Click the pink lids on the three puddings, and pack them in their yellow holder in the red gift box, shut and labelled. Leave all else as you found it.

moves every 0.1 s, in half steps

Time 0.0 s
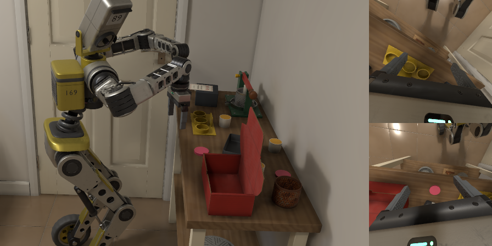C526 R512682623500600500461500592110e465642570 L512693705500600500461500592110e472646765

hold
R493500512500516504500 L488494505496486500500
R484502531499542510500 L469482516488464499500
R477502549499560516500e525464520 L456472525482446497500
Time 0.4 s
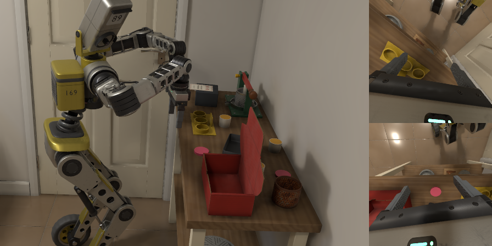C526 R509682628495600501480498598110e468641571 L508690707501600494445505584110e470645769

R472498556501568518500e514440527 L450466531478436497500
R472492562501570518500e508428535 L450466533478430499500
R474486566501572518500e507428541 L456464535478430499500
R473480574505572516500e502434540 L461464540476430499500
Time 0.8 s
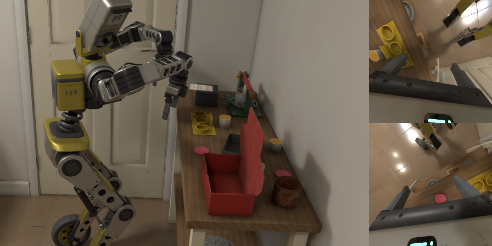C526 R503680641483598506532500595110e471627578 L497683714510598481412518544110e460643785

R473474582509572513500 L463464542476430497500
R474466591511572509500 L467464544478430497500
R476460597512572507500 L473464546478430499500
R478454599512572507500e481448541 L479466549476430499500
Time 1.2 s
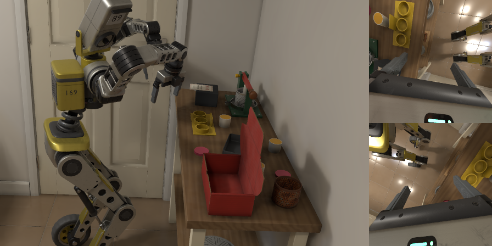C526 R498674658483596520572498570110e469614587 L491676723523594474403524498110e445641799

R480450599512572505500e490464533 L481464551476430499500
R489448587514574505500e499480522 L485464555478430499500
R500452570514574507500e501490512 L490464558478430499500
R511458547514572505500e500498500 L494464560478430497500
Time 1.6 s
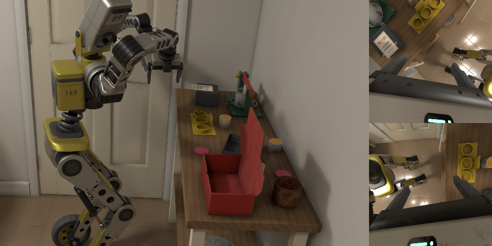C526 R496663678496593536599498516110e468608593 L488667736541588475423519440110e429640807

R522468525514572503500e497506490 L498464562478430497500
R530474508514574499500e483506485 L502464566478430499500
R534482494512574495500e473504484 L504466568478430499500
R537486482512572493500e469504486 L506466566478434497500
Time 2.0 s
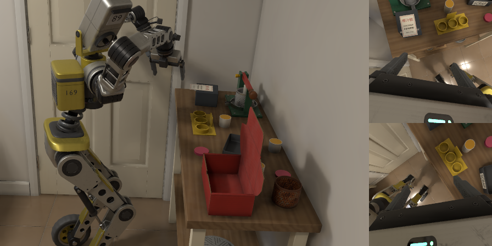C526 R503658679519589541593498462110e465608591 L488660751553583486464507407110e417640811

R542490473513572491500e467502488 L508470561480440497500
R548494463510572493500e475504488 L507480543488458499500
R551494453510572493500e487508487 L503492520496482500500
R551496449510568493500e495510486 L502498504
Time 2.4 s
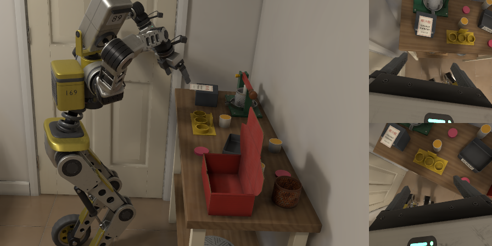C526 R513656670544584531561498420110e460610588 L489656758557582493488500401110e413639811

R547498449510562493500e495506492
R532500464506542494500e496502498
R515500483502518498500
R502500496
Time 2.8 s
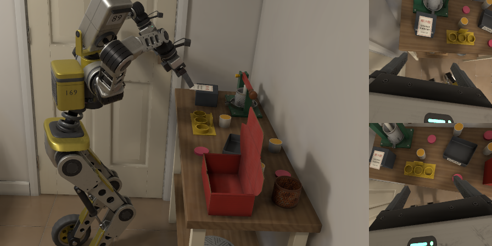C526 R519656664553582523539500408110e459611586 L489656758557582493488500401110e413639811

hold
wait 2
R500498500
R500490500e500490500 L500490500e496488500
R500474500e500474500 L500474500e496472500
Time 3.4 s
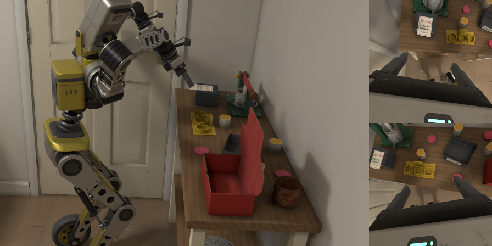C526 R519656664553582523539500408110e459610586 L489656758557582493488500401110e413638811

R500460500e500460500 L500458500e500460500
R500450500e498456502 L500450500e502454500
R500448500e498456502 L500450500e502454498
R500454500e500458500 L500454500e500458500
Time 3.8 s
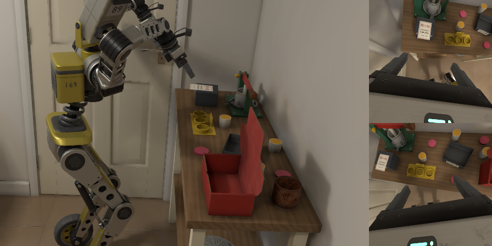C526 R519646664553582523539500408110e459601587 L489646758557582493488500401110e413629811

R500460500e500458500 L500458500e500460500
R500462500e500458500 L500460500e500460500
R500464500e502458500 L500464500e498460502
R500474500e502462498 L500474500e496466502
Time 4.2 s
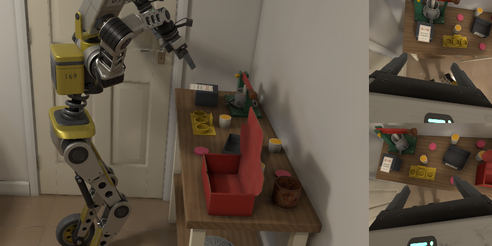C526 R519636664553582522539500408110e459592587 L489636758557582493488500401110e413620811

R500490500e502480500
Re500496500
hold
hold
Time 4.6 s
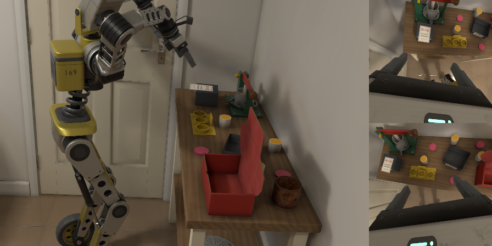C526 R519635664553582523539500408110e459589587 L489635758557582493488500401110e413618811

hold
R500498500 L500498500
R500498498
R502496494502502498500
R505494488502504498500
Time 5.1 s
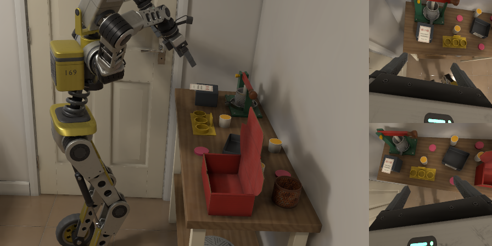C526 R519634663553581523538501408110e459590586 L489635758557582493488500401110e413618811

R505492482504504500500
R505490476504506500500e487514483
R508490470506506498500e483518481
R508488466506506498500e481524477
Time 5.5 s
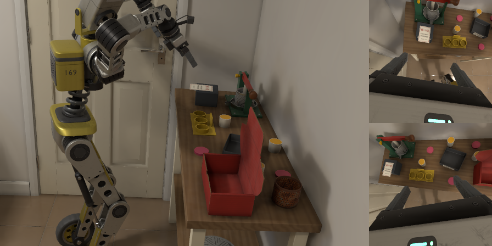C526 R520632658555580524535504406110e456593582 L489635758557582493488500401110e413618811

R506488464508508499500e484530473
R506490460510508501500e484536471
R507490458510506501500e484540471
R505494458512506501500e486544471
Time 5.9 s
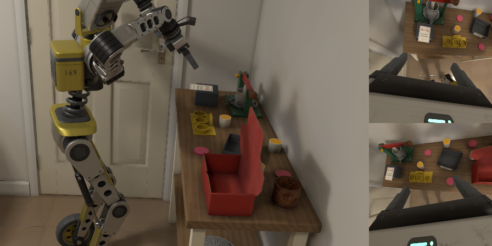C526 R522630650556579526530510405110e453601576 L489635758557582493488500401110e413618811

R504496460512504501500
R504500464512502503500
R504504468512500503500
R502506472512498503500e503560476
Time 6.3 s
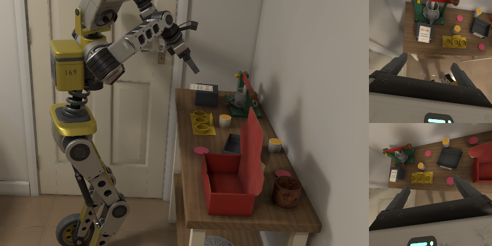C526 R523630642555576534529521407110e451612570 L489635758557582493488500401110e413618811

R501508478512496505500e513562479
R503512484512492505500e517558485
R502514492510490505500e521556487
R500514500508486504500e529554492
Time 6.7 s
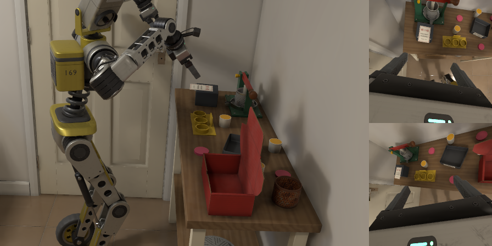C526 R523633639550575544534530411110e455625566 L489635758557582493488500401110e413618811

R501512508506484502500e536550496
R501512514504482502500e540544500
R501510520502480502500e544536505
R499508524498478500500e546530507
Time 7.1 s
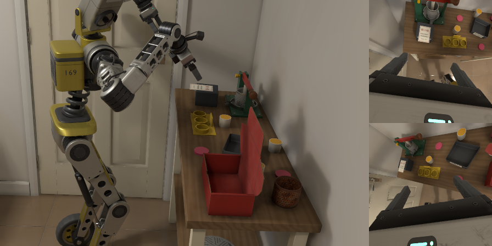C526 R523635643541574553546533418110e463635566 L489635758557582493488500401110e413618811

R498506528496478500500e548522509
R498504528494478500500e547512513
R498502528492478498500e547506513
R498500528490478495500
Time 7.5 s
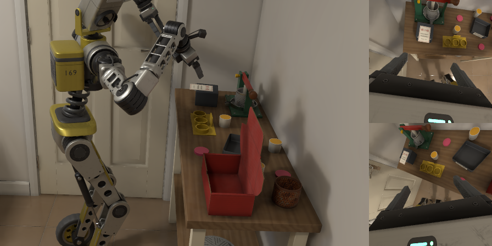C526 R523636649533576555560528425110e473638569 L489635758557582493488500401110e413618811

R496498526488480495500
R495496522486482495500e539490518
R497494520486482493500e535488518
R497494518486484493500e525478516 Le498498500
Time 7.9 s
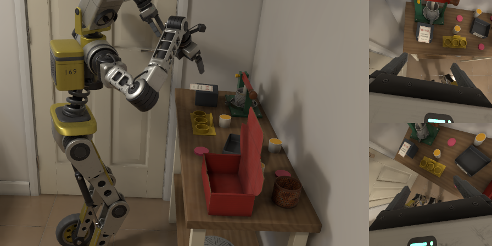C526 R522635653529580552571518432110e482636573 L489635758557582493488500401110e413617811

R497496516486486495500e519476515
R495492514484488493500e519472515
R495492510482490493500e515470513
R498492506486492495500e513478511
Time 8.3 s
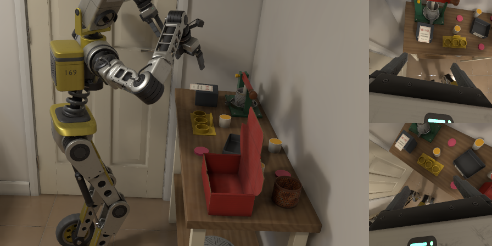C526 R521634656529584546576508436110e485631576 L489635758557582493488500401110e413618811

R500494504490494495500e509484509
R500496504490494495500
R500496502492496496500
R500496502494498498500e502490502
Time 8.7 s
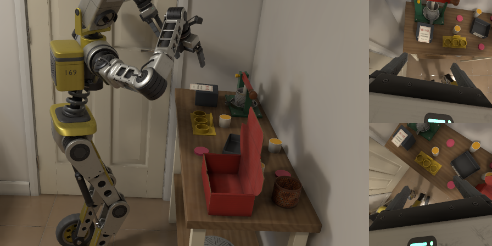C526 R521633656530586541579501439110e488628578 L489635758557582493488500401110e413618811

Re498488502
hold
R500500500500498500500
hold
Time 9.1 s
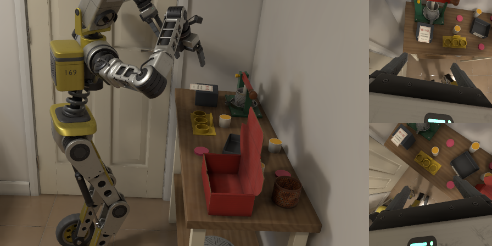C526 R521633657530587540580500440110e487627578 L489635758557582493488500401110e413618811

R500500500500500500500
hold
B500500494
B500500479
R500500498 B500500461
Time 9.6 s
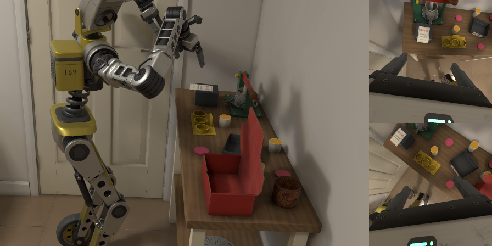C526 R520633654531587539578500438110e485627576 L491635756557582492485500401110e416618811

R498500496 L502500496 B500500451
B500500451
L500500500 B500500462
B500500480
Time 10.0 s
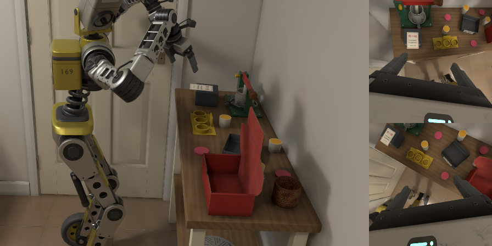C526 R515633639536587535569500428110e469627567 L500635744555582484472500404110e434617809

R502500502 B502500490
L498500502 B506500484
B510500469
B514499454
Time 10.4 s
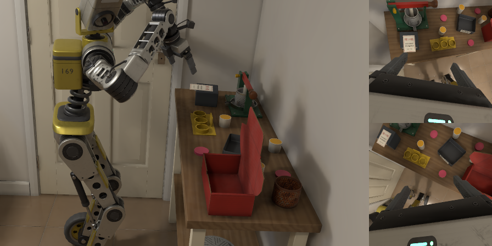C526 R514632636538587533566500425110e464627565 L504635742554582482468500405110e443618809

R500500498 L502500498 B518499442
B521499433
R500502498 B522499429
L502500498 B523498427
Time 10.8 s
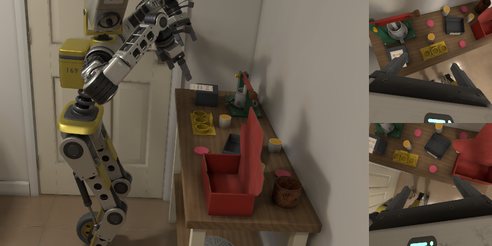C526 R511633617544587525549500413110e449627558 L523635723549582471449500414110e474617802

B522498429
B520499434
B518499443
B515499453
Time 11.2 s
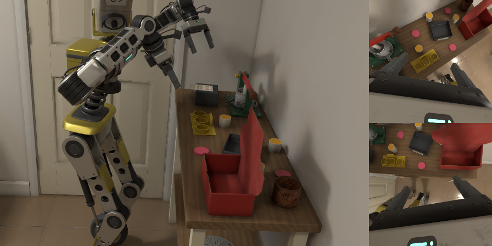C526 R504633600548587516531500405110e432627555 L537635701543582462433500426110e505617788

L498500502 B510500466
R500498502 L498500502 B505500481
R500498504 B502500492
L500500504 B501500491
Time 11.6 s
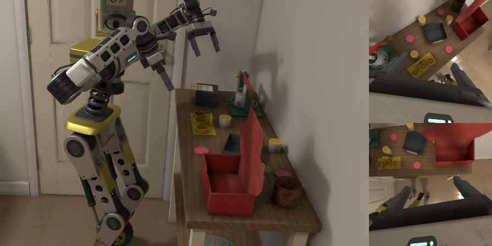C526 R501632594549587512524500403110e426627555 L541635693540582459428500431110e515617782

B503500479
L500500498 B505500466
B507500454
B509500444
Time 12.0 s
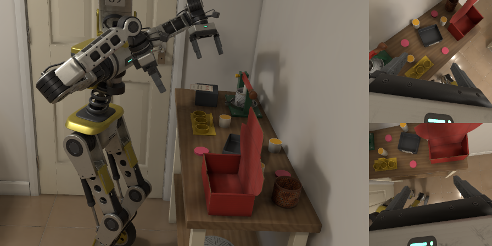C526 R494633588549587508515500401110e416627555 L543635683536582455422500438110e525618774

R498500500 B510499436
L500500498 B511499430
R498500498 B511499426
B511499423
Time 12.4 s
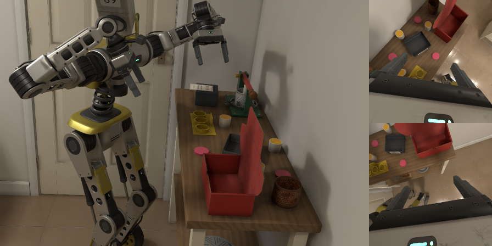C526 R477633576550587497494500400110e393627561 L544635659526582449411500455110e546617751

B511499423
B511499425
B511500428
B510500434
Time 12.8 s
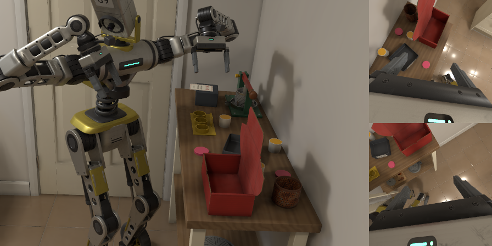C526 R456633567548587486472500404110e371627571 L540635633514582444403500476110e563617723

B509500442
B507499452
B506499462
B504500474
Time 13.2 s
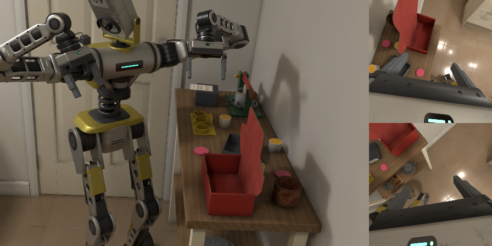C526 R442633565546587480459500409110e358627581 L535635618506582443400500490110e570617702

R502500500 L502500502 B502500486
R504500502
hold
R500500500
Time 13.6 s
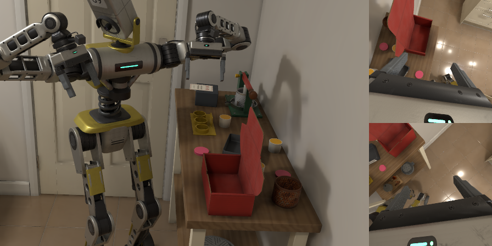C526 R439633564545587478455500411110e356627583 L533635614504582443400500494110e571618699

hold
hold
L524512507500492500495
L551526513502482500487
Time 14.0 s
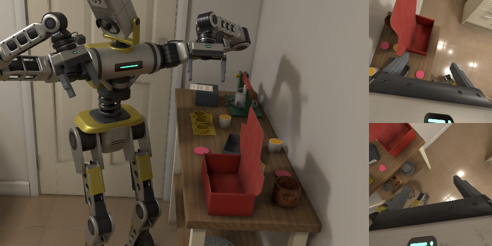C526 R439633564545587478455500410110e356627583 L537636615506582443401500490097e571618700

L579540519502470502500
L593548522502464502491
L601554522504458500500
L605556519504456500490
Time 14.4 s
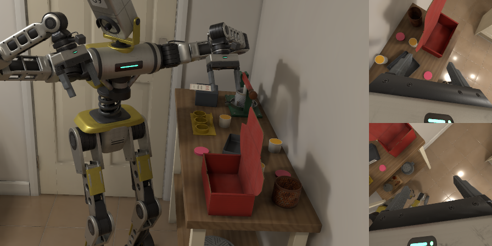C526 R439633564545587478455500410110e356627583 L557647619520583449407500463078e572626709

L605556513504454500500
L604556506504454500500
L602556496502462500500e502514504
L601556486502470500500e502508494
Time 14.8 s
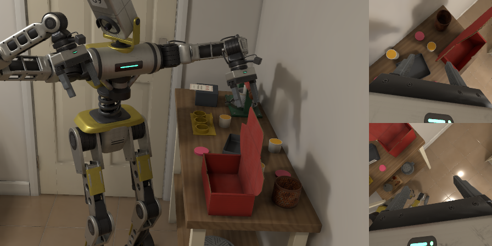C526 R439633564545587478455500411110e356627583 L579659620534585459423500437078e573631712

L596556474502472502500
L591554462500472502500
L585554449500470500500
L582554441502470500500
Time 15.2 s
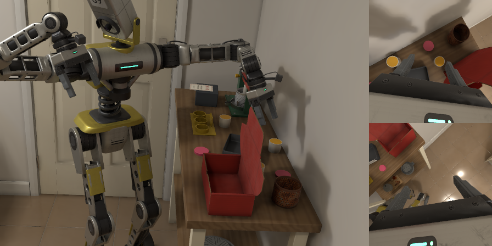C526 R439633564545587478455500411110e356627583 L599672612541586468438500421078e574632703

L574562442502470500500
L565572448500468500500
L549586461500472500500
L530594474500478502500
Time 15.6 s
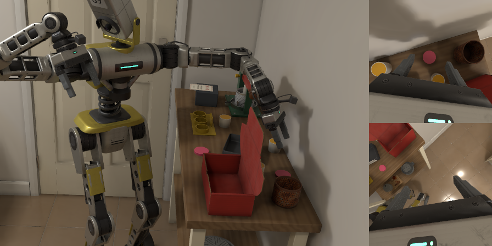C526 R439633564545587478455500411110e356627583 L612689603546587479457501410078e574636687

L513584487498484500500e496522470
L502562494498490500500e499518482
L498532498500494500500e499512490
Le500506496
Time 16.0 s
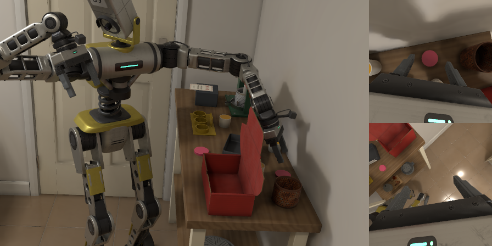C526 R439633564545587478455500410110e356627583 L613700602547587482464500407078e574641682

hold
hold
hold
hold
hold
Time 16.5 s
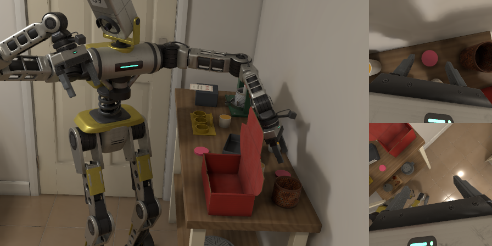C526 R439633564545587478455500411110e356627583 L613700602547587482464500407078e574641682

L506516496
L510532493
L515546491
L515550491498502500500
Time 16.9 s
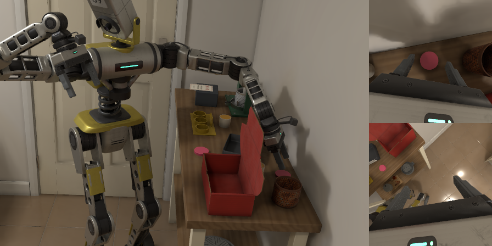C526 R439633564545587478455500411110e356627583 L615707600547587482464500407078e573644679

L510548495
L506540496
L504534496
L502532500
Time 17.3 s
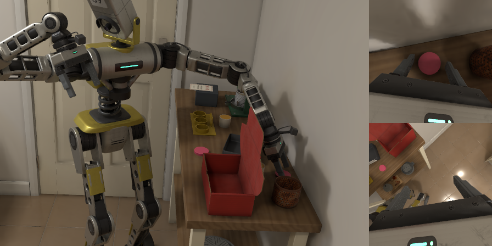C526 R439633564545587478455500411110e356627583 L617716599546587481463500407078e572648677

L500518500
hold
hold
L500500500500500500467
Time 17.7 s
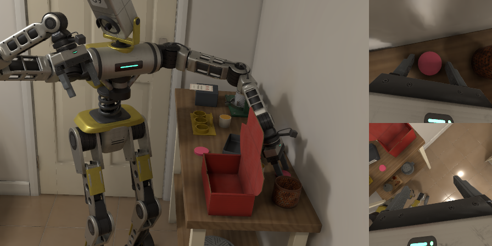C526 R439633564545587478455500411110e356627583 L616717599546587481463500407077e572649676

L500500500
hold
hold
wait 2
L500478500
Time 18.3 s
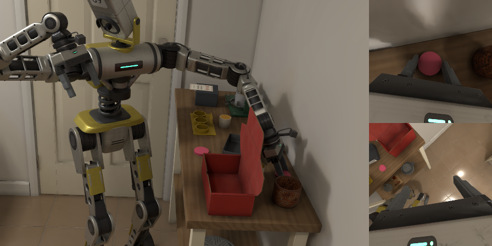C526 R439633564545587478455500411110e356627583 L616717600546587481463500407059e572649676

L498456502
L494442504500502500500
L492442505500508500500e506466524
L488454505500524500500
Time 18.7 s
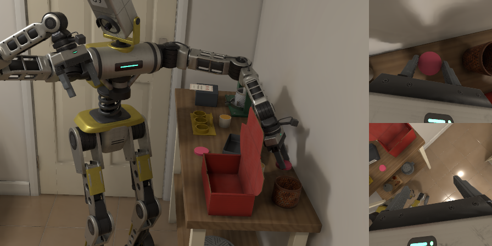C526 R439633564545587478455500410110e356627583 L615705600546586479458500409059e573644680

L486468507500542500500
L481482509500550500500
L479486509500552500500
L475490508500552500500
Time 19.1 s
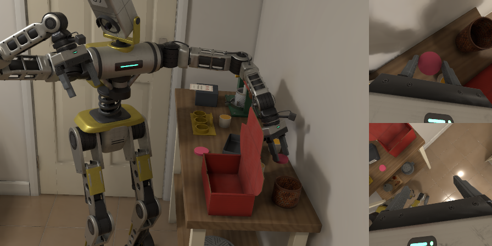C526 R439633564545587478455500411110e356627583 L611701602535586464428500430059e575642690

L473492512500552500500
L473494516500552500500
L471494516500552500500
L473496514500552500500
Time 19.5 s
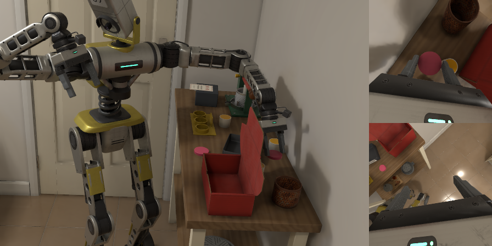C526 R439633564545587478455500411110e356627583 L605699605521586454409500458059e575642699

L475496512500554500500
L477496513500554500500
L477496515502552500500
L477496515502552500500
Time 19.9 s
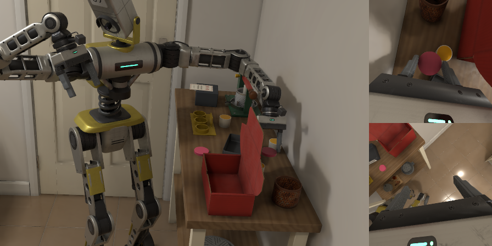C526 R439633564545587478455500411110e356627583 L600698608500587450400500501059e575643703

L475494514500552500500
L475494516500552500500
L477496517500546500500
L485498509500528500500
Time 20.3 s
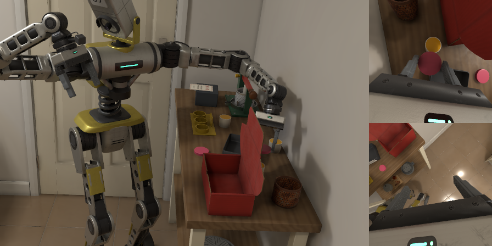C526 R439633564545587478455500411110e356627583 L595697611482586453406500535059e575644703

hold
L500500500500502500500
hold
hold
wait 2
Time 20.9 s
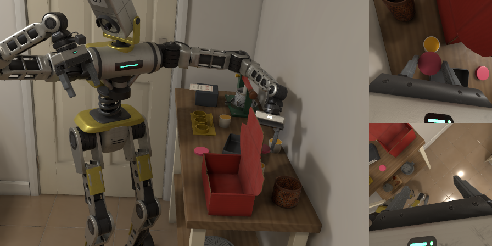C526 R439633564545587478455500411110e356627583 L594697611481586453407500537059e575644703

L493512480484500507500
L485522459467500512500
L483528453461500514500
L485526457463498514500
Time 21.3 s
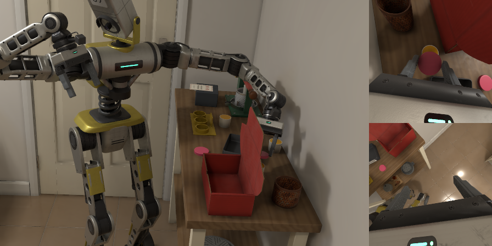C526 R439633564545587478455500411110e356627583 L592701605475575438407500537059e574649703

L490520467477498509500
L492514475
L493506484
L495504490502500500500
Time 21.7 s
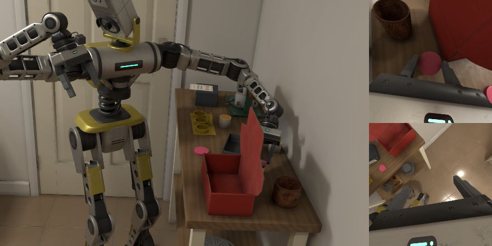C526 R439633564545587478455500411110e356627583 L590705599473567431407500536059e574653701

L497502492512500495500e505484478
L497506492527500490500
L497506492533500488500
L496506494531500488500
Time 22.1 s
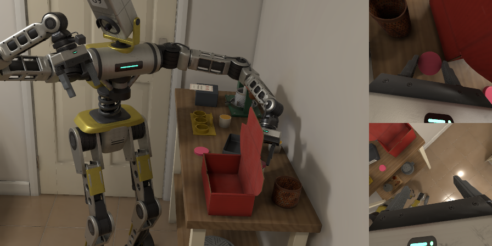C526 R439633564545587478455500411110e356627583 L589706597477579442407500536059e575649694

L498508496519500491500
L500508498
hold
hold
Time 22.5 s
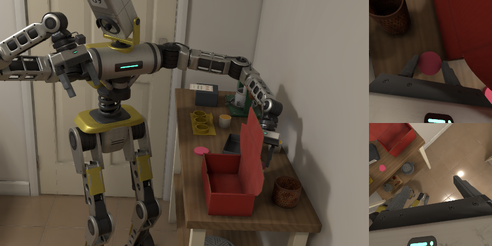C526 R439633564545587478455500411110e356627583 L589707597480584449407500536059e575647691

L500500500
hold
L500502500
L500508500
L500514500
L500520500
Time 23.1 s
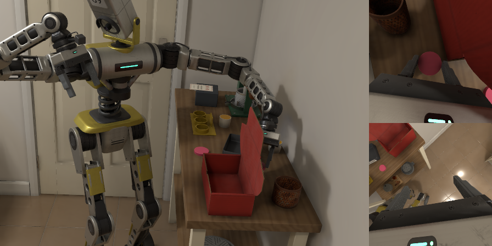C526 R439633564545587478455500411110e356627583 L589707596480583449407500536059e575648691

L500526500502500500500
L500530502
hold
hold
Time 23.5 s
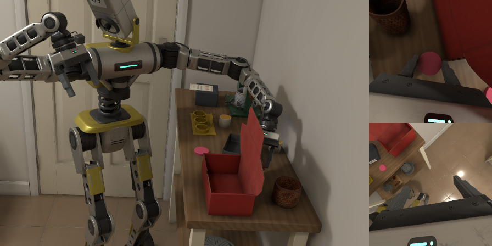C526 R439633565545586478455500411110e356627583 L589708596480583448407500536059e575648691

hold
L500514500
L500500500
L502484502
L505468508
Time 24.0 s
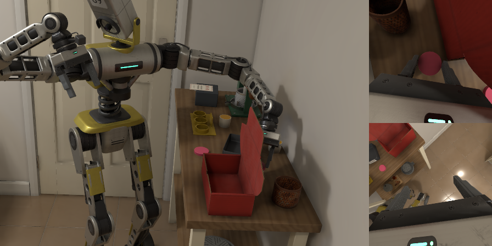C526 R439633564545587478455500411110e356627583 L589707597480584450407500536059e575647691

L516460525
L527464542
L531456546
L527446542
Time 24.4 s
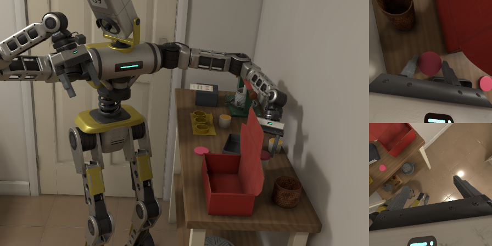C526 R439633564545587478455500411110e356627583 L594698604480584449407500536059e575644697

L518448531
L513458521
L507476510
hold
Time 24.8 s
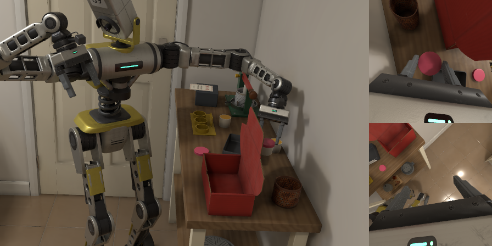C526 R439633564545587478455500411110e356627583 L597689609480584449407500536059e575642701

hold
hold
hold
L487498517500508500500
L472492538500516500500
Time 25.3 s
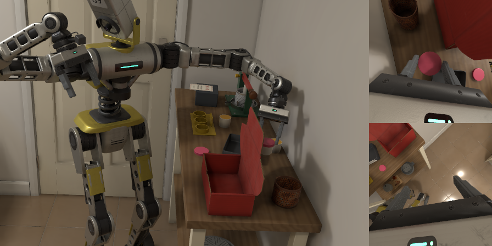C526 R439633564545587478455500411110e356627583 L596689610479584450408500538059e575642702

L456486557500522500500
L442484569500528500500
L428482570500534500500
L418482565500538502500
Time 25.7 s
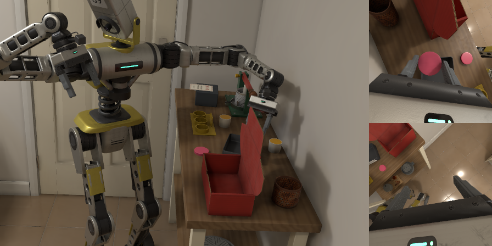C526 R439633564545587478455500411110e356627583 L584686624470584455417501556059e572641715

L412480555500538502500
L405480544500538502500
L400480532500540500500
L399480520502538500500
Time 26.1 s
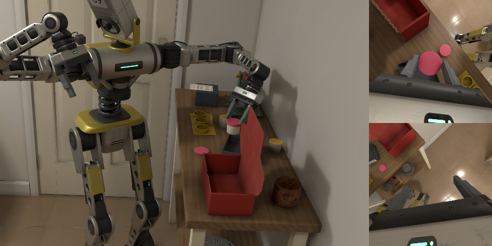C526 R439633564545587478455500411110e356627583 L564682634459584465436501577059e570641723

L401480508502536502500e503492486
L406482498500532502500e507490476
Re498498504 L422486495500526500500e510492475
L444490495500518500500
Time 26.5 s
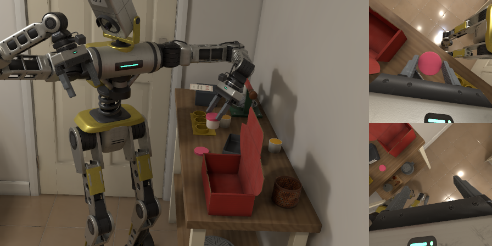C526 R439633564545587478455500411110e355626583 L544678634452584476456500590059e571639719

L470494494500510502500
L490498497
hold
hold
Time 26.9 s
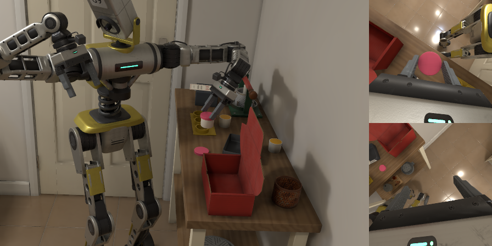C526 R439633564545587478455500411110e356626583 L541678633450584478460500592059e572639717

B500500501
B500500502
B500500505
B500500508
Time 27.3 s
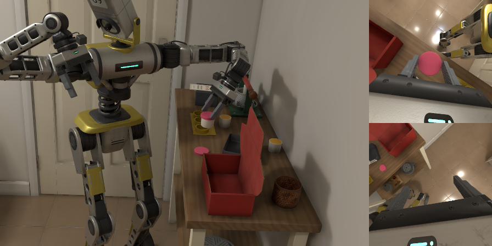C526 R440633564545587478456500410110e356626583 L541678634450584477459500591059e572639718

B500500510
B500500512
B500500514
B500500515
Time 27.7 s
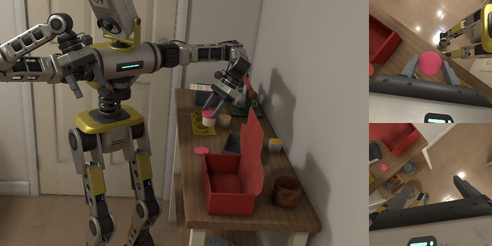C526 R444633564546587480459500409110e360626580 L542678637451584476456500590059e570639723

B500500516
B500500516
B500500517
B500500517
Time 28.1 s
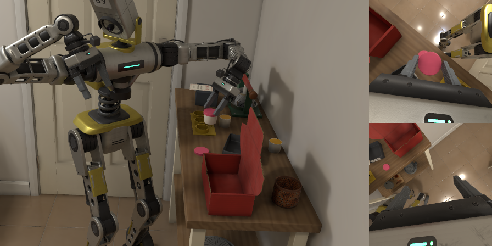C526 R450633564547587482464500407110e364626575 L544678643452584473451500587059e568639729

B500500516
B500500514
B500500513
B500500512
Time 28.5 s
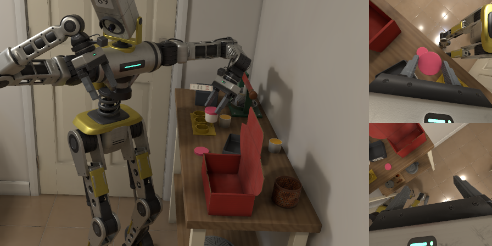C526 R455633564547587484468500405110e369626572 L546678647454584471447500585059e565639734

B500500509
B500500507
hold
B500500502
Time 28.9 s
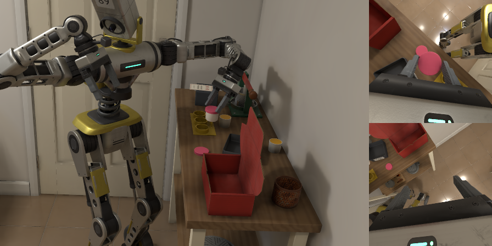C526 R457633564548587485470500405110e371626570 L546678649454584470446500584059e564639736

B500500502
B500500504
B500500506
B500500508
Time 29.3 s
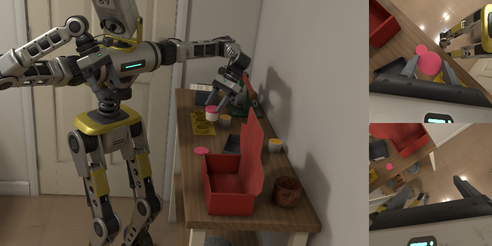C526 R458633565548587486471500404110e372626569 L547678650454584470445500583059e563639738

B500500511
B500500513
B500500515
B500500516
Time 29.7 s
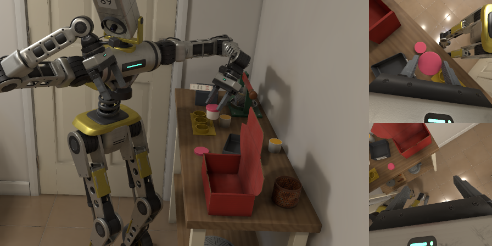C526 R463633565548587488475500403110e376626566 L547678654456584468441500581059e561639742

B500500516
B500500516
B500500517
B500500517
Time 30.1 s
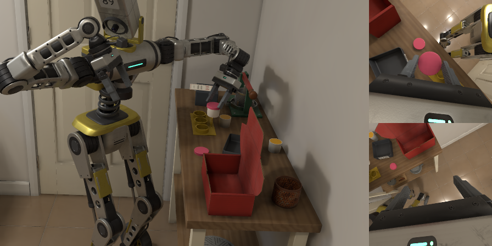C526 R468633566549587490480500402110e382626563 L548678659457584466437500578059e557639748

B500500515
B500500514
B500500512
B500500510
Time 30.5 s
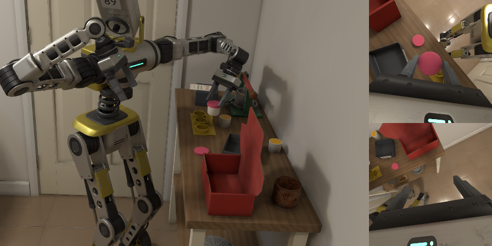C526 R472633567549587492484500401110e387626560 L549678663459584464435500576059e554639752

B500500508
B500500506
hold
B500500501
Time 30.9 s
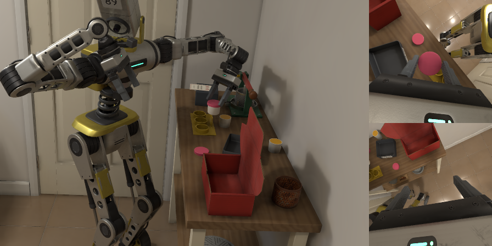C526 R474633567549587493486500401110e389626559 L549678665459584463433500574059e553639754

B500500502
B500500505
B500500508
B500500510
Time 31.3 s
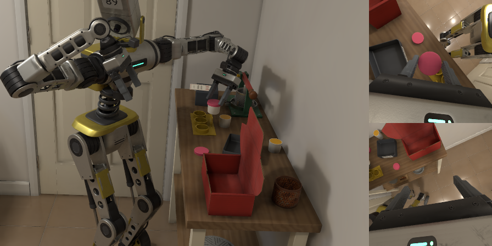C526 R476633568550587494487500401110e391626559 L549678667460584463432500573059e552639756

B500500512
B500500514
B500500515
B500500516
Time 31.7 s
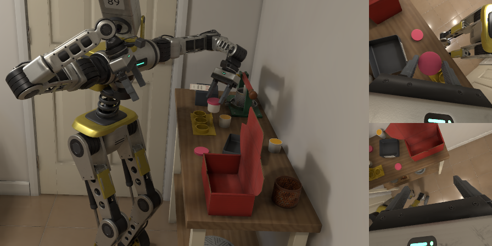C526 R480633569550587496491500400110e395626556 L550678670461584461429500571059e548639760

B500500517
B500500517
B500500516
B500500516
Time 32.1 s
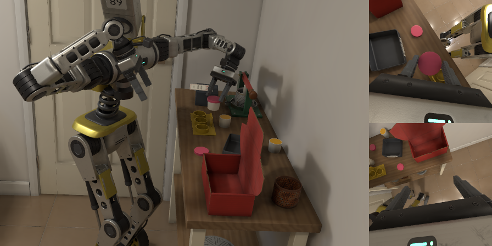C526 R486633571550587498497500400110e401626554 L550678676464584459425500567059e544639765

B500500515
B500500513
B500500511
B500500509
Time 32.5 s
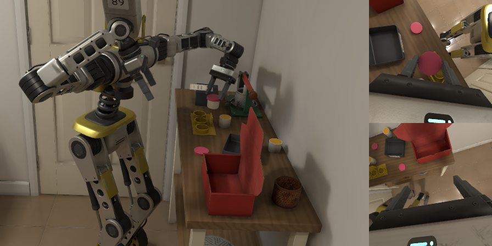C526 R490633573550587500500500400110e406626552 L550678680465584458423500564059e540639769

B500500507
B500500504
hold
B500500502
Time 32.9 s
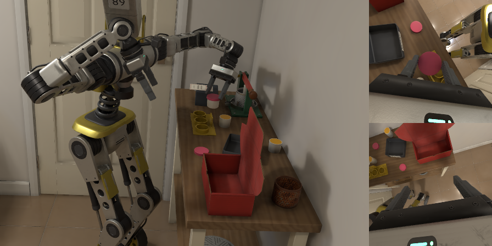C526 R491633573550587501501500400110e408626552 L550678681466584457422500563059e539639770

B500500504
B500500507
B500500509
B500500511
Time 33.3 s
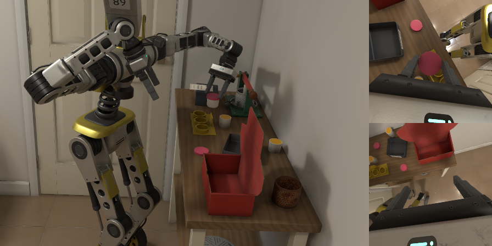C526 R493633574550587502504500400110e410626551 L549678683467584457421500561059e537639771

B500500513
B500500515
B500500516
B500500516
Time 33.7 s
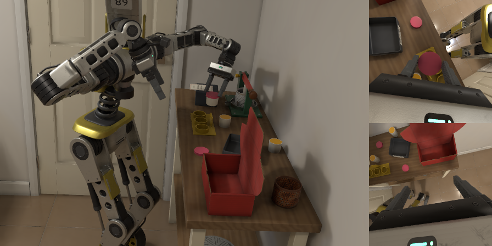C526 R498633576550587504508500400110e416626549 L549678688469584455418500557059e533639775

B500500517
B500500517
B500500516
B500500515
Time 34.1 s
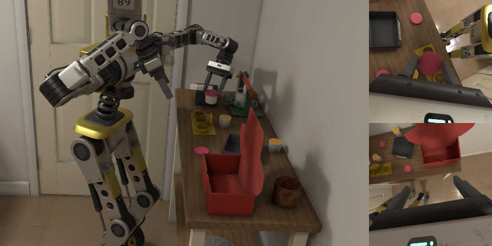C526 R503633579549587507513500401110e422626548 L548678693471584454415500553059e528639779

B500500514
B500500512
B500500509
B500500507
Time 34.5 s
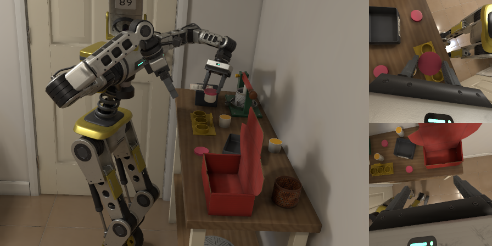C526 R506633581549587508516500401110e427626547 L548678696472584453414500551059e524639782

B500500505
hold
B500500501
B500500503
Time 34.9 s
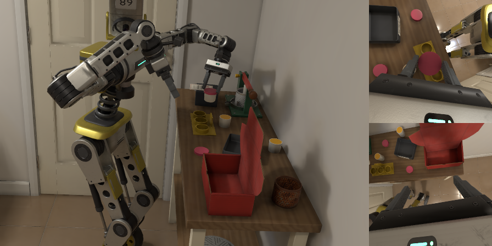C526 R507633581549587509517500401110e428626547 L547678697473584453413500550059e523639783

B500500506
B500500509
B500500511
B500500512
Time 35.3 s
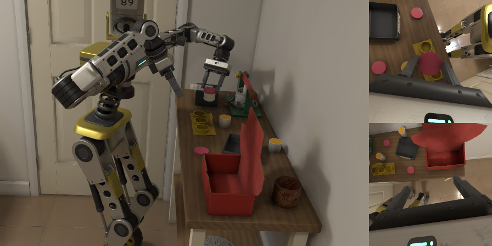C526 R509633583549587510520500402110e431626546 L547678700474584452412500547059e520639785

B500500514
B500500515
B500500516
B500500517
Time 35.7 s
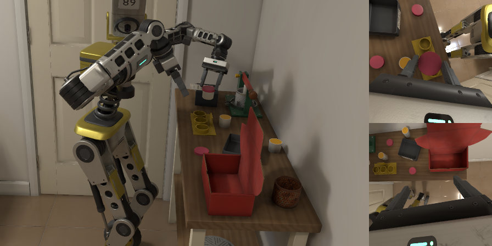C526 R514633586548587512524500403110e437626546 L546678704476584451410500543059e515639788

B500500517
B500500517
B500500516
B500500514
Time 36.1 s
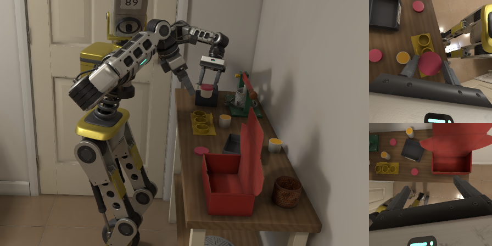C526 R518633589548587515529500404110e444626546 L544678709479584449408500539059e509639791

B500500512
B500500511
B500500509
B500500506
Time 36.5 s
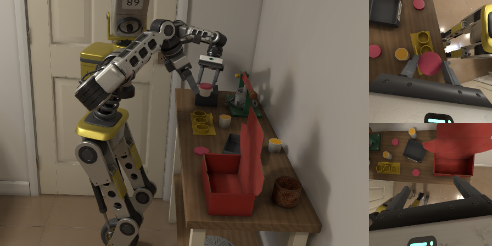C526 R521633591547587516532500405110e448626545 L543678712480584449407500536059e506639793

B500500503
hold
B500500502
B500500505
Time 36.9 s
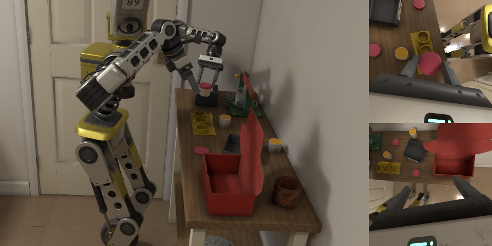C526 R521633592547587517533500406110e449626546 L543678713481584449406500535059e505639794

B500500507
B500500509
B500500512
B500500514
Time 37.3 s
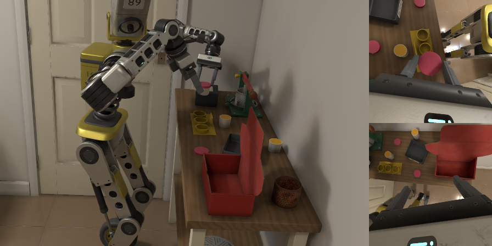C526 R523633594547587518535500406110e452626546 L542678715482584448406500533059e501639795

B500500515
B500500516
B500500516
B500500517
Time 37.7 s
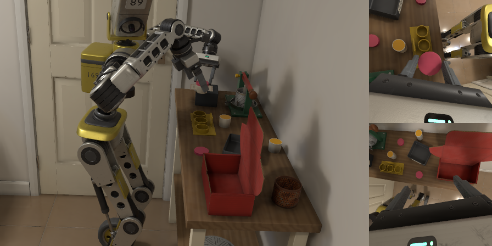C526 R527633598546587520540500408110e459626546 L539678720485584447404500528059e496639798

B500500517
B500500516
B500500514
B500500513
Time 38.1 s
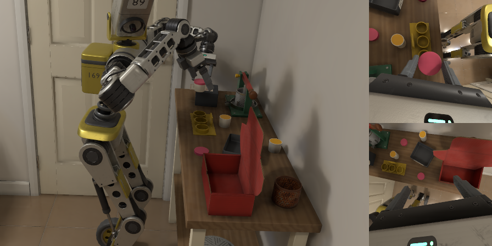C526 R531633602545587522544500410110e465626547 L537678725487584447403500523059e490639800

B500500512
B500500510
B500500507
B500500504
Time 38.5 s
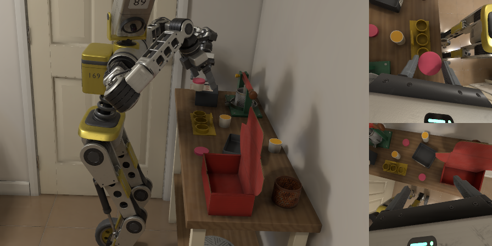C526 R533633604544587523547500412110e469626547 L536678727489584446402500521059e486639801

hold
B500500502
B500500505
B500500508
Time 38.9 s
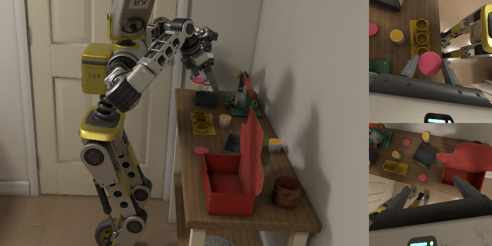C526 R534633605544587524548500412110e470626547 L535678728489584446402500520059e485639801

B500500511
B500500514
B500500515
B500500516
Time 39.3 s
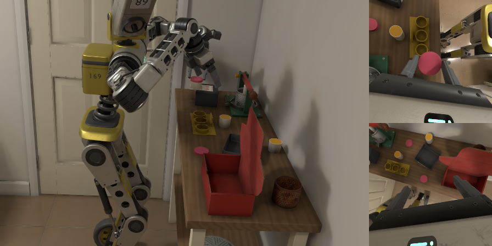C526 R537633609543587526551500414110e475626548 L533678732492584446401500516059e480639803

B500500516
B500500515
B500500513
B500500511
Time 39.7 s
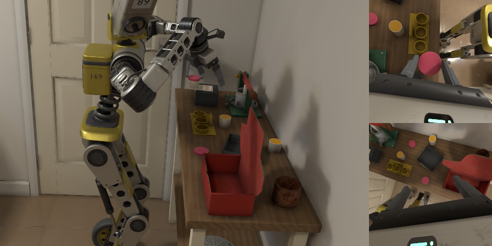C526 R539633613542587528555500416110e480626550 L531678735494584446401500511059e474639804

B500500508
B500500505
hold
hold
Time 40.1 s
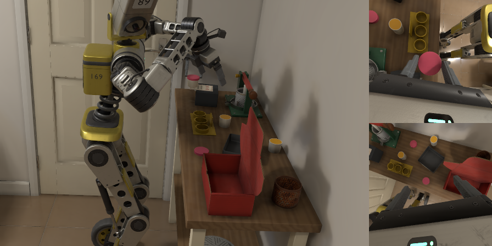C526 R540633614541587528556500417110e483626550 L530678736495584446400500510059e472639805

L513508483500510500500
L528518462500522500500
L546528441500534500500
L555534429500542500500
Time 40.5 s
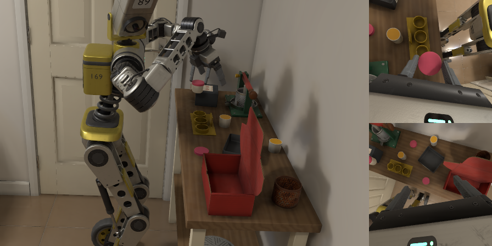C526 R540633614541587528556500417110e483626550 L537682727484584448404500529059e485640801

L559538424500546500500
L559536426500546498500
L550530437500538498500
L535522454500526498500
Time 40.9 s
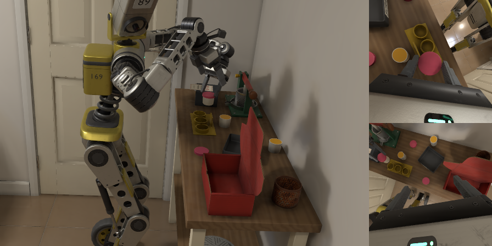C526 R540633614541587528556500417110e483626550 L548690712469584455418500557059e508643785

L517512477500514498500e530500468
Le509496491
hold
hold
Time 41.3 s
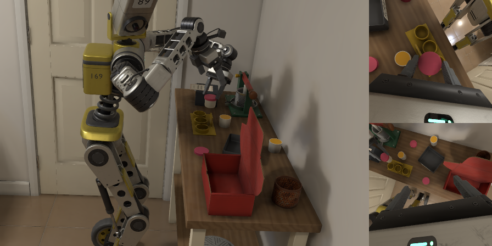C526 R540633614541587528556500417110e482626550 L550691711468584456420500560059e512643781

hold
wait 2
L489500483
L476504464
L465506448
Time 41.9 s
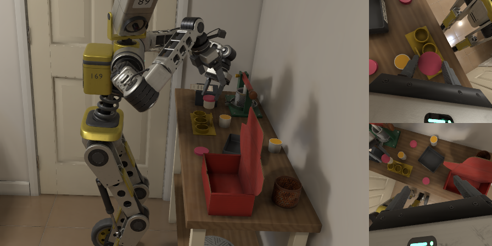C526 R540633614541587528556500417110e482626550 L547691707468584456420500560059e512644780

L461510443500500502500
L467520454
L478532471
L491540485
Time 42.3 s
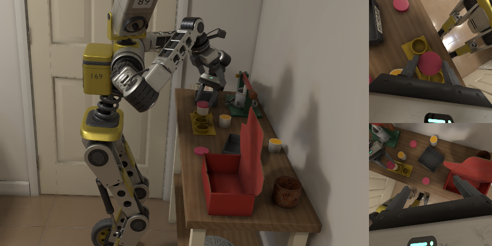C526 R540633614541587528556500417110e482626550 L541695697467584456420500560059e514646778

L496542496e502512496
L500536500
L502526500
L500524500
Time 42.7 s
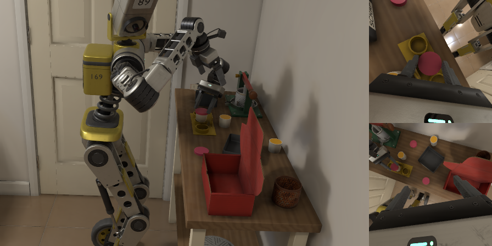C526 R540633614541587528556500417110e483626550 L540702697467584456420500560059e515649777

L500522502
L500514502
L500504500500500500515
hold
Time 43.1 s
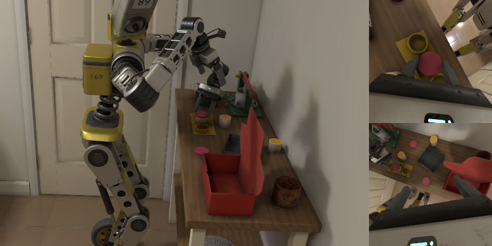C526 R540633614541587528556500417110e483626550 L540706697467584456420500560067e514650777

L500500500
hold
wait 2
R513514515500500500496 L500474500500494500500
R526530534500500500490 L502446500500488500500
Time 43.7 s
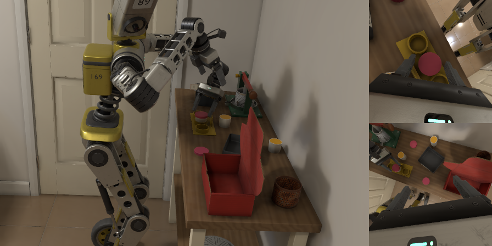C526 R541634615541587528556500417106e483626551 L540704697468584456419500559074e514649778

R539546551500498500500 L504418502500484500500
R546554561500498500494 L506400504500480500500
R552560565500498500500 L511398517498472500500
R554562567500498500494 L516406531498464500500e466454536
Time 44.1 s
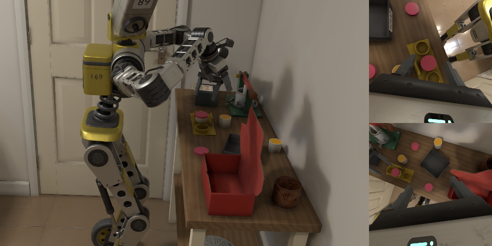C526 R551645627541587528557500418094e492623555 L542685698476584451411500545074e511641782

R554560569 L521418547498456500500
R552560569500498498493 L527426556500448502500
R554562567e561490544 L528434566500446502500
R554562567502498498497e561492548 L524434572498446500500
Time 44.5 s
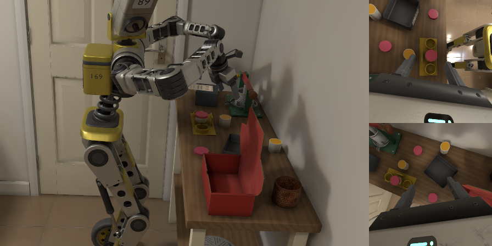C526 R560657640540587529558500419081e506620563 L546670708492583445401500514074e500634791

R554560567 L509432573498446500500
R554560567500498500500 L494432568500448500500
R556562568500498500500 L485442555500450500500
R556562568 L481452543500452500500
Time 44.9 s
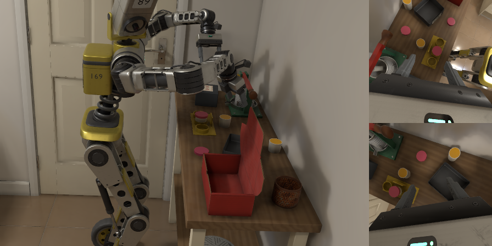C526 R573672657539587530560500420078e520621576 L547654724517583446405500470074e486630799

R554562567500498498500 L480458537498450500500
R554560567 L476458535498446500500
R556560568 L472458534500444500500
R556560568502498498500e539528577 L468456536500446500500
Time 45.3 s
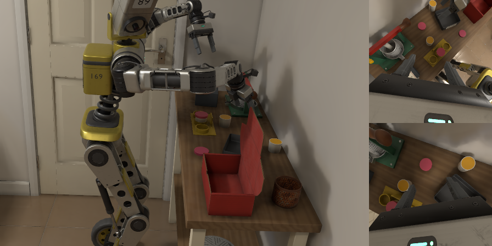C526 R585685671539587530560500420078e531627591 L541645732537582457423501436074e475629803

R554560565 L462456538500446500500
R552556563 L458454537498446500500
R545548553 L458456531498450500500
R534536540500498500500 L462464528500458500500
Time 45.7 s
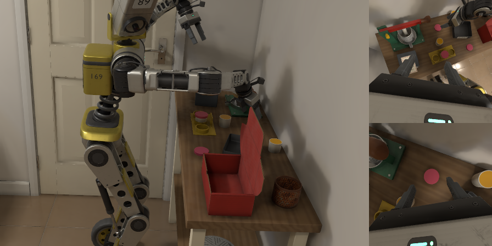C526 R595697685539587531561500421078e537635607 L532635740552581473454500411074e468628804

R519518521 L477480517500474500500
R508506506500500498500
hold
hold
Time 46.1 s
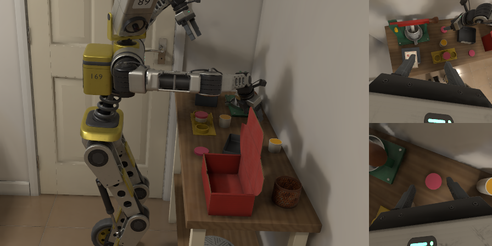C526 R597700688539586531562500422078e538637611 L529632742554581480465500406074e467627804

hold
hold
hold
R506514502 L500498500
R510532505
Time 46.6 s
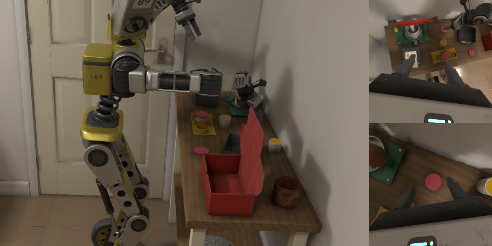C526 R598700688540586531562500421078e538637612 L530632742554581479464500407074e468627804

R514548507
R514552507
R510548505
R506540502
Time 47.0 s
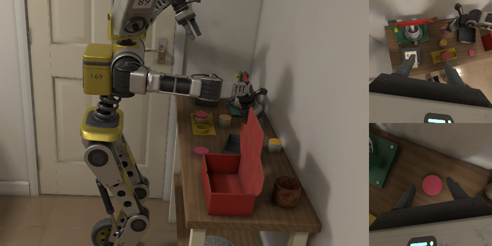C526 R601711689539586531562500421078e538644616 L530632742554582479464500407074e468627804

R504534500
R502530500
R500518500
hold
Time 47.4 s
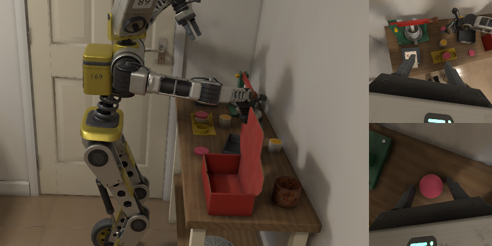C526 R601717689540586531562500422078e538648617 L530632742554581479464500407074e468627804

R500500500
R500500500500500500467
hold
hold
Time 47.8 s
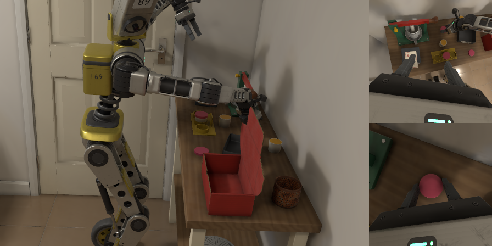C526 R601718689540586531562500422058e538648617 L530632742554581479464500407074e468627804

hold
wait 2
R500476500
R500452496500502500500
R501434482500508500500
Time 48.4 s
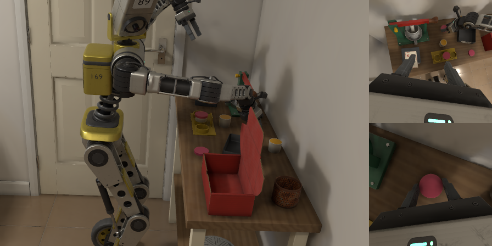C526 R601712689540586531562500421058e538645616 L530632742554581479464500407074e468627804

R500432466500518502500
R502446442500534502500
R501466424498546500500e491454459
R501482414498550500500 Le496496500
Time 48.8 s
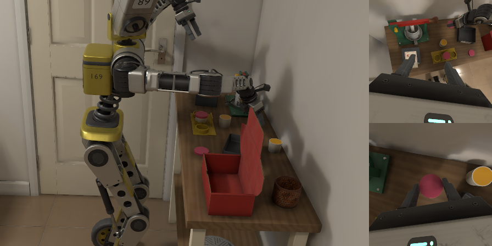C526 R601701677546587521542500409058e537635608 L530632742554581479464500407074e468627804

R501486414500548500500
R499490416500550500500
R499490420500552500500
R498492428500546500500
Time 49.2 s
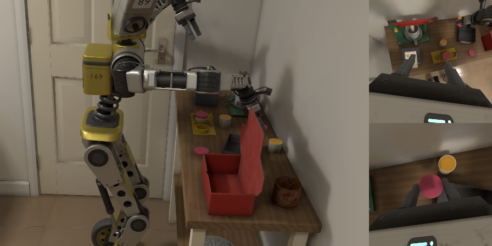C526 R601698659550586503506500400058e535631600 L530632742554581479464500407074e467627804

R500494442500536502500
R500496466500522502500
hold
hold
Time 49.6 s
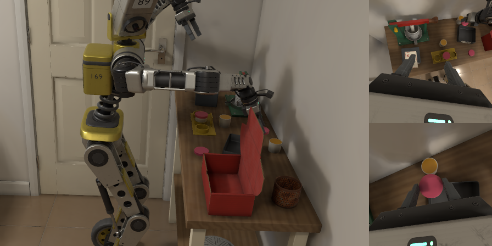C526 R601697651549587494488500401058e534630598 L530632742554581479464500407074e467627804

R500500500
hold
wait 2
R512506499499500492500
R526512494497500482500
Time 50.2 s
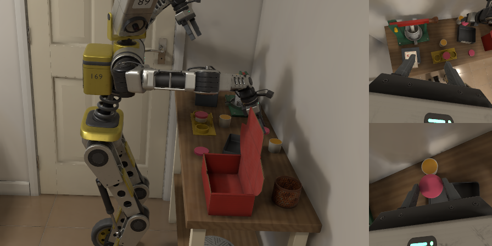C526 R602698651551586494488500401058e534631598 L529632742554581479464500407074e467627804

R539520490498500474500
R545524491496500470500
R538524494496500474500
R530520498497498480500
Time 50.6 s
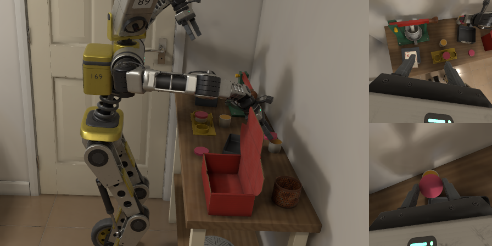C526 R610702649565575492488500401058e535635599 L530632742554581479464500407074e467627804

R524514496499500488500
R520512495500500496500
R516506497
R512502499500500502500
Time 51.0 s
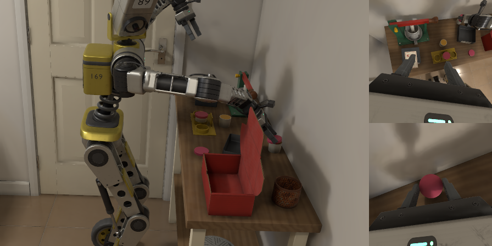C526 R615705648571570492488500401058e535638601 L530632742554581479464500407074e467627804

R510504499501500514500e503492514
R508506499504500528500
R508504499504500534500
R506508500504500532500
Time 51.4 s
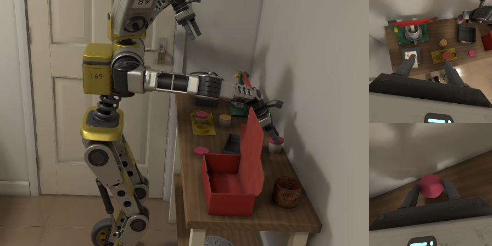C526 R617706648558581493488500401058e536638605 L530632742554581479464500407074e467627804

R504508500503500520500
R500508502
R500504500
R500502500
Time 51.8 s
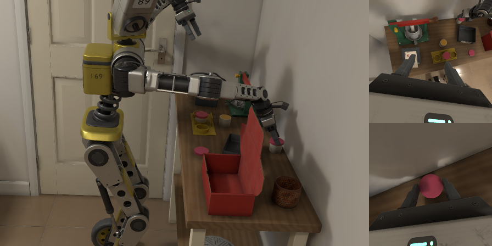C526 R618708648550586494488500401058e537639607 L530632742554581479464500407074e467627804

hold
hold
R500508500
R500514500
R498522500
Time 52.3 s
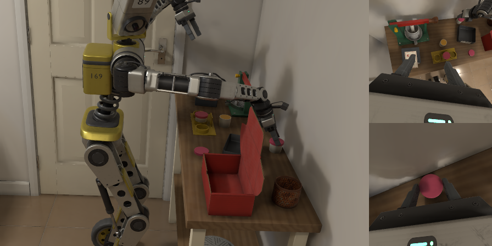C526 R618708648551586494488500401058e537640607 L529632742554581479464500407074e467627804

R498528500
R498530500
R498532500
L504502500500500502500
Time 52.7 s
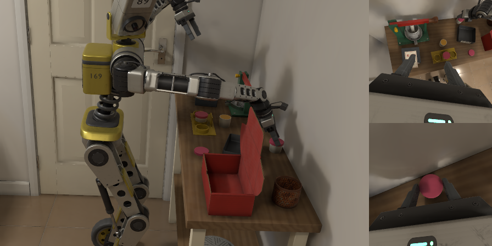C526 R618708648552585494488500401058e537640608 L529632742554581479464500407074e467627804

R500528500
R500514500 L506502498
R498498502
R496484508
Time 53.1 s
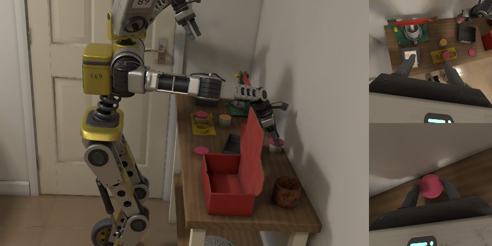C526 R618708648551586494488500401058e537640607 L530632742554582479464500407074e467627804

R491472517
R481470541
R470480562
R465482574
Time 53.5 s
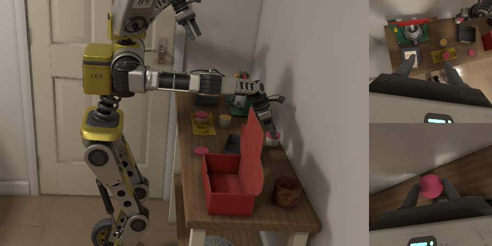C526 R614703656550586494488500401058e537636610 L530632742554582479464500407074e467627804

R463478576
R465470572
R468464566
R473462554e498474532
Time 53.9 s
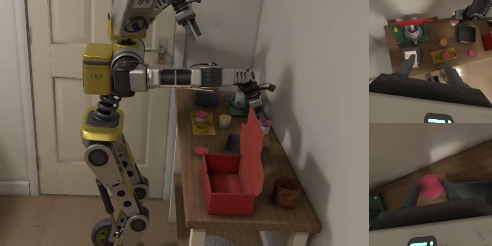C526 R606697672550586494488500401058e538633618 L530632742554582479464500407074e467627804

R479468541e496476526
R491480521
hold
hold
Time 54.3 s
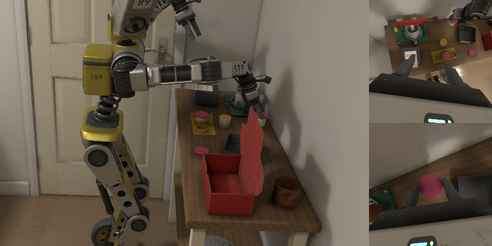C526 R604692677550586494488500401058e537629622 L530632742554582479464500407074e467627804

hold
R476500497500482500500
R450500491500464500500
R435498486500452500500
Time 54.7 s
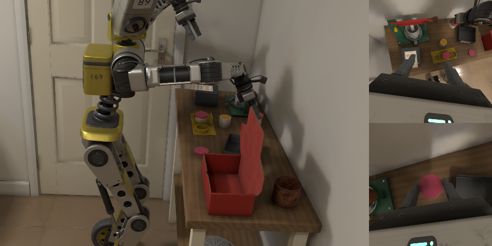C526 R597693676551586503506500400058e537628615 L530632742554582479464500407074e467627804

R429498488500446500500
R425498487500444502500
R423498487500444502500
R423498487500446500500e473494426
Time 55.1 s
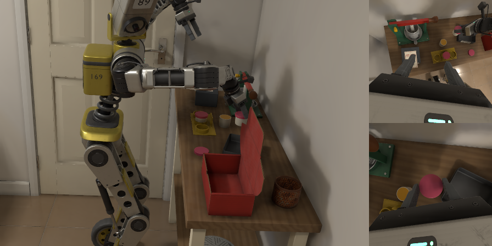C526 R580692673545586523546500411058e533626597 L530632742554582479464500407074e467627804

R423498485500446500500e470494432
R423498485500444502500e470498440
R421498485500444502500
R421500485500444502500
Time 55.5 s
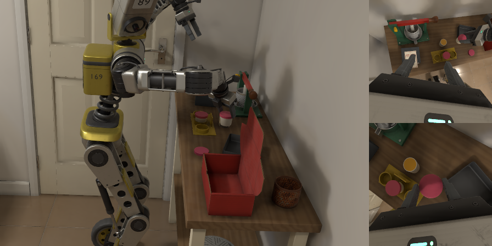C526 R566692670534586537574500433058e526626583 L530632742554582479464500407074e467627804

R421498485500444500500
R421498483500444500500
R421498483500446502500
R427500483500450502500e474506468
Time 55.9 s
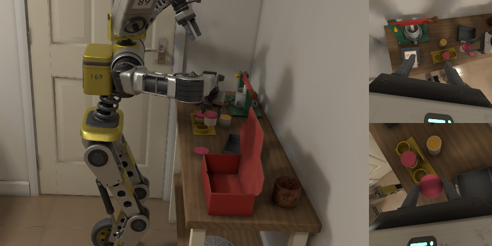C526 R546691666513586549596500473058e519628573 L530632742554582479464500407074e467627804

R439500486500458500500
R464500492500474500500
R486500497
hold
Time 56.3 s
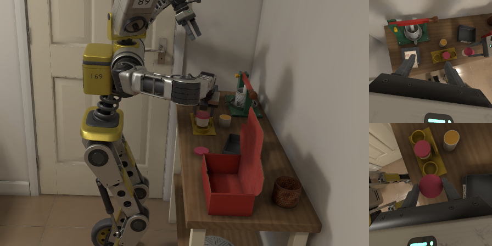C526 R540691665506586550599500488058e516629569 L530632742554582479464500407074e467627804

hold
R502500500
hold
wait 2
R503500522
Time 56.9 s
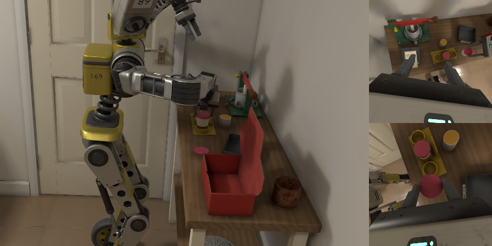C526 R540691665506586550599500488058e516629569 L530632742554582479464500407074e467627804

R505502544
R508506563
R508508567498500498500
R507520555
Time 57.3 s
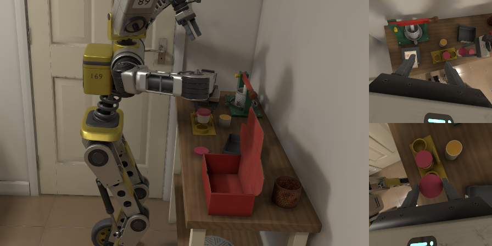C526 R541692675506587550599500488058e525628580 L530632742554582479464500407074e467627804

R504532536
R503540516e515512523
R502540504
R500532500
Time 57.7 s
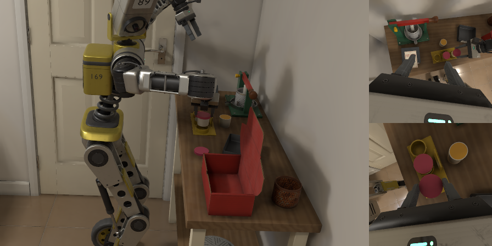C526 R542700682506587549599500488058e529631586 L530632742554582479464500407074e467627804

R498528498
R500524498
R500522500
R500514500
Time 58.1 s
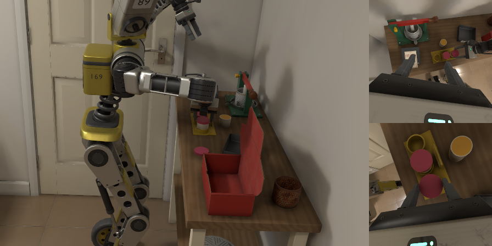C526 R542706681506587549599499488058e530634587 L530632742554582479464500407074e467627804

R500506500500500500515
hold
hold
hold
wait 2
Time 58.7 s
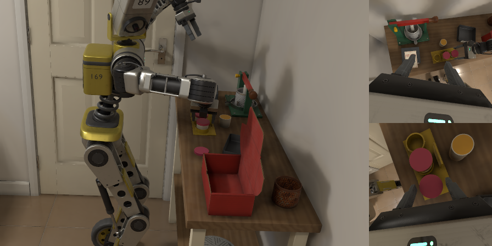C526 R542707681506587549599500488073e530634587 L530632742554582479464500407074e467627804

R500476498 L511514479500504500500
R498450494 L523530453500510500500
R497426480500506502500 L530546430502516502500
R496412464498514502500e466450462 L535554416502520502503e557478480
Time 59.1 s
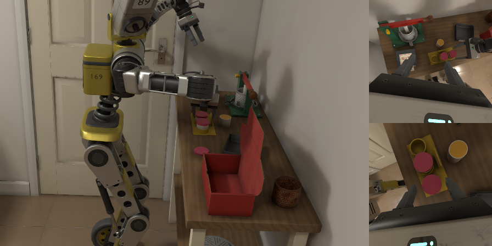C526 R542697679507587549599500487073e527630584 L534638733552582476458500409074e473625802

R497410446496526502500e455446453 L536560408502520502500
R494414432494534502500e443452442 L532560408500520500500
R493418423494536504500e437462442 L528560406500522500500
R493420421494534504500 L526562403500522502500
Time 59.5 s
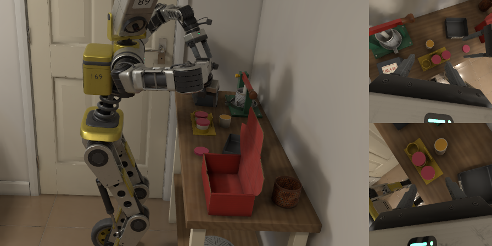C526 R541678666516589543594500465073e516619572 L541651713546583470445501417077e489621796

R493422421494532504500 L522562403500522502500
R493422421494530504500 L518562403500522502500
R493422419494532504500 L512562403502522502500
R493420419494536504500 L510562400502520500500
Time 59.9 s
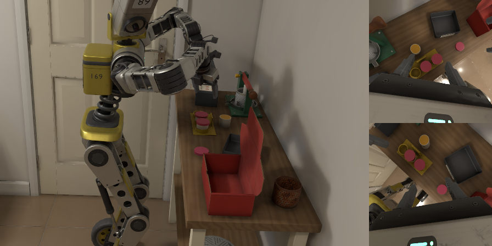C526 R539661648524591535583500444073e502617561 L545665693539585463432500427077e507622783

R493420419494540506500 L506562400500520500500e567512424
R493420419494540508500 L502562402500522500500
R493422419494538506500e459490485 L498560402502522500500
R493424421496536506500 L494560401502520500500
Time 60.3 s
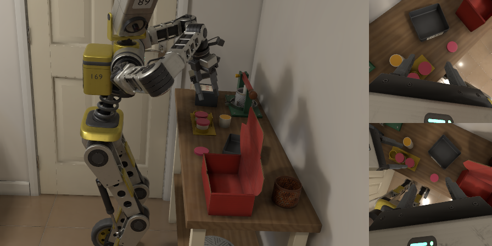C526 R537644631529593524563500422073e491616557 L545678671532585459421500439077e521625765

R492436433496530506500 L488560401500520500500
R495454452496522504500 L486562403500522502500
R500474474498514502500 L482560405502522502500
L480558407502520500500e520530409
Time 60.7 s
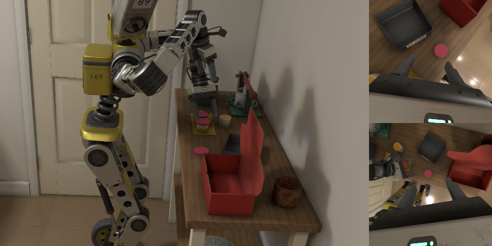C526 R536633620530594517549500413073e488615555 L542692650524586455412500452077e529633746

L481548421500516500500
L486536441500512500500
L492518467
hold
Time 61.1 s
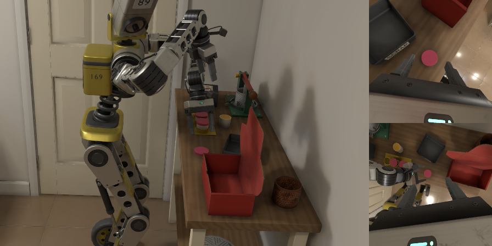C526 R536633620530594517548500413073e488615556 L539700637520587454408500460077e530638733

hold
hold
hold
hold
hold
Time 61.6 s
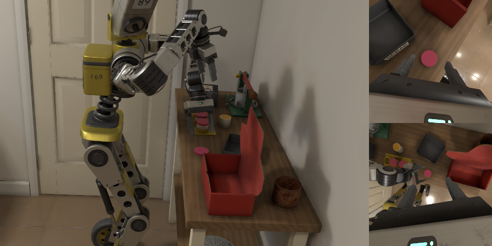C526 R536633620530594517548500413073e488615556 L539700637520586454408500460077e530638733

L502516494
L505534488
L505548484502502500500
L505552484
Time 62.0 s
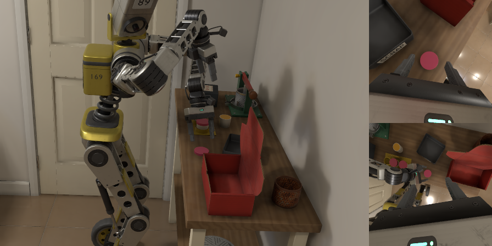C526 R536633620530594517548500413073e488615556 L540707634520587454408500461077e530642730

L505550488
L502542492
L500536496
L500530498
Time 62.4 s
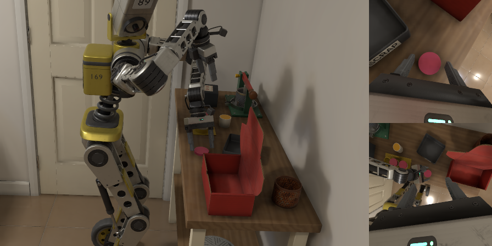C526 R536633620530594517548500413073e488615556 L540716633520587454408500461077e530648727

L500518500
hold
hold
L500500500500500500468
hold
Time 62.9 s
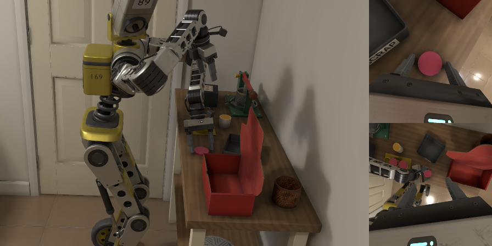C526 R536633620530594517548500413073e488615556 L540718633520587454408500461065e530649727

hold
hold
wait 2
L500474500
L502446502500498500500e503460508
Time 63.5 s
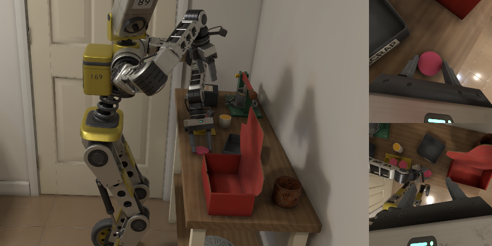C526 R536633620530594517548500413073e488615556 L540716633520587454408500461059e530648727

L503418508500496500500
L503404518500496500500
L511414547500494500500
L519436577500492500500
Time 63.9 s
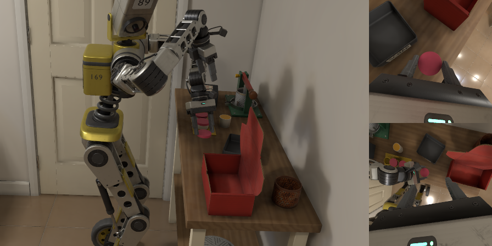C526 R536633620530594517548500413073e488615556 L541697638522587455409501458059e530637734

L526466600500492500500
L527488608500492500500
L527500612500490502500e474496601
L529502612502490502500e466492600
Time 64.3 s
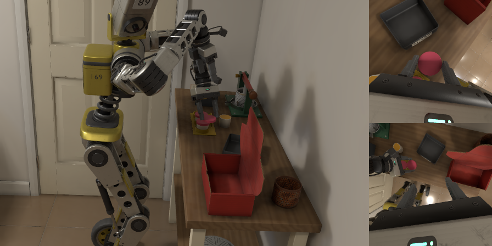C526 R536633620530594517549500413073e488615556 L547693661524586456412500452059e526634756

L529502612502492500500e458496598
L527502612500492500500e450502595
L527500612500490500500
L529500612500490500500
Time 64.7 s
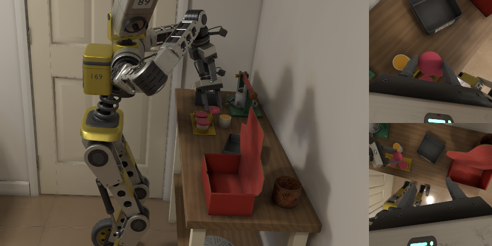C526 R536633620530594517548500413073e488615556 L553693685527586458416500446059e516634776

L529504610502490500500
L526510602502490500500
L519520577500490500500
L513526549500492500500
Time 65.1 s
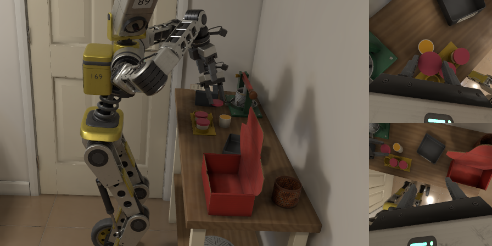C526 R536633620530594517548500413073e488615556 L558695706530586460420500440059e504637789

L507520522
hold
hold
hold
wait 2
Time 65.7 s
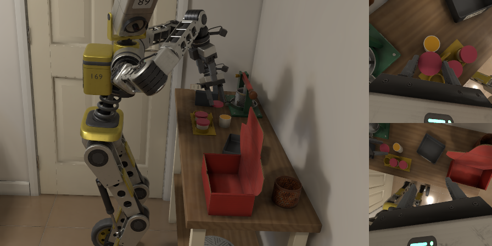C526 R536633620530594517548500413073e488615556 L559698709531587461421500439059e502638790

hold
L509506491494500496500
L517514479487500491500e502510500
L526522472481498485500
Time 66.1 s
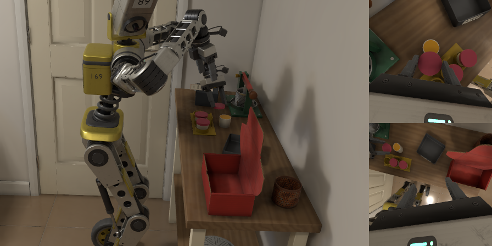C526 R536633620530594517549500413073e488615556 L561699707534584457421500439059e503639790

L530524466477498483500
L524522469479500485500
L517518477483500487500
L515514481491500491500
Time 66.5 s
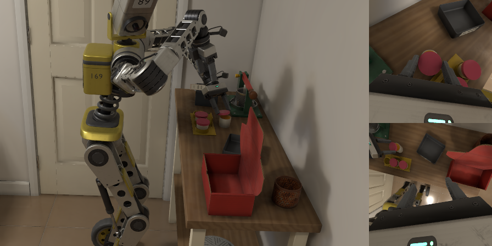C526 R536633620530594517548500413073e488615555 L566704700543571445421500438059e504646789

L513512483
L511506487
L509502491502498502500
L506504492511500509500
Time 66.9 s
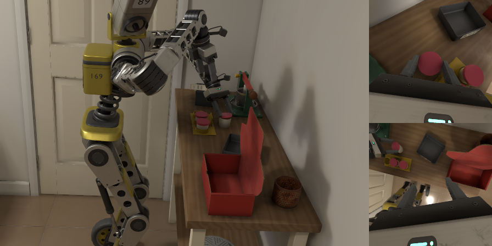C526 R536633620530594517548500413073e488615555 L568706697543572446422500438059e506647786

L504506494521500515500
L504506494527500522500
L504508496527500522500
L502508498517500513500
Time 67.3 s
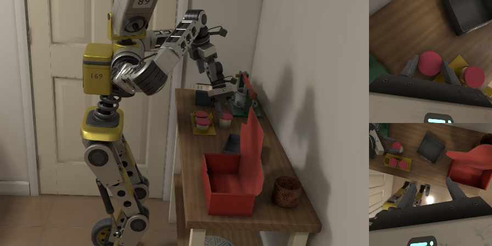C526 R536633620530594517548500413073e488615555 L570707696531586460422500438059e514643778

L500508500e509488491
L500504500e502492498
hold
hold
hold
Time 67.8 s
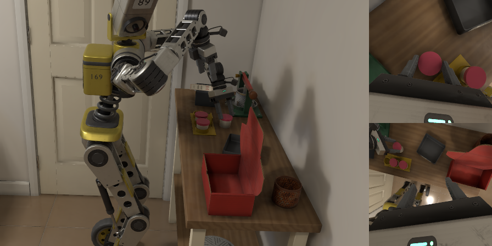C526 R536633620530594517548500413073e488615556 L569708696531587461422500438059e515642777

L500508500
L500516500
L500522500
L498528500
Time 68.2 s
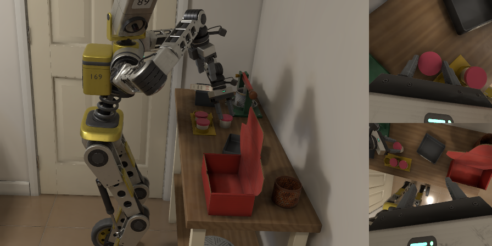C526 R536633620530594517549500413073e488615556 L570708696532586460422500438059e515642777

L498530502
L498532502
hold
L500528500
L500514500
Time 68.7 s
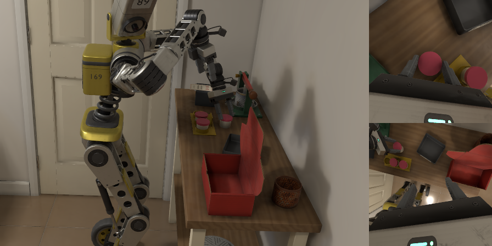C526 R536633620530594517548500413073e488615556 L570708696532586460422500438059e515642777

L500496500
L500476500
L500452500
L496434504
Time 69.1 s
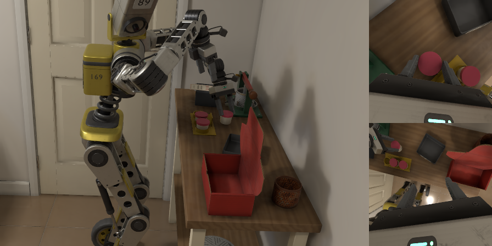C526 R536633620530594517548500413073e488615556 L569702696531587461422500438059e515640777

L492426507
L476438527
L461460548
L459482552
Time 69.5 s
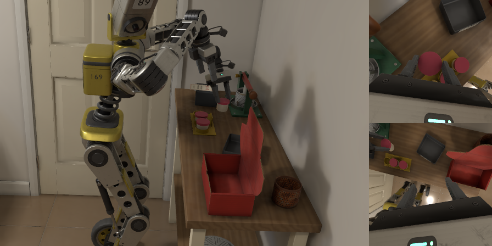C526 R536633620530594517548500413073e488615556 L563690703531586461422500438059e509635784

L465496542e460494538
L479500523
L494500508
hold
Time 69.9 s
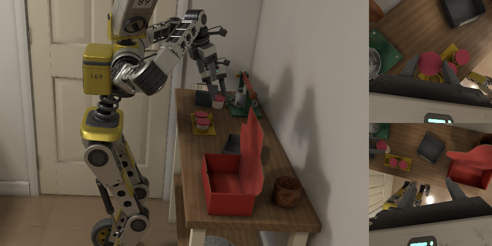C526 R536633620530594517548500413073e488615556 L560690708531587461422500438059e503634789

hold
hold
L498478502500504500500
L492458507500510500500
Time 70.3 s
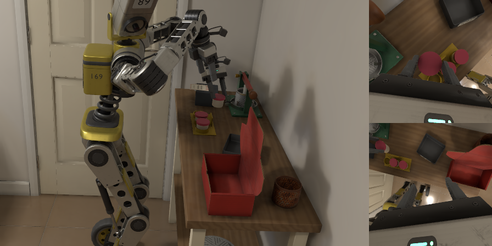C526 R536633620530594517548500413073e488615556 L560687708530587460420500439059e503634789

L472452530500522500500
L451460553500536500500
L434476570500542500500
L427496576500542500500
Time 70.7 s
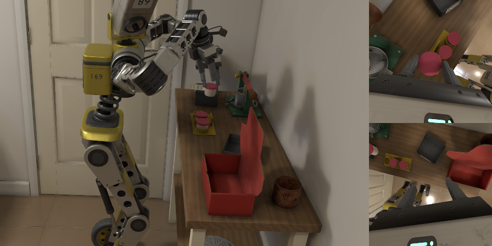C526 R536633620530594517549500413073e488615556 L548680720520587454408500462059e491634797

L431520572500542500500
L442540561500538500500
L464552536500526502500
L485550515500514502500
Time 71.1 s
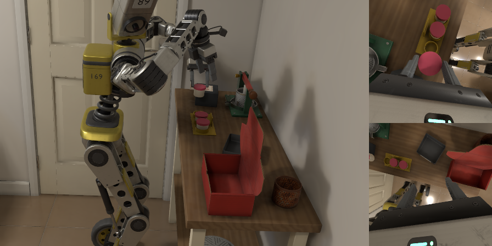C526 R536633620530594517548500413073e488615555 L538689730508586450401500484059e478639803

L498532504500506500500
hold
hold
hold
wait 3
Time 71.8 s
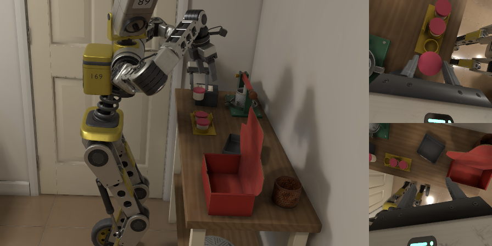C526 R536633620530594517548500413073e488615556 L538691731508586450401500485059e478640803

L503500478
L507504456e535490486
L508506438502502500500e551492481
L508508434e558496474
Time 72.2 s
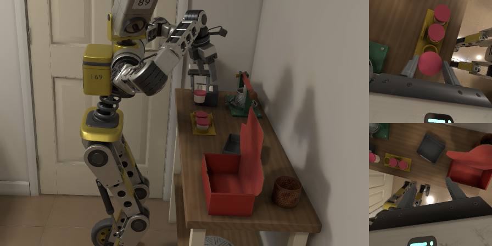C526 R536633620530594517548500413073e488615556 L539692723507587451401500486059e484639801

L505520444
L504532464
L503540482
L500540496
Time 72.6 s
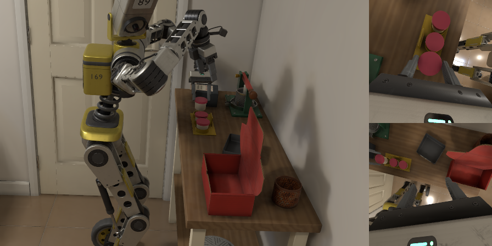C526 R536633620530594517548500413073e488615556 L540697714507587451401500486059e492640797

L500534502
L500528502
L500526500
L500522500
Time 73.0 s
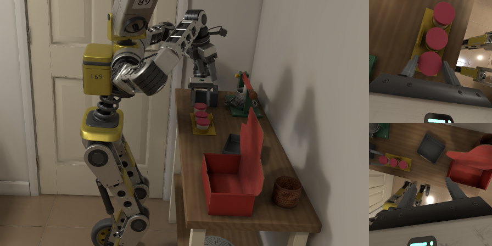C526 R536633620530594517548500413073e488615556 L540705714507587451401500486059e493643797

L500514500
L500506500500500500515
L500500500
hold
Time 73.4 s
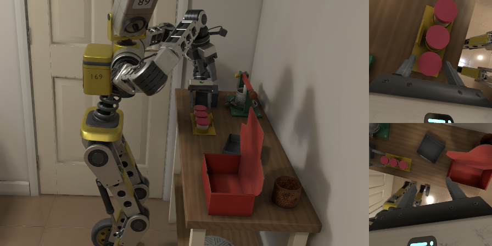C526 R536633620530594517548500413073e488615556 L540707714507587451401500486074e493644796

hold
hold
hold
R509514519500502498500 L498478500
R518528539500506496500 L498452504500498500500
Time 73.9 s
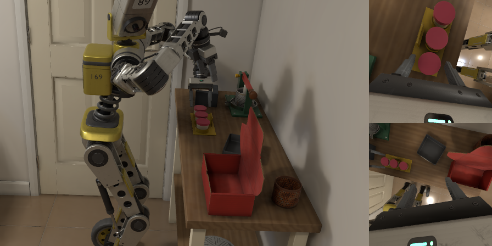C526 R538635623531594516547500412073e489615556 L540704714507587451401501486074e493643797

R524544558502510496500 L495426512502492502500
R528552570502512494500e536472528 L493410518504484502500e473462512
R527558578502512492500e544468537 L488402527504470502500e463458516
R523560582502512492500e549468545 L486400537506456502500
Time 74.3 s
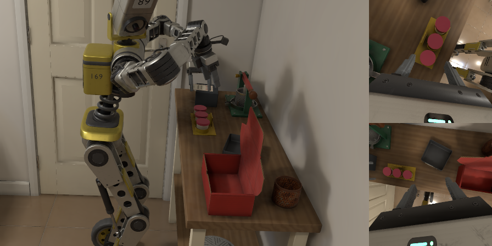C526 R543645636536592515541499409073e497609562 L539687718513588454404500474074e487636800

R519562583504514492500 L483400543508452502500
R515562583504514492500 L483402543508454504500
R509562583504514492500 L481404543506458504500
R503564584504514492500 L481406543506458504500
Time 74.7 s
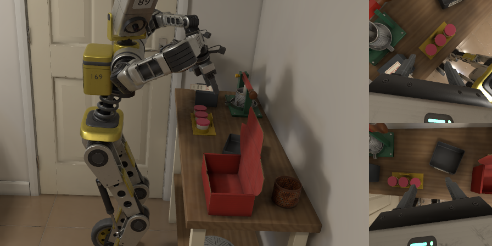C526 R546659654542590513531499405073e509603576 L535666727525590465418500442074e478630802

R497564584502514492500e558476596 L481410543506456506500
R493562582502514492500e553480608 L483410543506450506500
R489562581503514490500e551490613 L481410545506448506500
R483562581503512490500e545500619 L481410543506452506500
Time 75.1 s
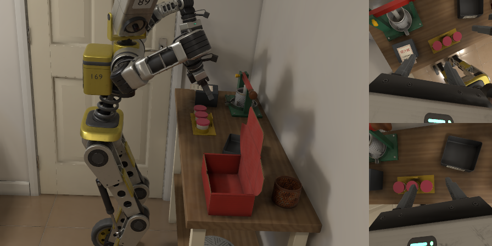C526 R544672672548587510521499402073e521599599 L531646737531593479444500417074e475624802

R477560579502512492500e536508625 L484424535504460506500
R473560576502514492500 L488444525502470506500
R469558574502514492500 L493470514502484502500
R466556570502512494500
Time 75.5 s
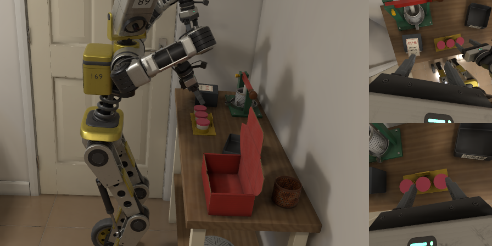C526 R537687690555583505510499400073e528603626 L528633742532594488464500407074e475619800

R468546558500510494500 L500500500
R475534543500508496500
R487518523
hold
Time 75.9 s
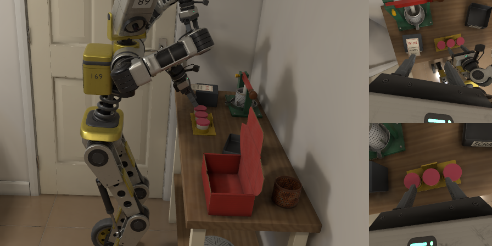C526 R533693698557582502505499400073e528608642 L528633743532594488464500407074e475619800

R500500500
hold
hold
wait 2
R524510501
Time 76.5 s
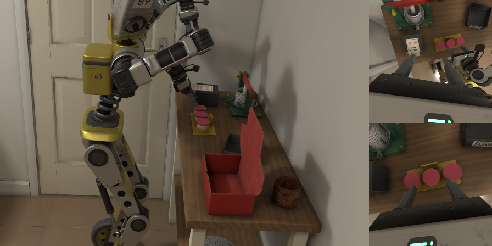C526 R533693698557582503505500400073e528609642 L528633742532594488464500407074e475619800

R548520501e506510492
R564526502
R570530502502500498500
R566534502
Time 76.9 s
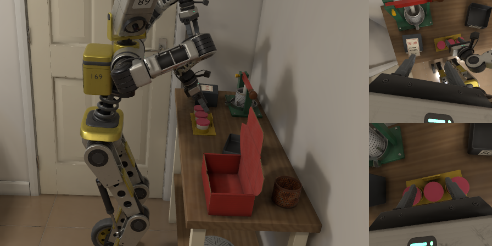C526 R547700699557582503505500400073e530612640 L528633742532594488464500407074e475619800

R556536501
R536540500
R518542501
R506542500
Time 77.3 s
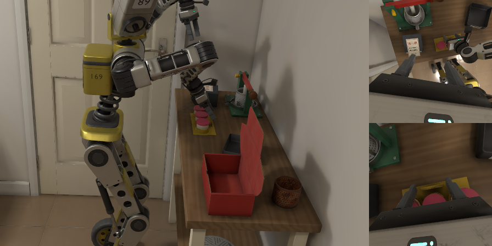C526 R554708699557582503505500400073e533619640 L528633742532594488464500407074e475619800

R500540500
R498524500
hold
hold
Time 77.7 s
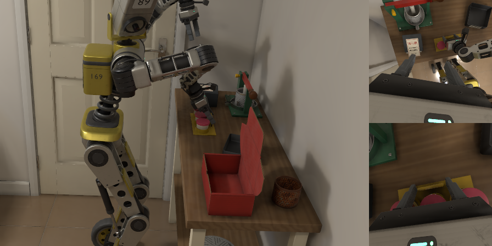C526 R554712699558582503505500400073e533623641 L528633742532594488464500407074e475619800

R500500500500500500467
hold
hold
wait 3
R500480500
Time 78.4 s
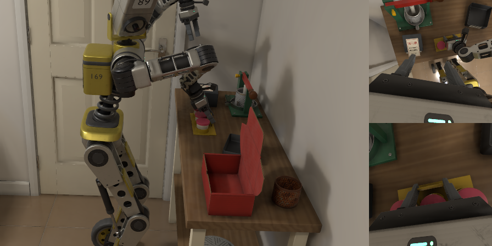C526 R554712699558582503505500400059e533623641 L528633742532594488464500407074e475619800

R500456496
R503428486
R506410472
R511410453
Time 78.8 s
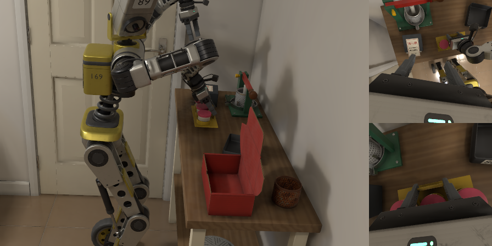C526 R555699696558582503505500400059e532614634 L528633742532594488464500407074e475619800

R514420437500498500500 L500500500
R516426429
R516432431500498500500
R511446445e474466430
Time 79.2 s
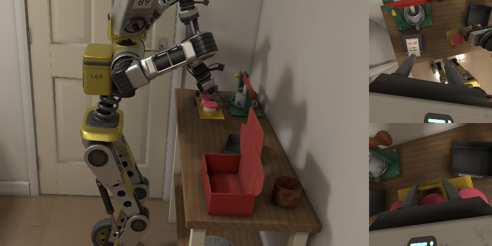C526 R558683681558581504507501400059e528604615 L528633742532594488464500407074e475619800

R508460460500498500500
R505478478
hold
hold
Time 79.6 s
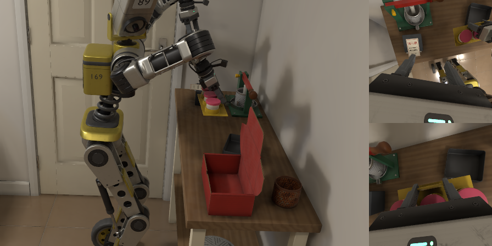C526 R560678676558581505508501400059e525601608 L528633742532594488464500407074e475619800

R498498502498500502500
R498498500
hold
B500500501
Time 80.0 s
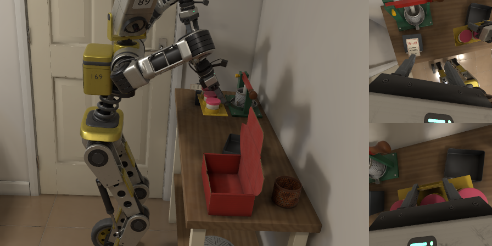C526 R559678676558582504508500400059e525601608 L528633742532594488464500407074e475619800

B499500504
B496500510
B493500518
B490500526
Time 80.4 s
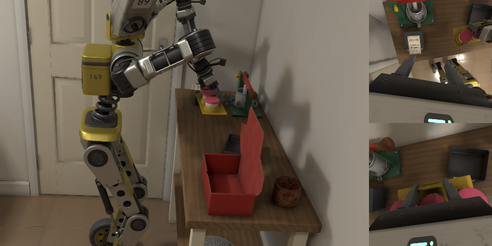C526 R558678679557582506511500401059e526601611 L524633745532594489467500406074e470619801

R498498502 L498500502 B488500533
L498500502 B486499539
B483499546
B480499552
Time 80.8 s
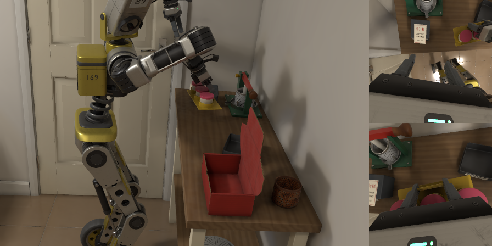C526 R551678691556582513522500402059e527601619 L510633752533594493478500402074e449619802

R498496502 B478499558
B477499564
L498500500 B475498568
R498498500 B474498572
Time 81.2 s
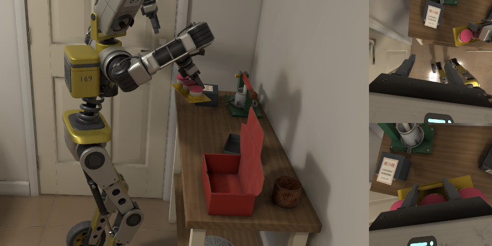C526 R534678711552582524543500409059e526601634 L480633762534594500499500400074e416619798

B472498576
B471498579
B470498581
B470498583
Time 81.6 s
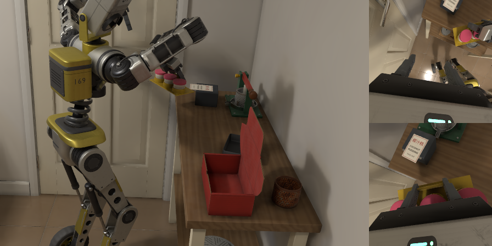C526 R510678729545582536563500422059e521601651 L446633765533594508523500403074e375619785

B469497584
B469497584
B469498584
B470498583
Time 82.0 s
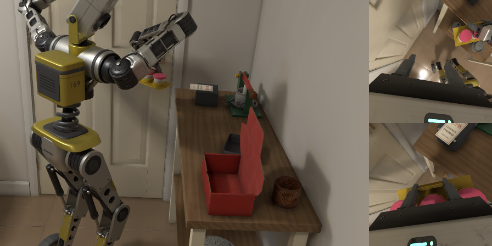C526 R481678740534582546580500441059e512601668 L410633759530594516547500412074e337619761

B471498581
B471498578
R500498498500500502500 B472498576
B473498572
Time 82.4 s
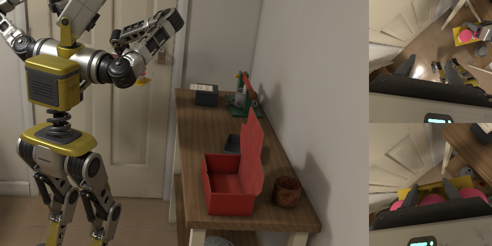C526 R453678744522582553592500461059e499601681 L379633746526594523566500425074e307619730

B475498568
B477498563
B479499557
B481499551
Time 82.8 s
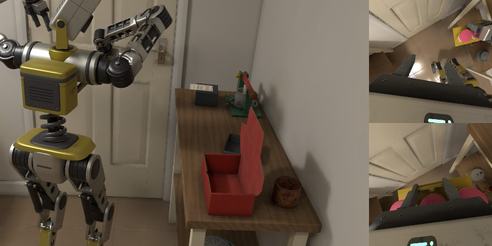C526 R431678742512582556598500479059e488601689 L358633730521594527579500439074e290619700

B484500545
R502498500 B486500539
L502500502 B488500532
B491499525
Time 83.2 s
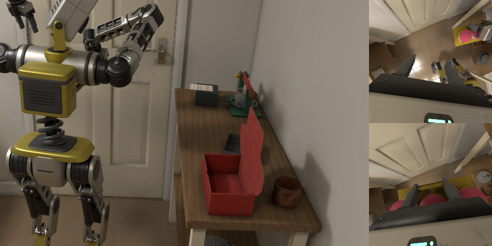C526 R418677739506582557599500490059e479601693 L347633720518594529585500448074e281619680

R502498498 B494499518
R504500500 L502500502 B496500510
B497501501
B494500491
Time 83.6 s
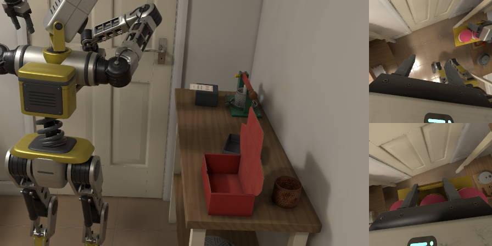C526 R416678738504582558600500492059e477601694 L345633717517594530586500450074e280619674

R500498498 B487500479
B479501467
L502498496 B471501455
R500496496 B464501445
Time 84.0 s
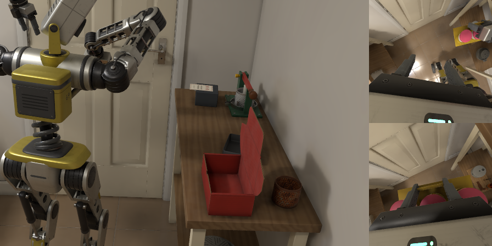C526 R427678725511582557598500481059e482601678 L354633713520594527580500440074e284619677

B459502437
R502498496 B455503431
L500500498 B452504426
B451504423
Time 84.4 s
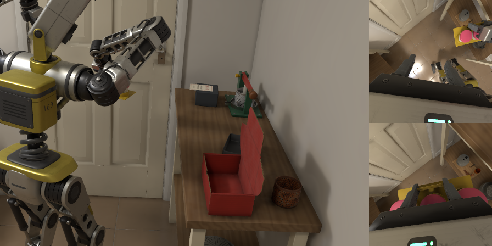C526 R443678697522582553592500461059e487602641 L370633701525594523566500425074e293619681

L500500500500502500500 B451504422
B451503424
R500498500498502500500 L498500500 B453503428
B458503434
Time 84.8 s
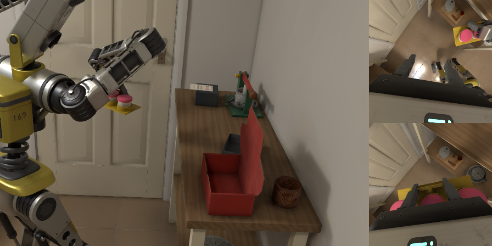C526 R454678665534582546580500440059e484602600 L383633684530594516547500412074e304619683

R498498502 B463502441
B468501450
R498498500500500500500 B475501461
R498498500 B483501472
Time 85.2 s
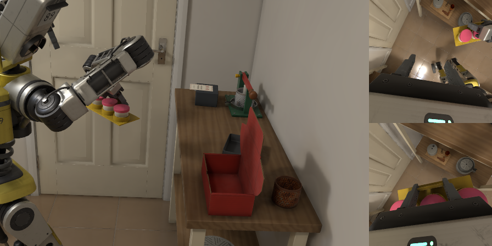C526 R456678646540582542572500431059e476601573 L388633674532594512535501406074e311619683

L498500504 B490500485
R500500504 L498502504500498500500 B498500493
B507500490
B517500479
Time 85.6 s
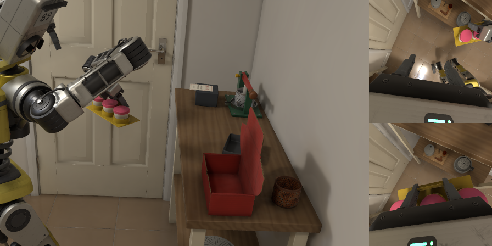C526 R459677642542581540569500427059e475601568 L392633673532594511531501405074e314619684

L506500502 B525499466
B533498454
R502500498 B539498444
B545498436
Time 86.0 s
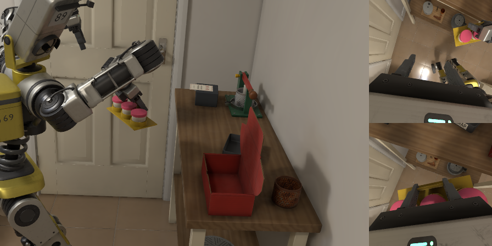C526 R480678638547582533557500418059e484601564 L419633679534594506517501401074e340619699

L502502500 B549497430
R502498498 B553496425
L502500498500502500500 B554496423
R500498498 B554496423
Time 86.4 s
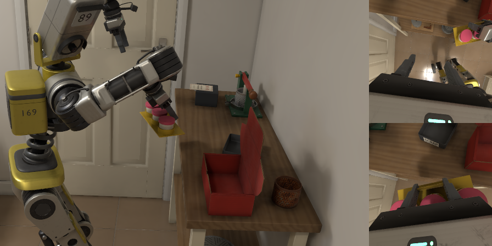C526 R511678626553582522537500407059e498601552 L461633679534594498494500400074e387619717

B553496425
B550497429
B545497435
B540497443
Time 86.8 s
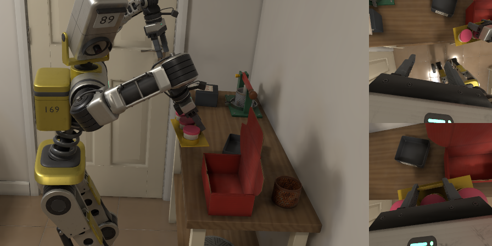C526 R536678608557582510517500402059e508601539 L498633672533594491473500404074e435619724

B534498453
B526499463
L496500502 B517500475
R496496502 L494498502500498500500 B509500487
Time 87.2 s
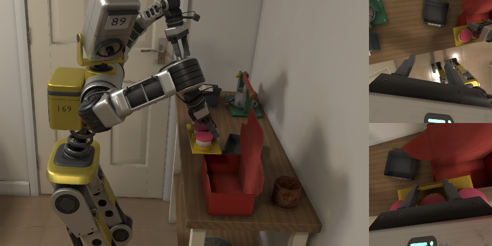C526 R547678598557582505507500400059e513601531 L515633665532594488464500407074e462619723

R496496504
hold
hold
hold
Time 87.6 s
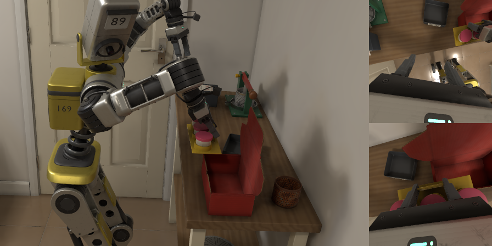C526 R547678599558582504507500400059e513601531 L515633665532594488464500407074e463619723

hold
R505500476
R511502451
R519504421500502502500
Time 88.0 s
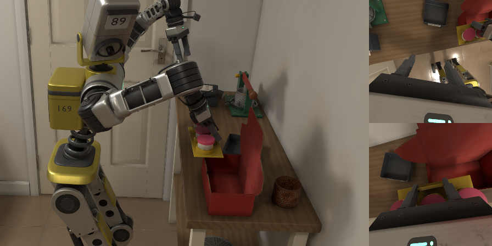C526 R549678592558582504507500400059e512602526 L515633665532594488464500407074e463619723

R526506403e473512412
R529508396e464516408
R524512401500502500500
R517522425e478538437
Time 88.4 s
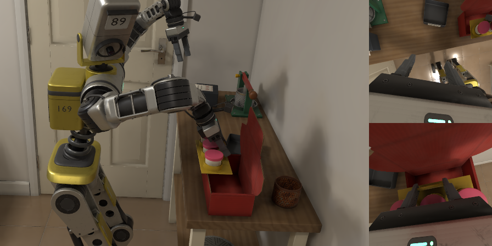C526 R555681570558582504506500400059e506606506 L515633665532594488464500407074e463619723

R511528455e493542457
R505520480e501528482
hold
hold
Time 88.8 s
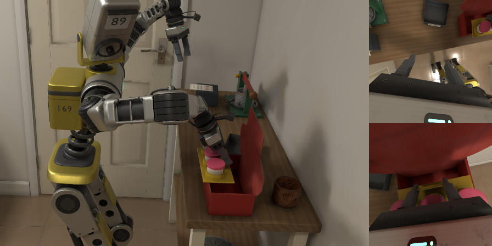C526 R556684566558582503506500400059e505612500 L515633665532594488464500407074e463619723

hold
hold
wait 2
R518502499
R540508500500502502500
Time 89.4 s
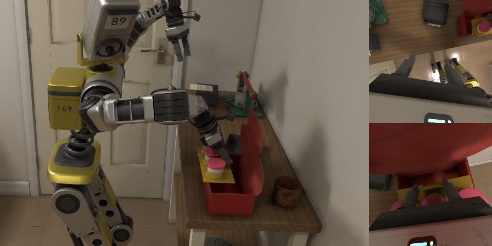C526 R557685566558582503506500400059e505612501 L515633665532594488464500407074e463619723

R548518501
R546528503500502500500
R528542500
R510552501e518544501
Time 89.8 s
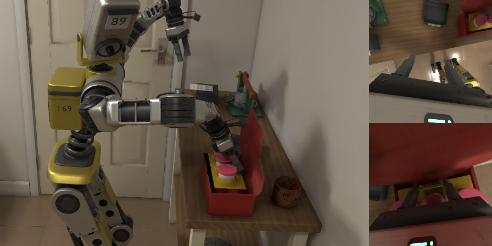C526 R567691567557582502504500400059e510617504 L515633665532594488464500407074e463619723

R502554500
R500554500
R500550500
R500546500
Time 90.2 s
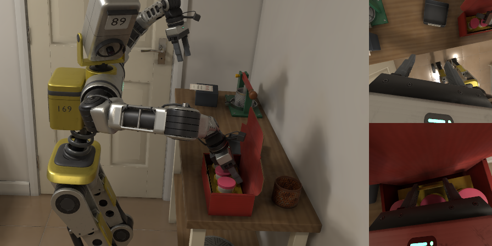C526 R567703567558582502504500400059e513626505 L515633665532594488464500407074e463619723

R500536500
R498526500
R498522500
R498520500
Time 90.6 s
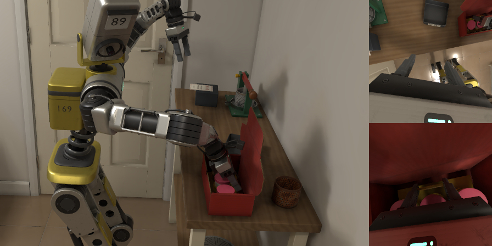C526 R567710567558582503504500400059e515630506 L515633665532594488464500407074e463619723

R500512500e504502506
R500504502500500500515
hold
hold
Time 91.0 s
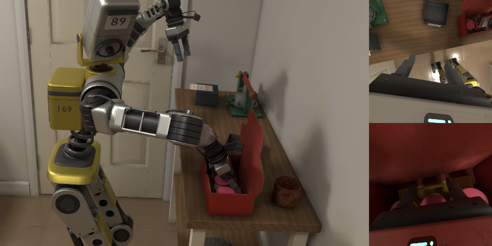C526 R568712567558582503504500400074e515631506 L515633665532594488464500407074e463619723

R498502498
hold
hold
hold
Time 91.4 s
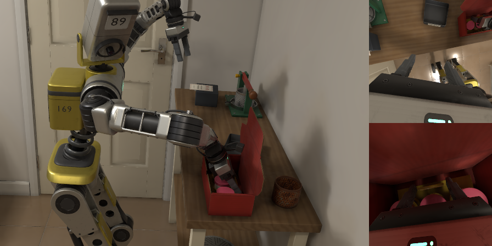C526 R567712567558582503504500400074e515631506 L515633665532594488464500407074e463619723

R500480500498496500500 L524510496502510494500
R500458500498494500500 L553520491505520488506
R500440500498494500500 L579530487505530482500
R498434500496494502500e484456493 L595536480507538476504
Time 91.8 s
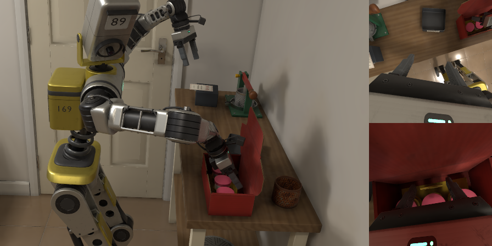C526 R567704567558582503508499400074e513626504 L525637663537592486452506412080e467620722

R492420501496492502500e479448491 L604540474508542474500
R486408501496492500500e471448484 L604542466508544474505
R488398499498494500500e467450484 L601544460508546472500
R494394500496494500500e469452488 L597544454508546470500
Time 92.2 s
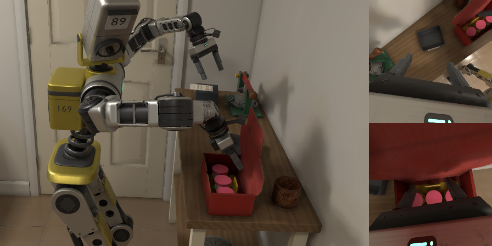C526 R565685567557582504513496401074e507615501 L547646656547585478429522433088e476623719

R500390502496492500500e470456492 L593542448508546470500
R500392498496492502500e470460492 L590542441510546473500
R495396488496492502500e465466486 L586542435510544473500
R490404473496488500504e459478475 L582542431508544472500
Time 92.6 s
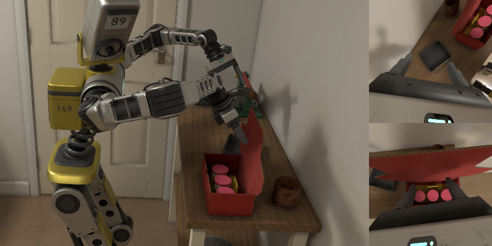C526 R564662566556582505519493402074e500607499 L567655644554577466417541461088e487627713

R481428453490476497500 L577542425508546472500
R472454432484462495508 L573542418508546472500
R465478414480456493500 L567540414508544472500e556526445
R464492406481454491512 L559538416506540474500
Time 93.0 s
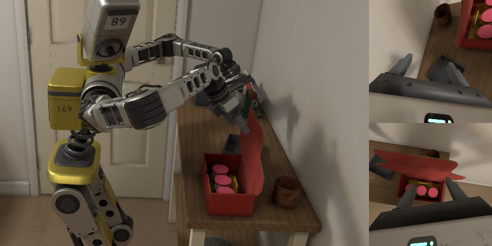C526 R559650552557581511542483411081e487611486 L583665628554569452419558493088e500634703

R466500404480454493500 L547532429505534478500
R474502406480454493504 L534524444505526484500
R491500415481452491500 L520512469503514490500
R511500427481452491500
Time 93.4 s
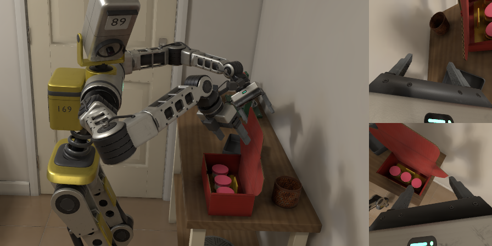C526 R554650532557579520567469433090e472627473 L590670615552565444427567510088e507639693

R536500442483452487500
R557498455487452481500
R580498469491452479500e520486507 L500500500
R595498482491452481500
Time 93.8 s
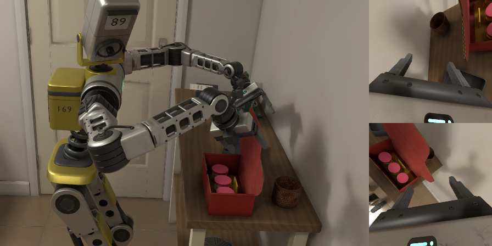C526 R565650522557575534581455464090e472629473 L590670616552564444427568510088e507639693

R605498491489454481500
R605504494491454479500
R594518498493454480500
R580536499493456480500
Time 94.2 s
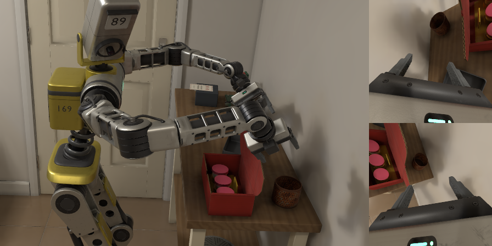C526 R584650520554570547582443491090e487625480 L590670616552564444427568510088e507639693

R556562501495462482500
R534582504499468486500
R514578503501478490500
R504560502500486492500
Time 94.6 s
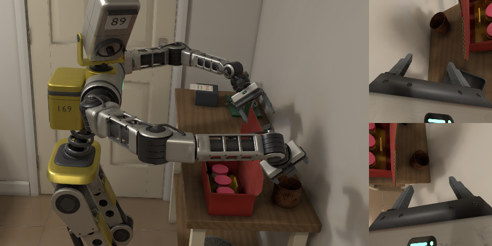C526 R595666520547565560574434514090e497632485 L590670616552564444427568510088e507639693

R498532502500492494500
hold
hold
R500500500
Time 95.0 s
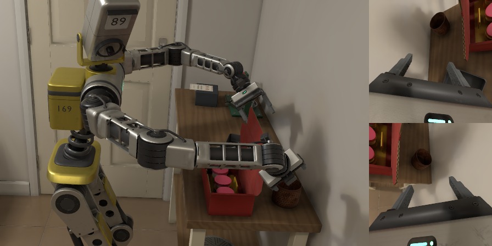C526 R595670521547564561571432516090e497635485 L590670616552564444427568510088e507639693

hold
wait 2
R487504511498500502500e488492493 L489502485
R473506522e477490485 L476506472
R459504519 L464506474
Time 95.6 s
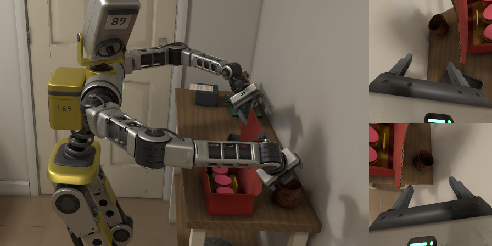C526 R592671523546565561572433517090e495633483 L588671613552564444427568510088e507638693

R453504511500498500500 L457502481
R453502509 L455502485
R455502515 L453502481
R457500521 L455500477
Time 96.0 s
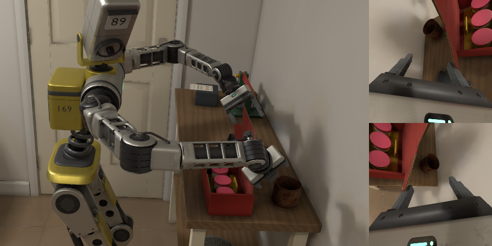C526 R583672525546565561571432518090e486634478 L580671610552564444427568510088e505637697

R458498525 L458498471
R464496534 L466496462
R471496540 L475496456
R477502543 L479500453
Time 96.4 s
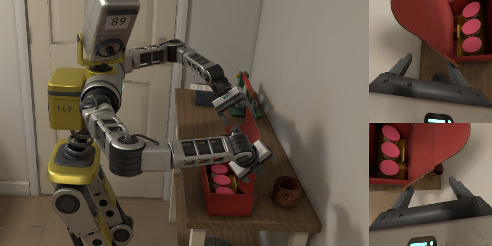C526 R574671531546565561571432518090e481635475 L571671602552565444427568510088e506636695

R479510541502500500496 L483508455498500500497
R478518533500500500495 L480518463
R473522522500498500496 L474522470500502500496
R467524512500498498496 L467524482500502498500
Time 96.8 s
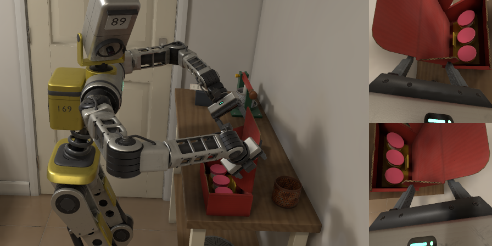C526 R569674538546565561571432519083e479636474 L567674595552564444427568511081e508637691

R464530504498496496496 L465528490502502496496e498506506
R464536504494492494496 L464534494506506494500
R466538502493490492496 L466536494508512493496
R468538500493488492496 L468538496511512491500
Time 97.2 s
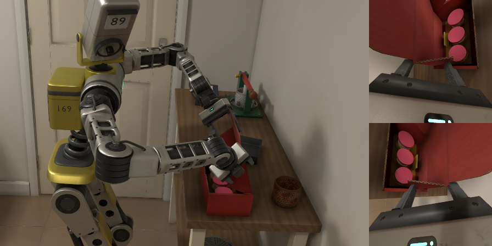C526 R562681539546564561567429524076e473638472 L559680593552564444431571516074e508639692

R470530498493488490496 L468532498509512491513
R480518499494492494496 L468514498504506496500
R494504500498498498496 L472500498498500502518
R505482490500500500496 L480500495489496509500
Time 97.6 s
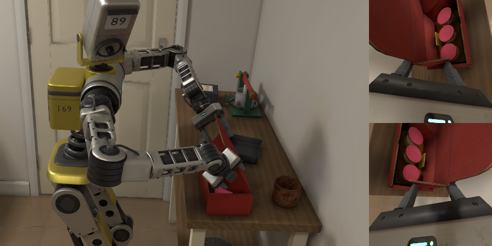C526 R558685539546565561562427531068e469640471 L552684593552564443434572522074e507641693

R509464481500500502500 L490506493481496515516
R511456481501504510503 L499510492475496516500
R513460489505508520508 L506516492473496518497
R514462495506510528500 L508518493473498520500
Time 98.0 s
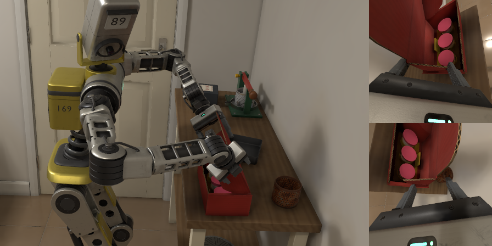C526 R560677535542567561568432528074e471638472 L552686591547559434426567508088e505647696

R516462497508510535505e539472514 L510516495473498518496
R518462499508512535500e543470517 L512510497479498515500
R518462499508512535505e541470519 L514506497485498511496
R516464501508512537500 L510502497492498505500
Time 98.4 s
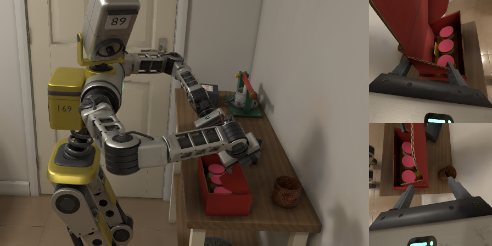C526 R563668535529573562585451518084e480632475 L554688590541553426419558497081e504650697

R518462501508512535505 L504502498496500502496
R516466507508512535500 L500500500500500500500
R511470513508510533500 L500500500502500500496
R510476531504508524500 L500500500500500500500
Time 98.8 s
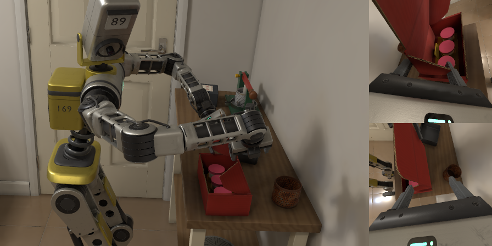C526 R566661536515575564596474508089e489627481 L555688590541553425418557496077e504651697

R507480551503504512500 L500500500500500500496
R502488572502502504500
R496498590e521484519
R494506590e521484519 L497498490
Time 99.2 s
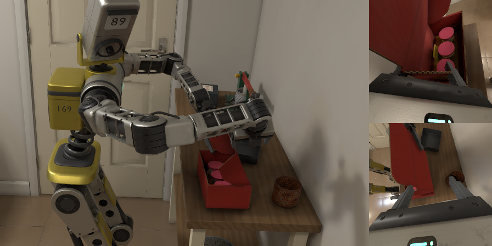C526 R567658548511576564598480507089e494624485 L555688591541552425418556494075e504651697

R495504574 L499498492502502498496
R496504560
L492500471506506498496
hold
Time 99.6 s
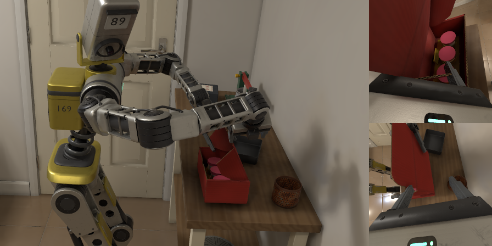C526 R566657554509577563598481510090e497622487 L556688594543549424418557490074e501652700

R504510536 L492502467512506501505
hold
hold
hold
R506510524
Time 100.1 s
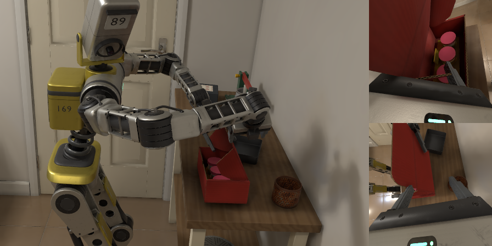C526 R566657554508578563598481511090e497622488 L556688593543549424418557490074e501652700

R505510512
R506508502
R506504496
R507500490
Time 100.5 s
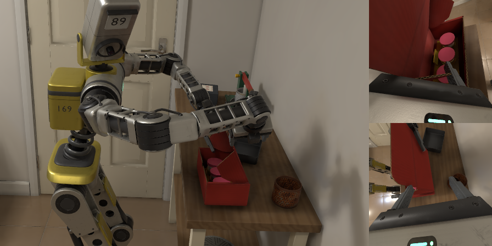C526 R566659551509577563598481510090e496623486 L555688592542550424418556492073e502651699

R505498486
R507492484
R509486485
R515478491
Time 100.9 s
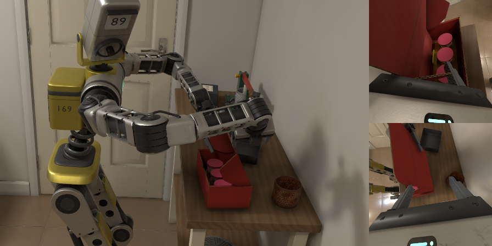C526 R568657546511576564598480506089e495624485 L555688590540553425418556495073e504651697

R518474497
R512482503
hold
R500500498
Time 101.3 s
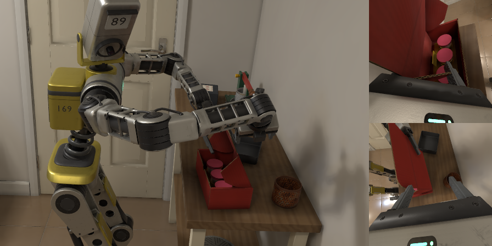C526 R570654547512575565598479506089e496623487 L555688589540553425418556495073e504651696

hold
R500500500
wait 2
L496506500500496496500
L492512501500490494500
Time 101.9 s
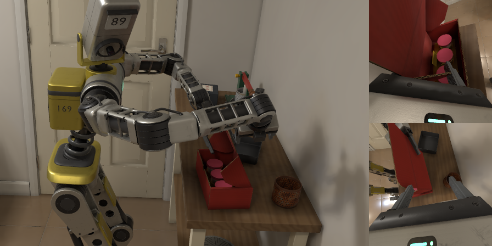C526 R570654547512575565598479505089e496623486 L554688589541552426418557495073e504652697

L488518501502488496500e494530500
L488520499502488498513
L488520499500492500500
R500502504 L488518499
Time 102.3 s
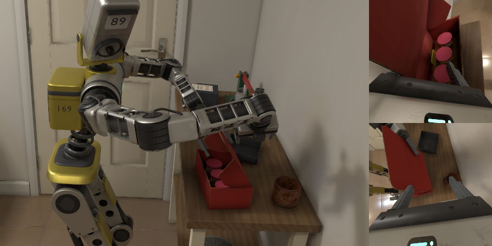C526 R570654547512575565598479505089e496623486 L552691590549551429421560489087e502658697

R499504518500498500500 L490508507
R498506536500496500500 L491504519
R497508550500494500500e517488517 L492498528
R497510556500494500500 L492496528500500502500
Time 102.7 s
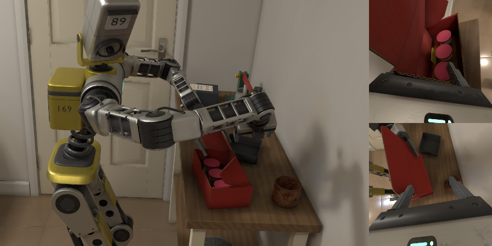C526 R569655553511575565598479508089e498622488 L550691593548552429420560489086e500658700

R497510556500494500500 L492496526
R495510554500494500500 L495494524500500502496
R497508550500494500500 L501492516
R497508544500494500500 L507492508498500502496
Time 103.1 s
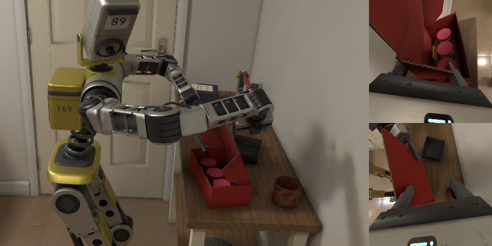C526 R568657565508575565597479512089e502621493 L549690598547552429420558489082e498655704

R498506526 L508494502
L504496500500500498496
R498500500
L500496498500500498496
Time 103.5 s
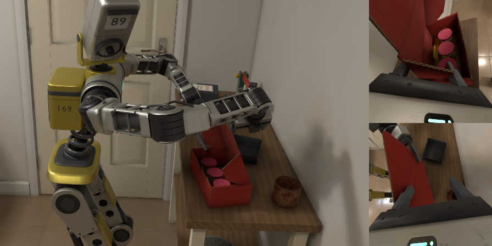C526 R568658568507575566597480514089e503621494 L550690598547552429419558489079e498654704

hold
hold
L500498500500500500500
hold
L500500500
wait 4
L498502500
hold
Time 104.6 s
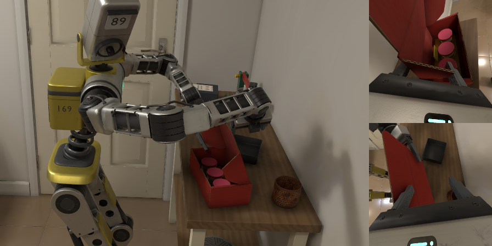C526 R568658568507575566597480514089e503621494 L550689598547552429419558489079e498654704

hold
hold
R496502500
R494504498
R488506497
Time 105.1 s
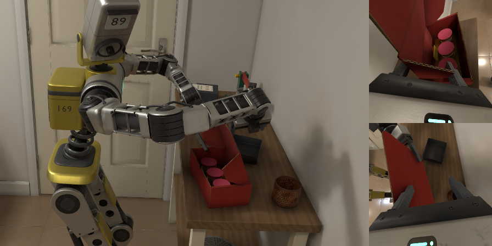C526 R568658568507575566597479514089e503621493 L550690598547552429419558489079e498655704

R486508497 L500498500500498502516
R482512495 L496494504498494508500
R480514495 L491488509497488516500
R480514495 L485492513497488516500
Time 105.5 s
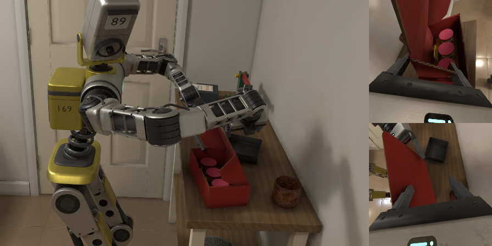C526 R564660567507575566597480513089e501622491 L549688599548554431417553485095e497654704

R482514495 L479496511497490512497
R484514495 L479502509500492502500e492504507
R486512497 L484506505502494492500
R492508498 L490504501502498492500
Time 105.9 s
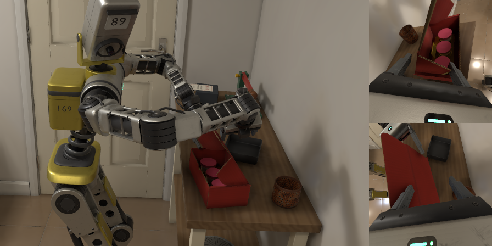C526 R560663566507575566597480513089e498624488 L545688601551555433417552479092e495656706

hold
hold
R500502500
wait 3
L498502498502502494496
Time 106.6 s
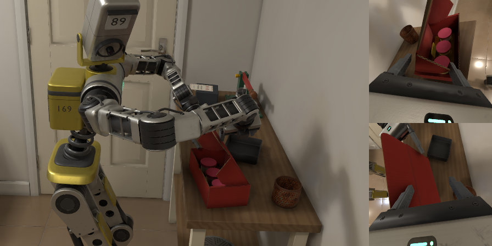C526 R560663566507575566597480513089e498624488 L544688601551554434418553479092e495656706

L498504496502502492500
L498504496500502494496
hold
L500500500500500500496
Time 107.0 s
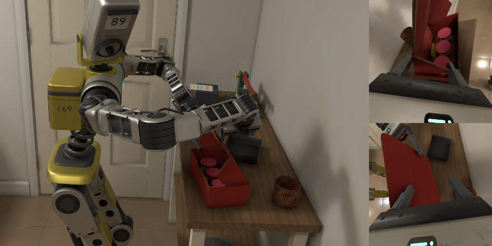C526 R560663566506575566597480513089e498624488 L544689600553553433420557481084e495658706

hold
R502502496 L504500496500502500496
R505502490500502500500 L508500493500504500500
R507502484500506500500 L513500489500506500496
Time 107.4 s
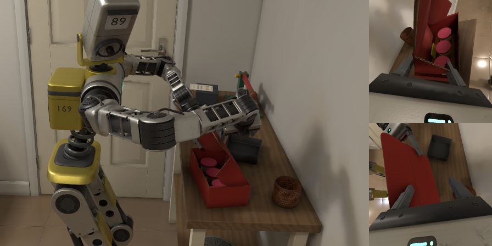C526 R560663566507575566597480513089e498624488 L545689599552553433419556482076e495657705

R507500480500508500500 L517500485500508500500
R509500479500510498500 L521500483500508500496
R509500477500510498500e489496491 L521500483500510500500
R509500479500508500500 L519500483500510500496
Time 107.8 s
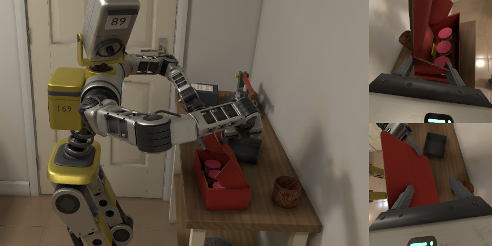C526 R562663561512575565598480506089e495624486 L549689596547553429418556487073e499654703

R509500483500508500500 L517500487500508500500
R507500486 L513500489
R502500492500504500500 L508500493502502498500
R502500496
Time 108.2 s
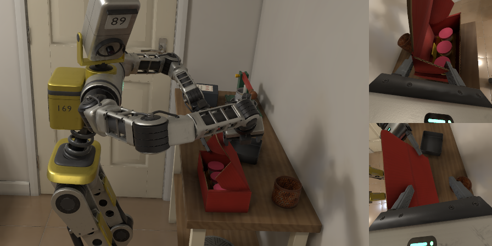C526 R564663558514575565598480502089e494624485 L551689594544553428418556491073e501652700

L502500498500502498500
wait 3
L500500500500500500505
hold
hold
L500502500500500498500
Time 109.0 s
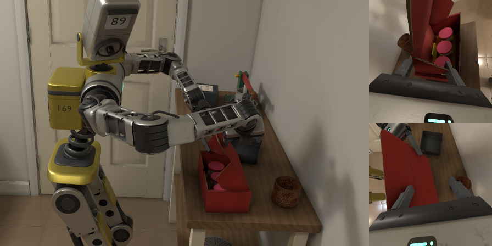C526 R564663558515575565598480501089e494624485 L552689594544553427418556491073e501651700

hold
hold
hold
R484488501500496500500
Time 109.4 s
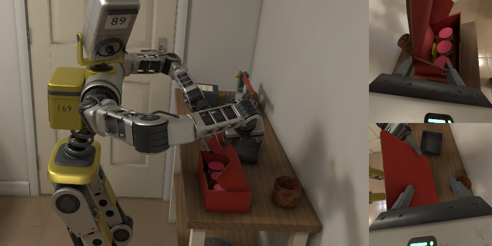C526 R563663558514575565598480502089e494624485 L552689594544553427418556491073e501652700

R466478500500492502500
R458484499500492504500
R458502499500492504500 L502500500
R464524500500494504500
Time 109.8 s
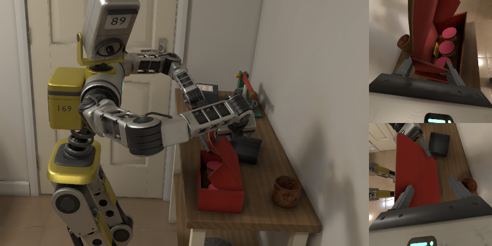C526 R555661558509575566598482507089e491624482 L551689593543552427418557492073e501652700

R470542496498498504496
R474554494498498506500
R482562495498498504496
R492562496498498504500e500512498
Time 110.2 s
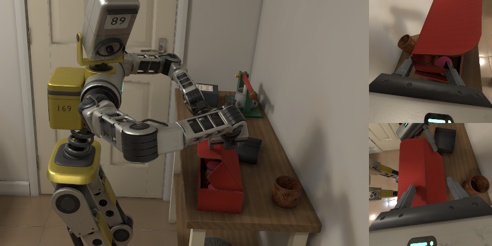C526 R551670558507575566599485507080e488628480 L551689593545552427419558492073e501653700

R500558496496498504496e506506502
R502550496
R510534499498500500496
R512524499
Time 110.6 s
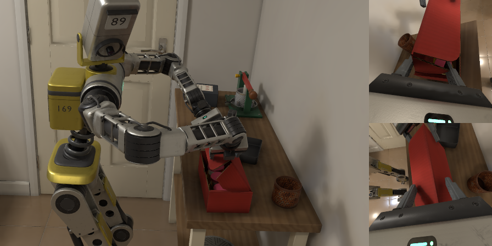C526 R551678558505576565599488508072e490629481 L552689594545553428418557491073e501652700

R514520501498500498496
R516518501
R516516501500500492496
R516512501501500482500
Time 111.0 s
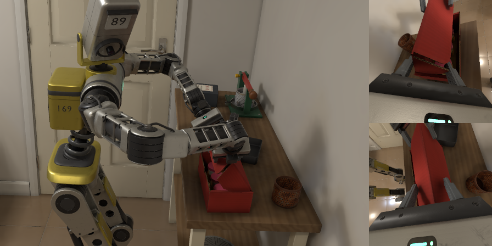C526 R554681558507575565598484508065e491630481 L552689594545553428418557491073e501652700

R514506501502500472496
R510504501501502478500
R506502500501502490496
hold
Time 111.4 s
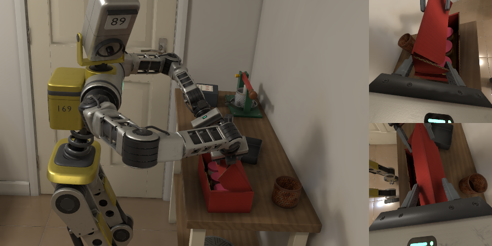C526 R555681558515574566596473508057e488631480 L552689594545553428418557491073e501652700

R504502500500500498496
hold
R504502500500500500496
hold
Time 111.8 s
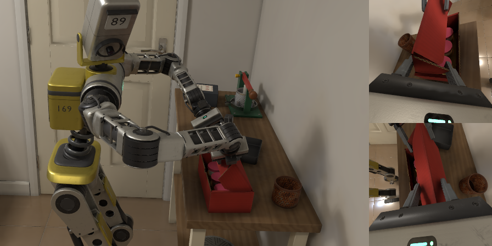C526 R555681558515574566596473508050e489631480 L552689594545553428418556491073e501652700

R504502500500500498496
hold
R502502500500502500496
hold
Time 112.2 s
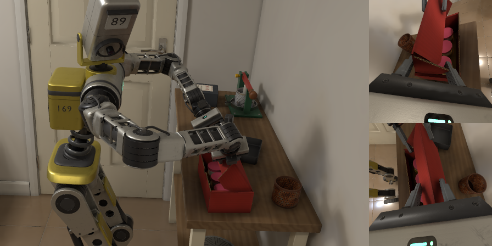C526 R555681558516574566596473507045e489632480 L552689593544553428418556491073e501652700

R500502500500500500496
hold
R500502500500500500496
hold
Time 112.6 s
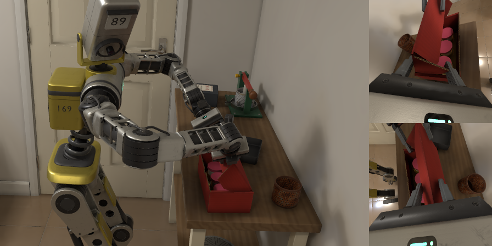C526 R556681558517573566596472507040e488632480 L552689593544553427418557491073e501652700

R498502500500500502496
hold
R498504500500498502496 L500500502500500500521
L494498508
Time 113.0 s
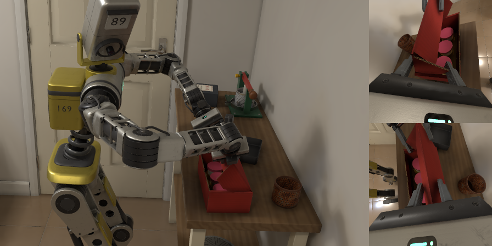C526 R556681558516573566596472507036e488632479 L552689594544552427418557491090e501652700

R498504500498500502500 L485490519500502498500
L480472537e474470536
R498506500500500500500 L481458551e465456544
R494512500500498492500 L483456551
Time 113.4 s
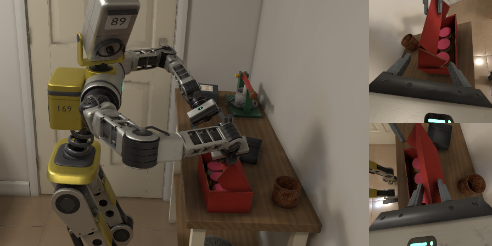C526 R555681558517573566596472507035e488632479 L548683601544552427419558492094e496647707

R488518499501496484503 L485462541
R486522497501496480500 L493478522
R486524497501498480504 L500494506
R488526497501500482500
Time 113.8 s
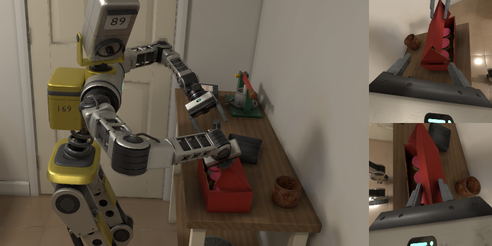C526 R552684558527569568590457509040e483635476 L546678606544552427419558492094e491643712

R488526497501500482500
R488526497499500484500
R488526497499500486505
R488526497501500486500
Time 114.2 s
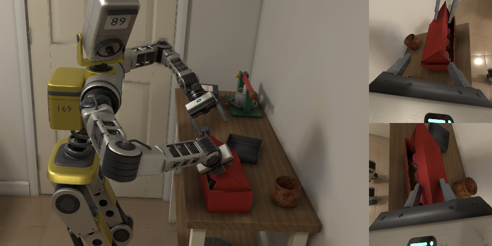C526 R550689557535564568583445508047e478638474 L546678606544552427419558492094e491643712

R490524497501500486500
R492518498
hold
hold
hold
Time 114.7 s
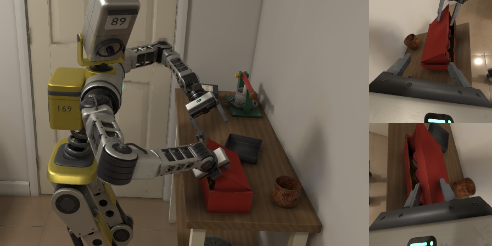C526 R549691557538562568580441508047e475639473 L546678606544552427419558492094e491643712

hold
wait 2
R496504498499502514500 L502498528492494507496
R492504498498502526505 L504498560481486515500
R492504500496502534500e523480509 L505500588471480520496
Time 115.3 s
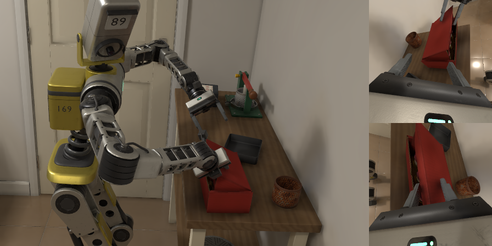C526 R548691557533565568585449508053e477639473 L546678612545550426416552484090e486643716

R492506500496502534504 L506500601464478524500
R490510499496500536500 L505496609460476526496e399536546
R488512499496500536506 L503496612460476528500e398546536
R486514499496500532500 L501500614460476528496e408526524
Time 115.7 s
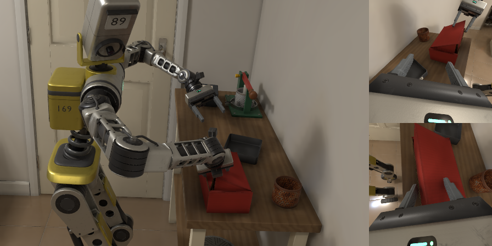C526 R546692557516573566595471509065e482635476 L547678636550537422414528458083e465650725

R486516499498500528503 L499500612460476528500
R486520499499500520500 L495498612460476528496
R490522497499500512500 L493498612460476528500
R492522500 L493496612460474528496
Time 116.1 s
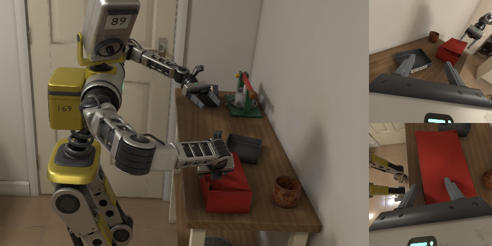C526 R543696557506575565598485509068e485635477 L546678660558525423421495439075e449647728

R494524500 L491496612458474525500
R496524500 L487498613458474525496
R496522500498500502500 L485500613458474527500
R498516500 L485500613460474528496
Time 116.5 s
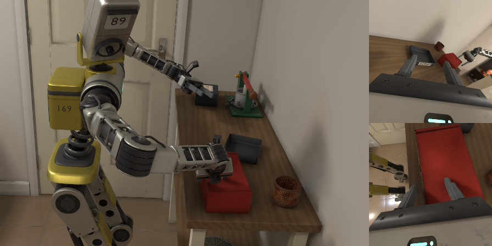C526 R543699557506575565598485508068e486636478 L543677685569515429438461432067e440640729

R498512500 L483500613460474528500
R498498498496500506500 L481502613460476528496
R498480498491500509496 L477502613460476528500
R504460498489500509500 L473502613460474528496e480488497
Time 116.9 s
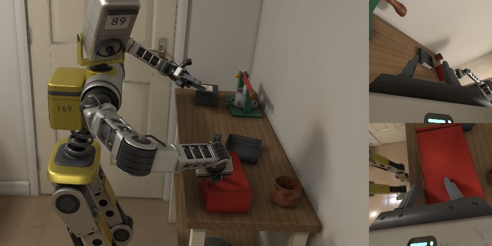C526 R542698556504578563599488509064e486635478 L539677710579511439462431439059e435634728

R516446497490502507496 L471500612460474528500
R532446494487502509500 L469502612460474528496
R547450491487500509496 L467506610460476528500
R553450493490500507500 L465504610460476526496
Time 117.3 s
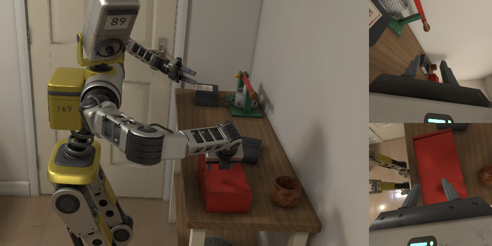C526 R549686555499583556599495509056e492630482 L531678734587511452488410458051e433632728

R551452493490500507496e540466537 L461504610460474526500
R543460493490500505500 L459506608462474528496
R532470494492500503496 L459506604462476526500
R518484497 L464504588469480522496
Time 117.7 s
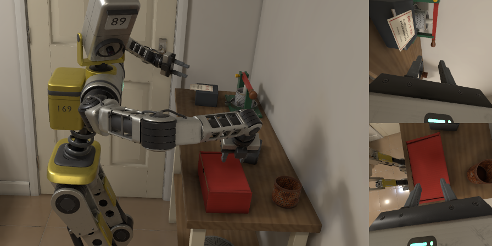C526 R558678554495587550600500509048e499624489 L522679758592516465512402486043e434633728

R506494500500500500496 L472504566475484516500
L484502537485490509495
R500500500500500500496
hold
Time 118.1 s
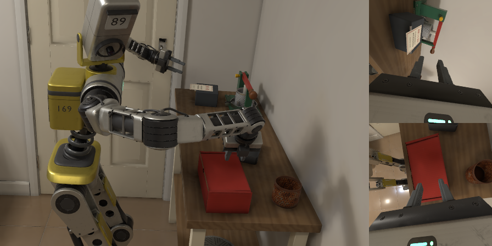C526 R559677554495587550600500509040e499623489 L518679767593520469521402499034e435635728

R500500500500500500496
hold
R500500500500500500496
hold
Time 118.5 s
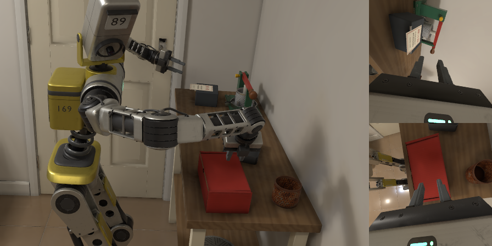C526 R559677554495587550600500509032e500623489 L518679767593520470520402499034e435635728

R500500500500500500496
hold
R500500500500500500496
hold
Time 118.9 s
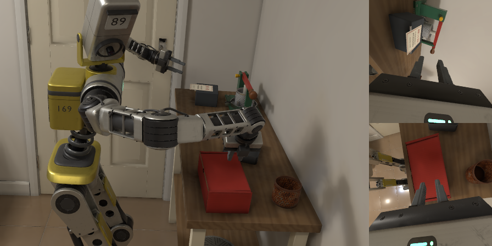C526 R559677554495587550600500509024e500623489 L519679767593520470520402499034e435635728

R500502500500500500496
hold
R500500500500500500496
hold
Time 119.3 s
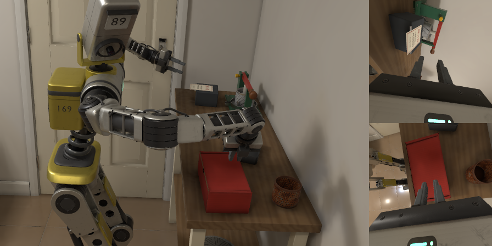C526 R559677554495587550600500509016e500624489 L519679767593520470520402499034e435635728

R500500500500500500496
R500500500
R500500500500500500497
hold
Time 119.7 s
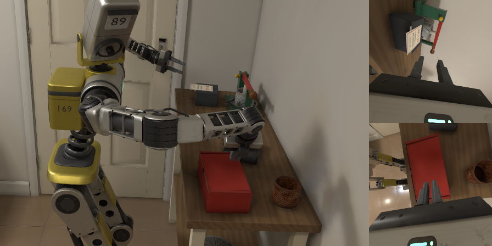C526 R559677554495587550600500509008e500624489 L519679767593520470520402499034e435635728

R500500500500500500497
hold
hold
L502514500
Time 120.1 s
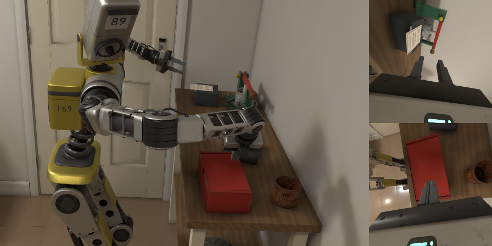C526 R559677554495587550600500509000e500624489 L519679767593520470520402499034e435635728

L506534502
L510554503500500502500
L514568503
L518564499
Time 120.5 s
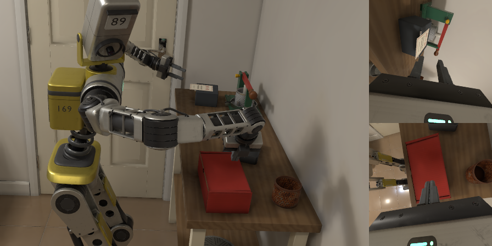C526 R559677554495587550600500509000e500624489 L520689767593521470521402499034e440642729

L522552497
L528534496
L533520490
L535512488
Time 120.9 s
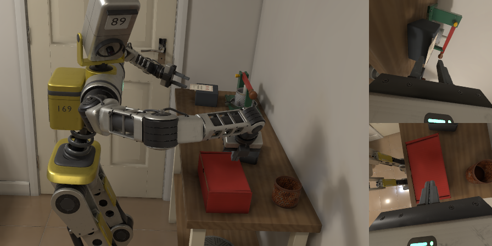C526 R559677554495587550600500509000e500624489 L526698766593520469521402499034e445650728

L533510490
L524508494
hold
hold
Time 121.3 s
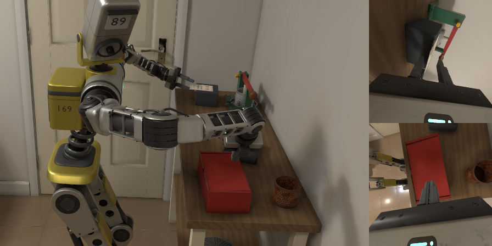C526 R559677554495587550600500509000e500624489 L531699765593521470521402499034e447652728

L498500500500500500466
L500500500
hold
hold
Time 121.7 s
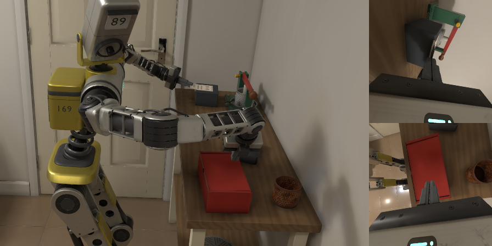C526 R559677554495587550600500509000e500624489 L531699765593521470521402499000e447652728

hold
hold
L500476500
L500448500
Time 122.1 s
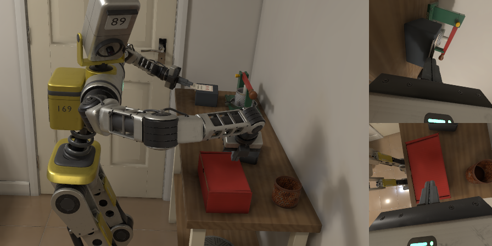C526 R559677554495587550600500509000e500624489 L531698765593520469521402499000e446651728

L498418500500498500500
L498400500
L502390496
L507392486
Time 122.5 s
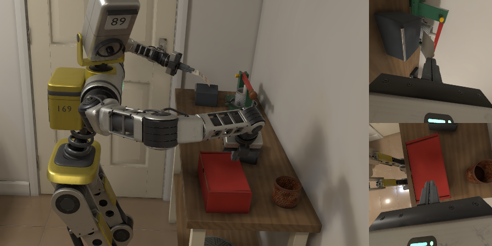C526 R559677554495587550600500509000e500624489 L531678764593521470521402499000e438639729

L516408461500498500500
L528430436
L539460414
L544484403
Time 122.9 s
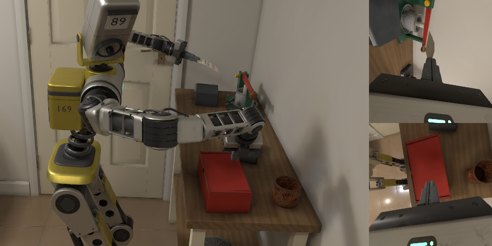C526 R559677554495587550600500509000e500624489 L537662752594521472522402499000e431628727

L546498399500498498500
L544500399
L545500397
L546500399500500500500
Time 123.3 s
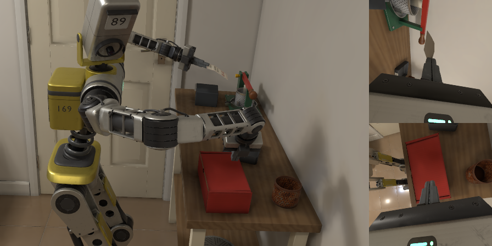C526 R559677554495587550600500509000e500623489 L547662730594520473521402499000e429628726

L544502399500498500500
L544500399
L540500398
L536502400500498502500
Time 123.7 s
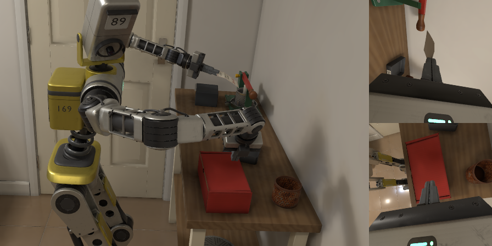C526 R559677554495587550600500509000e500623489 L556662710594520474521402500000e435634728

L534500398500498500500
L529500396500498500500
L523500393e552584497
L519500391
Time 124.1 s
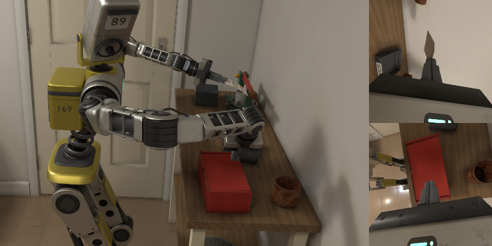C526 R559677554495587550600500509000e500624489 L563662685595520475521402500000e446646729

L513502393500498500500
L509498390
L503500390500498500500
L499500394
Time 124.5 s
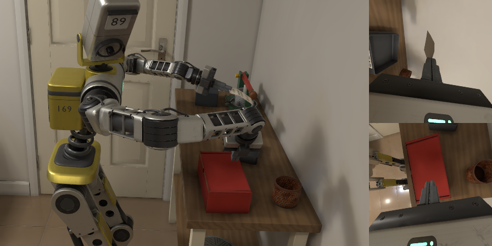C526 R559677554495587550600500509000e500624489 L565662664595520476521402500000e462667722

L498500432
L499500476
hold
hold
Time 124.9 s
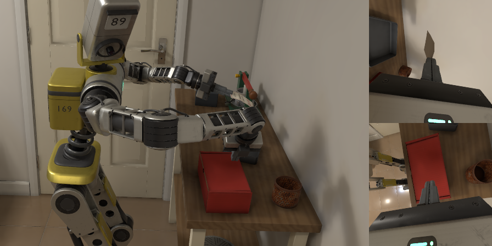C526 R559677554495587550600500509000e500624489 L565662652595520476521402500000e468672717

L500502500
hold
L497500480500498500500
L490500435
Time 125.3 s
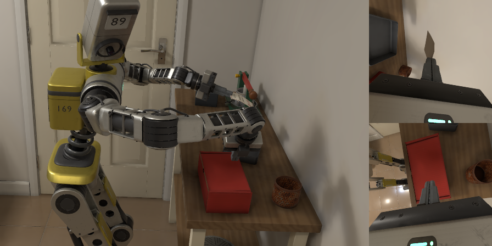C526 R559677554495587550600500509000e500624489 L564662649595520477521402500000e469673716

L484500401
L479500390500498500500
L475500392
L471500394500498500500
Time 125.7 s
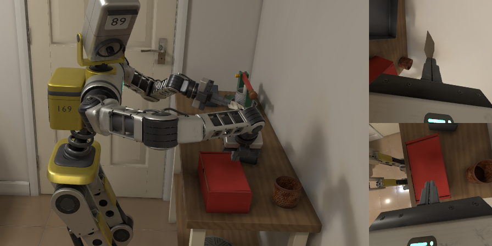C526 R559677554495587550600500509000e500624489 L560662625595521478521402501000e484684700

L467500394
L463498393
L460500395500498500500
L462500395
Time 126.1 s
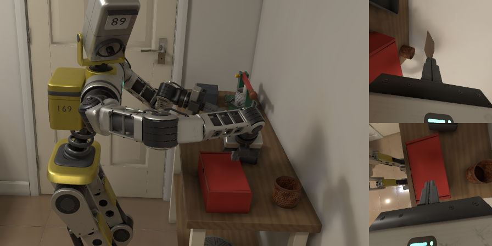C526 R559677554495587550600500509000e500624489 L552662603596520479521402501000e495690677

L462500395
L462500395500498500500
L462506397
L462518399
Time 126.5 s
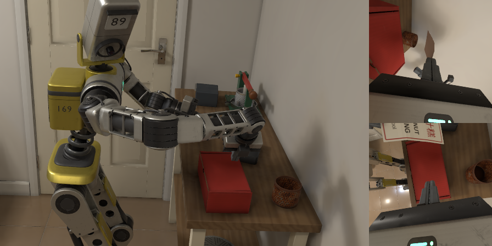C526 R559677554495587550600500509000e500624489 L544663580596520480521402501000e499691653

L467540414
L478570438500498500500
L488582465e476522495
L495572486e483518511
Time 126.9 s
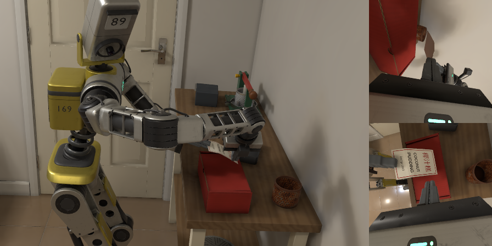C526 R559677554495587550600500509000e500624489 L539677568596520482521402501000e494695644

L498552498e489512513
L500526500
hold
hold
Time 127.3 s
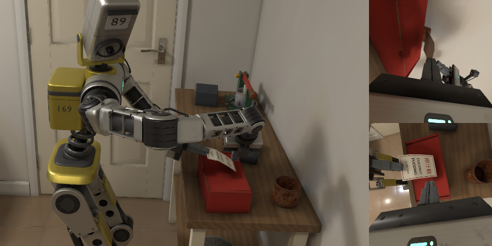C526 R559677554495587550600500509000e500624489 L539682568596520481521402501000e493696646

hold
hold
hold
hold
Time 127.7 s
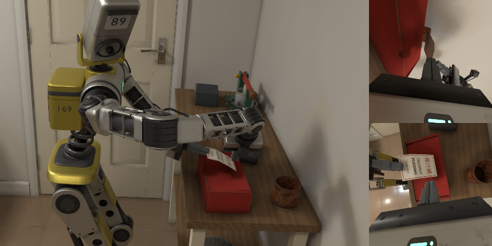C526 R559677554495587550600500509000e500624489 L539682568596520481521402501000e493696646

hold
hold
hold
L500498500
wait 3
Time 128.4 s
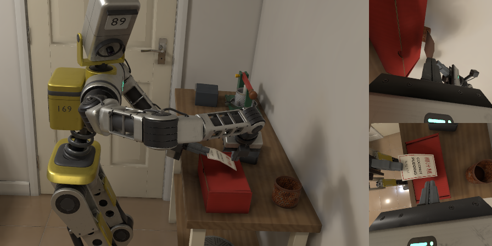C526 R559677554495587550600500509000e500624489 L539681568596520481521402501000e493696646

L508514500
L516530501
L518540501
R500502504 L516540501
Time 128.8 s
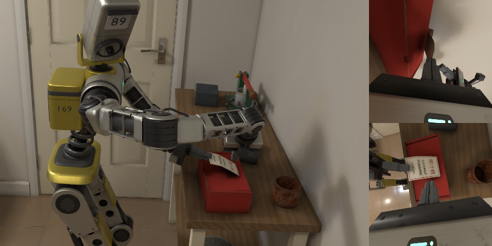C526 R559677554495587550600500509000e500624489 L542688568596520481521402501000e492697647

R505514520 L510538501
R511528541500502500500 L504534500
R516540557 L500532500
R518548565 L500528500
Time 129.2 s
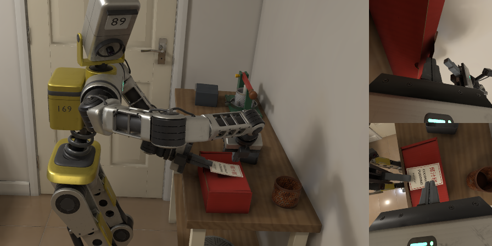C526 R561684563495587550600500508000e504625494 L543695568596520481521402501000e490699649

R518552563 L500518502
R515550551e532512536
R508548531e521512523
R503546512e511516511 L500500500
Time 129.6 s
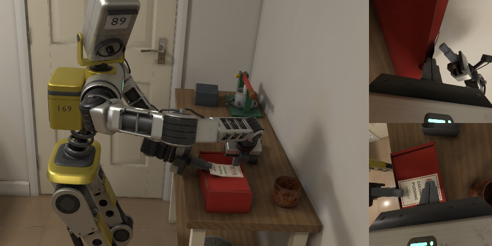C526 R564694573495587550600501508000e511628501 L543696568596520481521402501000e490699650

R500540502
R500530498
R500520498
L500500500500498502514
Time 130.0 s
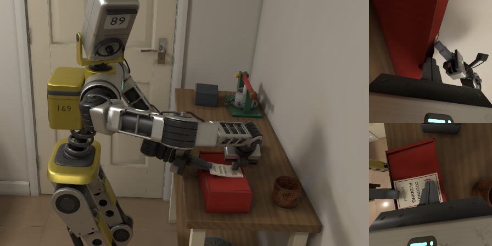C526 R564697573496586551600500508000e512630502 L543696568596520481521402501000e490699650

L500494500
L498490500
L498496500
L494496500
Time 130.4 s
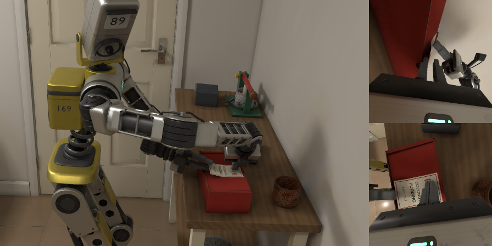C526 R564697573496586551600500508000e512630502 L543695569596521482521402502014e490699649

L480498505
L463496510500500500512
L464480526
L477464543500500500524e508496531
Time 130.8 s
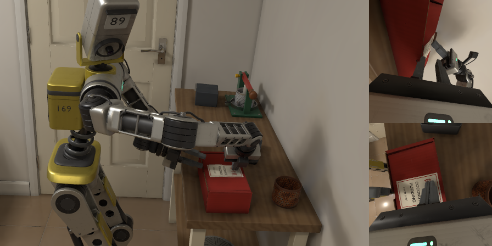C526 R564697573496586551600500508000e512630502 L536691572596520482521402502041e488701651

L500444558
R498516498 L520432563500500500512
R488506497 L524438558
R474496496 L519454543
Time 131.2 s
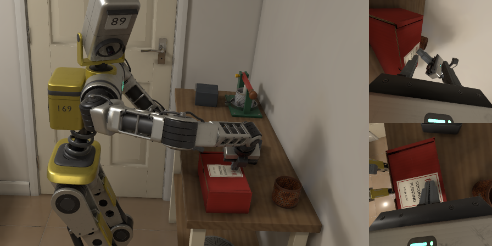C526 R563697573496586550600500508001e512630501 L539679585596521481521402502060e492697660

R454496495 L511474523
R448500497
R464512498
R484520499
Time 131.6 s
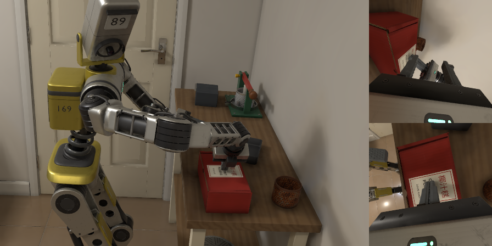C526 R555698572496587550600500508000e508629496 L540676587596520482521402502060e493696662

R494518498
R492516498
R482506497
R470498496
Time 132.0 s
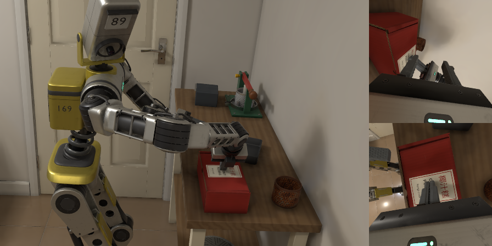C526 R552698572496586550600500508000e507629495 L540677587596520482521402502060e493696662

R456496497e481486483
R452500497500500500500e477486481
R464512498
R484520499
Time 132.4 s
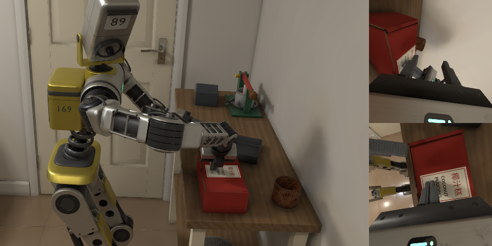C526 R545698571497586550600499507001e503627491 L540676587596520482521402502060e493696662

R494520500
hold
hold
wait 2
L504502500
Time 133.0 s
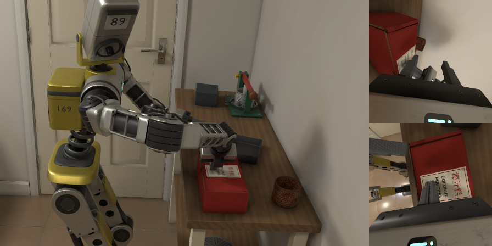C526 R545698571498586551600498507001e502627491 L540676587596520482521402502060e493696662

hold
hold
hold
R494502498 L507488516500500500505
R495482492498498504518 L514474535500500500515
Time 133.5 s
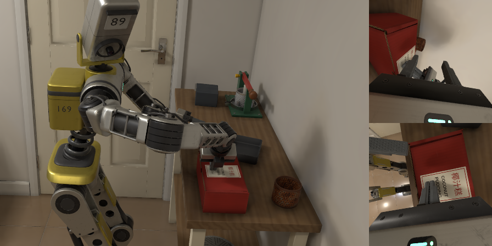C526 R544698571497586550600499508000e502627491 L540676588596520482521402502064e493696663

R501454476 L521458553
R509434458500500500539 L524450564500500500505e513470553
R512432443 L520456557
R512436435500500500523 L515468543
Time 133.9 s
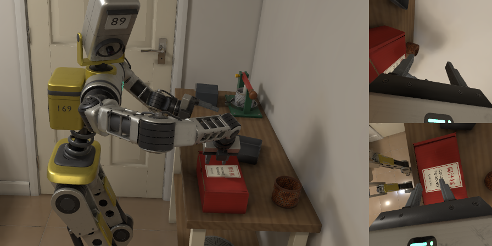C526 R546686563496586550600499508044e496625486 L545666600596520481521402502080e496691673

R510442431 L509482523
R510446435500500500513
R509456446 L502500500
R508468460
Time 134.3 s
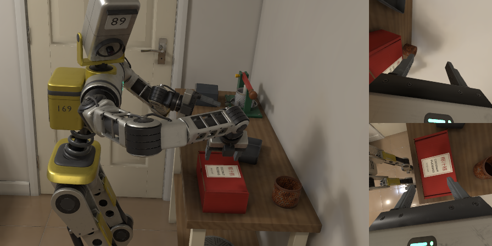C526 R548674549497586550600499508080e489625481 L546664603596520482521402502080e496690675

R505482478
hold
hold
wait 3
L498500500
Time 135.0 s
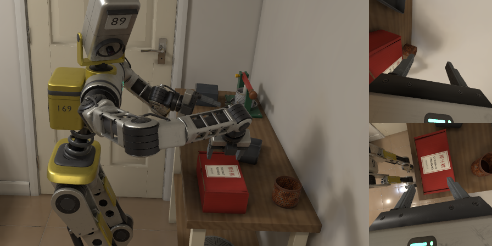C526 R548672546496586550600500508080e489624481 L546664603596520482521402502080e496690675

hold
hold
hold
hold
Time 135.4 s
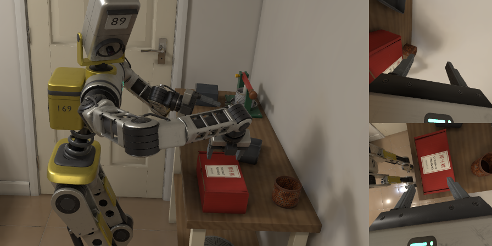C526 R548672546496586550600500508080e489624481 L546664603596520482521402502080e496690675

hold
hold
hold
hold
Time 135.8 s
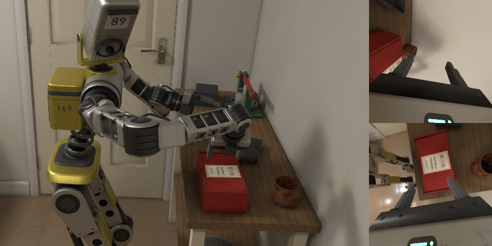C526 R548672546496586550600500508080e489624481 L546664603596520482521402502080e496690675

done
